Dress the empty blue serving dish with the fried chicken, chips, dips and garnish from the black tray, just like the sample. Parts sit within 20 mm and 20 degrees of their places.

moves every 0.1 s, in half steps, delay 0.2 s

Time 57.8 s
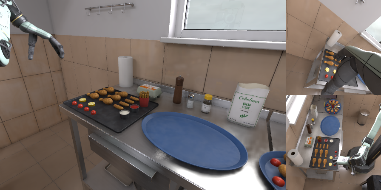C523 R371530448500600500582500558115t519487648i527625649m505626650r484626645e383513359

hold
B505500500
B516500500
B530500501
B541500501
B546500501
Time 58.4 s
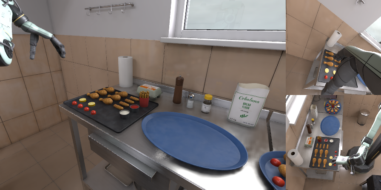C523 R374530450501600500582499558115t519487648i527625649m505626650r484626645e385513361

B544500501
B535500501
B522500501
hold
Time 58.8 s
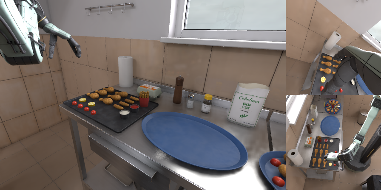C523 R391531463500600500582500558115t519487648i527625649m505626650r484626645e401513372

hold
hold
hold
hold
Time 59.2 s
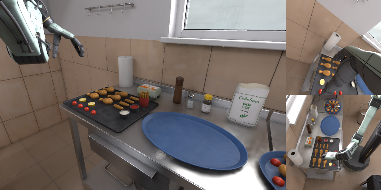C523 R392530464500600500581500558115t519487648i527625649m505626650r484626645e405513375

hold
hold
hold
hold
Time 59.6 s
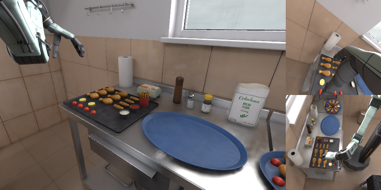C523 R393531464500600500582500558115t519487648i527625649m505626650r484626645e405513375

Ri498500500m500489500r500496501
Ri496500500m500459491r500473498
Ri494500499m501436465r501433476
Ri494500499m503445447r502432446
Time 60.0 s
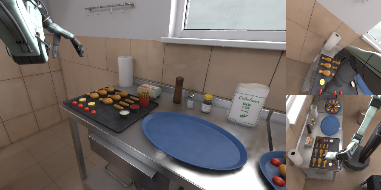C523 R393530464500600500581500558115t519487648i526625649m505617650r484623646e405513375

Ri497501500m501473458r503459441
Ri498501500m501493481r502490462
Rm501498492r501501487
Rm500499494r500500496
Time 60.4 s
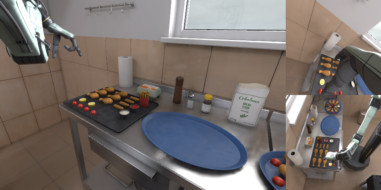C523 R392530464500600500582500558083t519487647i520626648m508553597r486548588e405513375

R501510497t500502501i500498501m500500495
R505540490503500497500t500506501i500495501
R509570478507502496500t500509501i500491501
R517588456504506501500t500511501i499491501
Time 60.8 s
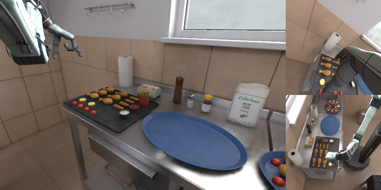C523 R393532464500600500582500558081t520488648i520624649m508552590r486548580e405514375

R522598442501512504500t500509500i500491499
R522606442499518504500t500506500i500491499
R519610445499524503500t500503498i500491499
R515610451498530501500t500503498i500491500
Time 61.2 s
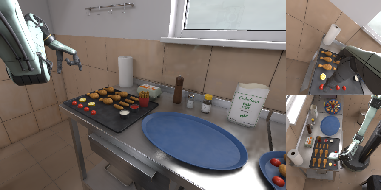C523 R397553454500600503585498552061t520501651i520610650m508553590r486548580e409527364

R512604456497534499500t500506499i500490500
R512584456496532499500t500509500i500489500
R512558460496526499500t500510500i500489500
R507528477498514501500t500511500i500495500
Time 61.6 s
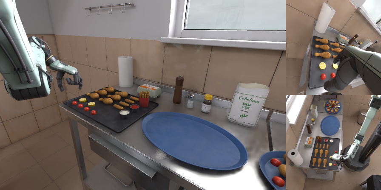C523 R400576443500600502595499531049t520507648i520597650m508553590r486548580e413536355

R502506493498504501500t500511500i500496500
Rt500510500i500497500
Rt500504500i500493500m500500499r500500499
Rt500498500i499500500m500500501
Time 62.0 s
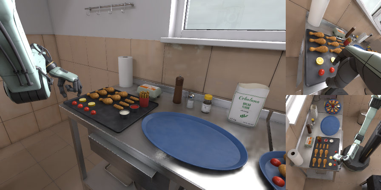C523 R401581439500600500597500522031t520520648i520589650m508553589r486548580e414537353

Rt500500501i499500500m500500501
R499500504t500504500i500499500
R498502511
R495508516t500507499i501493499m500500499
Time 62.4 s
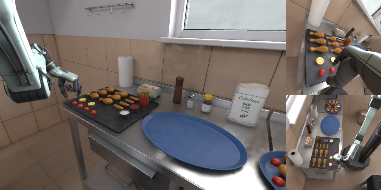C523 R401581439500600500597500522028t520522649i519587650m508552590r486548579e414537353

R494514519t501514497i502486497m500499496r500500497
R495520516t500499500i500501500m500501500r500500501
R498524513t500496501m500500501r500500501
R500528506
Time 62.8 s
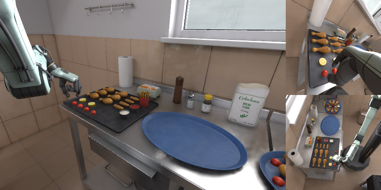C523 R400584443500600500597500522011t520534647i521577648m508552587r486548578e412535356

R501528502i499502501m500500501
R500528500
R500528500
R500524500
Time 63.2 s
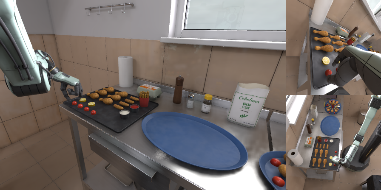C523 R400590444500600500597500523022t520527649i520585650m508552589r486548579e412534357

R500516500
R500510500
hold
hold
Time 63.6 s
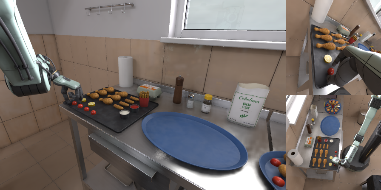C523 R400595444500600500597500523022t520527649i520585650m508552590r486548579e412534358

Rt499502500i500497500
Rt500506500i501494500
Ri501493500
Rt500505500i501493500
Rt500504500i501493500
Rt500504500i501493500
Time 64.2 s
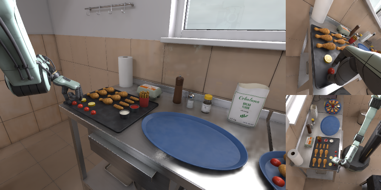C523 R400595444500600500597500522016t520532649i520581651m508552590r486548579e412534358

Rt500504500i501493500
Rt500501499i501495498
Rt500504498i501493497m500500497r500501497
Rm500499496r500500496
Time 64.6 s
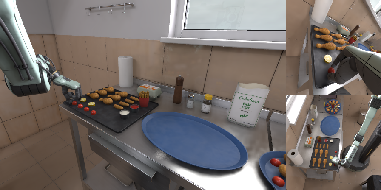C523 R400594444500600500597500522010t520535649i521576651m508552590r486548579e412534358

Rt500507499i500495499
Rm500500496r500500497
Rt501506499m500500496r500501497
hold
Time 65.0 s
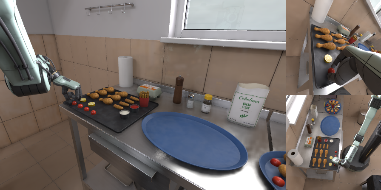C523 R400595444500600500597500523009t520535648i521574650m508552586r486548576e412534358

Rm500500497r500501498
R502498499
R502486499
R502470499
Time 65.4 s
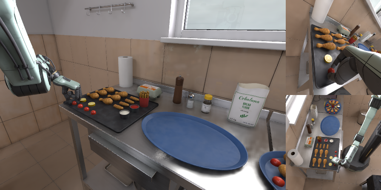C523 R400595444500600500597500523009t520535649i521574650m508552582r486549573e412534358

R508452497500498500500
R519438494502494499500
R542440486502490499500
R562448479502488499500
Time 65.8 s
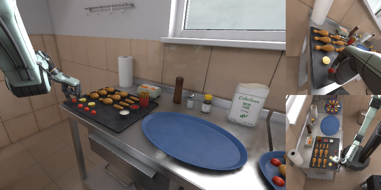C523 R400589444500600500597500523009t520535648i521574650m508552581r486550572e413535357

R582458474502488499500
R602466469502490499500
R614474467502492499500
R619480466499496498500
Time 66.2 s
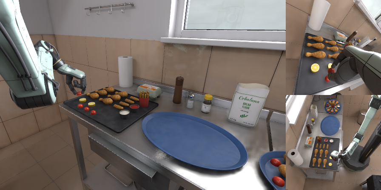C523 R413577440500600502595500531009t520535648i521574650m508552581r486550572e420542349

R621488465497502499500
R621494465496506499500
R619498466496508499500
R619502464496506499500
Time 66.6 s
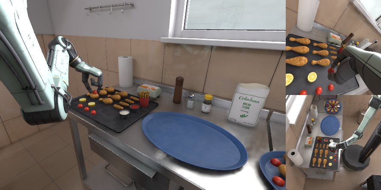C523 R439572432499600502594500534009t520535648i521574650m508552581r486550572e433549340

R619504464
R619508464
R619510464499498496500
R619514464501496496500
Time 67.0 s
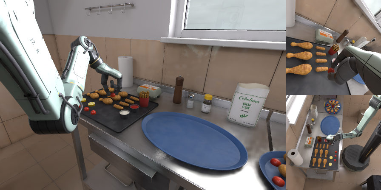C523 R465572424498600500595502531009t520535648i521574650m508552581r486550572e442552333

R619516464501494497500
R619520464501492497500
R617522466501492497500
R612528468501494497500
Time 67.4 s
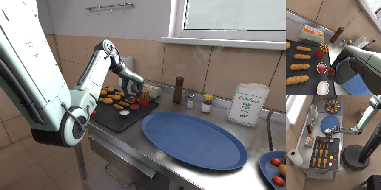C523 R491575416499600499594501534009t520535648i521574650m508552581r486550572e449554326

R598528473
R581528477501498497500
R554522486
R523512494
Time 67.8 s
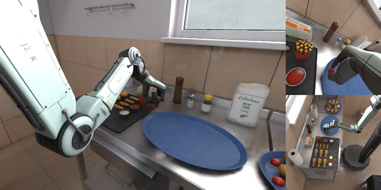C523 R515581408499600500593501538009t520535648i521574650m508552581r486550572e454555321

hold
hold
hold
hold
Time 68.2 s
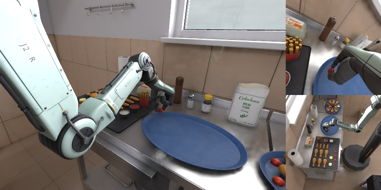C523 R522584406500600500592500539009t520535648i521574650m508552581r486550572e455555320

R498518501
R496536501
R496540499
R497534499
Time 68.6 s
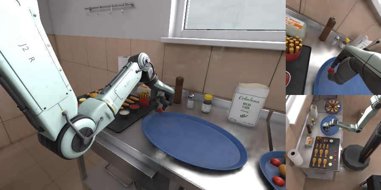C523 R522585406500600500592500538009t520535648i521574650m508552581r486550572e455555320

R500526500
R500516500
R500508500
hold
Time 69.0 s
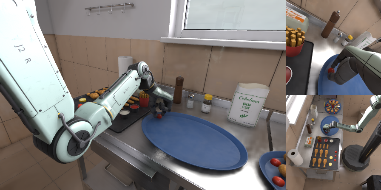C523 R522593406500600500592500539009t520535648i521574650m508552581r486550572e454555318

hold
R500500500t501504499i501496499m500501499r500500499
R500502500t500501500i500499500m500500499r500500499
Rt500499500i500501500m500499500r500500501
Rm500499501r500500501
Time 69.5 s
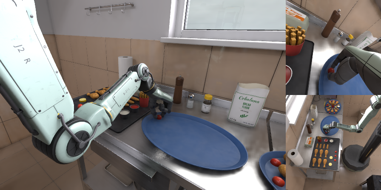C523 R522594407500600500592500538009t520535648i521574650m508553580r486550571e453555318

Rt500499500i500501500
Rt500499500
Rt500497500i499503500
R500490500t500494500i499508500m500500502r500499502
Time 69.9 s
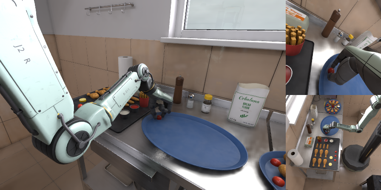C523 R522594407500600500592500538011t520534649i521576651m508552581r486550572e453555318

R500476500t500494500i499508499m500500505r500499505
R496460501500496500500m500500506r500499505
R489446504500490500500t500499500m500501505r500500504
R462440511500480500500m500500503r500500503
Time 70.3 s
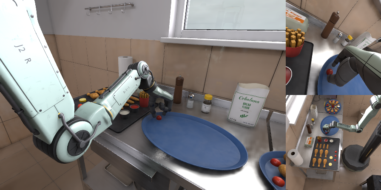C523 R522590406500600500592500539021t520528649i520583650m508552585r486549576e454555318

R429444520498468501500m500501502
R405458526498460501500
R391470529501458502500
R386480531501458502500
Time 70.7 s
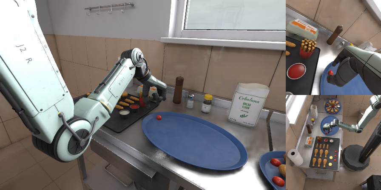C523 R511578410501600500583499555022t519527649i520585650m508552589r486549579e453555319

R386488531499458503500
R385492533499456503500
R383496534501456502500
R382502532501458502500
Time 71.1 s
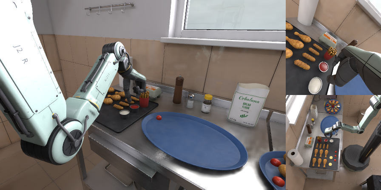C523 R486574417501600500562500579022t519527649i520585650m508553589r486549580e449556317

R384504531501460502500
R385508533501458502500
R385512533499458503500
R385516533499458503500
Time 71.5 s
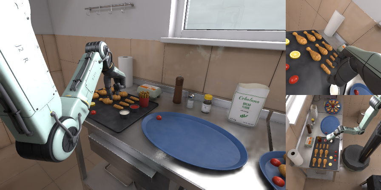C523 R460574424501600500534499594022t519527649i520585650m508553589r486549580e446556317

R385520533501458504500
R388524530501460504500
R393528528501460502500
R409532525501464502500
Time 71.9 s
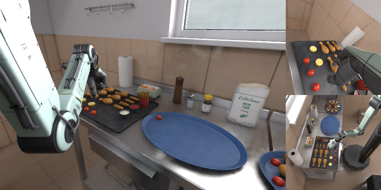C523 R435577431501600500503500600022t519527649i520585650m508553589r486549580e443555322

R429532520501472502500
R456524513501482502500
hold
hold
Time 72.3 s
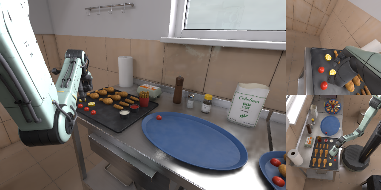C523 R417584436501600500479501598022t519527649i520585650m508553589r486549580e440554327

hold
R480514496501500502500
R461528492
R472538493
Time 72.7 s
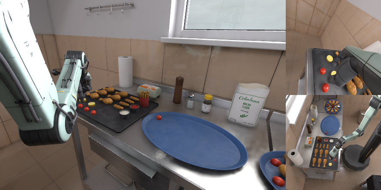C523 R416585436500600500478500597022t519527649i520585650m508553589r486549580e439554327

R490540497
R502534499
R502522499
R500510500
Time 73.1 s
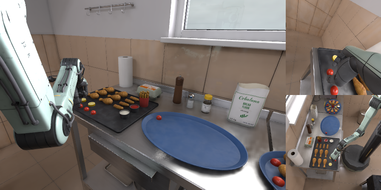C523 R411593435500600500477500597022t519527649i520585650m508553589r486549580e439554325

hold
R500500500
hold
hold
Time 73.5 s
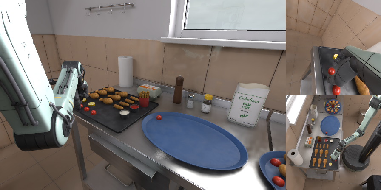C523 R411595435500600500477500597022t519527649i520585650m508553589r486549580e439554324

R500502500
R500504500
Rt500501500
Rt500505499i500497499m500500499r500500498
Ri500496499m500500496r500500496
Rt500505499i500497500
Rm500500496r500500497
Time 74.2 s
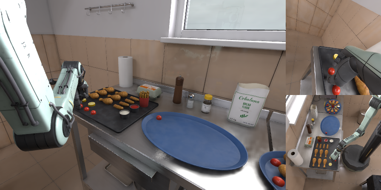C523 R411595435500600500477500597022t520528649i520584649m508553589r486549579e439554324

Rt500503500i500499500m500500496r500500497
Rt500503500i500499500m500500496r500501497
Ri500498500r500501497
Rm500500498r500501498
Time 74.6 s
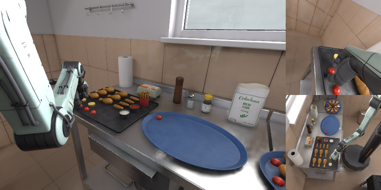C523 R411595435500600500477500597015t520532648i520581649m508553583r486549574e439555324

Rt500502500i500498500
Rt500502500i500498500
R500502500
R500492500t500499500i500499500m500500502r500500502
R501478497t500495500i500503500m499500506r500499505
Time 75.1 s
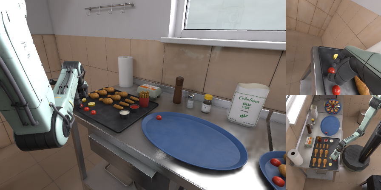C523 R411595435500600500477500597012t520535648i520580649m509553580r486550571e439555324

R502460499t499493501i499506501m499500505r500499507
R505452502t500494501r500499506
R519460506m500500503
R532476506
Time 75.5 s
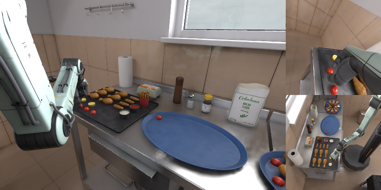C523 R411590435500600500477500597017t519531648i520582650m508553585r486549576e439554325

R523490505m500500503
Rm500500503
R500500500m500500502
hold
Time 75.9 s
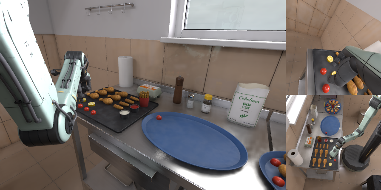C523 R416584436500600500477500597022t519528649i520585650m508552588r486549580e440554327

R496502499
R480514498
R466528495
R475538494
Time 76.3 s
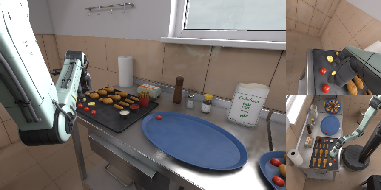C523 R416585436500600500477500597022t520528649i520585650m508552589r486549580e439554327

R489540498
R500532500
R502522499
hold
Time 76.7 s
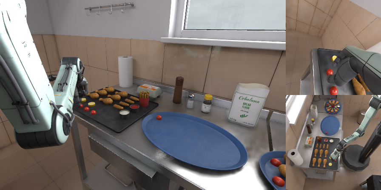C523 R411592436500600500477500597022t520528649i520585650m508552589r486549580e439554325

hold
R500502500
hold
Rt500502500i500497500
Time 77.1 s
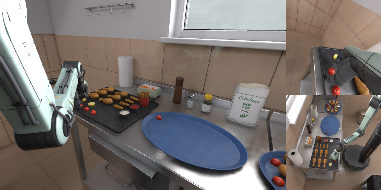C523 R411595435500600500477500597022t520528649i520585650m508552589r486549580e439554324

Rt500506500i501494500
Ri501493500
Rt500505500i501493500
Rt500505500i501493500
Rt500504500i501493500
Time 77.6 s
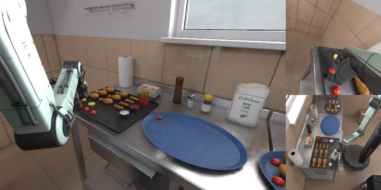C523 R411595436500600500477500597015t520532649i520581651m508552589r486549580e439554324

Rt500504500i501492500
Rt500503499i500494498m500500499r500500499
Rt500505498i500493497m500500496r500500497
Rt500506498r500500496
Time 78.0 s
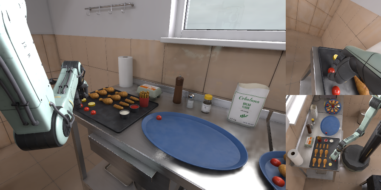C523 R411595436500600501477499597009t520536649i521576652m508552589r486549580e439554324

Ri501495499m500500496
Rt501505499m500500496r500500497
Rm500500496r500500497
R500498500
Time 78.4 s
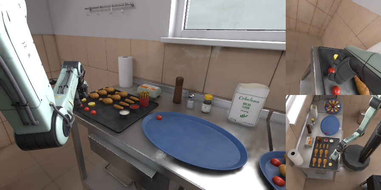C523 R411595436500600500477500597009t519536649i521575650m508552585r486549576e439554324

R500486500t500505499m500500498r500501498
R502468499i500496499
R511448494500502500500t500504499i500497499
R526434489m500500501
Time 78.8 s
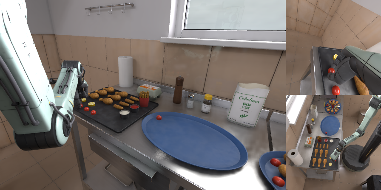C523 R411594435500600500477500597009t520536649i521575651m508553581r486549573e439554324

R559436474500504500500r500500501
R589448459498506501500
R610462450498506501500
R617472445498506501500
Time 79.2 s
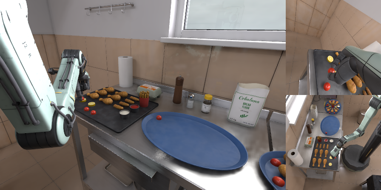C523 R417581433500600501479499598009t520536649i521575650m508553582r486550572e440555324

R618484445497506499500i501495499
R618492445499506498500t500506499i501494499m500500499r500500499
R619498447499506498500
R621500446497506499500
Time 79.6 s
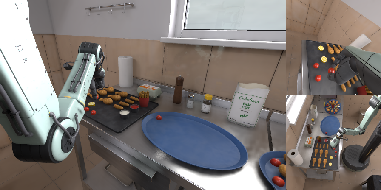C523 R442574421499600501484499599009t520536649i521575651m508553582r486550573e445556315

R620504444497506499500i501494498m500500499r500501499
R620510444
R619516447499506498500
R619520447499506498500
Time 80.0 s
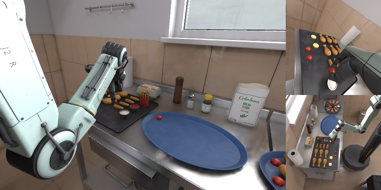C523 R468574409499600501488499599008t519536649i521575651m508553581r486550572e447557309

R615524446497506499500
R610528450497506499500
R593532458497506499500
R570530470
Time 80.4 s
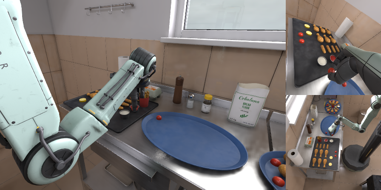C523 R493578397499600501492499600008t519536649i521575650m508553580r486551571e450557308

R538520483499502496500
hold
Rt501504499i500496499
Rm500500501r500499501
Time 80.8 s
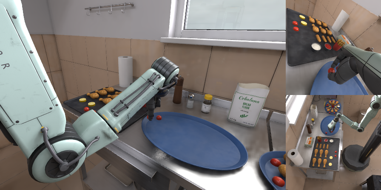C523 R509584390499600500495499600008t519536649i521575650m508553580r486551571e454557308

R500504500
R500520500t501505499
R500536500m500500501r500500501
R500538500
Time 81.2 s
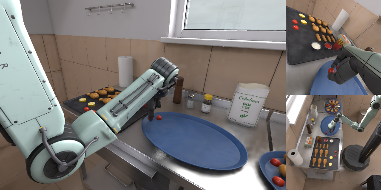C523 R509584390500600500495500600009t520536649i521575650m508553581r486550572e453557308

R500532500
R500524500
R500516500
R500508500
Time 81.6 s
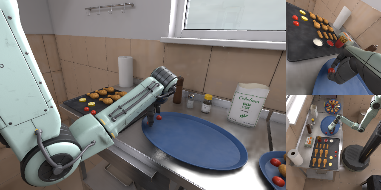C523 R509592390500600500495500600009t520536649i521575650m508553582r486550573e452557307

hold
R500500500
hold
Rt500503499i500497499
Rt500501500i500499500
R500502500t500499500i500501500
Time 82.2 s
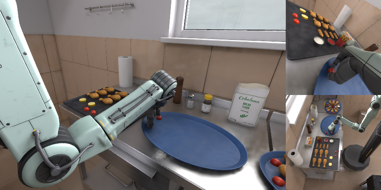C523 R509594390500600500495500600009t520536649i521575650m508553582r486550573e451557306

hold
Rt500499500
Rt500499500i500501500
Rt500497500i499503500
Rt500494500i499507500m500500502r500499502
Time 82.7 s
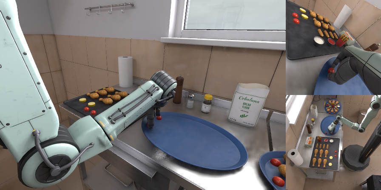C523 R509594390500600500495500600011t520534649i521576650m508553582r486550573e451557306

R500488500t500494500i499508500m500499504r500499504
R500474500m500500506r500499505
R496456501501504502500i500502500m500499504
R489440504499510503500m500500503r500500503
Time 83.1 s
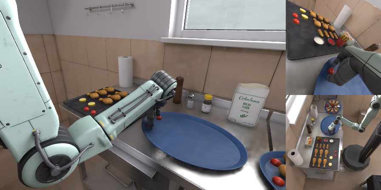C523 R509593390500600500495500600019t520529649i520583650m508552584r486549575e451557306

R465438510499526504500
R437444519500540506500
R421458523500546506500
R419472523502544506500
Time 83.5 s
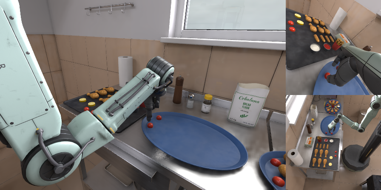C523 R505582391498600500505500600022t520527649i520585651m508552589r486549579e451557307

R421482523504542507500m499501501
R425490521504540507500
R429494520503538508500
R429498520503538508500
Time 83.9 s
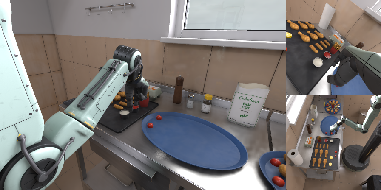C523 R488574396494600503538500592022t520527649i520585651m508552589r486549580e443557300

R431502520504536505500
R431504520504536505500
R431506520504536505500
R431510521506536504500
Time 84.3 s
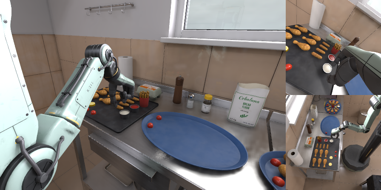C523 R472574401492599507563500578022t520527649i520585651m508553590r486549580e442557296

R429514520506536504500
R425518521504538505500
R421524523504542505500
R421530523506544504500
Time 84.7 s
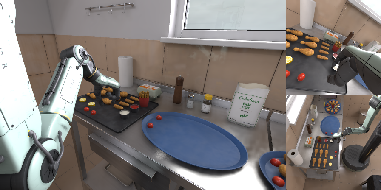C523 R456576405492599513582499557022t520527649i520585651m508553590r486549580e443557299

R431534520506538504500
R448530514503528503500
R475516507501516502500
hold
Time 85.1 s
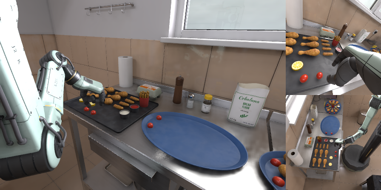C523 R440582410495598520596499529022t520527649i520585651m508553590r486549580e440557310

R502500499
hold
R500504506
R496518525
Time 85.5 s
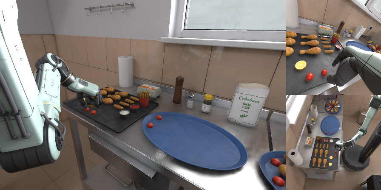C523 R437584411496598520598499522022t520527649i520585651m508553590r486549580e439557313

R493530536
R496536525
R501538508
R501530497
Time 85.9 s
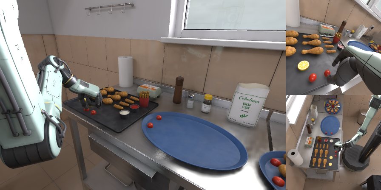C523 R436588416496598520598500522022t520527649i520585651m508553590r486549580e438556316

R501520497
hold
R500502500
hold
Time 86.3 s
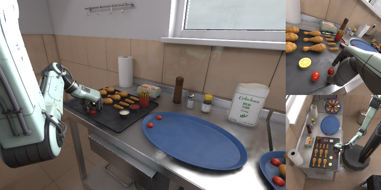C523 R436595417496598520598500522022t520527649i520585651m508553590r486549580e438556315

hold
Rt500503500i500495500
Rt500505500i501493500
Rt500505500i501493500
Rt500505500i501493500
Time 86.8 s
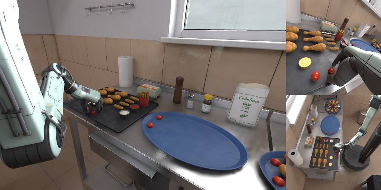C523 R436595417496598520598500522021t520528649i520584651m508553590r486549580e438556315

Rt499505500i500493500
Rt499505500i500493500
Rt500502499i500496499
Rt501505498i501493497m500500497r500500498
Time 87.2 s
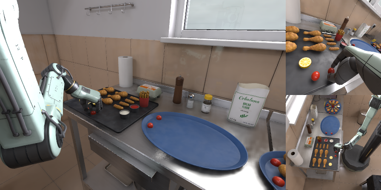C523 R436595417496598520598500522011t520533649i521576651m507553590r486549580e438556315

Rm501500496r500500496
Rt501508499
Rt501507499i501495499m500500496r500500496
hold
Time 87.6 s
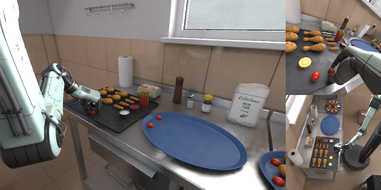C523 R436595417496598520598500522010t520533649i521573650m508553587r486549578e438556315

Rm500500496r500501497
R500496500
R500484500
R504468499i500494499m500500498r500501498
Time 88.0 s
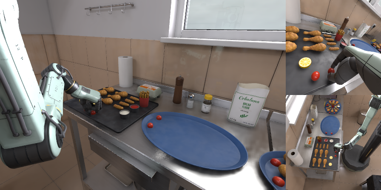C523 R436595417496598520598500522010t520534649i522573650m508553583r486549573e438556315

R513450494501498502500
R530440483
R560444467500498500500
R586456454499496498500
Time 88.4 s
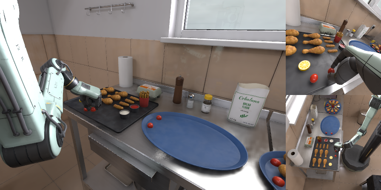C523 R437588416495598520597500523010t520534649i521573651m508553580r486550571e438556315

R601468444499496498500
R607476442500496500500
R605482443
R599488445501498497500
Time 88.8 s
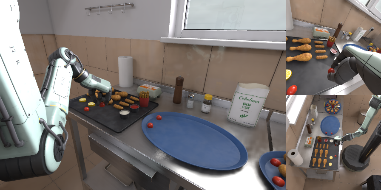C523 R454578407494598520597500525009t520534649i521573651m508553580r486550571e442557306

R593492449501496497500
R588494453
R584496454499498498500
R581498458
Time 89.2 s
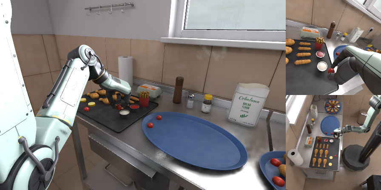C523 R476575394493598520596501528009t520534649i521573651m508553580r486550571e443557293

R581498458499498498500
R579500458
R578500456499498498500
R578500456
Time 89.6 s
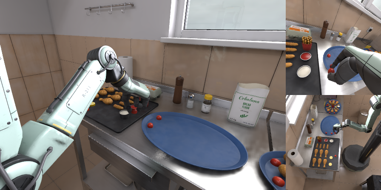C523 R494574385493598520595501530009t520534649i521573651m508553580r486550571e439557290

R581502458501498497500
R581504458
R582504455499498498500
R588504453
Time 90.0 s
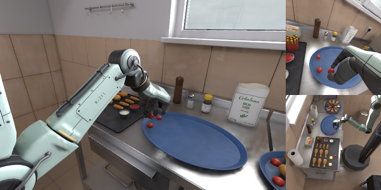C523 R511574375492598520595501532009t520534649i521573651m508553580r486550571e436557293

R595506451499498498500
R602510446499496498500
R606512440
R608514440497498499500
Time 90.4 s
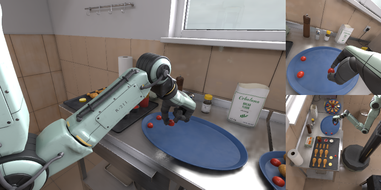C523 R531575364492598520594500534009t520534649i521573651m508553580r486550571e441557299

R609516442497496499500
R605518443
R598522445499498498500
R584524454499498498500
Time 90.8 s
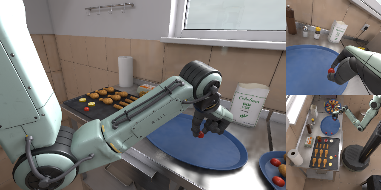C523 R554578351491598520593501537009t520534649i521573651m508553580r486550571e457556304

R566522465499498498500
R538514481
R513504494
hold
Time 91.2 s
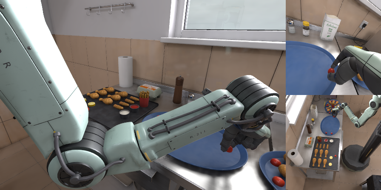C523 R573583341491598520592501540009t520534649i521573651m508553580r486550571e471554303

hold
hold
hold
R499520504
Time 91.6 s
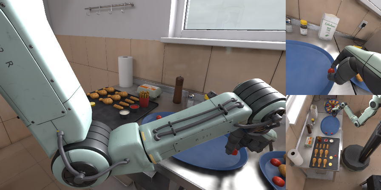C523 R575584340492598519592500539009t520534649i521573651m508553580r486550571e472553303

R500538506
R499540504
R501532502
R500524500
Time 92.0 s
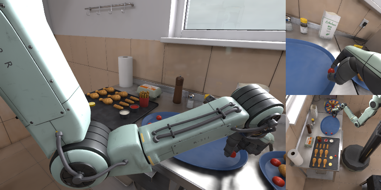C523 R575588340491598519592500539009t520534649i521573651m508553580r486550571e471554303

R499516498
R499508498
R500502500
hold
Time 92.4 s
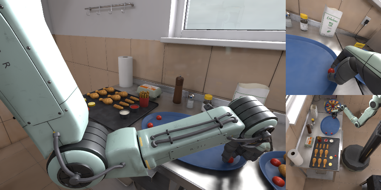C523 R575594340492598519592500539009t520534649i521573651m508553580r486550571e470554303

hold
R500500500500498500500t500503499i501497499
R500502500t499500500i500499500
Rt500499500i500501500
hold
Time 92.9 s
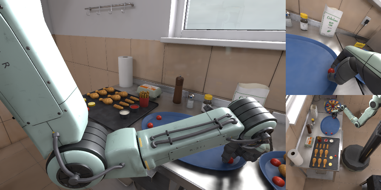C523 R575594340492598519592500540010t520534649i521573651m508553580r486550571e470554303

Rt501499500i500501500
Ri500501500
Rt500495500i499505500m500500501
R500490500t500493500i499510499m500500503r500499504
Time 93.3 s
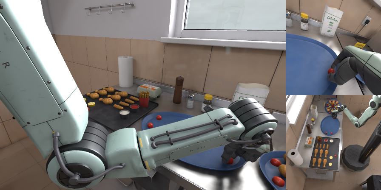C523 R575594340492598519592500540012t520532649i521575651m508553580r486550571e470554303

R500476500i499509499r500499506
R495458504500496500500m500500503r500499506
R482444510498492501500t500501500m500500503r500499505
R458442527497484499500
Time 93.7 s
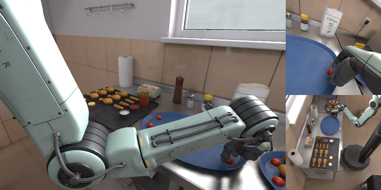C523 R575592340492598519592500540023t520526649i520583650m508553582r486549574e470554303

R428452544497476499500m500500503
R407464555496472499500
R396474561496470499500m499500503
R393482564497470499500
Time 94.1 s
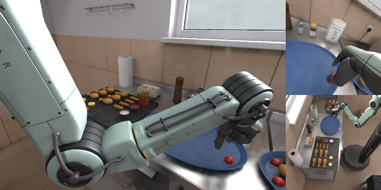C523 R566580346491598517586500550023t520527649i520585650m508553586r486548579e468554304

R393486564497470499500m500500502
R391490565497470499500
R391492565498470501500m500500501
R391496565500472500500
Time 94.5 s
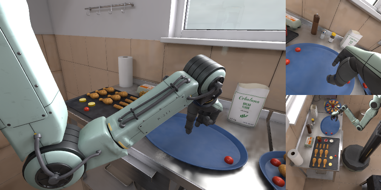C523 R543575359490599511573500568023t520527649i520585650m508553588r486548579e456557304

R391498565499472498500
R389498565499472498500
R391500565499472498500
R390502563500472500500
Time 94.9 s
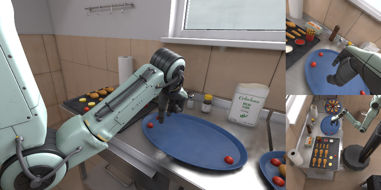C523 R519574373491599507557500582023t520527649i520585650m508552589r486548579e447557302

R390504563500472500500
R389506565499472498500
R391506565499472498500
R391508565499472498500
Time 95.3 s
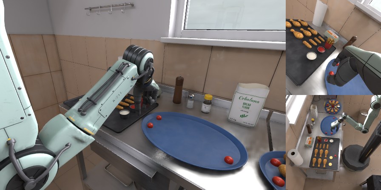C523 R496574387492600503539500592023t520527649i520585650m508552589r486548579e442557299

R391510565501472497500
R389512565502472499500
R390514563502472499500
R390516563501470497500
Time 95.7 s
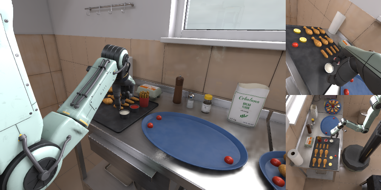C523 R472575401495600500519501598023t520527649i520585650m508552589r486548579e443557300

R391518565501470497500
R394520562501472497500
R399524558502474499500
R414526551502476499500
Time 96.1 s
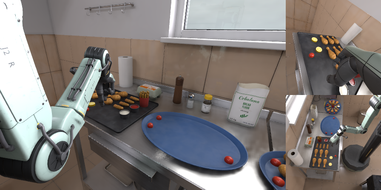C523 R449578415498600499498501600023t520527649i520585650m508552589r486548579e445557308

R431524540502480499500
R457516523502488499500
R484506508
R498502501501498502500
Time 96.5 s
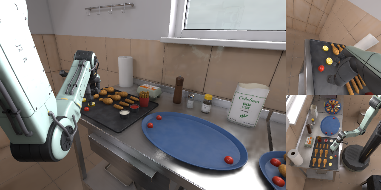C523 R430584426500600499480501598023t520527649i520585650m508552589r486548579e443556317

R500500500
hold
R487510498
R468526492
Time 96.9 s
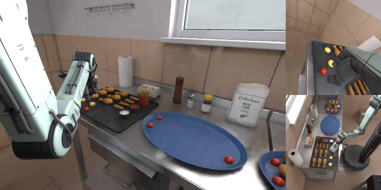C523 R428584427500600499478501597023t520527649i520585650m508552589r486548579e443556318

R470536491
R488540496
R499534498
R502526499
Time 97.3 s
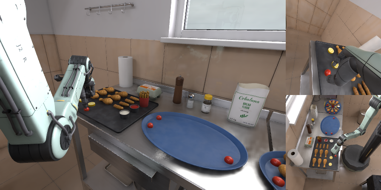C523 R423589426500600499478501597023t520527649i520585650m508552589r486548579e442556316

R500514500
hold
hold
Rt500503500i500498500
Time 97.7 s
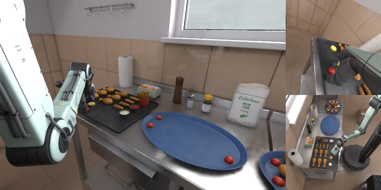C523 R423595426500600500478500597023t520527649i520585650m508552589r486548579e442556314

Rt500506500i500496500
Ri500495500
Rt499505500i500495500
Rt499505500i500495500
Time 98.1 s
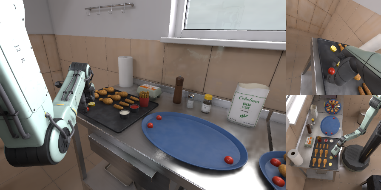C523 R423595426500600500478500597019t520530649i520584650m508552589r486548579e442556314

Rt500505500i501495500
Rt500505500i501494500
Rt500505500i501494500
R500502500t500503499i500496499
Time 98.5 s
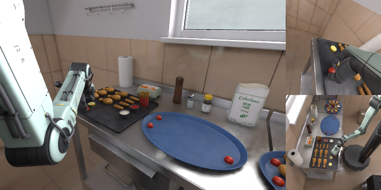C523 R423595426500600500478500597011t519536649i520579650m508552589r486548579e442556314

R500502500500500500500t500505498i500495498m500500497r500500497
Rm500500496r500500496
Rt501508498i501493498
Rt501507499i501494499m500500496r500500497
Rt501506499m500500496r500501497
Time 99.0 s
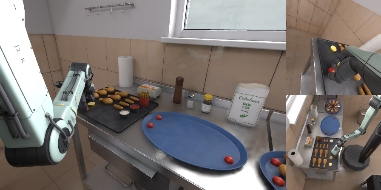C523 R423595426500600500478500597008t519538649i521577650m508553587r486549577e442556314

hold
R500498500
R500484500
R504466499
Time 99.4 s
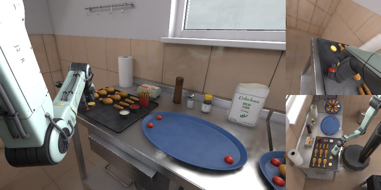C523 R423595426500600500478500597007t520538649i521577650m508553582r486549573e442556314

R517448494
R535440486500502500500
R567446473
R596458461500504500500
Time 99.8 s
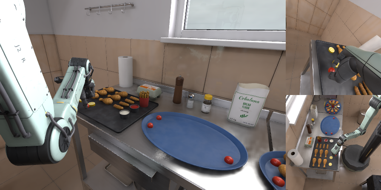C523 R425588425500600500478500598007t520538649i521577650m508553582r486549573e442556315

R612468455
R617476452498504501500
R619482451497504499500t500506499i500493499
R619488451m500500499r500500499
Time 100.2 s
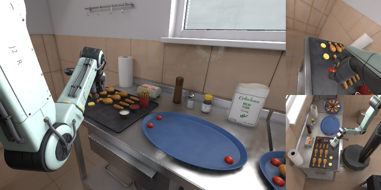C523 R443578418499600501480499598007t520538649i521577650m508553582r486549573e445557311

R619492451497504499500t501507498i501493498
R620494450m500500499r500501499
R621494452499504498500
R621498452
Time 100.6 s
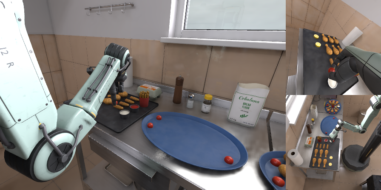C523 R469575407499600501483499598007t519538649i521576651m508553581r486549572e447557308

R620500450497504499500
R622500450
R621502452497504499500
R621504452
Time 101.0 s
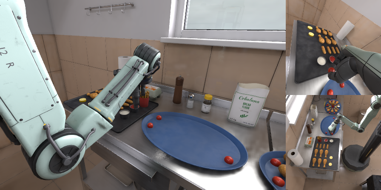C523 R495574396499600501485499599007t520538649i521576650m508553581r486550572e453556311

R620504450499504498500
R620506450
R620508450497504499500
R621508452
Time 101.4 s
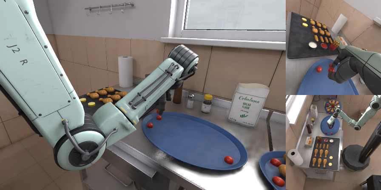C523 R521574385499600501488499599007t520538649i521576650m508553581r486550572e465554314

R621510452499504498500
R619512453499504498500
R619514451499504498500
R617516452
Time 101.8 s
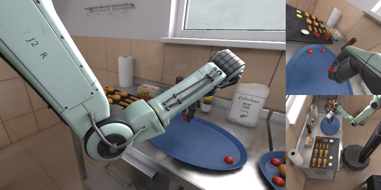C523 R548576374499600501490499599007t520538649i521576650m508553581r486550572e482549315

R612520455499504496500
R603522461
R584522467499504498500
R561518475
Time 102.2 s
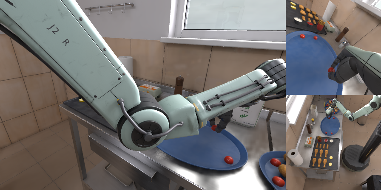C523 R573580363499600500492499600007t520538649i521576650m508553581r486550572e499540314

R532510487
hold
Rt500506499i501494499
Rt500505499i501495499
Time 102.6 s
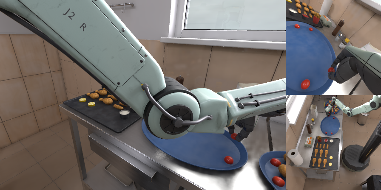C523 R587584358499600500494499600007t520538649i521576650m508553581r486550572e510532312

Rm500500501r500499501
R500502500
R500514500
R498532501
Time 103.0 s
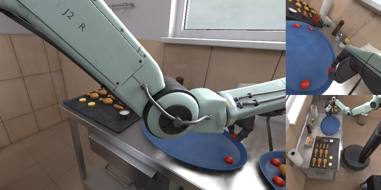C523 R587584358500600500494500600007t520538649i521577650m508553581r486550572e510532312

R498540501
R500536500
R502526499
R500518500
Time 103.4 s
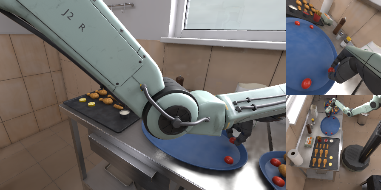C523 R587589358499600500494500600007t520538649i521577650m508553582r486549572e510532312

R498510501
hold
hold
R502500499i500495499
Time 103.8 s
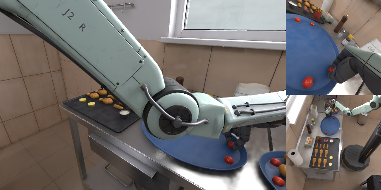C523 R587594358499600500494500600007t520538649i521577650m508553582r486549572e510532312

Rt500502500i500498500
R500500500t500499500i501500500
Ri501500500
Rt500499500i500501500
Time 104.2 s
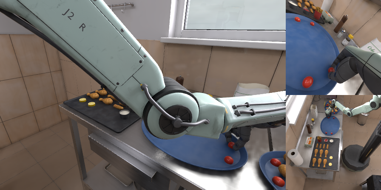C523 R587594358500600500494500600008t519538649i521578651m508553582r486549572e510532312

R500500500t500499500
Rt500501500i499500500
R500488500t500497500i499503500
R500472500t500493499i499506499m500500502r500499502
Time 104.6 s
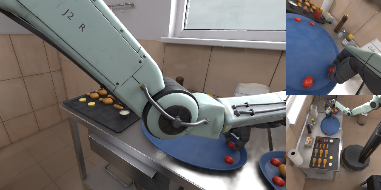C523 R587594358500600500494500600010t519536649i521579651m508553582r486549572e510532312

R489456504500504500500t500490499i499508499m500499504r500499505
R476444510500506500500t500489500i499510500m500500506r500499505
R455448522500508500500t500491500i499508500m500499504r500500504
R435460533500510500500i499504500m500500503
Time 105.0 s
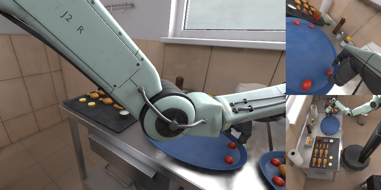C523 R585587358500600500496500600021t519528648i520586650m508552585r486548576e508533312

R419470540499512503500i500501500r500500502
R407476549499512503500
R394480555501512502500m500501501
R389484557501514502500
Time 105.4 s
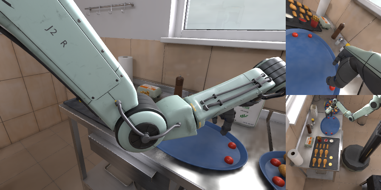C523 R570578366500600500504500600031t519521649i519592650m508552589r486548579e496542313

R387488558501514502500
R387492558501514502500
R385494558501514502500
R386496556501514502500
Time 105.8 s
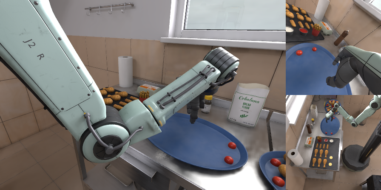C523 R546575379500600500515500599032t519521649i520592650m508553589r486548580e477550315

R386496556500512500500
R385498558502512499500
R387500558503514501500
R392502554501512502500
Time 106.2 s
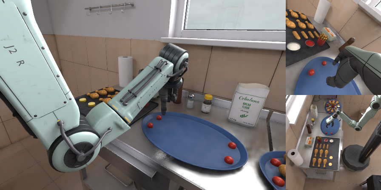C523 R521574391501600499525501597032t519521649i520592650m508553589r486548580e460555313

R397504552501512502500
R399504551501512502500
R399506551503512501500
R401506551503510501500
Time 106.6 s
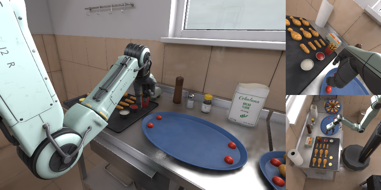C523 R497574404500600499535501594032t519521649i520592650m508553589r486548580e450557310

R400508549501510502500
R401508551501512502500
R398510554501512502500
R394512555501512502500
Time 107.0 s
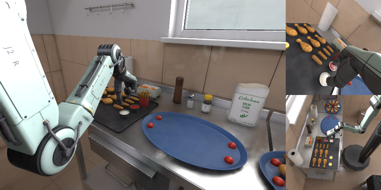C523 R475576415500600500543500590032t519521649i520592650m508553589r486548580e447557311

R388516555500514500500
R388518555500514500500
R394522553501512502500
R403522550503512501500
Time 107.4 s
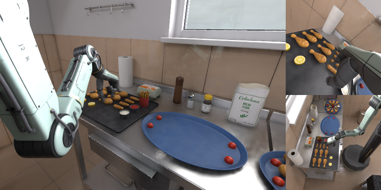C523 R451579427501600499553500585032t519521649i520592650m508553589r486548580e443556319

R421522540503510501500
R442518528501508502500
R473510513
hold
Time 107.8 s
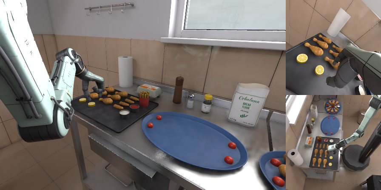C523 R431584437501600500560500580032t519521649i520592650m508553589r486548580e437553330

R502500499
hold
R497504503
R482516515
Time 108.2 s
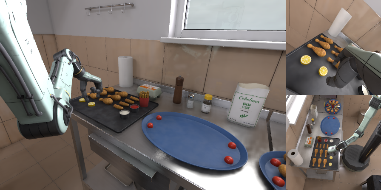C523 R429584438500600500561500580032t519521649i520592650m508553589r486548580e435552332

R471530520
R481538513
R495538504
R502530499
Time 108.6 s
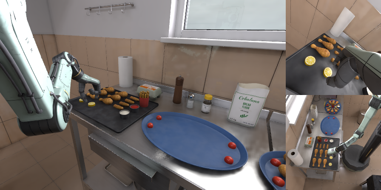C523 R425589441500600500561500580032t519521649i520592650m508553589r486548580e434551334

R501518497
R501510497
R500502500
hold
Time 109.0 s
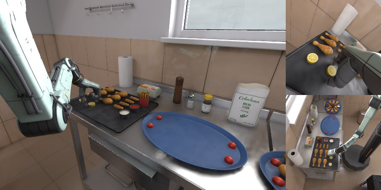C523 R425595441500600500561500580032t519521649i520591650m508553589r486548580e434552333

hold
Rt500502500i500497500
Rt500505500i500494500
hold
Rt500504500i500494500
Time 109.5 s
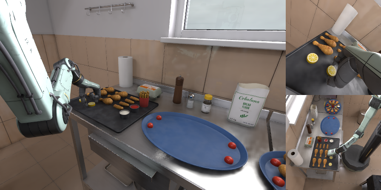C523 R425595441500600500561500580030t519522649i519591650m508553589r486548580e434552333

Rt500504500i500493500
Ri501493500
Rt500504500i501492499
Rt500502500i501495499
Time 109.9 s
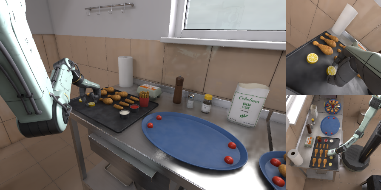C523 R425595441500600500561500580022t519527649i520584651m508553589r486548580e434552333

Rt501505499i501494498m500500497r500500497
Rm500499496r500500496
Rt501506499i501493499m500500496
Rm500500496r500500496
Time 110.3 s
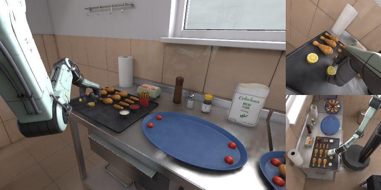C523 R425595441500600500561500580020t519527649i520582650m508553588r486548578e434552333

hold
Rm500500496r500501497
hold
R500498500
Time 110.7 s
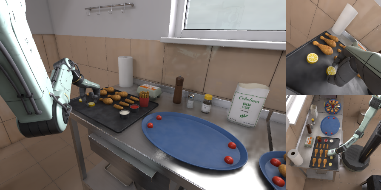C523 R425595441500600500561500580020t520528649i520581650m508553583r487548573e434552333

R500486500i500494499r500501499
R502468499
R511448496
R530440488
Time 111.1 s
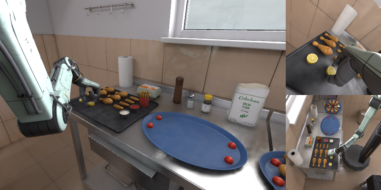C523 R425593441500600500560500580020t520528649i520581650m508553581r486550572e434552333

R561444473
R588454461
R603464456
R611474454
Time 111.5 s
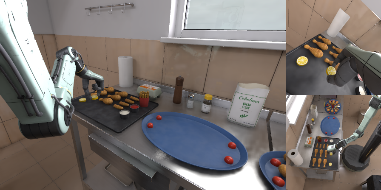C523 R435581437500600500560500580020t520527649i520581650m508552580r486550572e436552332

R612482451
R612486451
R612490451
R614494450
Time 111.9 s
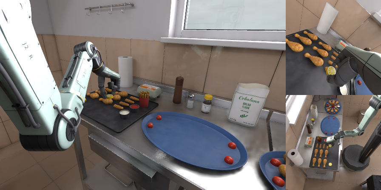C523 R459575427499600500560500580020t520528649i520581650m508552580r486550572e443555323

R614496450
R614498450
R612502451499500498500
R613504453
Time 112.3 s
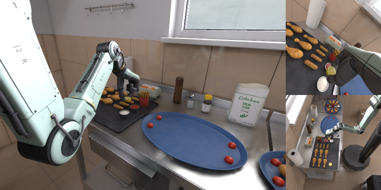C523 R484574416499600500560500580020t520528649i520581650m508552580r486550572e448556316

R615504452
R614506450
R612510451
R612512451
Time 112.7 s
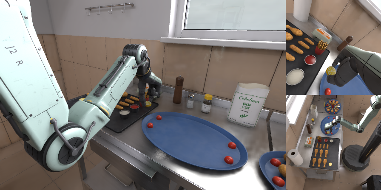C523 R509575405499600500560500580020t520528649i520581650m508552580r486550572e452556314

R612514451
R610518452
R607522455
R598524458
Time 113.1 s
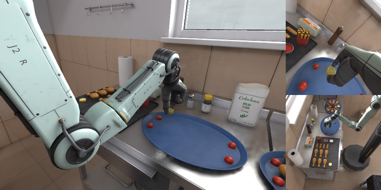C523 R534578394499600500560500580020t520528649i520581650m508552580r486550572e459555315

R579524466
R557520476
R528510488
hold
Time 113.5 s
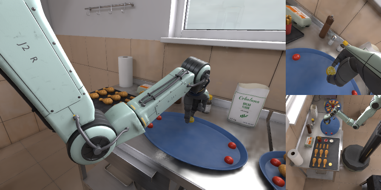C523 R554583385499600500560500580020t520528649i520581650m508552580r486550572e469553316

hold
hold
hold
R503520501
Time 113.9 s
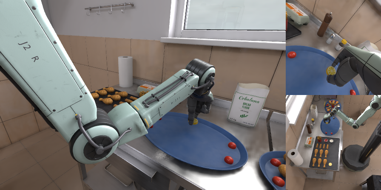C523 R556583384500600500560500580020t520528649i520581650m508552580r486550572e471552316

R503538503
R503540503
R501532502
R500524500
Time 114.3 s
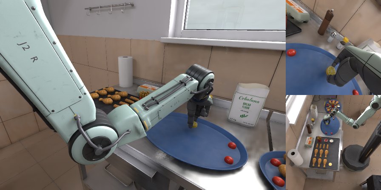C523 R556589384500600500560500580020t520528649i520581650m508552580r486550572e470553316

R500516500
R500508500
hold
hold
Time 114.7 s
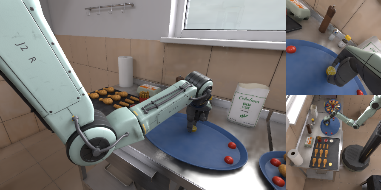C523 R556594385500600500560500580020t520528649i520581650m508552580r486550572e469553315

hold
R500502500t500503500i500497500
Rt499500500i500499500
Rt500499500i500501500
hold
Rt501499500i500501500
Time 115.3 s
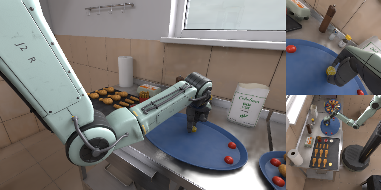C523 R556594385500600500560500580021t519527649i520582651m508552580r486550572e469553315

Ri500501500
Rt500495500i499505500
R500488500t500493499i500509499m500499504r500499504
R498474501t500495500i500507499m500498505r500499506
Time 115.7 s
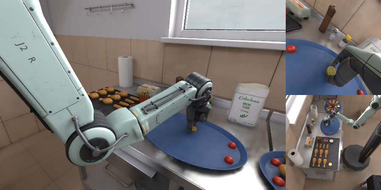C523 R556594385500600500560500580023t520525649i520583651m508552580r486550572e469553315

R489458506500498500500t500499500m500500507r500499506
R473446513t500501500
R445446525500498500500m499501503r500500502
R417456537500496500500
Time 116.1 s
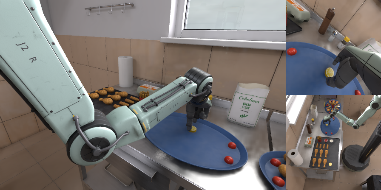C523 R555589385500600500560500580032t520520649i520591650m508551586r487549577e469553315

R398466548m500501501
R391474552499496503500
R388482551499496503500
R388486551501496502500
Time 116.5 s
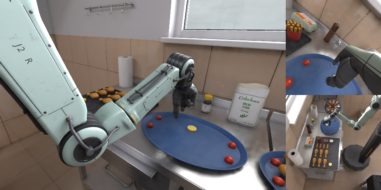C523 R539579393501600500558499581032t520521649i520591650m508552589r486549579e463554316

R387490552501496502500
R387490553501496502500
R387494553501496502500
R387496553501496502500
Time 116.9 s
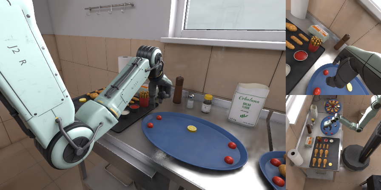C523 R514575404500600500556500583032t520521649i520592650m508553589r486549579e455556315

R387498553501494502500
R387500553
R387502552501496502500
R387504552501496502500
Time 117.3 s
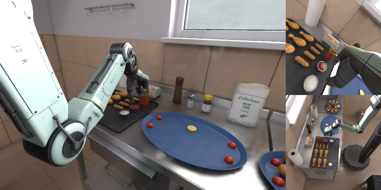C523 R489574416500600500553500585032t520521649i520592650m508553589r486549579e450556317

R387508553501496502500
R387508553501496502500
R387508552501496502500
R387510552500496500500
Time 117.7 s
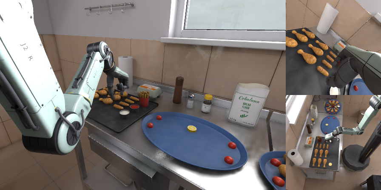C523 R464575428500600500551500586032t520521649i520592650m508553589r486549579e445555322

R387514553500496500500
R389518553501494502500
R392520550
R399524545503496501500
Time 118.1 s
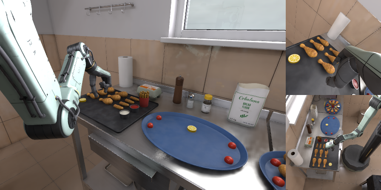C523 R439578440501600499549500587032t520521649i520592650m508553589r486549579e439552332

R414524540503496501500
R434522531
R462514517501498502500
R487506506
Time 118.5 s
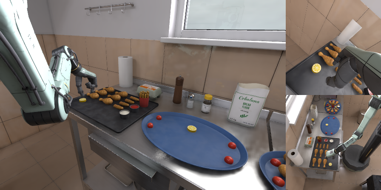C523 R417583450501600500546500589032t520521649i520592650m508553589r486549579e431548342

hold
hold
hold
hold
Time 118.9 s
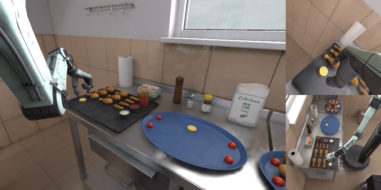C523 R412585453500600500546500589032t520521649i520592650m508553589r486549579e429546344

R484514508
R470528517
R475538513
R491538505
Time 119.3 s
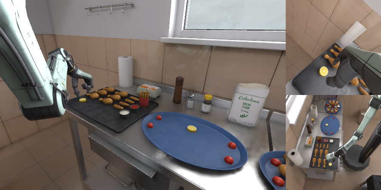C523 R410586453500600500546500589032t520521649i520592650m508553589r486549579e428546344

R500532500
R504522499
R502510499
hold
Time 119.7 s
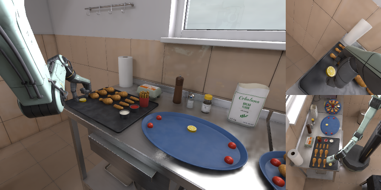C523 R407594455500600500546500589032t520521649i520592650m508553589r486549579e427545346

hold
Rt500503500i500497500
Rt500505500i500496500
Ri500496500
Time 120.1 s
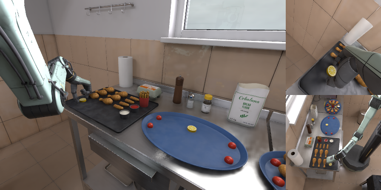C523 R407595455500600500546500589032t520521649i520591650m508553589r486549579e427545345

Rt500504500i500496500
Rt500504500i500496500
Ri500496500
Rt499504500i500496500
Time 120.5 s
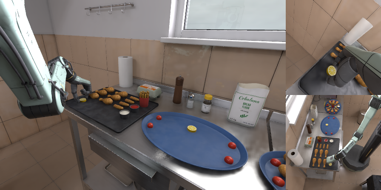C523 R407595455500600500546500589026t520525649i520588650m508553589r486549579e427545345

Rt499504500i500496500
Rt500504500i501495500
Rt500502499i500497499
Rt501504499i501495499m500500496r500500497
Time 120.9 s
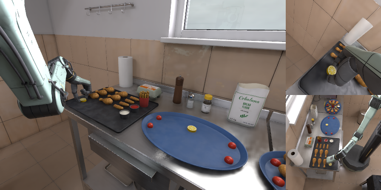C523 R407595455500600500546500589021t519529649i520585650m508553589r486549579e427545345

hold
Rt501505499i501495499m500500496r500500496
Rm500500496r500500497
Rm500500496r500500497
Rm500500496r500501497
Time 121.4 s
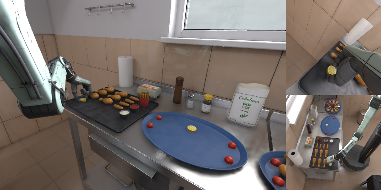C523 R407595455500600500546500589020t520529648i520584650m508553585r487549576e427545345

hold
R499494498
R500480500
R505460496
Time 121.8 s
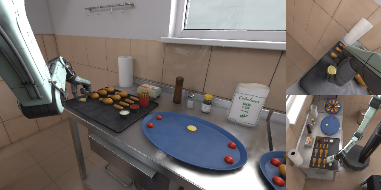C523 R407595455500600500546500589019t520530648i520584650m508553580r486550572e427545345

R515442488
R540440474
R569448455
R591460437
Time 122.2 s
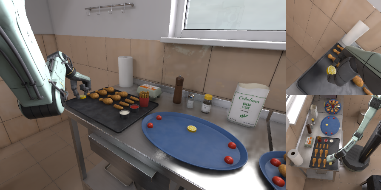C523 R409587454500600500546500589019t520530648i520584650m508553580r486550572e427546345

R601470430
R604478428
R604484428
R606490428
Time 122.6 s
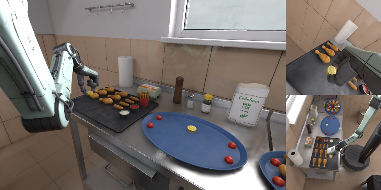C523 R426577442499600501545500589019t520530648i520584650m508553580r486550572e435551334

R608492427
R606494428
R606496426
R604500428
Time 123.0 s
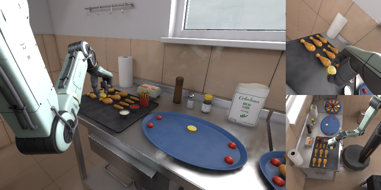C523 R449574426499600501545500589019t520530648i520584650m508553580r486550572e443556319

R603502431
R601502432
R597502433
R594504434
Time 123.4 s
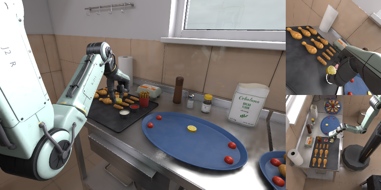C523 R472574410499600501545500589019t520530648i520584650m508553580r486550572e445557307

R592506437
R591508439
R591510439
R591512437
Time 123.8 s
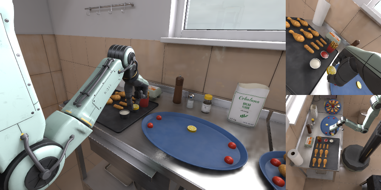C523 R493575395499600501545500589019t520530648i520584650m508553580r486550572e444557301

R592512437
R596514435
R598518435
R596522435
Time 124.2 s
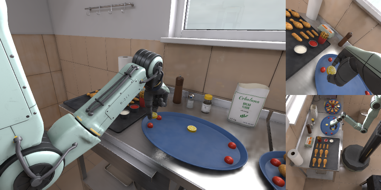C523 R513577381499600501545500589019t520530648i520584650m508553580r486550572e445557302

R586522441
R570522451
R545518470
R520508489
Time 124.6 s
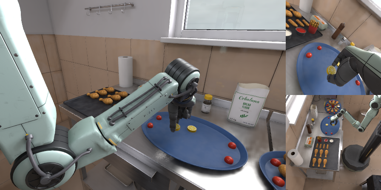C523 R534581367499600501545500589019t520530648i520584650m508553580r486550572e453557304

hold
hold
hold
hold
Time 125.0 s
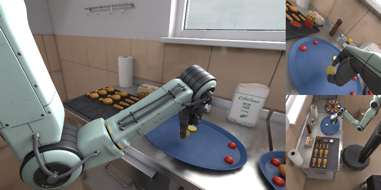C523 R540584363499600500545500589019t520530648i520584650m508553580r486550572e456557305

R500518500
R501538502500498500500
R500540500
R500532500
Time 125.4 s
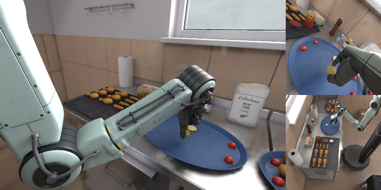C523 R540585363500600500546500589019t520530648i520584650m508553580r486550572e455557305

R500524500
R500518500
hold
hold
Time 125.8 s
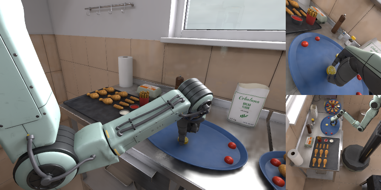C523 R540593363499600500545500589019t520530648i520584650m508553580r486550572e454557304

hold
R500502500t501502500i500498500
Rt500501500i500499500
Rt500499500i500501500
hold
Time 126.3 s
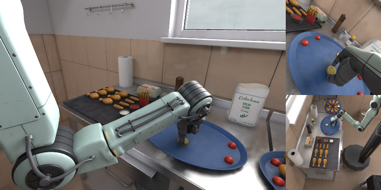C523 R540594363500600500545500589019t520530648i520584650m508553580r486550572e453557304

Rt500499500i500501500
Rt500499500i500501500
Rt500495500i500505500m500500501
R500492500t500498500i500501500m500500502r500500502
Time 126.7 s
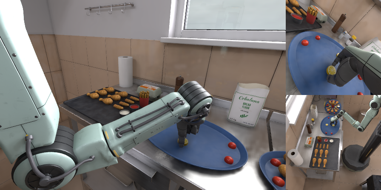C523 R540594363500600500545500589022t520528648i520585650m508553580r486550572e453557304

R500480500t500498500m500499505r500499504
R498464505i500499500m500499506r500499506
R493448515500502500500i499500500m500500506r500499505
R481438536498502501500
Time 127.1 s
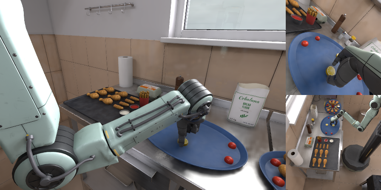C523 R540592363500600500545500589025t520525648i520587650m508553583r487549574e454557304

R466438562498502501500r500500502
R456444583498504501500m500500501
R452452595499504503500
R448460602501504502500
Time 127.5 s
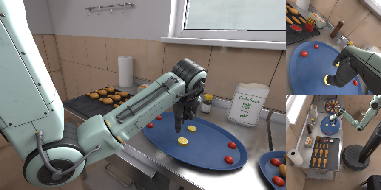C523 R536580371500600499546501589026t520525648i519587650m508552588r487549579e456556307

R447468605501504502500
R445474605499504503500
R443480606498504501500
R441486605496504501500
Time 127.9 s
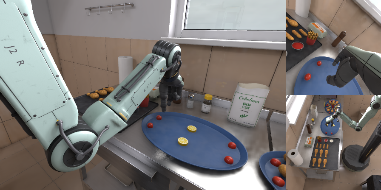C523 R525571393499600498549502587025t520525648i519587650m508552589r487549580e460555315

R439490605497504503500
R441494605497502503500
R441500605497502503500
R441508605499504503500
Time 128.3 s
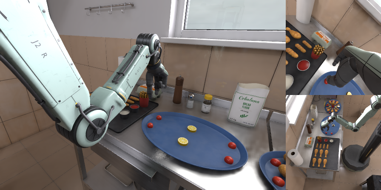C523 R512567416497600495552506585025t520525648i519587650m508552589r487549580e462552329

R445516605503504501500
R453532598506504498500
R465550588509504495500
R477560569511504494500
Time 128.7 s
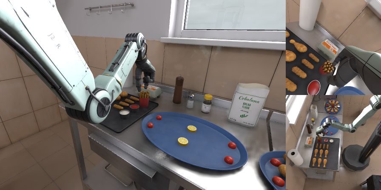C523 R499569440496600493554509584025t520525648i519587650m508552589r487549580e461546344

R488562544511502494500
R497546522509500497500
R502522506
R504506499
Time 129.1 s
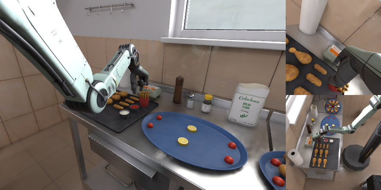C523 R493581456499600498557502582025t520525648i519587650m508552589r487549580e457544349

hold
hold
hold
hold
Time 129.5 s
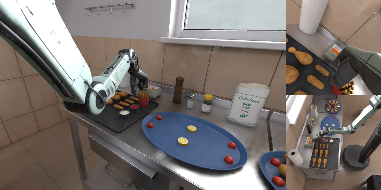C523 R493584457500600500556500583025t520525648i519587650m508552589r487549580e457544348

hold
R502500499
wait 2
R479512513500504500500t499501500i500499500
R463524527500508500500t500504500i501495500
R471536520
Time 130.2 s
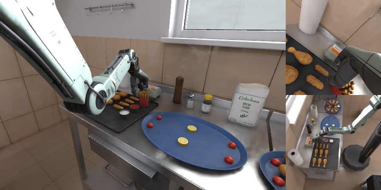C523 R493584457500600500557500582025t520525648i519587650m508552589r487549580e457544348

R490540508t500504500i500496500
R500536500i500498500r500500499
R502524499t500499500i500499500r500499500
Rt500499500
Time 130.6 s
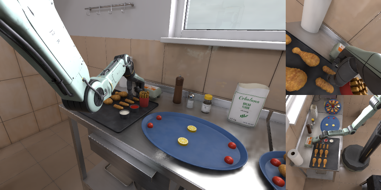C523 R488592461500600500559500581019t520529648i520583650m508552589r487549580e455544350

Rt500504499i500496499m500500499r500500499
R500500500t500501500i500499500m499500501r500501500
Rt500501500i500499500
Rt500499501i500501501r500500501
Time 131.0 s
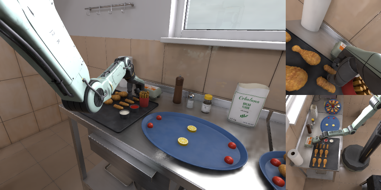C523 R488594461500600500559500581016t520531648i520580649m508552588r487548579e455544350

Rt500503500i500497500
Rt500504500i500495500
Rt499505500i500495500
Ri500495500
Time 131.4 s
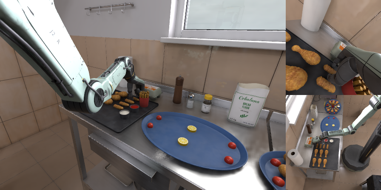C523 R488594460500600500559500581015t520532649i521580650m507552589r487548580e455544350

Rt500504500i501495500
Rt500504500i500495500
Rt500502499i500498499
Rt501504498i501495498m501500497r500500497
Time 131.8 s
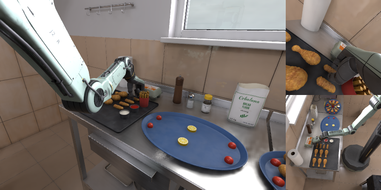C523 R488594461500600500559500581008t519536649i521575651m507552590r487548580e455544350

Rm501500496r500500496
Rt501506499i501495499
Rm500500496r500500497
Rm500500496r500500497
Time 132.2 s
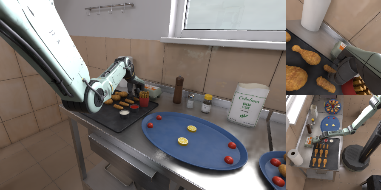C523 R488594461500600500559500581007t519536648i521573650m508552586r487549577e455544350

Rm500500496r500500497
hold
Rm500501498r500501498
hold
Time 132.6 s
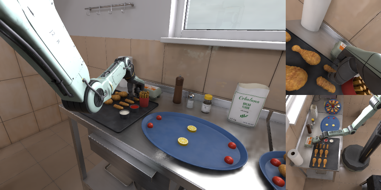C523 R488594461500600500559500581007t520537648i521574650m508552582r487549573e455544350

hold
R498498501
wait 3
R500486500
R502468499
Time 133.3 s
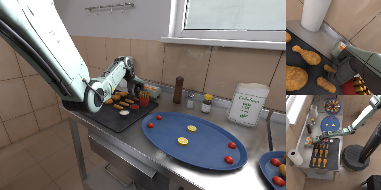C523 R488594461500600500559500581007t520537648i521574650m508553580r487550571e455544350

R510448503499496498500
R522436507499492498500
R550426510499482498500
R580428511499472498500
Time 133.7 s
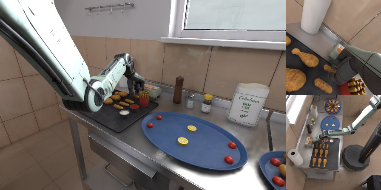C523 R489588461500600500558500581007t520537648i521574650m508553580r487550571e455543351

R601440506500464500500
R614456495500460500500
R618470474501460502500
R610484452502460506500
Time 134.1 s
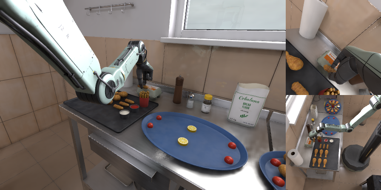C523 R504573463501600500541499591007t520537648i521574650m508553580r487550571e465538356

R585500420503468509500
R557510394504476511500
R536520382501484510500
R531524380498488507500
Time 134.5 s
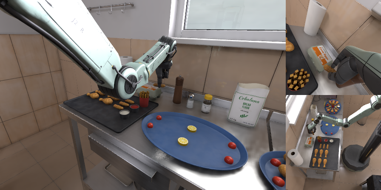C523 R527569452497600501514499599007t520537648i521574650m508553580r487550571e481534353

R536528384496486501500
R550530392497484499500
R565530400499482496500
R578530406497478492500
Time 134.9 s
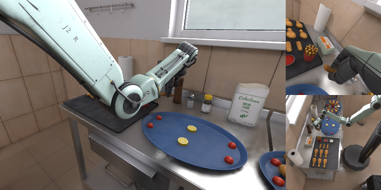C523 R535574427493600502502498600007t520537648i521574650m508553580r487550571e484541338

R584528412497476491500
R587526415497476492500
R583522416498474494500
R577518417499474496500
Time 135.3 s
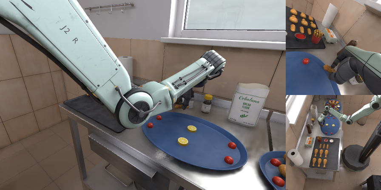C523 R552580405498600501486499599007t520537648i521574650m508553580r487550571e491540330

R561506424499478498500
R542496437498482501500
R522494465498490501500
hold
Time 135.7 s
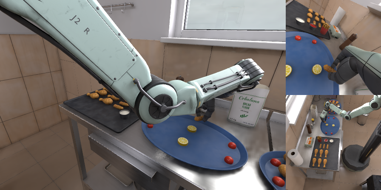C523 R568584387500600501468499595007t520537648i521574650m508553580r487550571e504533326

R498500501
hold
hold
hold
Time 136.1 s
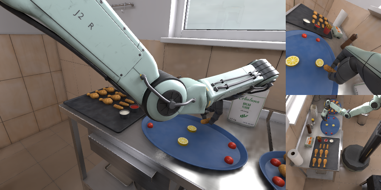C523 R571583383500600500463500593007t520537648i521574650m508553580r487550571e507531325

R501518502
R503538501
R503540501
R500532500
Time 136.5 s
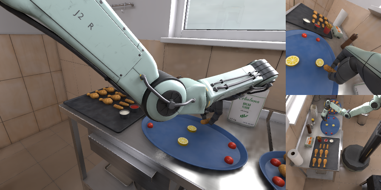C523 R571584383500600500464500593007t520537648i521574650m508553580r487550571e507531325

R500524500
R499516498
R500508500
hold
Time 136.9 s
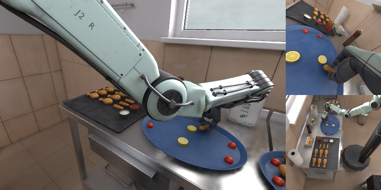C523 R571592383499600500464500593007t520537648i521574650m508553580r487550571e508531325

hold
hold
Rt501504499i500496499
R500502500t500501500i500499500
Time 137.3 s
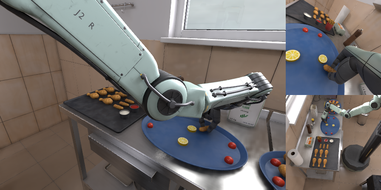C523 R571593383500600500464500593007t520537648i521574650m508553580r487550571e508531325

Rt500499500i500501500
R500500500
Rt500499500i500501500
Rt500499500i500501500
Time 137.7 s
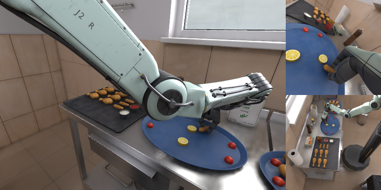C523 R571594383500600500464500593009t520536649i521575650m508553580r487550571e508531325

Rt500501500i500500499
R500490500t500497500i499504500m500500501r500500501
R500478500t500495500i499506500m500499504r500499504
R491464505500504500500m500498505r500499506
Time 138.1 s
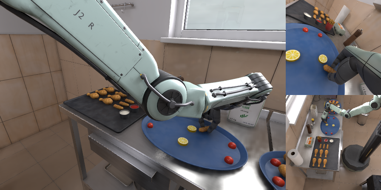C523 R571593383500600500464500593010t519535649i521575650m508553580r487550571e508531325

R475456515500506500500t500498500m500498505r500499506
R457454528501510497500m499499504
R440460540501518497500r500500502
R431464545501524497500m500501502
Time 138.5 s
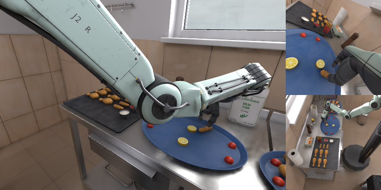C523 R568585385501600500467500594016t519530649i520581650m508551586r487548578e505533325

R436466543499534496500
R441466539498542494500m500501502
R445468531498548494500
R443470526498552494500
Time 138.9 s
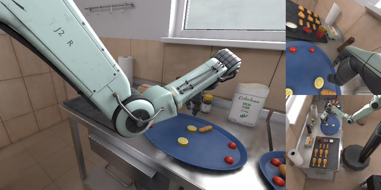C523 R554577394504600499489501599017t519531649i520582650m508552589r487548579e491542325

R424474530498544494500
R399480539498534494500
R387486547499522496500
R387490552499514496500
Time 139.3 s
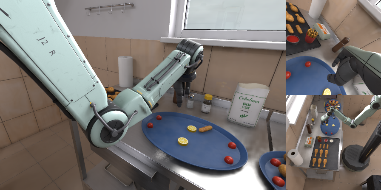C523 R539570401508600496523502597017t519531649i520582650m508552590r487548579e475549324

R390496557499510498500
R394498560501506497500
R397500565501506497500
R399504570501508497500
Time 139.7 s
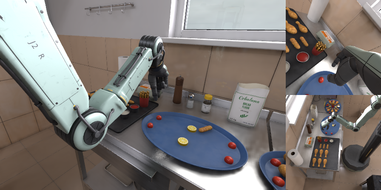C523 R515568413511599494534502594017t519531649i520582650m508552590r487548579e462553325

R407510580501512497500
R418518587501518497500
R437534587499524498500
R459550584499528496500
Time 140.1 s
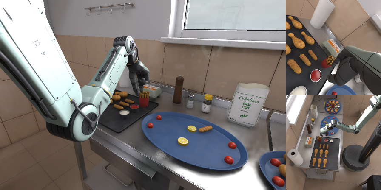C523 R494570429513599493542501591017t519531649i520582650m508552590r487548579e454552330

R482556565501524496500
R496554544501518497500
R501534521502510499500
R501512504
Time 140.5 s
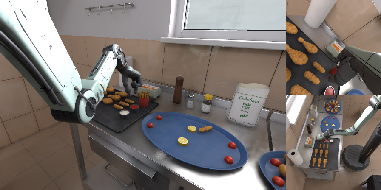C523 R486581446514598489558500581017t519531649i520582650m508552590r487548579e451548342

hold
hold
hold
hold
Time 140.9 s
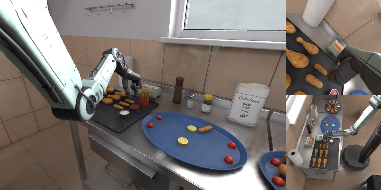C523 R486583447514598490561500579017t519531649i520582650m508552590r487548579e450547344

R502502499
R504502499
hold
hold
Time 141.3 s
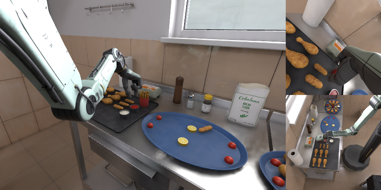C523 R486584447514598490561500580017t519531649i520582650m508552590r487548579e450547344

hold
R480512515
R463524527
R469534521
R488540508
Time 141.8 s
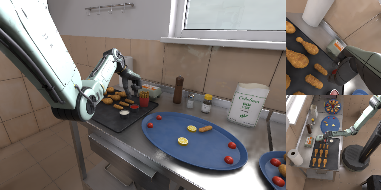C523 R485585448514599490561500579017t519531649i520582650m508552590r487548579e450547345

R499536498
R501524497
R500512500
hold
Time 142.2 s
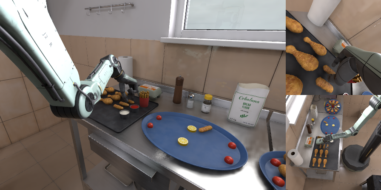C523 R481593451514598489561500579017t519531649i520582650m508552590r487548579e448547346

hold
hold
hold
hold
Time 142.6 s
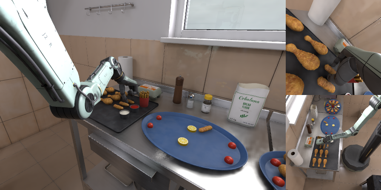C523 R481594451514598490561500580017t519531649i520582650m508552590r487548579e448547345

hold
hold
hold
Rt500503500i500496500
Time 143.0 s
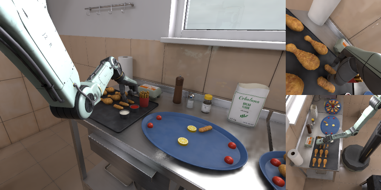C523 R481594451514598490561500580017t519531649i520582650m508552590r487548579e448547345

R499498498t500505500i500495500
Rt500505500i500495500
R500500500t500504500i500495500
Rt500504500i501495500
Rt500504500i501494500
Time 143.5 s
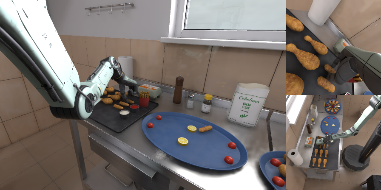C523 R481594451514598490561500580011t519535649i521577650m508552590r487548579e448547345

Rt500503499i500497499m500500499
Rt501504498i501495498m500500496r500500497
Rr500500496
Rt501507499i501494499m500500496
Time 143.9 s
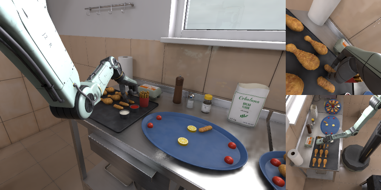C523 R481594451514598490561500580007t519536649i521574651m508552590r487548579e448547345

Rm500500496r500500497
Rm500500496r500501497
hold
R500494500m500501497r500501498
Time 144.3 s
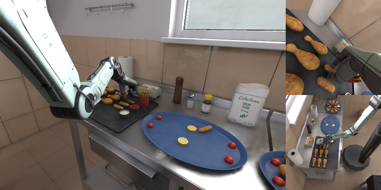C523 R481594451514598490561500580007t520537649i521573650m508552584r487548575e448547345

R500480500
R501462497500498500500
R503446490500494500500
R512440468500488500500
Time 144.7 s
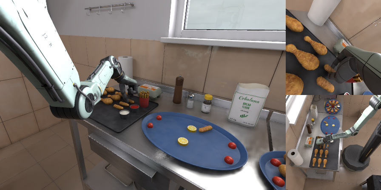C523 R481592451514598490561500579007t520537649i521574651m508553580r487550572e448547345

R527442438498480501500
R542454412498472501500
R550466398498468501500
R557478394498466501500
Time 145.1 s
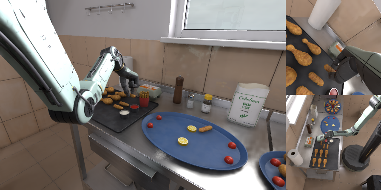C523 R484580444515598491553500585007t520537649i521574651m508554580r487550572e450549340

R559488393498464501500
R559494393498464501500
R557498396500466500500
R556502398500466500500
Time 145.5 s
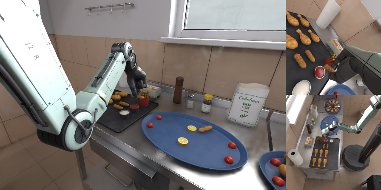C523 R495574422517598495529500596007t520537649i521574651m508554580r487550572e452555322

R552508400498468501500
R550510400498470501500
R549514401498470501500
R549518401498468501500
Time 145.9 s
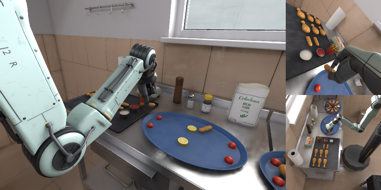C523 R507574399517598500504499600007t520537649i521574651m508554580r487550572e452557310

R549522401496468499500
R550526405496470499500
R542530420498474501500
R532528440498478501500
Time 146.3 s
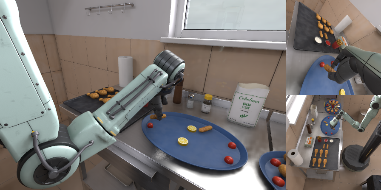C523 R517578378517598505480499598007t520537649i521574651m508554580r487550572e452557306

R518518466
R507508489498496501500
hold
hold
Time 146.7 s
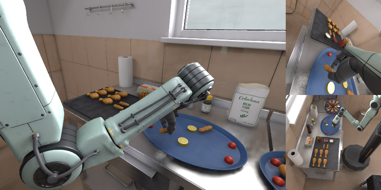C523 R524583365516598507465499594007t520537649i521574651m508553580r487550572e456557305

R500518500
R500538500498500501500
R498540501
R498532501
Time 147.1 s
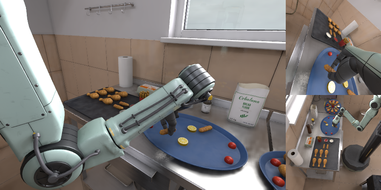C523 R524585365516598507464499593007t520537649i521574651m508554580r487550572e456557305

R500524500
R500516500
R500508500
hold
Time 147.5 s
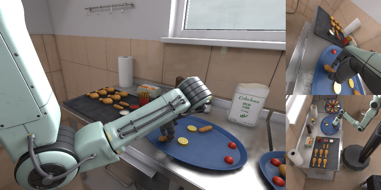C523 R524592365515599506464500593007t520537649i521574651m508554580r487550572e454557304

R500500500
hold
Rt501505499i500495499
R500500500t500502500i500498500
R500502500t500499500i500501500
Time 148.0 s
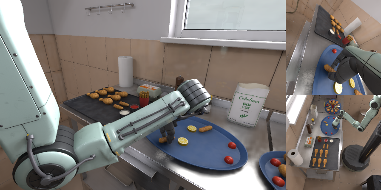C523 R524593365516599506464500593007t520537649i521574651m508553580r487550572e453557304

hold
R500500500t500499500
Rt500499500i500501500
Rt500497500i500503500
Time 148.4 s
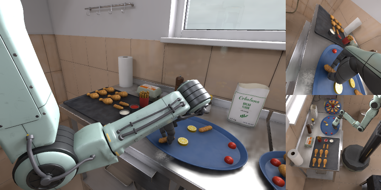C523 R524594365516599506464500593009t520536649i521575651m508553580r487550572e453557304

Rt500501500i500501500m500500502r500500502
R500490500t500498500i499503500m500499503r500499503
R500476500t500495499i499505499m500498505r500499505
R498458505500504500500t500496499m500498505r500499505
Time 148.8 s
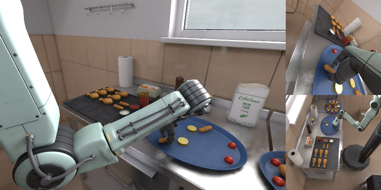C523 R524593365516599506464500593011t519534649i521577651m508553581r487550573e453557304

R492442513500508500500t500498500m500499504
R477438537499518503500m500500503r500500502
R461444566498530507500m500501502
R449458585498534507500m500501502r500500501
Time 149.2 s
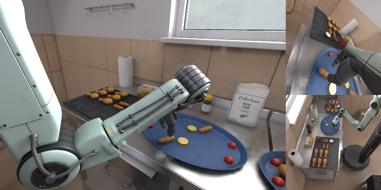C523 R523583367516599505469500595017t519530649i520582650m508551587r487548578e454557305

R443472592500536506500
R441482592502536506500
R441490594502534506500
R443496593502534506500
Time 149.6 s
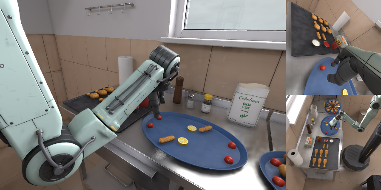C523 R511575385512599500495501600017t519530649i520582650m508552589r487548579e453557307

R444502595502536506500
R440508597504536505500
R439512599504536507500
R437518600504536507500
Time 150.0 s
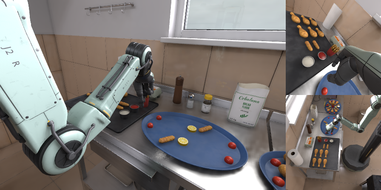C523 R499574406507600497522501598017t519530649i520582650m508552589r487548580e452556312

R441526599504536505500
R444532591504534505500
R453534573506530504500
R466532554505524502500
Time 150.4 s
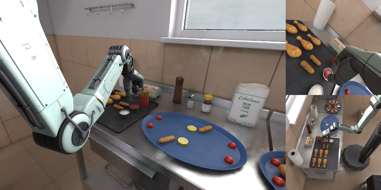C523 R485578428502600498547501588017t519530649i520582650m508552589r487548580e451555323

R484520527503512501500
hold
hold
hold
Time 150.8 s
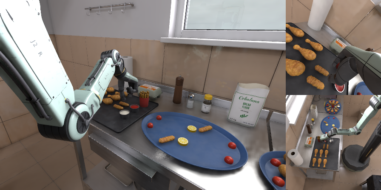C523 R479583438500600500559500580017t519530649i520582650m508552589r487548580e449553330

hold
R497502503
R480512515
R464524525
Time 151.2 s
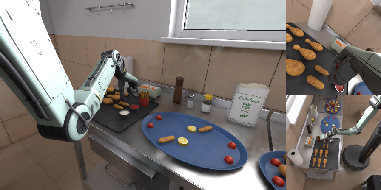C523 R479584437500600500559500581017t519530649i520582650m508552589r487548580e449553330

R472536518
R490542508500498500500
R498536501
R501524497
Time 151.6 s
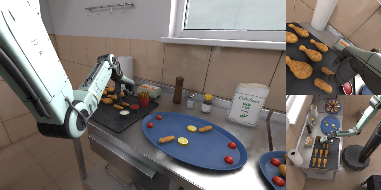C523 R474590441500600500559500581017t519530649i520582650m508552589r487548580e448552332

R499512498
hold
hold
hold
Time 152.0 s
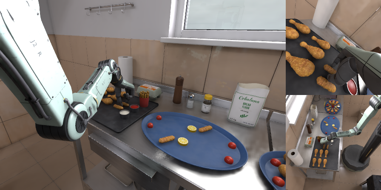C523 R474594441500600500559500581017t519530649i520582650m508552589r487548580e448553330

Rt500503500i500499500
Rt500506500i500496500
Rt500506500
Rt500505500i500496500
Rt500505500i500496500
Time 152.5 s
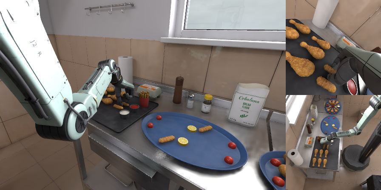C523 R473594441500600500559500581014t519533649i520581650m508552589r487548580e448553330

Rt500505500i500496500
Rt500501500i500499500
Rt501504499i501496499m500500499r500500499
Rt501505498i501495498m500500496r500500496
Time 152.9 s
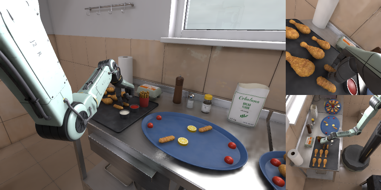C523 R473594441500600500559500581007t519539649i520577650m508552589r487548580e448553330

Rt500507498i501494498
Rm500500496r500500496
Rm500500496r500500497
Rm500500496r500501497
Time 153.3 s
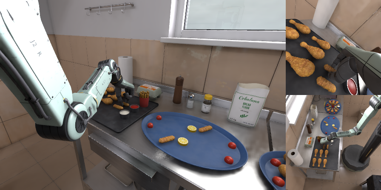C523 R473594441500600500559500581006t520539649i521576650m508552586r487548576e448553330

R500498500
R500486500
R502468499500502500500t501506498i500495499m500501499r500501499
R506450494500506500500
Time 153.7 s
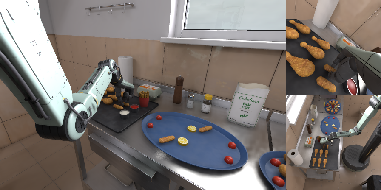C523 R473594441500600500559500581006t519539649i521576650m508552581r487549573e448553330

R516438486500512500500
R543436466500522500500
R570442446498532501500
R593458439498538501500
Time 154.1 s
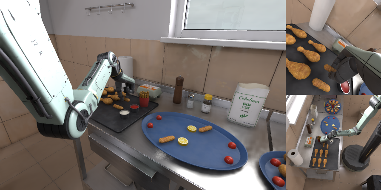C523 R475584440500600501562499578006t519540648i521577650m508553580r487550572e448552332

R604474439498542501500
R611486441497542499500
R614494444497540499500
R614500444499538498500
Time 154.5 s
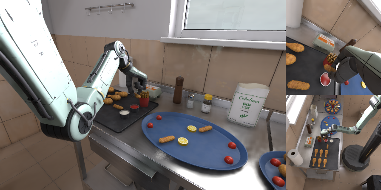C523 R494574427499600501581500558006t519540648i521577650m508553580r487550572e452553330

R616506443499538498500
R613512442497540499500
R611518443497540499500
R608526446499538498500t502505499r500500499
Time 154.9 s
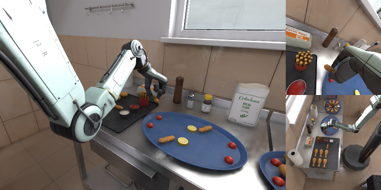C523 R518574415500600501595500533006t519540648i521577650m508553580r487550572e458552330

R601530449499536498500
R584532454499532498500
R564532465499526498500
R534522482499514498500
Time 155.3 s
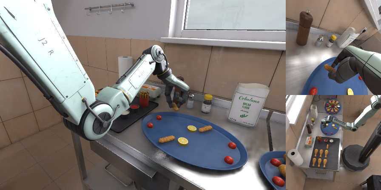C523 R541579403499600500600501504006t520540648i521576650m508553580r487550571e465550331

R511508494
R500500500499502498500
R500500500
hold
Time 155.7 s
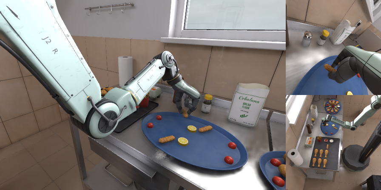C523 R550583398499600500600501493006t520540648i521576650m508553580r487550571e468549331

Rt500505499i501494499
hold
R497510499
R496528499
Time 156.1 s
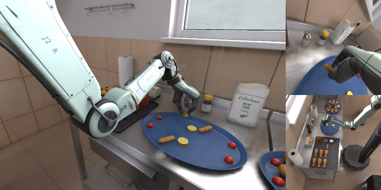C523 R550583399500600500600500492006t520540649i521576650m508553580r487550571e468549332

R497538499
R500536500
R500530500
R500520500
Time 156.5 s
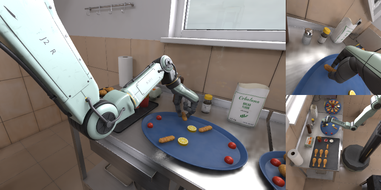C523 R550588398500600500600500492006t520539649i521576650m508553580r487550571e467550330

R500512500
hold
hold
hold
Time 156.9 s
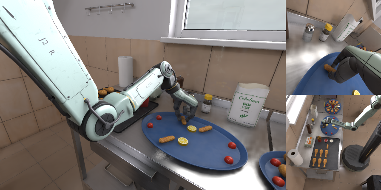C523 R550593398500600500600500492006t520539649i521576650m508553580r487550571e467550330

R499502498t500503499i500497499
Rt501500500i500499500
Rt500499500i500501500
hold
Rt500499500i500501500
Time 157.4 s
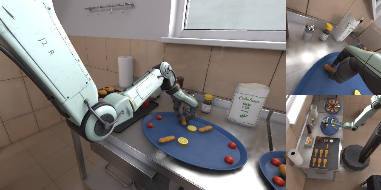C523 R550594398500600500600500492007t520538649i521577650m508553580r487550571e467550330

Rt500499500i500501500
hold
R500490500t500497500i500503500
R500478500500498500500t500494500i499504500m500499504r500499504
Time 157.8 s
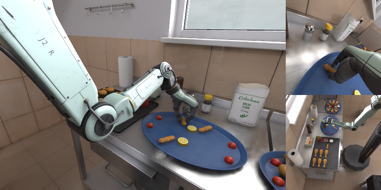C523 R550594398500600500600500492009t520537649i521578650m508553580r487550571e467550330

R495460504500496500500i499503500m500498505r500499506
R487444505500492500500m500498505r500499506
R462438513500482500500m500499504r500499505
R433442525500470500500
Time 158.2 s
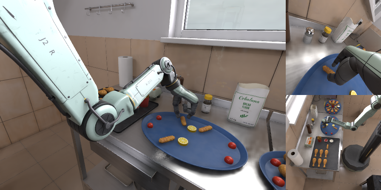C523 R549587399500600500600500494016t520532649i520582650m508551585r487549576e467550330

R408456534498464501500t499499500m499501502
R395470540498462501500
R388482543501460502500m500501502
R388490543501460502500
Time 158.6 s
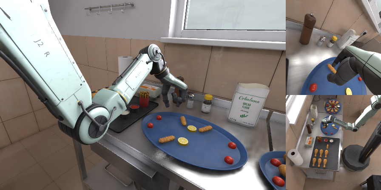C523 R533576404501600500599499517017t520531649i520582650m508551588r487548579e462552329

R387498541501460502500m500501501
R386504543501460502500
R386510543501460502500
R388518543499460503500
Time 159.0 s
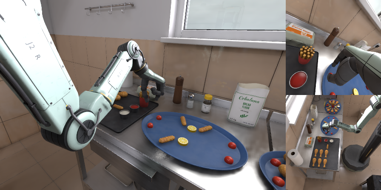C523 R509574414501600500589499545017t519531649i520582650m508552589r487548579e454554325

R392524541499460503500
R395528540501462502500
R412534532501466502500
R431536526501472504500
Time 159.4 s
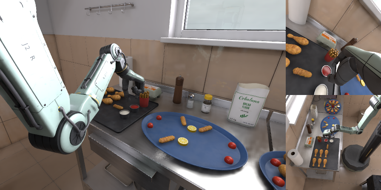C523 R485578423501600499572500570017t519531649i520582650m508552589r487548579e449555322

R459526516501482504500
R485512505
R496502501
hold
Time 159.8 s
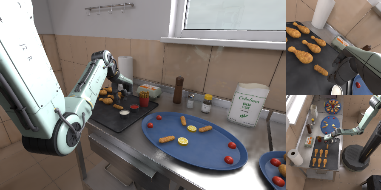C523 R472584428500600499559500581017t519531649i520582650m508552589r487548579e446555321

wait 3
R501500502
hold
hold
R480512515
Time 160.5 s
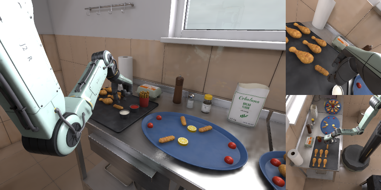C523 R472584428499600500559500581017t519531649i520582650m508552589r487548579e446555321

R463524527
R471536520
R487544506
R498536501502498499500
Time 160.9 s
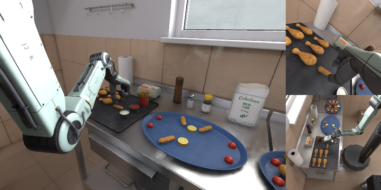C523 R468586431499600500559500581017t519531649i520582650m508552589r487548579e446555323

R501524497
R501512497
hold
hold
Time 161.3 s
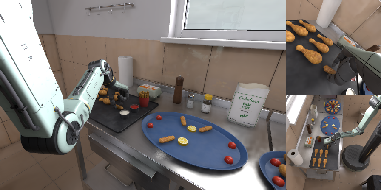C523 R466594432500600500558500582017t519531649i520582650m508552589r487548579e445555321

hold
Rt500502500i500497500
Rt500506500i500494500
Ri500494500
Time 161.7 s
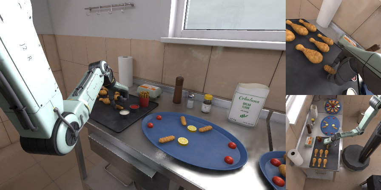C523 R466594432500600500558500581017t519531649i520582650m508552589r487548579e445555321

Rt500505500i501493500
Rt500505500i501493500
Rt500500499i500498500
Rt501504498i501495498m500500499r500500499
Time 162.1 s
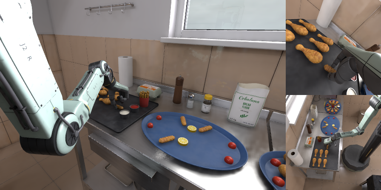C523 R466594432500600500558500581009t519536649i521576651m508552589r487548579e445555321

Rt501505499i501494498m500500496r500500497
Rt501507499r500500496
Rm500500496r500500496
Rm500500496r500500497
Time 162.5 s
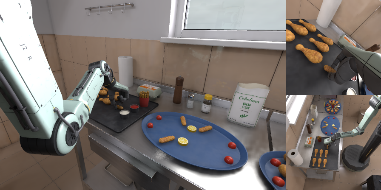C523 R466594432500600500558500581008t519536648i521573650m508553588r487548578e445555321

Rt500505499m500500496r500501497
hold
R500498500
R500486500t501506499m500500498r500501499
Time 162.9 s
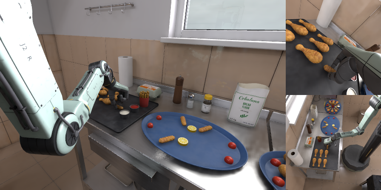C523 R466594432500600500558500581007t519537649i521574650m508553583r487549573e445555321

R502470499500502500500
R506452494500506500500
R518440483500510500500
R541442459498518501500
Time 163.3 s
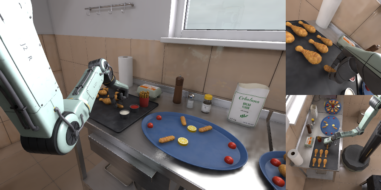C523 R466591432500600501559500581007t519537649i521574650m508553580r487550572e445555321

R564450434498526501500
R577462421500530500500
R583474415499530498500
R585484410497530499500
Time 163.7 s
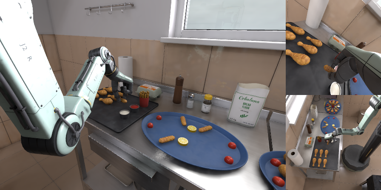C523 R475579423500600501569500573007t519537649i521574650m508553580r487550572e446556320

R587490409498532501500
R588494411497532499500
R588498411497530499500
R587502409497530499500
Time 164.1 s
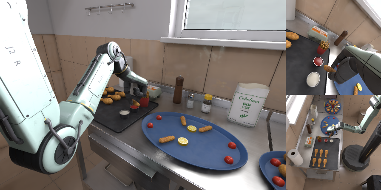C523 R493574404499600501584500555007t519537649i521574650m508553580r487550572e447557311

R587504409497530499500
R588508411497530499500
R588510411499530498500
R588514411499530498500
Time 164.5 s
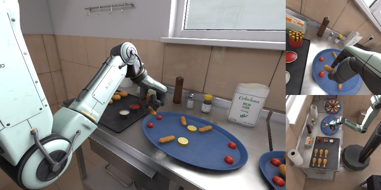C523 R512574384499600501594501535007t519537649i521574650m508553580r487550572e446557305

R586518411497532499500
R583524415497530497500
R580528418497528497500
R565528431497526499500
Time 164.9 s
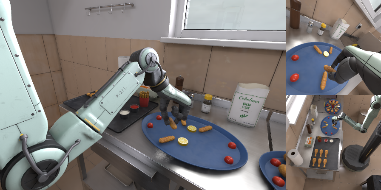C523 R531577365499600501599501513007t519537649i521574650m508553580r487550572e446557303

R550526449499520498500
R528516471499512498500
R509506490
hold
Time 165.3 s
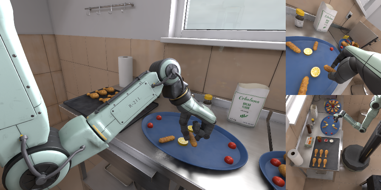C523 R545582350499600501600501494007t519537649i521574650m508553580r487550572e448557303

hold
R500520500499500498500
R500540500499502498500
R501540502
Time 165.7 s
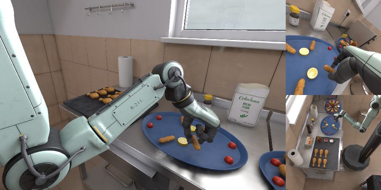C523 R546583349500600500600500492007t519537649i521574650m508553580r487550572e448557303

R501532502
R500524500
R499518498
R500508500
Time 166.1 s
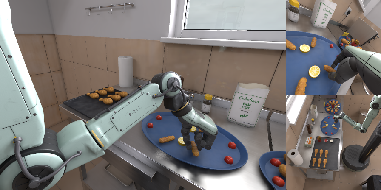C523 R546591349500600500600500491007t519537649i521574650m508553580r487550572e446557302

hold
Rt502505499r500500499
R500500500
Rt501504499i500496499
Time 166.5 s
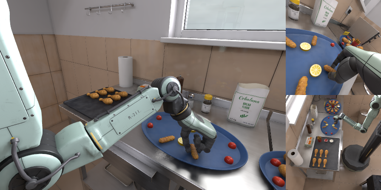C523 R546593349500600500600500491007t519537649i521574650m508553580r487550572e445557302

Rt500502500i500499500r500500501
R500502500t499500500i500501500
Rt499499500
Ri500501500
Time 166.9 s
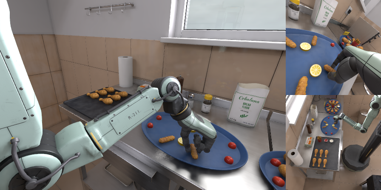C523 R546593349500600500600500491008t520537649i521574651m508553580r487550571e445557302

Rt500499500
Rt500497500i500503500
Rt500501500i500500499m500500502r500499501
R500490500t500498500i499503500r500499503
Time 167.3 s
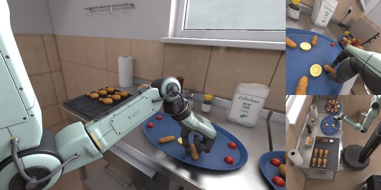C523 R546594349500600500600500491010t519535649i521576651m508553580r487550572e445557301

R500476500t500496500i499505500m500500506r500499505
R496458506498488501500t500492500i499508500m500500506r500499505
R487446513496472501500t500490499i499510499m500500506r500500504
R475450525494458502500t500491499i499509499m500500503
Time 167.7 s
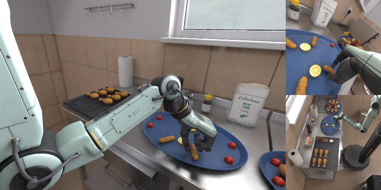C523 R546591349501600500600499491014t519533649i520579650m508553583r487549575e446557302

R464462536494450502500m500500502
R456472545494444502500r500500501
R453478548492442503500
R449482549492444501500
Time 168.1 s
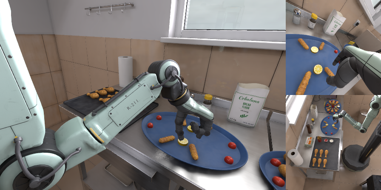C523 R541581354500600496598500520030t519522648i519590649m508552589r487549579e446557302

R450486551494444500500
R448490552496442499500
R446490552495442498500
R444492553495444498500
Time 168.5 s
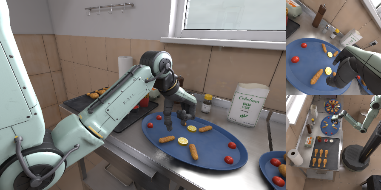C523 R531577365503599491580503559031t519521648i519591649m508552589r487549580e446557302

R444494553495444498500
R444496553497442497500
R445496555497442497500
R444496553497444497500
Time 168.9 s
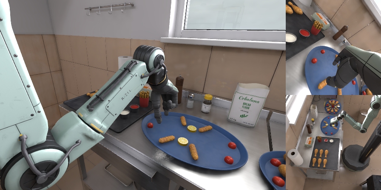C523 R519575376511599489548505588031t519521648i519591649m508552589r487549580e447557303

R444498553499444496500
R442500554498442494500
R442500554498442494500
R444500553501444496500
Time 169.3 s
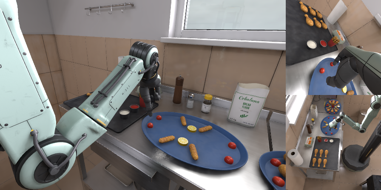C523 R507574388519598493506506600031t519521648i519591649m508553589r487549580e449557306

R446502552501444496500
R445502550501444496500
R443502551501442496500
R443504551502442495500
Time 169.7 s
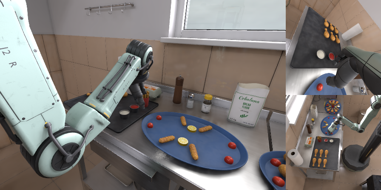C523 R495574400526596501464509593031t519521648i519591649m508553589r487549580e452556312

R446504552504444494500
R446506552505444496500
R447506550503442497500
R449506549505444496500
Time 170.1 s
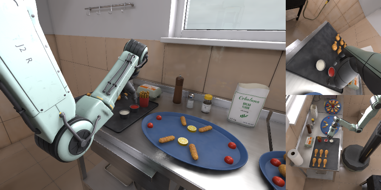C523 R483574412528595515428511569031t519521648i519591649m508553589r487549580e455555320

R450506551505444496500
R449506549506442498500
R449506549506444498500
R451510548506444498500
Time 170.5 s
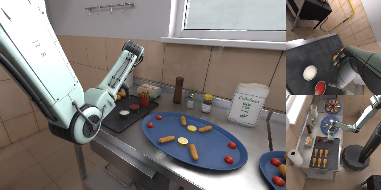C523 R471576423522593528406512532031t519521648i519591649m508553589r487549580e457552330

R451510548508444499500
R453510548508444499500
R455512547506444500500
R459512546507446502500
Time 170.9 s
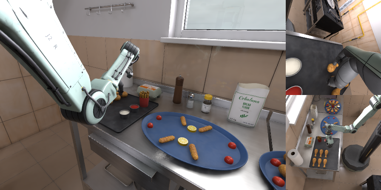C523 R459577435508591540401513490031t519521648i519591649m508553589r487549580e458547343

R462512543507450502500
R467512534506456500500
R475510525504466501500
R486506515503480501500
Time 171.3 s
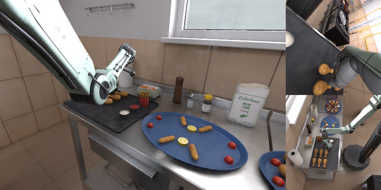C523 R449580445490589544414515452031t519521648i519591649m508553589r487549580e458539357

hold
R500498500
R501498497500500500500
R500500500
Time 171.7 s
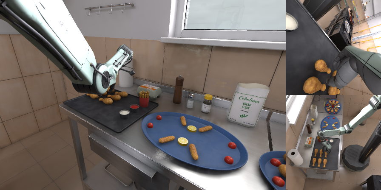C523 R445582449482588544423515438031t519521648i519591649m508553589r487549580e458534363

hold
hold
R511512488
R523528473
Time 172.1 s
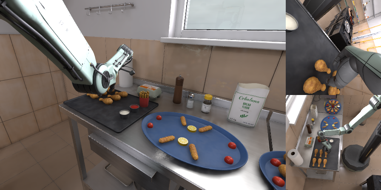C523 R445582449482588544423515438031t519521648i519591649m508553589r487549580e458534363

R521540476
R509542490
R502536499
R498526501
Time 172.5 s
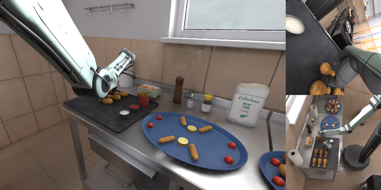C523 R449587445482588544423515438031t519521648i519591649m508553589r487549580e459537360

R500514500
R500504500
hold
hold
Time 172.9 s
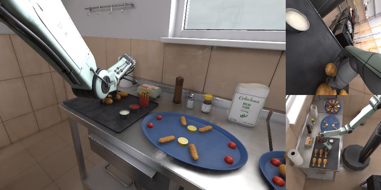C523 R449593445482588544423515438031t519521648i519591649m508553589r487549580e458537359

Rt500501500
Rt500505500i500497500
Ri500496500
Rt500504500
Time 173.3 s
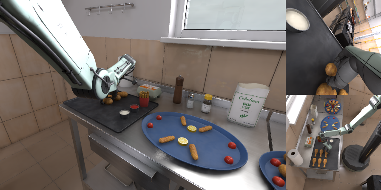C523 R449593445482588544423515438031t519521648i519591649m508553589r487549580e458537359

Rt500503500i500496500
Rt500499500i500500501
Rt501504500i501497500m500500498r500500499
Rt501507499i501494499m500500496r500500496
hold
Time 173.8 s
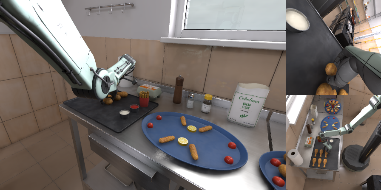C523 R449593445482588544423515438026t519525649i519588650m508552589r487549580e458537359

Rt500507499i500493499m500500496r500500496
Ri501493499m500500496r500500497
Rt500507499m500500496r500500497
Ri501493499m500500496r500501497
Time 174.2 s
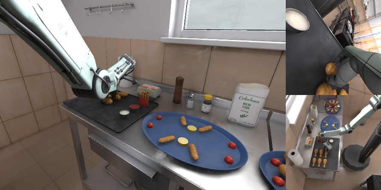C523 R449593445482588544423515438023t520527648i519586650m508553584r487549575e458537359

hold
R500490500m500500496r500501497
R502476499500502500500
R504456494500510500500m500501497r500501497
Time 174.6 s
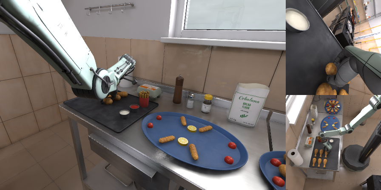C523 R449593445482588544423515438023t519527648i520586650m508553579r487550571e458537359

R510442486500524500500
R521444474500538500500
R531456462500548500500
R539468453501556502500
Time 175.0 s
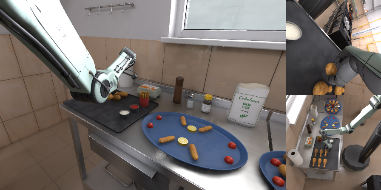C523 R451583444489588546416516449023t519527648i520586650m508554576r487551568e458539356

R544478449501558502500
R546484448500556500500
R546488450500556500500
R546490450500556500500
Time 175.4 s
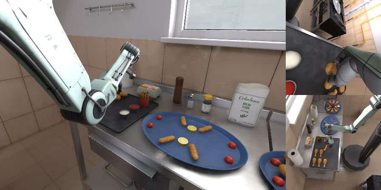C523 R460576433508588547402515487023t519527648i520586650m508554576r487551568e458548341

R548492448500556500500
R548494450499556498500
R550498449499558498500
R550500449500558500500
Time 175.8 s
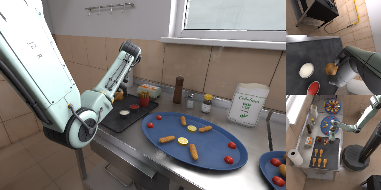C523 R472574421526588539406515530023t519527648i520586650m508554576r487551568e455553326

R550500449500556500500
R550500449499556498500
R551502451499556498500
R551504451499556498500
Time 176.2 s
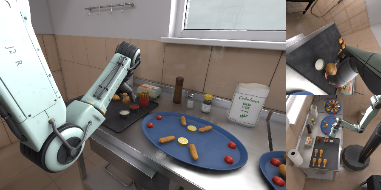C523 R483574409540588524427515567023t519527648i520586650m508554576r487551568e450556313

R551506451499556498500
R551508453499556498500
R553510452499556498500
R553510452499556498500
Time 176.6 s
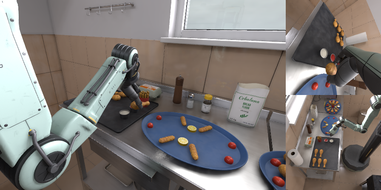C523 R495575398546588505462515591023t519527648i520586650m508554576r487551568e446557304

R552512455499556498500
R550516455497556499500
R547518459497554499500
R539516466499546498500
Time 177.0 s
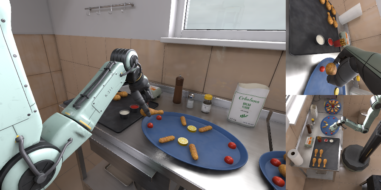C523 R507577386544589485504515599023t519527648i520586650m508554576r487551568e443557300

R531516473499536498500
R519512483497522499500
hold
hold
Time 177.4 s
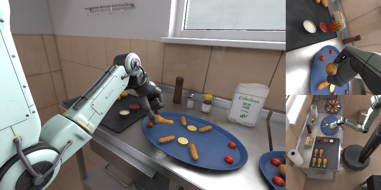C523 R514581378537588471535515592023t519527648i520586650m508554576r487551568e443557299

hold
hold
R500520500500496500500
R499540498500494500500
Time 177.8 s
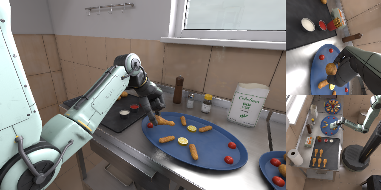C523 R515581378537588470537516592023t519527648i520586650m508554576r487551568e443557300

R499544498
R498536501
R498528501500498500500
R500518500
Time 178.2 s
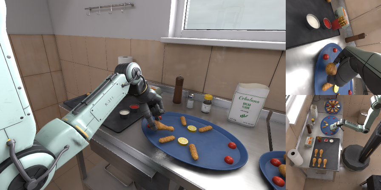C523 R515589378538588471534516593023t519527648i520586650m508554576r487551568e442557297

R500508500
R500502500
hold
hold
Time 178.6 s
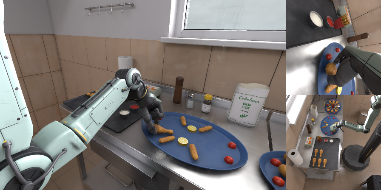C523 R515592378538588471533516593023t519527648i520586650m508554576r487551568e441557296

R500500500t500504500i500497500
R500502500t499500500i500499500
Rt500499500i500501500
Rt500499500
Rt500499500i500501500
Rt500499500i500501500
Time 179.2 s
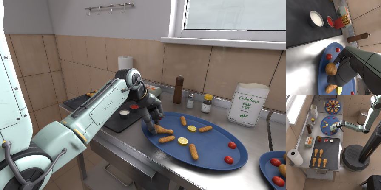C523 R515593378538588471533516593026t519526649i519588650m508554576r487551568e441557296

Rt500497500i500502500
R500490500
R500474500m500499502r500499502
R499454503500496500500t500498500m500499507r500498506
R493438504500490500500r500499506
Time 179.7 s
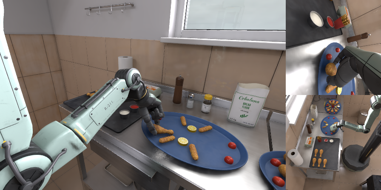C523 R515592378538588471533516593029t519523649i519590650m508554576r487551568e441557296

R475442519500474500500m500500507r500499507
R452458540500454500500m500500507r500499506
R436472554500444500500
R430480562500442500500m499500503r500500502
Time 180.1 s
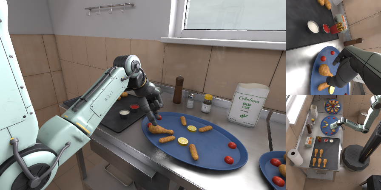C523 R512580380541588476524515596030t519522649i519590650m508552583r487549575e442557299

R425486566501442502500r500500501
R423492566499442503500m500500501
R424494568501442502500
R423494571501442502500
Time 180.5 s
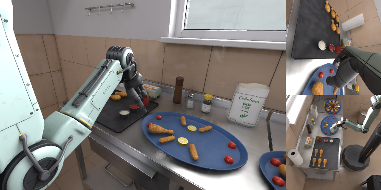C523 R498575394548588495482516597030t519522649i520590650m508552589r487548579e444557301

R422498569501440502500
R423500571501440502500
R423500571501442502500
R422500573501442502500
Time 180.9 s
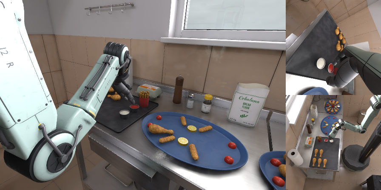C523 R481574410546588515442516580031t519522649i520590650m508552589r487548579e447557309

R423504573499442503500
R423504573499440503500
R423506573501440502500
R423506573501442504500
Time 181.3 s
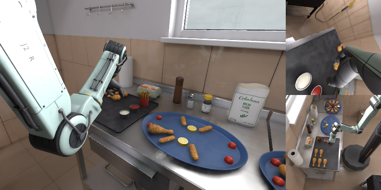C523 R464574426535588533414517547031t519522649i520590650m508552589r487548579e450554323

R423508573499442503500
R426510574501442502500
R431510570501444502500
R439510561501450502500
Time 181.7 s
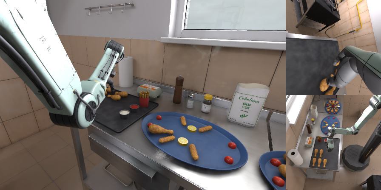C523 R446575443517588544402517505031t519522649i520590650m508552589r487548579e451548342

R445510555501454502500
R451512548501460502500
R456512545500464500500
R461512541500466500500
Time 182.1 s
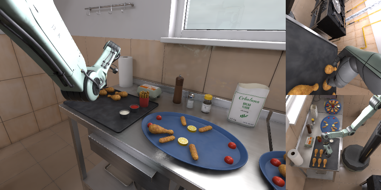C523 R432578457498588547407516467031t519522649i520590650m508552589r487548579e450537361

R465510535500470500500
R470512529500474500500
R482508517500484500500
R494502506
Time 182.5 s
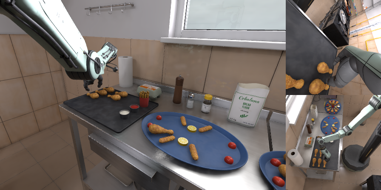C523 R422581466486588545419516444031t519522649i520590650m508552589r487548579e448524375

hold
hold
hold
hold
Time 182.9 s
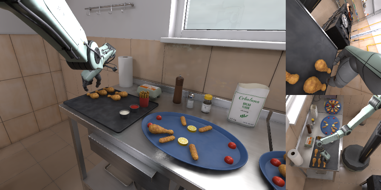C523 R420582469483588544423516438031t519522649i520590650m508552589r487548579e447519380

R513516483
R524532471
R519542476
R508542491
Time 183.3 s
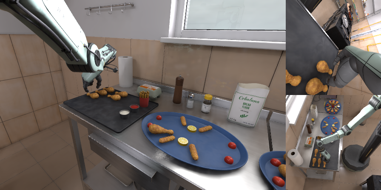C523 R421584466483588544423516438031t519522649i520590650m508552589r487548579e447520379

R501536497500500500500
R499522503
R500510500
hold
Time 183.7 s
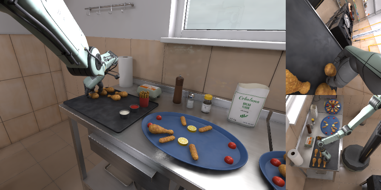C523 R423592464483588544423516438031t519522649i520590650m508552589r487548579e448523376

hold
R500500500
Rt500502500i500498500
Rt500505500i500495500
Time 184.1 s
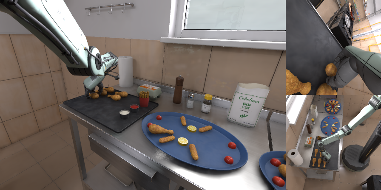C523 R423593464483588544423516438031t519522649i520590650m508552589r487548579e448523377

Rt500505500i500495500
Rt500505500i500495500
Rt500501500i500498500
Rt501505499i501494499m500500498r500500498
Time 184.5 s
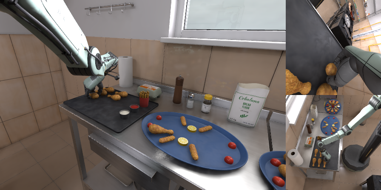C523 R423593464483588544423516438025t519525649i520587650m508552589r487548579e448523377

Rt501507498i501492498m500500496r500500496
hold
Rt500508499i501492499m500500496r500500496
Rm500500496r500500497
Ri501492499m500500496r500500497
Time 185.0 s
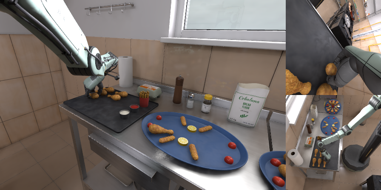C523 R423593464483588544423516438023t520526648i520585650m508552585r487548576e448523377

R500496500m500500496r500501497
R500484500
R502470499500502500500m500500496r500501497
R507460496500512500500
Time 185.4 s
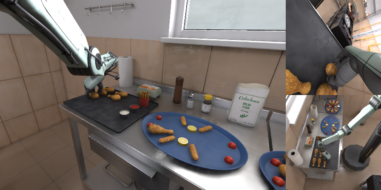C523 R423593464483588544423516438023t519527649i520585650m508552580r487549571e448523377

R511452490500522500500m500501497r500501498
R519454481500530500500
R528466476501538502500m500501499r500502499
R535476471501542502500
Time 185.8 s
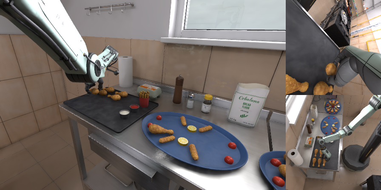C523 R425583463488588546416516448023t519527649i520585650m508553576r487550569e449528372

R543478466500546500500
R552480459500554500500
R557484455500558500500
R559488457500558500500
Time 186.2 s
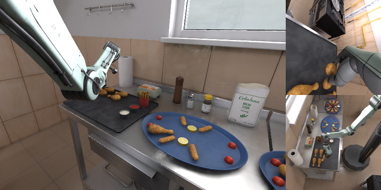C523 R434578456504588547403516479024t519527649i520585650m508554576r487552568e450539359

R559490457500558500500
R561492456500558500500
R561494456499558498500
R563494455499558498500
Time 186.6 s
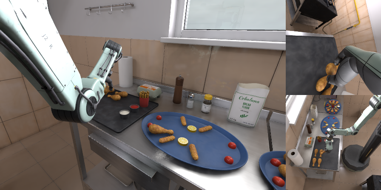C523 R448575446524588541404515523024t519527649i520585650m508554576r487552568e451548343

R565496456499558498500
R565498455499558498500
R565500456499558498500
R565500456499558498500
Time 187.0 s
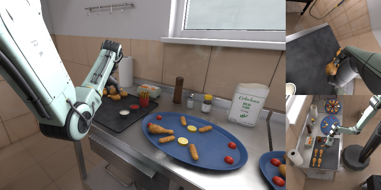C523 R463574435539588526423515562024t519527649i520585650m508554576r487552568e450553330

R565502456499558498500
R566504458499558498500
R568504458499558498500
R568504458499558498500
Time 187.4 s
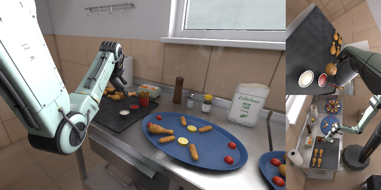C523 R478574424546588507458515589024t519527649i520585650m508554576r487552568e449555322

R568506458499558498500
R568508458499558498500
R568508458497558499500
R568510458497558499500
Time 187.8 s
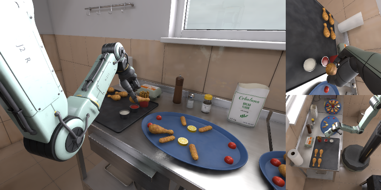C523 R493575414545588486501515599024t519527649i520585650m508554576r487552568e449556318

R569512460497558499500
R569514460497558499500
R565514461499556498500
R561516462499554498500
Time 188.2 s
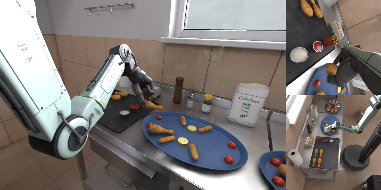C523 R508577404534588468543515589024t519527649i520585650m508554576r487552568e451555320

R550516468497546499500
R541512478497536499500
R523508488497522499500
R509504495
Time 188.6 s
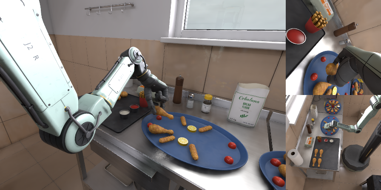C523 R519580395520588458573515566024t519527649i520585650m508554576r487552568e454554323

hold
hold
R500520500
R501542502500498500500
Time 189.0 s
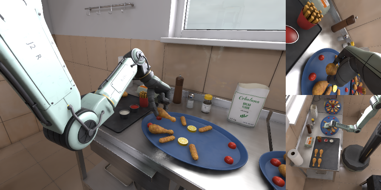C523 R521581394517588456578515561024t519527649i520585650m508554576r487552568e455554325

R500544500
R498536501
R498526501
R500518500
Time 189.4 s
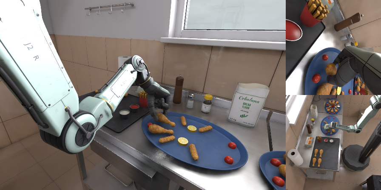C523 R521589394518588456577516562024t519527649i520585650m508554576r487552568e455554323

hold
hold
R500498500
hold
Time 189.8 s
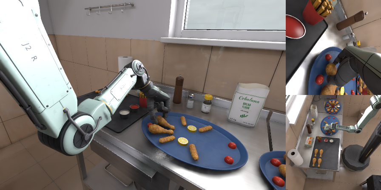C523 R521593394518588456577516562024t519527649i520585650m508554576r487552568e454554322

R500500500t500505499i501494499
Rt500502500i500498500
R500502500t500499500i500501500
hold
Rt500499500i500501500
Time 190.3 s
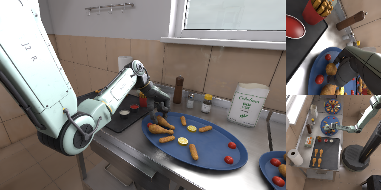C523 R521593394518588456577515562024t519526649i520586650m508554576r487552568e454554322

Rt500499500
Rt500497500i500503500
Rt500496500i500503500
R500490500t500498500i500503500m500500501r500500501
R500474500m500499506r500498505
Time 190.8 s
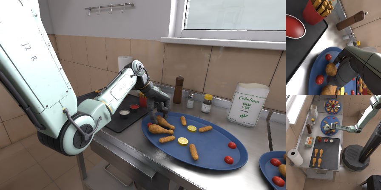C523 R521593394518588456577515562028t519524649i520588650m508554576r487552568e454554322

R498456501500496500500m500498509r500499506
R496442501500492500500m500498509r500499506
R487444511500476500500m500500507r500499506
R474458522498458501500r500498505
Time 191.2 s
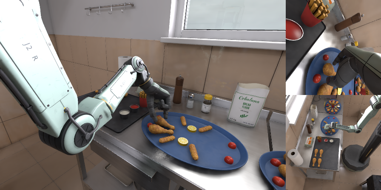C523 R521587394519588456576515563031t519522649i520591650m508552581r487550572e454554323

R464474529498448501500m500501503
R461482534500444500500
R458486538501444502500i500499500r500500501
R458488538501444502500
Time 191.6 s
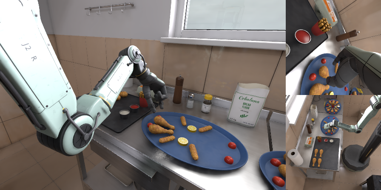C523 R516578399530588463556516581031t519522649i520591650m508552589r487548579e453555322

R458492538500444500500
R456494538500444500500
R457496540501444502500
R457496540501444502500
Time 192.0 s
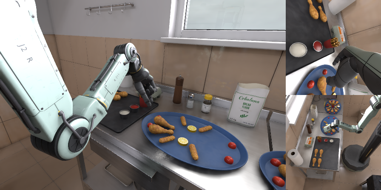C523 R508575408543588479516516597031t519522649i520590650m508552589r487548580e452555319

R457498540501446502500
R457498540501446502500
R459500541501444502500
R459500541501444502500
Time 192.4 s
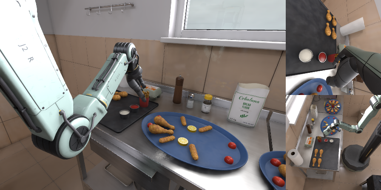C523 R498574418548588498475516595031t519522649i520590650m508552589r487548580e452555321

R459502541499444503500
R459504541499444503500
R459504541501444502500
R459504541501444502500
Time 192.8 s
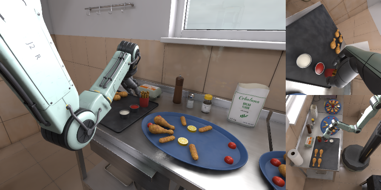C523 R489574428545588518437516576031t519522649i520590650m508552589r487548580e455553326

R461504541499444503500
R462504543499444503500
R462506543501444502500
R462508543501446502500
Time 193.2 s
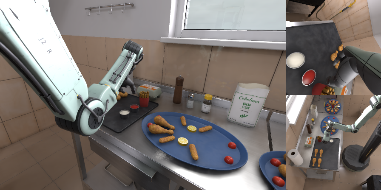C523 R479575438533588535411516543031t519522649i520590650m508552589r487548580e458550336

R462508543500446500500
R462508543500444500500
R464510544500444500500
R464512544500444500500
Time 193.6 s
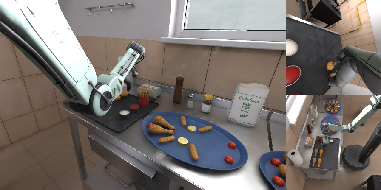C523 R470576448515588545401516502031t519522649i520590650m508552589r487548580e462543349

R467512539500448500500
R472512535500454500500
R476512529500460500500
R479512524500466500500
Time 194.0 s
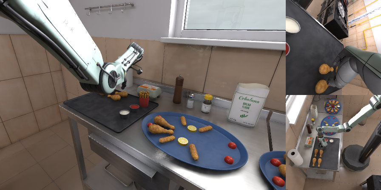C523 R461579457495588547409516462031t519522649i520590650m508552589r487548580e464532365

R487508517500476500500
R494504508
R498500501500498500500
hold
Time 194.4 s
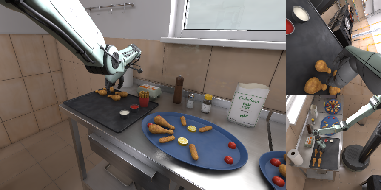C523 R456582463483588545422516439031t519522649i520590650m508552589r487548580e464520376

hold
hold
R512518485
R522536471
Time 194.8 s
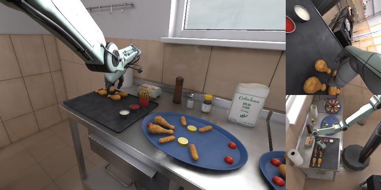C523 R456581463483588544423516439031t519522649i520590650m508552589r487548580e464520377

R518544477
R508540493
R501532497
R498522501
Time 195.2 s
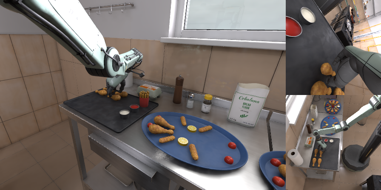C523 R459588459483588545423516439031t519522649i520590650m508552589r487548580e465523374

R500510500
R500502500
hold
R500500500
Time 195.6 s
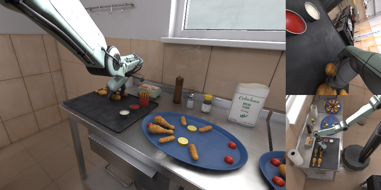C523 R459593459483588544423516439031t519522649i520590650m508552589r487548580e465522374

Rt500502500i500497500
Rt500505500i500494500
Rt500505500i500494500
Rt500505500i500494500
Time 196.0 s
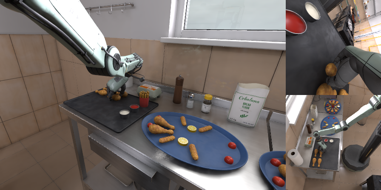C523 R459593459483588544423516439030t519522649i520590650m508552589r487548580e465522374

Rt500502499i500496499
Rt501506499i501492498m500500497r500500497
Rt501507499i501492498m500499496r500500496
Rt500509499i501492499
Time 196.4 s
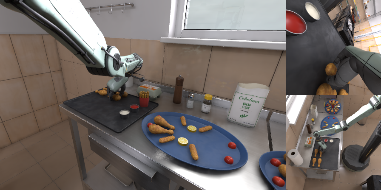C523 R459593459483588544423516439025t519525649i520585650m508552589r487548580e465522374

Rm500500496r500500497
Rm500500496r500500497
Rt500507499m500500496r500500497
R500496500m500500496r500501497
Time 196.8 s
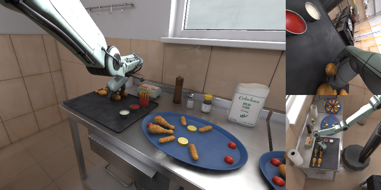C523 R459593459483588544423516439023t519526649i520585650m508552584r487548575e465522374

R500484500m500500496r500501497
R502470499500502500500
R505454496500512500500i501492498m500501497r500501497
R508444491500522500500
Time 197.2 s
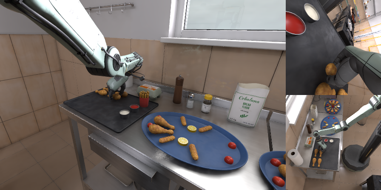C523 R459591459483588544422516439023t519526649i520585650m508552579r487549571e465522374

R514446487500532500500
R523456481501540502500m500501499r500502499
R530466477501546502500
R536470475501552502500
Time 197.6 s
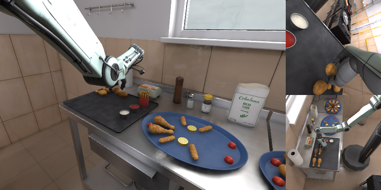C523 R462580457492588547412516455024t519526649i520584650m508553576r487550568e465529368

R537474473501556502500
R539478472501556502500
R538482470502556499500
R538486470502556499500
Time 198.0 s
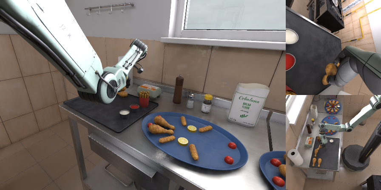C523 R470573451510588547401515493024t519526649i520584650m508554576r487552568e465539355

R536488471502556499500
R536488471500556500500
R536490471500556500500
R537494473502556499500
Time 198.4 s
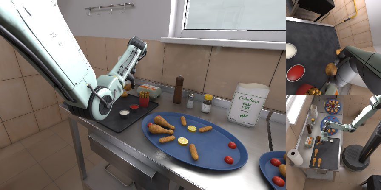C523 R480570444529587539408515536024t519526649i520584650m508554576r487552568e462546344

R537496473502556499500
R535496473499556498500
R534496476499556498500
R534498476499556498500
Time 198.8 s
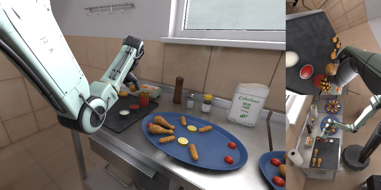C523 R489569437543587524431514571024t519526649i520584650m508554576r487552568e459550335

R535500478499556498500
R535502478500556500500
R537502479500556500500
R540504480499556498500
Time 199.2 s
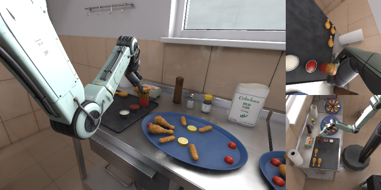C523 R497568431549587503467515593024t519526649i520584650m508554576r487552568e456552332

R540506480497556499500
R540506480498556501500
R541506478500556500500
R543508477500556500500
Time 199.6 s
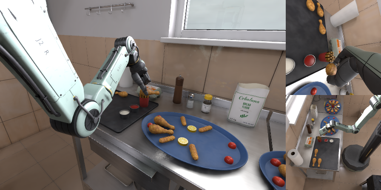C523 R505569425545587482509515598024t519526649i520584650m508554576r487552568e455551333

R545510476498556501500
R547512476498556501500
R549512475500556500500
R548514473500556500500
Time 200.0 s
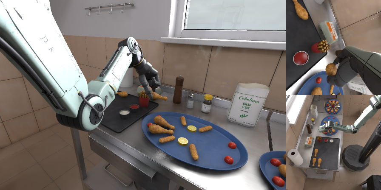C523 R514572419533588465550515585024t519526649i520584650m508554576r487552568e457549337

R549516471500556500500
R550518468498556501500
R548520469500554500500
R545520472499550498500
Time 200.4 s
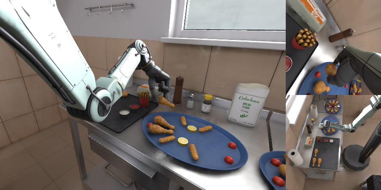C523 R525575412514588455581516556024t519526649i520584650m508554576r487552568e461546343

R540522474499546498500
R533518478499538498500
R522514484500526500500
R510506492
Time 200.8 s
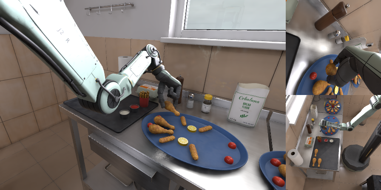C523 R533580406497588453596516522024t519526649i520584650m508554576r487552568e468542348

hold
hold
hold
hold
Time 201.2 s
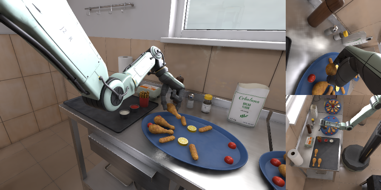C523 R535581405493588453598516515024t519526649i520584650m508554576r487552568e470541349

R500522500
R500542500
R500544500
R500536500
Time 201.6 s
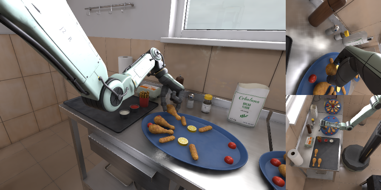C523 R535585405493588453598516515024t519526649i520584650m508554576r487552568e470541349

R500526500
R498518501
hold
R500502500
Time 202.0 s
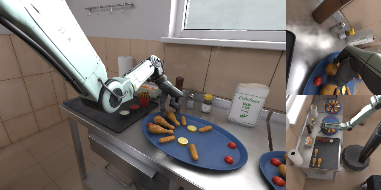C523 R535592405493588453598516515024t519526649i520584650m508554576r487552568e469542348

hold
R499498498500502500500
hold
hold
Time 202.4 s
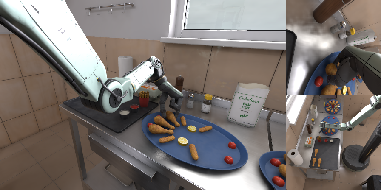C523 R535593405493588453598516515024t519526649i520584650m508554576r487552568e469542348

R501502502t500506499i501494499
Rt500502500i500498500
Rt500499500i500501500
hold
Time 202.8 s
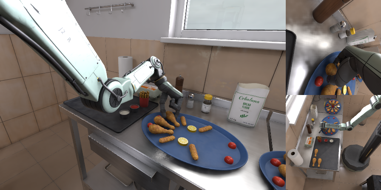C523 R535593405493588453598516514024t519526649i520585650m508554576r487552568e469542348

Rt500499500
R499500498t500499500i500501500
Rt500497500i500503500
R500492500t500496500i500504500
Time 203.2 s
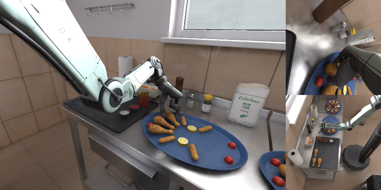C523 R535593405493588453598516514027t519524649i520586650m508554576r487552568e469542348

R500478500t500497500m500500501r500500501
R500458500t500499500m500499506r500498505
R500442500500498500500t500501500m500498509r500499506
R484434516504492499500m500498509r500499506
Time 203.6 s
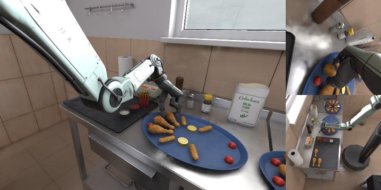C523 R535590405493588453598516514032t519520649i520590650m508554577r487552568e469542348

R459432541510484499500m499500507r500499506
R437442564514480497500r500498505
R425458576516478499500m500501502r500498504
R420474582516476499500m500500501
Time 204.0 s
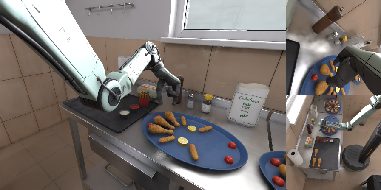C523 R530575411498591458596513523031t519521649i520590650m508552588r487550577e468541349

R420482582516476499500m500500501
R418490583517476500500
R417494584520476502500
R414500582518474504500
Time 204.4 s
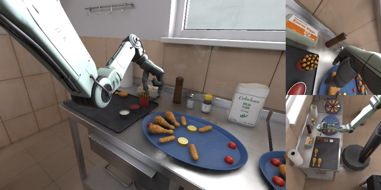C523 R512570430506595470591508542031t519521649i520591650m508552589r487548580e461541353

R416506582517472507500
R416512582518472509500
R417518579518472509500
R420526576518472509500
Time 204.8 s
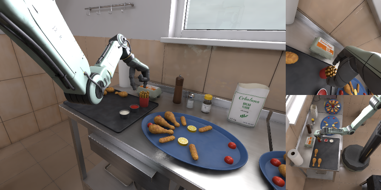C523 R494570449508598483580504560031t519521649i520591650m508552589r487548580e454540356

R426534574517472511500
R439538563514476510500
R453540548511482509500
R472530529508488506500
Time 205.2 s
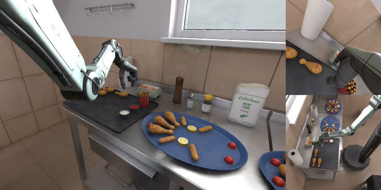C523 R476576466503600496566501576031t519521649i520591650m508552589r487548580e450539359

R491514511
hold
R503500497501500502500
R502500499
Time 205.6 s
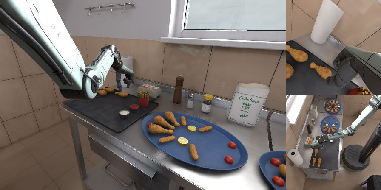C523 R471581471501600500560500580031t519521649i520591650m508552589r487548580e449538360

hold
R492510507
R476528517
R474540517
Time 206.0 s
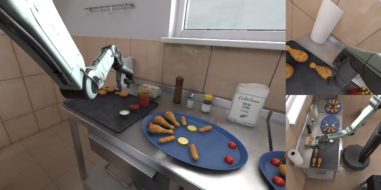C523 R471582472500600500560500580031t519521649i520591650m508552589r487548580e449538360

R486542509
R498536501
R501526497
R502514499
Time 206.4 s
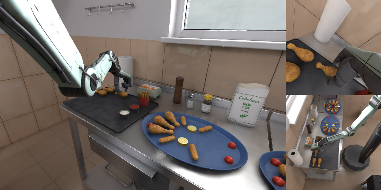C523 R467590474500600499560500580031t519521649i520591650m508552589r487548580e447537362

R500506500
hold
hold
Rt500501500
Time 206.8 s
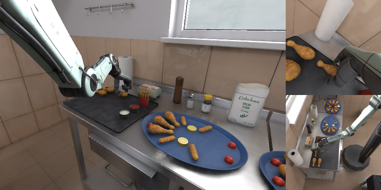C523 R467593474500600500560500580031t519521649i520591650m508552589r487548580e447537361

Rt500504500i500496500
Rt500506500i500495500
Ri500495500
Rt500505500i500495500
Rt500504500i500495500
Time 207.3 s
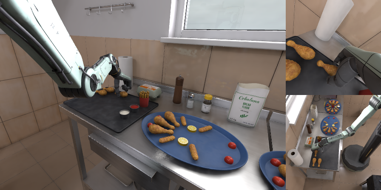C523 R467593474500600500560500580026t519525649i520588650m508552589r487548580e447537361

Rt500501499i500498499
Rt500504499i500496499m500500498r500501498
Rm500500496r500500496
Rt500505499i500495499
Rm500500496r500500496
Rm500500496
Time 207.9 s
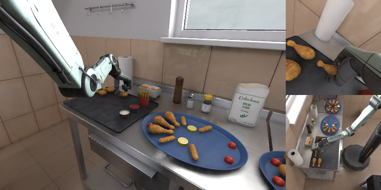C523 R467593474500600500560500580022t519528649i520585650m508552587r487549578e447537361

Rt501505499r500501497
Rm500501497
R500490500i501495499r500501498
R500476500t500505499
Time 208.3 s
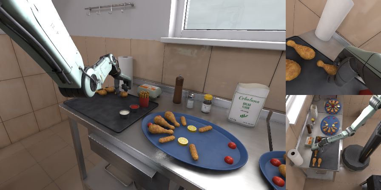C523 R467593474500600500560500580021t519528648i520584650m508552582r487549573e447537361

R503456497t500506499m500500499r500501498
R506438492500498500500
R521428476499494498500t500507499i500494499m500500499
R543426452497490497500i500493499m500500498r500501499
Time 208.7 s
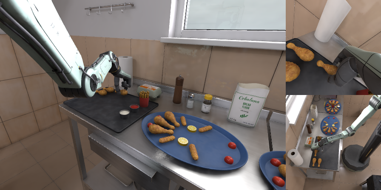C523 R467588474500600500560500580021t520528648i520584650m508553580r487550571e447537361

R563438430497488497500t500508499m500501497r500501498
R575454417497486499500t500507499i501492499
R582470411498484501500r500500498
R585480410498482501500
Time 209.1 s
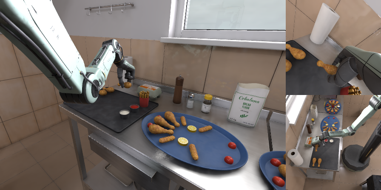C523 R476573465502600500554499584021t519529648i520584650m508553578r487551569e451541355

R587490409499482503500
R590496410499482504500
R592502411499484504500
R592504416499486504500
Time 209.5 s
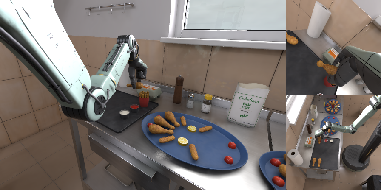C523 R494568445502600500543499590021t519529649i520584650m508554577r487551567e458547342

R592508418499486503500
R595510419499488503500
R595510419500490500500
R594512421500492500500
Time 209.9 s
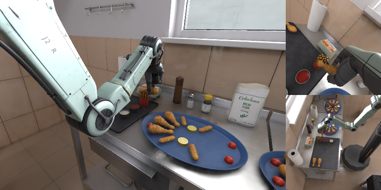C523 R514569426499600501532500595021t519529649i520584650m508554577r487551567e466550332

R594514421498494501500
R596514423497494499500
R596516421499494498500
R594516421499494498500
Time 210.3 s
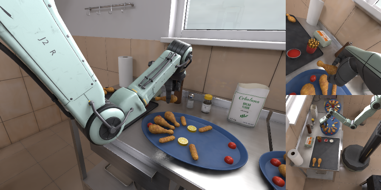C523 R535571408498600501525500597021t519529649i520584650m508554577r487551567e474549326

R592516422499494496500
R592518422499494496500
R590520423499492498500
R587522426497492499500
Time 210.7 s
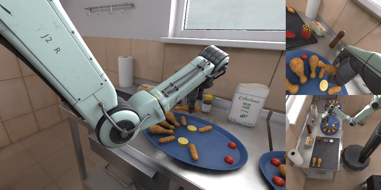C523 R556575391499600501520500598021t519529649i520584650m508554577r487551567e483547321

R577520434497492499500
R562516445499492498500
R537510466
R514502487
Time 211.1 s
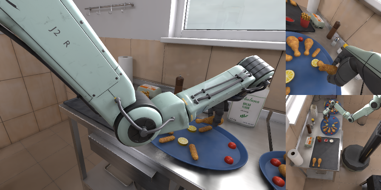C523 R574580374499600500514500599021t519529649i520584650m508554577r487551567e496541317

hold
hold
hold
hold
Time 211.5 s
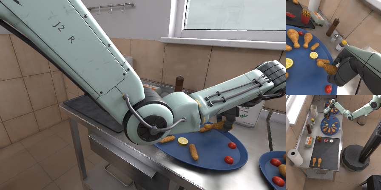C523 R579581370500600500512500599021t519529649i520584650m508554577r487551567e500539316

R498522501
R498542501
R498544501
R500536500
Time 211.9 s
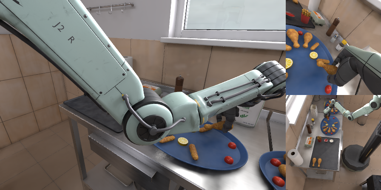C523 R579583370500600500512500599021t519529649i520584650m508554577r487551567e499540316

R498526501
R498518501
hold
hold
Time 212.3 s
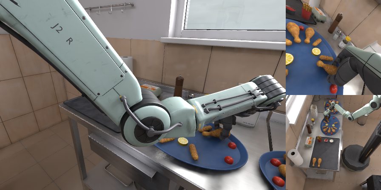C523 R579591370500600500512500599021t519529649i520584650m508554577r487551567e498540316

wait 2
R500500500t500504499i500496499
R500502500t500501500i500499500
Rt500499500i500501500
hold
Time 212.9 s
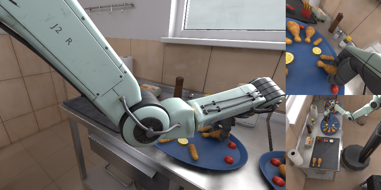C523 R579592370500600500512500599021t519528649i520584650m508554577r487551567e498540316

Rt500499500i500501500
Rt500499500i500501500
Rt500495500i500505500m500500501r500500501
R500492500m500499506r500498506
R500476500m500500507r500499506
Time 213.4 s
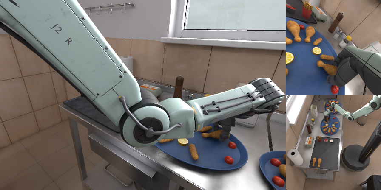C523 R579593370500600500512500599025t519526649i520586650m508554577r487551567e498540316

R498456501m500500507r500499507
R493438504501502502500m500499506r500499506
R470434523501506502500m500499505r500499505
R436444547502508499500m500499504r500499503
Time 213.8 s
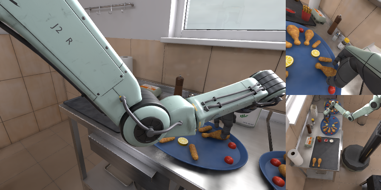C523 R579586370500600500513500599031t519522649i520591650m508553585r487550575e498540316

R408462565502510499500m500500502
R396474574503510501500
R396482578503510501500
R396486578504510501500
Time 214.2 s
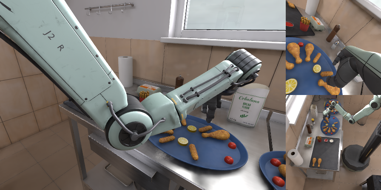C523 R564575381501600501519498598031t519522649i520591650m508552589r487548579e489545318

R395490576504510501500
R395492576504510501500
R393492577503510501500
R393494577502510499500
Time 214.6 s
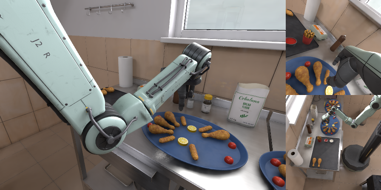C523 R541572398501600504527496596031t519522649i520591650m508552589r487548579e474550321

R395498576504510499500
R395500576504510501500
R395500576504508501500
R393500577504508499500
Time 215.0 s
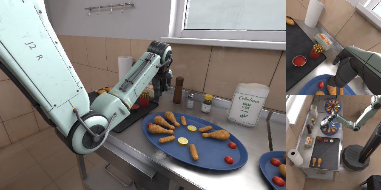C523 R517571416502600505535494593031t519522649i520591650m508552589r487548579e463553323

R395502576502510499500
R395504576503510501500
R396506578504510501500
R396506578504508499500
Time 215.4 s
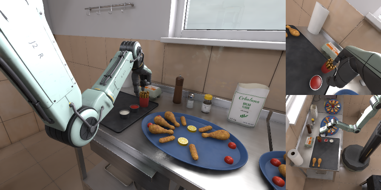C523 R494571433504600506542493590031t519522649i520591650m508552589r487548579e455553327

R395510576502508499500
R395510576503510501500
R395514576503510501500
R397516575502510499500
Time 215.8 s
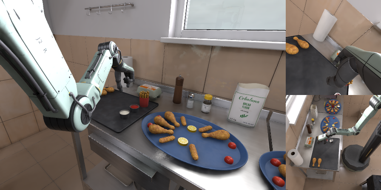C523 R471573450505600507549491587031t519522649i520591650m508552589r487548579e449551336

R399520575502510499500
R402522572502510499500
R415524561502508499500
R432524549503506501500
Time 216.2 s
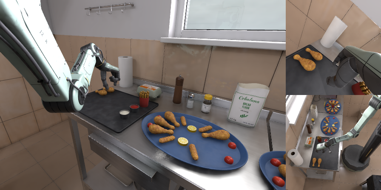C523 R448577467506600508555490583031t519522649i520591650m508552589r487548579e440544350

R458518531503504501500
R484508514
hold
hold
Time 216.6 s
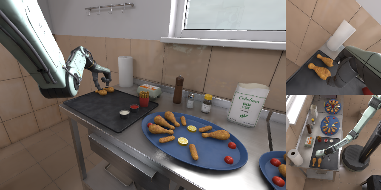C523 R435581477507599508559489580031t519522649i520591650m508552589r487548579e433537360

hold
hold
R485518512
R471534520
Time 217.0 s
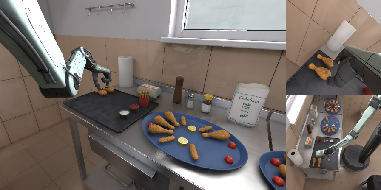C523 R435581477506599509559489580031t519522649i520591650m508552589r487548579e433537360

R478542516
R494542506
R500532500
R501520497
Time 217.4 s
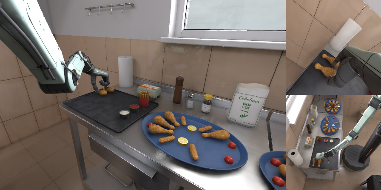C523 R431589480506599508559490580031t519522649i520591650m508552589r487548579e431534363

R499512498
hold
hold
hold
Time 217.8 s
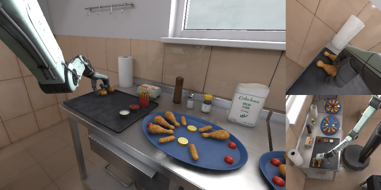C523 R431593480506599509559489580031t519522649i520591650m508552589r487548579e431534363

hold
hold
R502498499
hold
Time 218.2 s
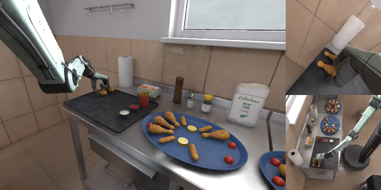C523 R431593480506599509559489580031t519522649i520591650m508552589r487548579e431534363

hold
R499500498t501502500i500498500
Rt501505500i500495500
Rt500505500i500495500
Rt500505500i500495500
Rt500504500i500494500
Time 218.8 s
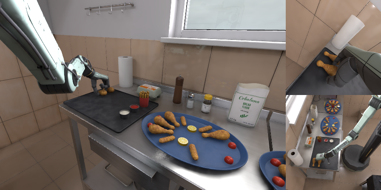C523 R431593479506599509559489580026t520525649i520588650m508552589r487548579e431535363

Rt500499500i500499500
Rt500503499i500496499m500500499
Rt500508498i501492498m500500496r500500497
Rr500500496
Rm500500496
Ri501493499m500500496r500500497
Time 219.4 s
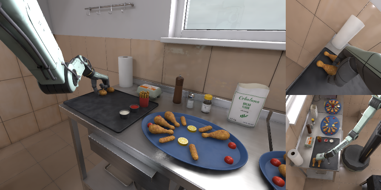C523 R431593479506599509559489580022t520527648i520584650m508552588r487548578e431535363

Rt501507499m500500496r500500497
Rm500500496r500500497
R500496500m500500496r500501497
R500484500m500500496r500501497
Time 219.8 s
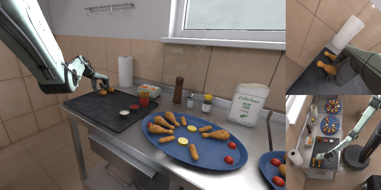C523 R431593479506599509559489580021t519528648i520584650m508552582r487548574e431535363

R502470499
R511454490m500501498r500501497
R526444476
R549452458
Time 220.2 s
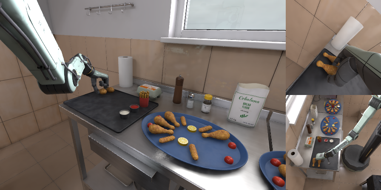C523 R431590479506599509559489580021t520528648i520584650m508553577r487549570e431535363

R568464441m500501499r499502499
R583472427
R592478422
R596484416
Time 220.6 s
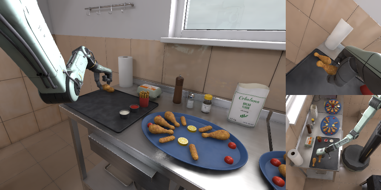C523 R441579471506599509559489580022t520528648i520584650m508554576r486551568e435541355

R596488416
R596492416
R596494416
R598494416
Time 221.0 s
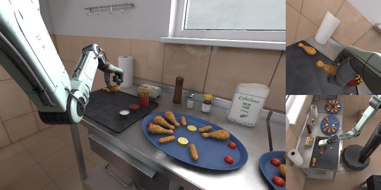C523 R461575453506599509559489580022t520528648i520584650m508554576r486552567e444550339

R598494416
R596498416
R594498417
R594498417
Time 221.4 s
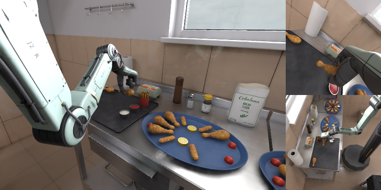C523 R482574435506599509559489580022t520528648i520584650m508554576r486552567e449554325

R594500417
R596502416
R595502419
R595502419
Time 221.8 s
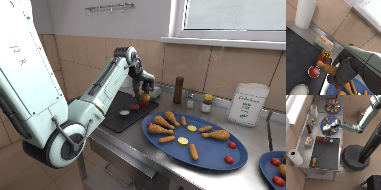C523 R503574416506599509559489580022t520528648i520584650m508554576r486552567e451556314

R596504416
R594506417
R594506417
R594508417
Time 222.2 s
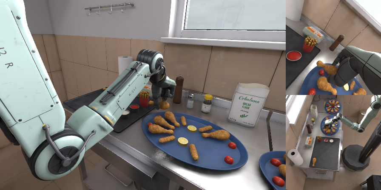C523 R524574398506599509559489580022t520528648i520584650m508554576r486552567e453557309

R595508419
R595510419
R595512419
R591512420
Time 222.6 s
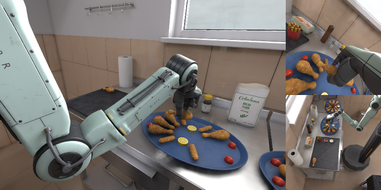C523 R545576379506599509559489580022t520528648i520584650m508554576r486552567e459556309

R584514425
R573514435
R557512451
R533508472
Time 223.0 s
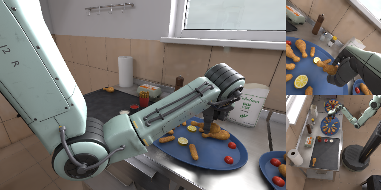C523 R565579361505599509559489580022t520528648i520584650m508554576r486552567e470554307

R511504490
hold
hold
hold
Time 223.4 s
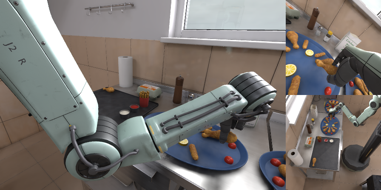C523 R573581354506599509559489580022t520528648i520584650m508554576r486552567e475552306

hold
R500520500
R498540501
R498544501
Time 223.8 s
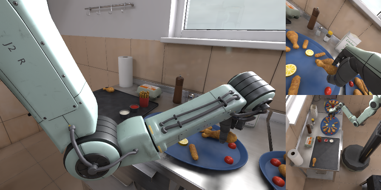C523 R573581354506599509559489580022t520528648i520584650m508554576r486552567e475552306

R500536500
R500526500
R500516500
R500508500
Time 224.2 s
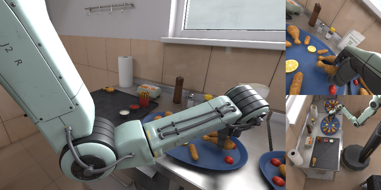C523 R573590354506599509559490580022t520528648i520584650m508554576r486552567e473553306

hold
hold
hold
R500500500t500504499i500497499
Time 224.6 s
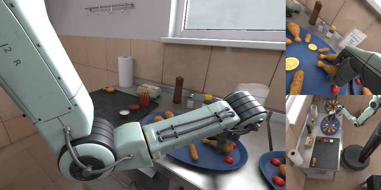C523 R573592354506599509559489580022t520528648i520584650m508554576r486552567e473553306

Rt501500500i500499500
Rt500499500i500501500
R500500500
Rt500499500i500501500
Rt500499500i500501500
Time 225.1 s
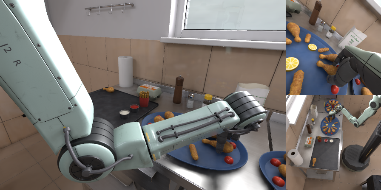C523 R573592354506599509559489580024t520526648i520585650m508554576r486552567e473553306

Rt500495500i500505500m500500501r500500501
R500492500m500499506r500498505
R500478500t500497500m500499507r500499506
R499460503m500500507r500499506
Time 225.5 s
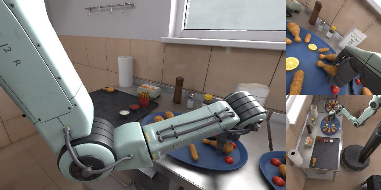C523 R573592354506599509559489580029t520523648i520589650m508554576r486552568e473553306

R494442506m500500507r501499506
R477438525499500503500m500499506r501498505
R449450554499502504500r500498504
R425466578499502504500m500500502
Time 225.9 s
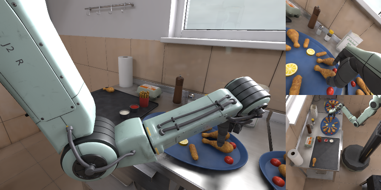C523 R572582356506599509559489580031t520522648i520590650m508553586r486550576e474553306

R416476588499502504500
R415482590499502504500
R415484590501502504500
R415486590502502506500
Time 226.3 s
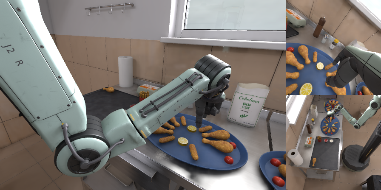C523 R556575373503600508561492579031t520521648i520591650m508553589r486548579e468554310

R415488590502502506500
R415492590501502504500
R415492590501502504500
R415492590
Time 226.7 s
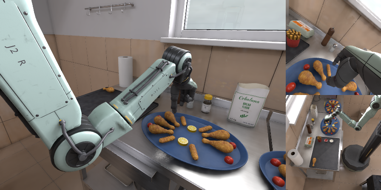C523 R537572393501600508563494578031t520521648i520591650m508553589r486548579e461555313

R415494590501500504500
R415496590504502505500
R413496591
R413498591503502503500
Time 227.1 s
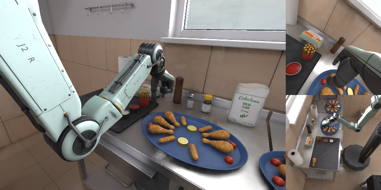C523 R518571413498600508564495577031t520521648i520591650m508553589r486548579e458555319

R415500590503502503500
R414502589503502503500
R412502589
R414502589503502503500
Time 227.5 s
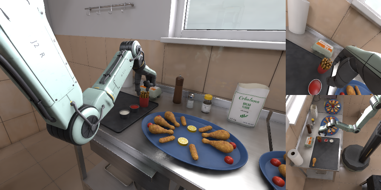C523 R499571433497599510566495575031t520521648i520591650m508553589r486548579e456553328

R415504590
R413508591503502503500
R415510590501502504500
R417512590502502506500
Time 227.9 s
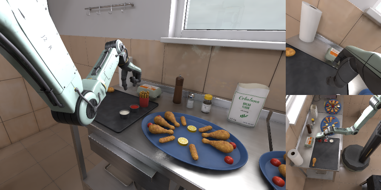C523 R480572454495599511567495574031t520521648i520591650m508553589r486548579e452549341

R417514590502502506500
R419520585499502504500
R424524581499502504500
R435526571502502506500
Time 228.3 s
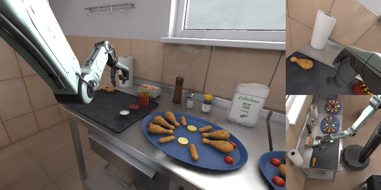C523 R461575474492599511568497573031t520522648i520591650m508553589r486548579e446541356

R449528555
R466522537501500504500
R486510515
hold
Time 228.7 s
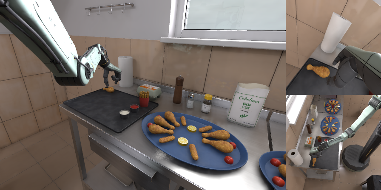C523 R447581488489599511569500572031t520521648i520591650m508553589r486548579e440530370

hold
R504500499500500500500
hold
hold
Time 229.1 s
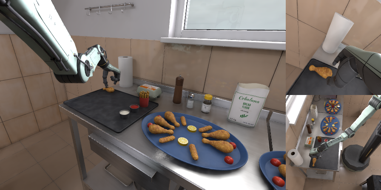C523 R446581489489599511569500572031t520521648i520591650m508553589r486548579e439528372

hold
R486516515500502500500
R473532526
R479542520
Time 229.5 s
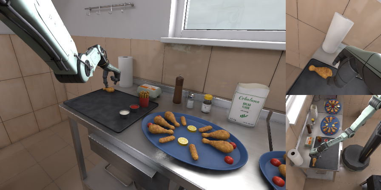C523 R446582489489599511569500572031t520522648i520591650m508553589r486548579e440528372

R494544506
R500534500
R499520498
R499510498
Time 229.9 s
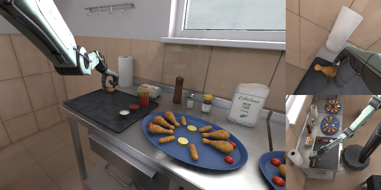C523 R442591493489599510570500572031t520522648i520591650m508553589r486548579e438523377

hold
hold
hold
Rt500501500i500498500
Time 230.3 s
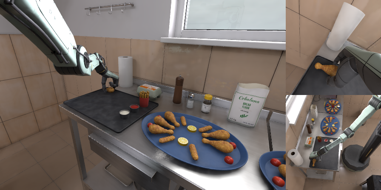C523 R442593493489599511570500572031t520522648i520591650m508553589r486548579e437522377

Rt500505500i500495500
hold
Rt500504500i500495500
Rt500503500i500495500
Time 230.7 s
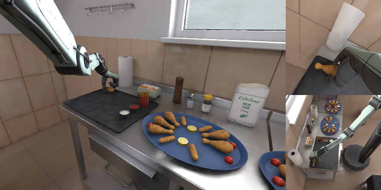C523 R442593493489599511570500572027t520524648i520587650m508553589r486548579e437522377

Rt500499500i500499500
Rt500503499i500496499m500500499r500501499
Rt500507499i501493499m500500496r500500496
hold
Rt500508499i501493499m500500496r500500496
Rt500509499i500493499m500500496r500500497
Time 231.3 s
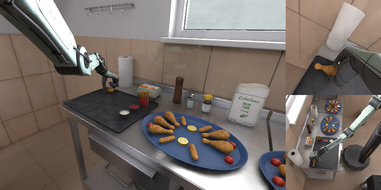C523 R442593493489599511570500572023t520526648i520584650m508553588r486549578e437522377

Rm500500496r500501497
Rm500500496r500501497
R500498500i501492498m500500496r500501497
R500484500
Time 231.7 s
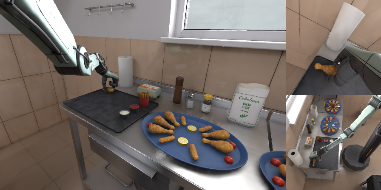C523 R442593493489599511570500572022t520527649i520584650m508553582r486549573e437522377

R501468497m500500497r500501497
R511452488500502500500
R521446474500506500500m500501498r500501498
R532452457500506500500
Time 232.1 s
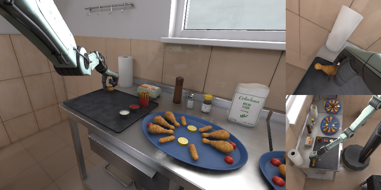C523 R442589493489599511570500572022t519527649i520584650m508553578r486550569e437523376

R544466443500508500500
R553474433498508501500
R560478422498508501500
R569480411500510500500
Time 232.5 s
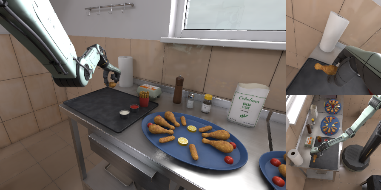C523 R449580484489599512573499568022t519527649i520584650m508554576r486551568e440532367

R574484403500510500500
R578488399497510499500
R579490397497510499500
R579492397498510501500
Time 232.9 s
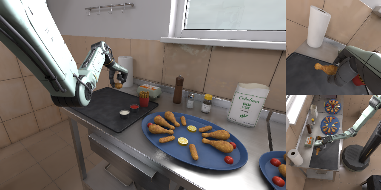C523 R463575465490599514578499563022t519527649i520584650m508554576r486551568e445543352

R580494399498510501500
R580496399497510499500
R579498397497512499500
R581498398497512499500
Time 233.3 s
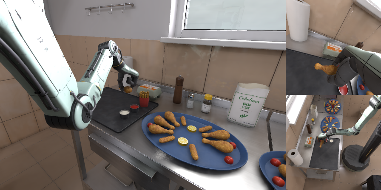C523 R480573443491599514582499557022t519527649i520583650m508554576r486551568e450551336

R581500398498510501500
R582502400498508501500
R582502400499510498500
R583502402499510498500
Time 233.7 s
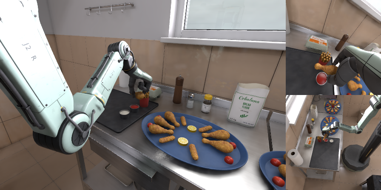C523 R497572421492599514586500550022t519527649i520583650m508554576r486551568e451555321

R583504402497510499500
R583504402497510499500
R583506402499510498500
R583508402500510500500
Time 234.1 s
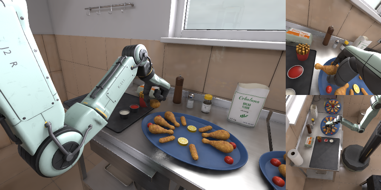C523 R515573399493599515590500545022t519527649i520583650m508554576r486551568e450557310

R583510402498510501500
R583510402497510499500
R581512404499510498500
R581514404499510498500
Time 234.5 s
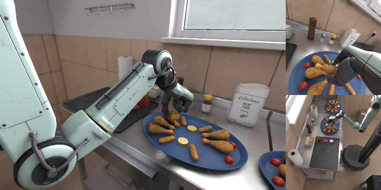C523 R533575377493599515592501538022t519527649i520583650m508554576r486551568e450557305

R578514408497510499500
R571516412497510499500
R560518427499508498500
R544516445499506498500t502508499r500501500
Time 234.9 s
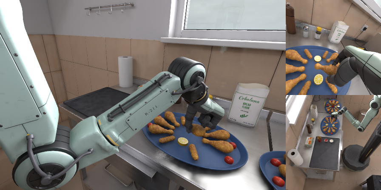C523 R551578356494599516595500532022t519527649i520583650m508554576r486551568e454557304

R526508470497504499500
hold
hold
hold
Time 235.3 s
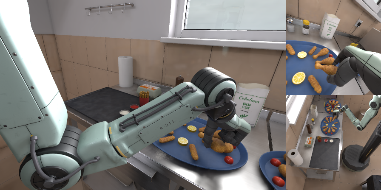C523 R561581343495599516596500527022t520527649i520583650m508554576r486552568e458556303

hold
R500500500
hold
hold
R498500501
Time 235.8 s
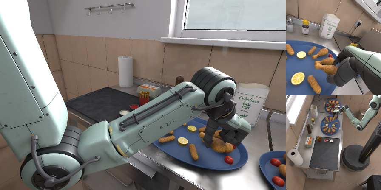C523 R561581343496599515596500527022t521527649i520583650m508554576r486552568e458556304

hold
R500500500
Rt500508498
R500510500
R501530502500496500500
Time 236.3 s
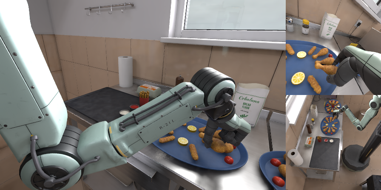C523 R561581343496599515596500527022t521527649i520583650m508554576r486552568e457556303

R501542502
R500540500
R499532498
R499524498
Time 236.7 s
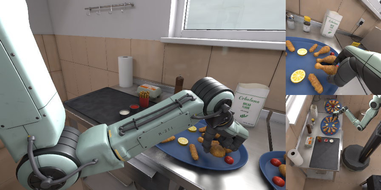C523 R561588344495599515596500529022t520527648i520583650m508554576r486552568e456557303

R500514500
hold
hold
hold
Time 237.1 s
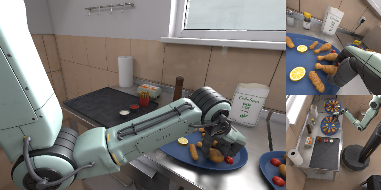C523 R561592344495599515596500529022t520527648i520583650m508554576r486552568e455557303

R500500500t500504499i501496499
R500502500t500501500i500499500
Rt500499500i500501500
hold
Rt500499500i500501500
Rt500499500i500501500
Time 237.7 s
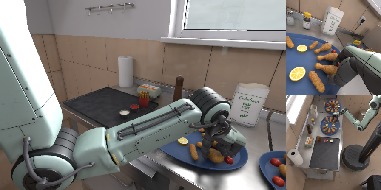C523 R561593344496599515596500529025t520525649i520586650m508554576r486552568e455557303

hold
R500488500t500497500i500503500
R500474500t500493500i500507500m500499505r500498505
R498454501500498500500t500492500i500509500m500498509r500497508
R494438506500494500500i500506500m500498509r501497508
R473438532497484499500m500500507r500499506
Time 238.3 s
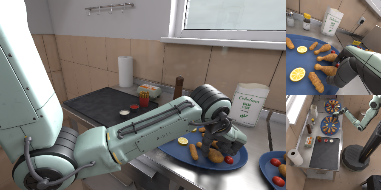C523 R561590344496599515596500529030t520522649i520589650m508554577r486551569e455557303

R448450564496474499500m500501505r500500504
R430466585496468499500
R420480595496466499500
R417488598495466498500t499500500r500500501
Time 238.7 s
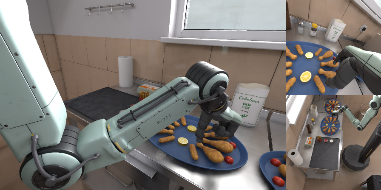C523 R555577351495599513592500539038t520516649i520595650m508552588r486548578e457556304

R417492598497466497500
R418498600497466499500
R418500600497468499500
R418504600497468499500
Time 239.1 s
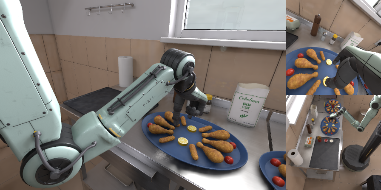C523 R538574372495600507579500561039t519516649i520595650m508553589r486548580e454557306

R417506598499466498500
R417508598499466498500
R417512598499468498500
R419516597499468496500
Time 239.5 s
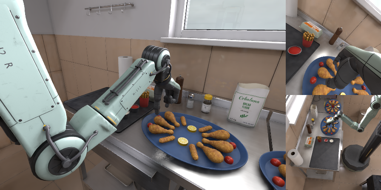C523 R520574393496600503562500579039t519516649i520595650m508553589r486548580e453556310

R422520592499468496500
R430522581501472497500
R444522566502476499500
R467516541502484499500
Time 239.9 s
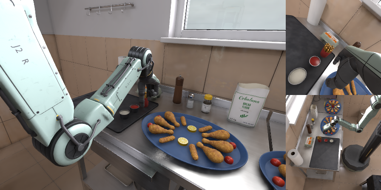C523 R502577414499600500541501591039t519516649i520595650m508553589r486548580e454555318

R488508515
hold
R500500500
hold
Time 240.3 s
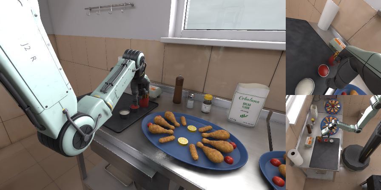C523 R494581423500600500530500595039t519516649i520595650m508553589r486548580e454555321

R487512505
R468526511
R469536508
R486542503
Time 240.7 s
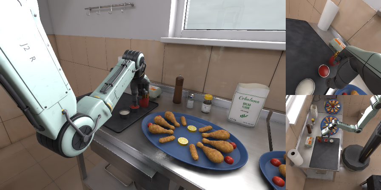C523 R493582424500600500530500595039t519516649i520595650m508553589r486548580e454555321

R498536501
R500526500
R500514500
R500506500
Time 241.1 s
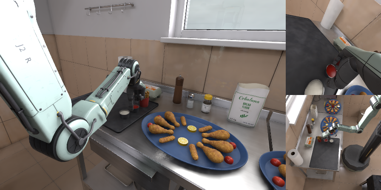C523 R489590425500600500530500595039t519516649i520595650m508553589r486548580e452555319

hold
hold
Rt500503500i500498500
Rt500505500i500495500
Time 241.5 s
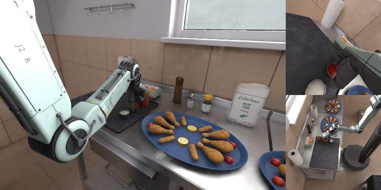C523 R489592425500600500530500595039t519516649i520595650m508553589r486548580e451555318

Ri500495500
Rt500504500i500495500
Rt500504500i500495500
Ri500495500
Rt501500500i500499500
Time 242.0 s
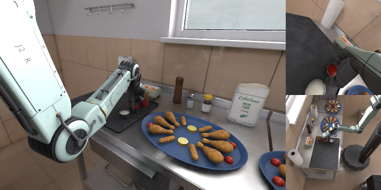C523 R489592425500600500530500595031t519521649i520590650m508553589r486548580e451555318

Rt501504499i501495499m500500498r500500498
Rm500499496r500500496
Rt500506499i500494499
Rm500500496r500500496
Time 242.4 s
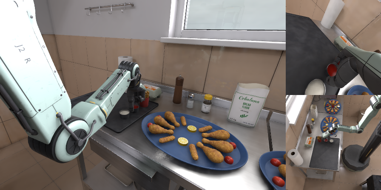C523 R489592425500600500530500595029t520522648i520587650m508553588r486548578e451555318

Rm500500496r500500497
Rt500505500m500500496r500501497
R500494500m500500497r500501498
R500482500
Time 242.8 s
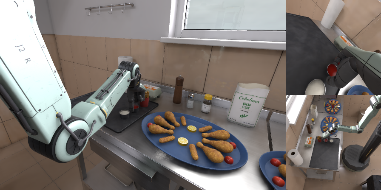C523 R489592425500600500530500595028t519523648i519587650m508552583r486549574e451556318

R504466499
R511450494
R524440490
R550444479
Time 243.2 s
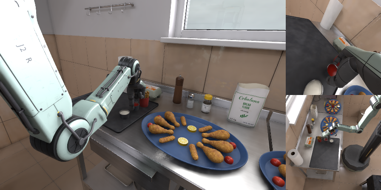C523 R490587425500600501530500595028t519523649i519587650m508552580r486550572e452555319

R574456468
R585470465
R587480464
R590488465
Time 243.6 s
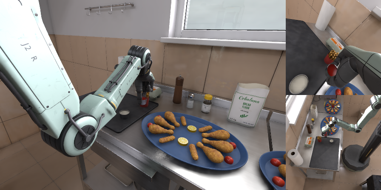C523 R502576419500600501530499595028t519523649i519587650m508552580r486550572e456554322

R588492466
R588498466497498499500
R590500465
R589504463
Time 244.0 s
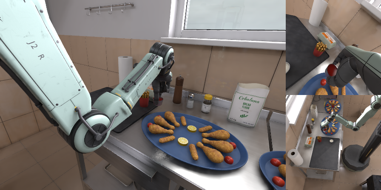C523 R522573411499600501529500596028t519523649i519587650m508552580r486550572e464553323

R589506463
R589510463
R585514465
R584516467
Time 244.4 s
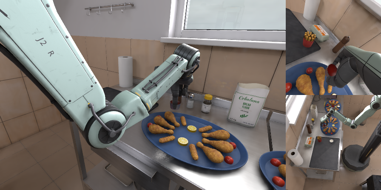C523 R542575403500600500529500596028t519523649i519587650m508552580r486550572e474550324

R578518469
R563520474
R544518481
R522508490
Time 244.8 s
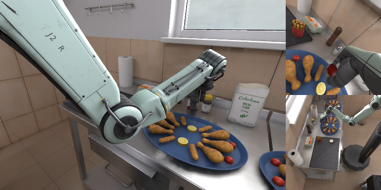C523 R559579396499600500529500596028t519523649i519587650m508552580r486550572e484546324

R504502499
hold
hold
hold
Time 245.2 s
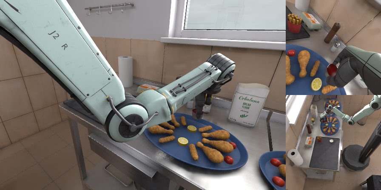C523 R564581394500600500529500596028t519523649i519587650m508552580r486550572e487545324

R500520500
R500538500
R498542501
R500534500
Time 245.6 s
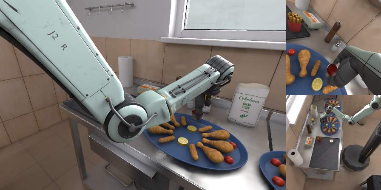C523 R563584394500600500529501596028t519523649i519587650m508552580r486550572e486545324

R500524500
R500516500
R500508500
hold
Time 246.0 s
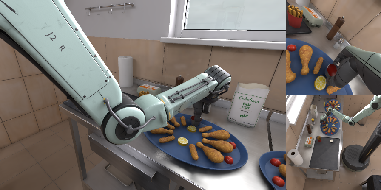C523 R563591394500600500529500596028t519523649i519587650m508552580r486550572e485546323

hold
R500500500t500504500i501497500r500501499
Rt500501500i500499500r500500499
Rt500499500i500500499r500499500
R500500500i500501500r500499501
Rt500499500
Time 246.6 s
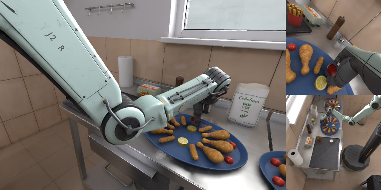C523 R563591394500600500529500596028t519522649i519587650m508552580r486550571e485546323

Rt500499500i500501500
Rt500497500i500503500
R499490498t500494500i500506500m500500503r500500502
R499474498t500496500i500506500m500500506r500500505
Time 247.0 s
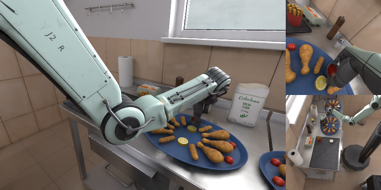C523 R563592394500600500529500596031t519521649i519589650m508552580r486549572e485546323

R490454501m500500507r500499505
R476438504t501500500r500499504
R446442510m499500503r500500503
R416456514
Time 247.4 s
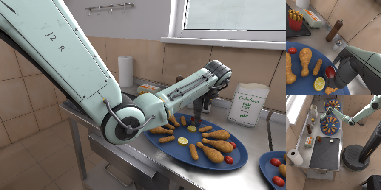C523 R562584395500600500529500596038t519516649i519595650m508552587r486548577e485546323

R398470516
R389480517
R389490517
R389496517501500502500
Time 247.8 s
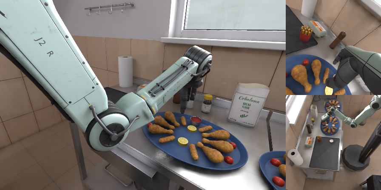C523 R544575398501600500529500596038t520516649i519596650m508552589r486549579e476550322

R389500517m500500501
R389504517
R389508517
R392512518
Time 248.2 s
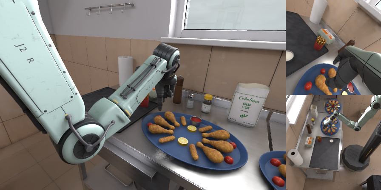C523 R519574401501600500529500596038t520516649i519596650m508552590r486549580e462554317

R394516517
R398520516
R412522513
R429524509501500502500
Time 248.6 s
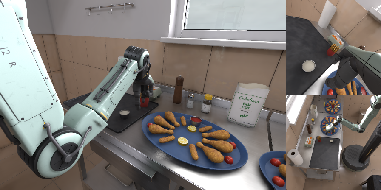C523 R495577405501600500529500596038t520516649i519596650m508552590r486549580e450557311

R458516506
hold
hold
hold
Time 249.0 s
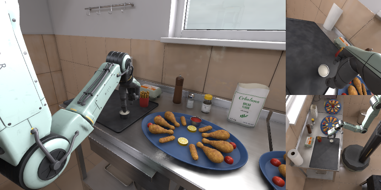C523 R482581407500600500530500596038t520516649i519596650m508552590r486549580e446557305

hold
R482516508
R467532514
R474540509
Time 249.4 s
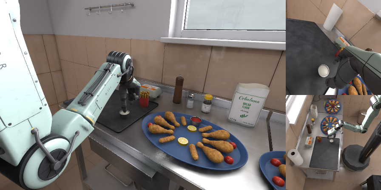C523 R482581407500600500530500596038t520516649i519596650m508552590r486549580e446557305

R490540501
R499534498
R502522499
R500512500
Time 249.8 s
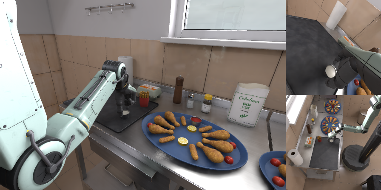C523 R478590409500600500530500596038t520516649i519596650m508552590r486549580e444557302

hold
hold
hold
Rt500503500i500496500
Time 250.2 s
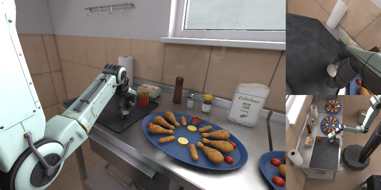C523 R478592409500600500529500596038t520516649i519596650m508552590r486549580e444557301

Rt500505500i500495500
Ri500495500
Rt500504500i500495500
Rt500504500i500495500
Rt500504500i500495500
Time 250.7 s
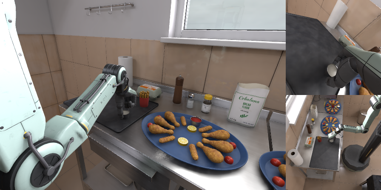C523 R478592409500600500529500596032t520520649i520591650m508552590r486549580e444557301

Rt500501500i500499500
Rt500504499i500496499m500500498r500500498
Rm500500496r500500496
Rt500505499i500494499
Rm500500496r500500497
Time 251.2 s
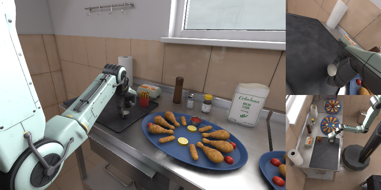C523 R478592409500600500529500596028t520523649i520588650m508552589r486549578e444557301

Rm500500496r500500497
Rm500500496r500501497
R500492500m500500497r500501497
R500478500
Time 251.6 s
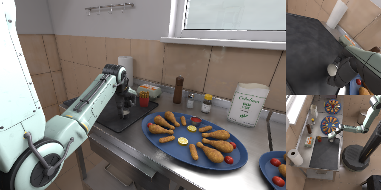C523 R478592409500600500529500596027t519523648i519587650m508552583r486549574e444557301

R503460497
R509444490500498500500
R526442476500496500500
R545450457500496500500
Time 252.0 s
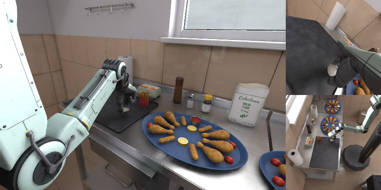C523 R478586408500600500529500596027t519523648i519587650m508552581r486550571e444557302

R556464443498494501500
R562474434498494501500
R566484433498494501500
R566490433498494501500
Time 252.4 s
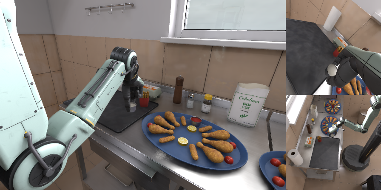C523 R488576398500600501525499597027t519523648i519587650m508552581r486550571e445557303

R568494432499494498500
R568500432499494498500
R565502431498494501500
R566504433498494501500
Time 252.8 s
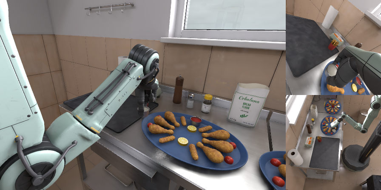C523 R503574383500600501521499598027t519523648i519587650m508552581r486550571e445557302

R568508432497494499500
R566512433497494499500
R565514436497496499500
R563518438498496501500
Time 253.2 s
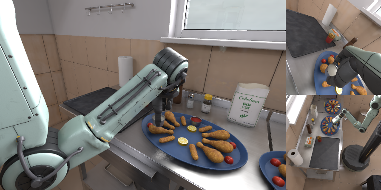C523 R517575368500600501516499599027t519523648i519587650m508552581r486550571e448557303

R555520445498494501500
R544522455
R528516471497498499500
R511506488
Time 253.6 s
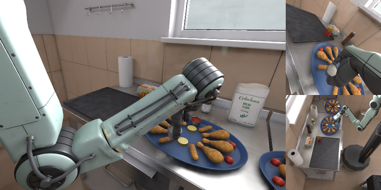C523 R530579355499600501512499599027t519523648i519587650m508552581r486550571e455557304

R501500497
hold
hold
R500520500
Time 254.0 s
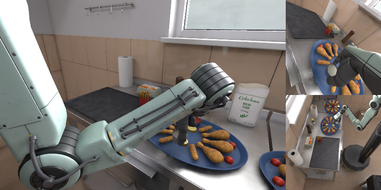C523 R532581352500600500512500599027t519523648i519587650m508552581r486550571e457556303

R500540500
R500542500
R500534500
R500524500
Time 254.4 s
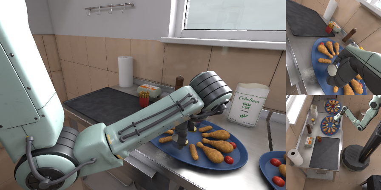C523 R532586353500600500512500599027t519523648i519587650m508552581r486550571e456557303

R500516500
R500508500
hold
hold
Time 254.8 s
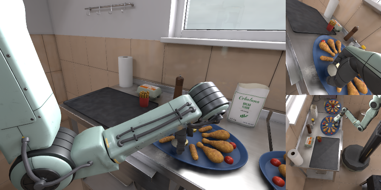C523 R533591353500600500512500599027t519523648i519587650m508552581r486550571e454557303

R500500500t500504500i500497500m500501499
R500502500t500501500i500499500m500500499
Rt500499500i500500499m500499500
Ri500501500m500499501
Rt500499500
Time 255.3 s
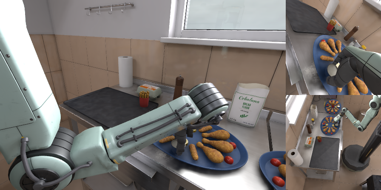C523 R532592353500600500512500599028t519523649i519588650m508552580r486550571e454557303

Rt500499500i500501500
hold
R500488500t500496500i500503500
R500474500t500493500i500508500m500500504r500499503
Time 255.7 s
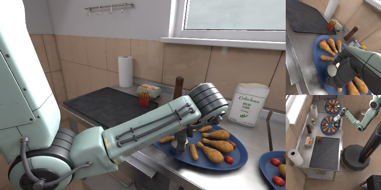C523 R532592353500600500512500599030t519521649i519589650m508552581r486550571e454557303

R498454507500502500500t500492500i500509500m500500506r500499506
R495440516500504500500m500501506r500499506
R486438547500510500500m500501504r500500504
R477444580500516500500r500500502
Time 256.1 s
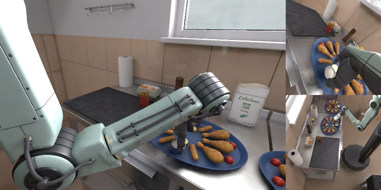C523 R532584354500600500513500599041t519514649i519598650m508552586r486549576e455557303

R470458603500518500500m500500502r500500502
R467470615501520502500
R467480619503520501500
R467488619502520499500
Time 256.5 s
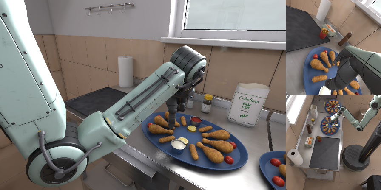C523 R527573372500600499524501597044t519512649i519599649m508552589r486548579e457556306

R467494619502520499500
R465496620502520499500
R465498620502520499500
R466500622502520499500
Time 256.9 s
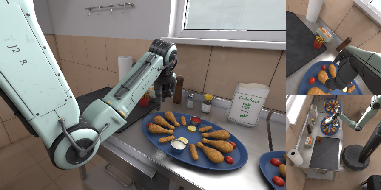C523 R520571398500600499539501592044t519512649i519599649m508552590r486548580e459555315

R467502619502520499500
R469504614502520499500
R472504598502518499500
R477502580504514499500
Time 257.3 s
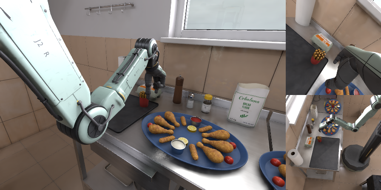C523 R512570425499600499553501585044t519512649i519599649m508552590r486548580e461552329

R486502547502508499500
R497500516
R502502499502500499500
hold
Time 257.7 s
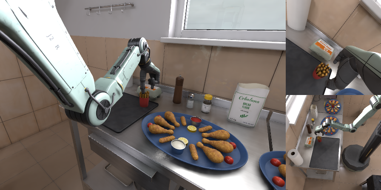C523 R508571439500600499560501580044t519512649i519599649m508552590r486548580e461548340

hold
R500500500
Rt500499500i501503501m500500502
Rt500492501i504510502m499503520
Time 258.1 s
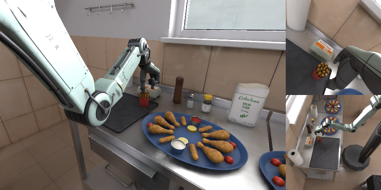C523 R508571439500600500560500580044t519512649i519599649m508552590r486548580e461548340

Rt500483501i506519501m498526548
Rt500479499i508517500m500552552
Rt501484498i508514498m501566534
Rm502541511
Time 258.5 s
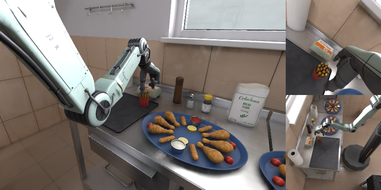C523 R508571439500600500560500580073t519499650i524616651m506566629r486548580e461548340

Rt500497499m501523501
hold
Rt500503501i501500500m501500500
R497502503t500508501i500497500m500493500
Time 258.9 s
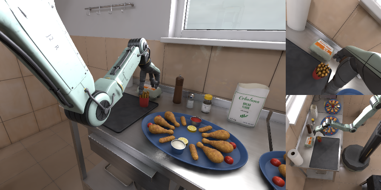C523 R508571439500600500560500580115t520487648i531624650m508623650r486548580e461548340

R490504508t500511501i500493500m500490500
R485506512t500511500i500492499m500489500
R483510512t500510500i500493499m500489500
R485516512t500510500i500493499m500489500
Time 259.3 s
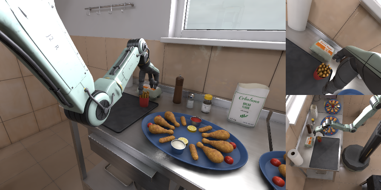C523 R507571440500600500560500580099t520497649i531616651m508615650r486548580e461548340

R488522508t500506500i500491500m500495500
R491526505t500505500i500490500m500495500
R495528504t500504500i500495500m500496500
R496528501t500504500i500496500m500496500
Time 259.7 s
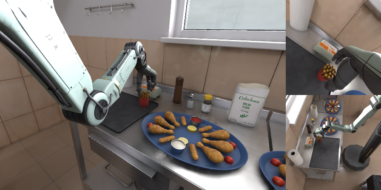C523 R504576442500600500560500580078t520508649i531606650m508604650r486548580e460548340

R498528501t500501500i500499500m500499500
R500526500t500504500i500497500m500498500r500500498
R500526500t500501500i500499500m500499500r501500500
R500522500t500502500i500499500m500498500r501500500
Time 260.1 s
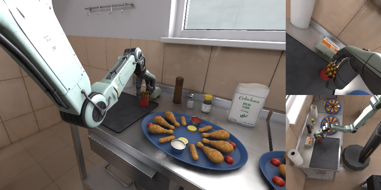C523 R503582443500600500560500580070t520511649i531601650m508600650r486548580e459549339

R500516500t500499500m500501500r500500501
R499510498m500501500
hold
R502500499
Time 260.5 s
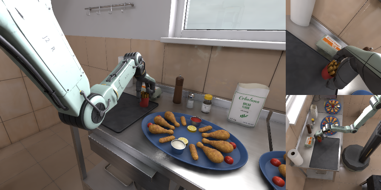C523 R503586443500600500560500580068t520513649i531600650m508599650r487548580e458549338

hold
Rm500499500
Rt500504500i500496500m500496500
Rt500505500i500495500m500495500
Rt500505500i500495500m500495500
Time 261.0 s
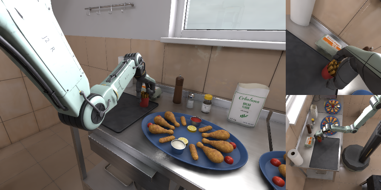C523 R503586443500600500560500580068t520512649i531600650m508600650r487548580e458549338

Rt500504500i500495500m500495500
Rt500504500i500495500m500495500
Rt500504500i500495500m500495500
Rt500504500i500495500m500495500
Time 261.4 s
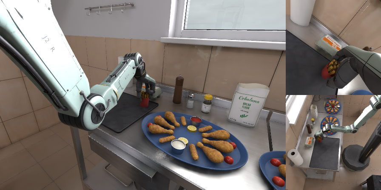C523 R503586443500600500560500580057t520518649i531594650m508593650r487548580e458549338

Rt499500500i500499500m500499500
Rt500504499i500499499m500499499r500500499
Rt500506499m500499499r500500496
Ri500497500m500497499
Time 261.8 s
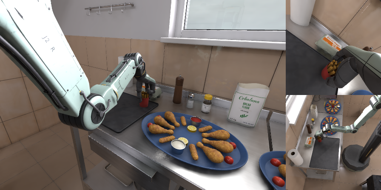C523 R503586443500600500560500580051t520519649i531589650m508589650r487548580e458549338

Rr500500496
Rr500500497
Rr500501497
Rt501505500r500501497
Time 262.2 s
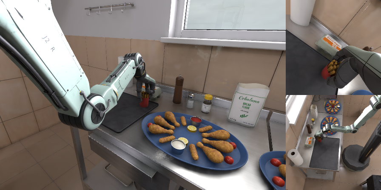C523 R503586443500600500560500580050t520521648i531589650m508589650r487549575e458549338

R500492500
R500478500
R504460494
R511446482
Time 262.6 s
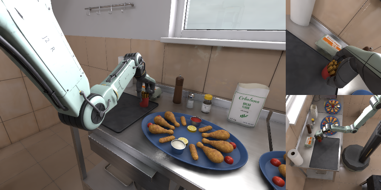C523 R503586443500600500560500580049t520521649i531589650m508589650r487550572e458549338

R525446462
R539460440
R548474424
R551482421
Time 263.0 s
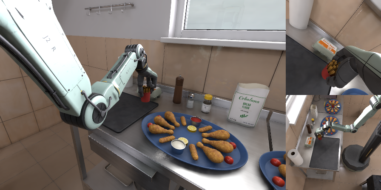C523 R506576439500600501560499580049t520521649i531589650m508589650r487550571e459549337

R553488421
R553492421
R553494421
R553496421
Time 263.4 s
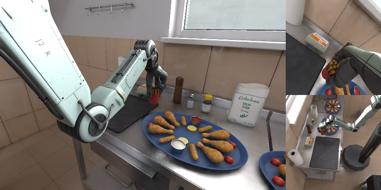C523 R517571421500600501560499580049t520521649i531589650m508589650r487550571e461552329

R552498419
R552498419
R553500421
R553500421
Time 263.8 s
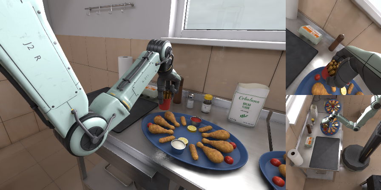C523 R528570404500600501560499580049t520521649i531589650m508589650r487550571e462554321

R551500421
R550502424
R544502432498498501500
R536500445
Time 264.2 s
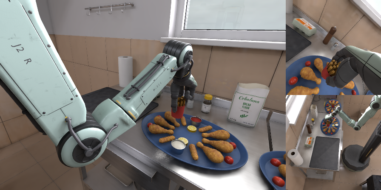C523 R540570386500600501560499580049t520521649i531589650m508589650r487550571e464554315

R524500466
R510500486
hold
hold
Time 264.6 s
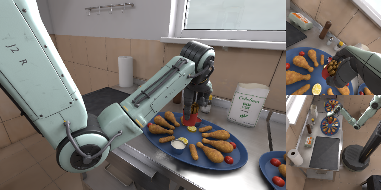C523 R548570374499600501559500581049t520521649i531589650m508589650r487550571e467554312

hold
R500504500
R500530500
R500556500
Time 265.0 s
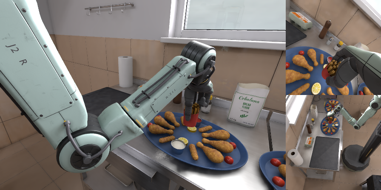C523 R548570373500600500559500580049t520521649i531589650m508589650r487550571e467554312

R498560501
R500548500
R500534500
R499524498
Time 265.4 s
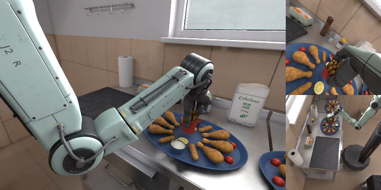C523 R548580373499600500559500580049t520521649i531589650m508589650r487550571e463555310

R500510500
hold
hold
R500500500
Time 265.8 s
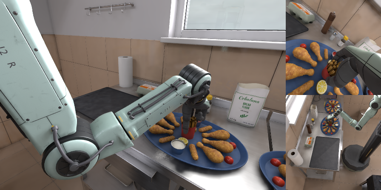C523 R548586373499600500559500580049t520521649i531589650m508589650r487550571e462555309

Rt500504500m500498500
Rt500501500i500499500m500499500
R500502500t500499500i500501500m500501500
hold
Rt500499500i500501500m500501500
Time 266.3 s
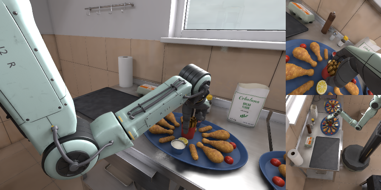C523 R548586373500600500559500580050t520520649i531589650m508589650r487550571e461555309

Ri500501500m500501500
Rt500497500i500503500m500503500
Rt500494500i500508500m500507500r500499502
R500490500t500494500i500508500m500508500r500499505
R500474500r500499506
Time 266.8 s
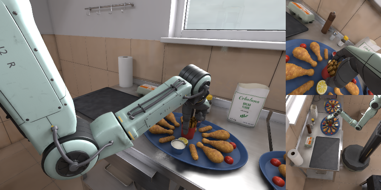C523 R548586373500600500559500580056t520517649i531593650m508592650r487550571e461555309

R500454500r500500505
R500436500r500500503
R504416492r500500502
R509400482
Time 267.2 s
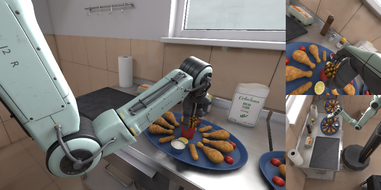C523 R548579373500600500559500580068t520512649i531599650m508599650r487548578e463555310

R522402459
R536418431
R548440412
R553460402
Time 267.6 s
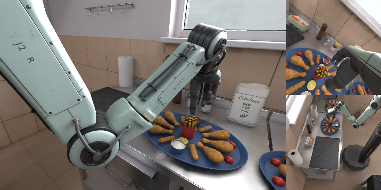C523 R551558367500600500559499580068t520512649i531599650m508599650r487548580e472553313

R549476407
R539488423
R524496452
R509500482
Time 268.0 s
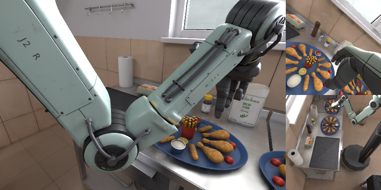C523 R562550347500600501559500581068t520512649i531599650m508599650r487548580e483549308

hold
hold
hold
hold
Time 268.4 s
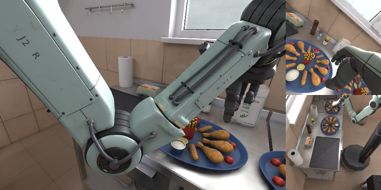C523 R564550343500600500559500580068t520512649i531599650m508599650r487548580e485548306

hold
hold
hold
hold
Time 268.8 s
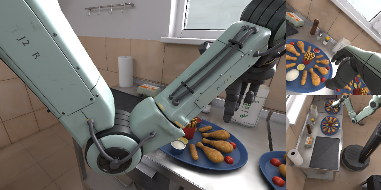C523 R564550343500600500559500580068t520512649i531599650m508599650r487548580e485548306

hold
hold
hold
hold
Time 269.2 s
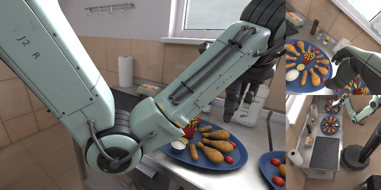C523 R564550343500600500559500580068t520512649i531599650m508599650r487548580e485548306

hold
hold
hold
hold
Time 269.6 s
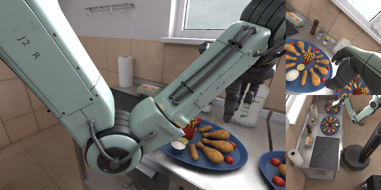C523 R564550343500600500559500580068t520512649i531599650m508599650r487548580e485548306

done
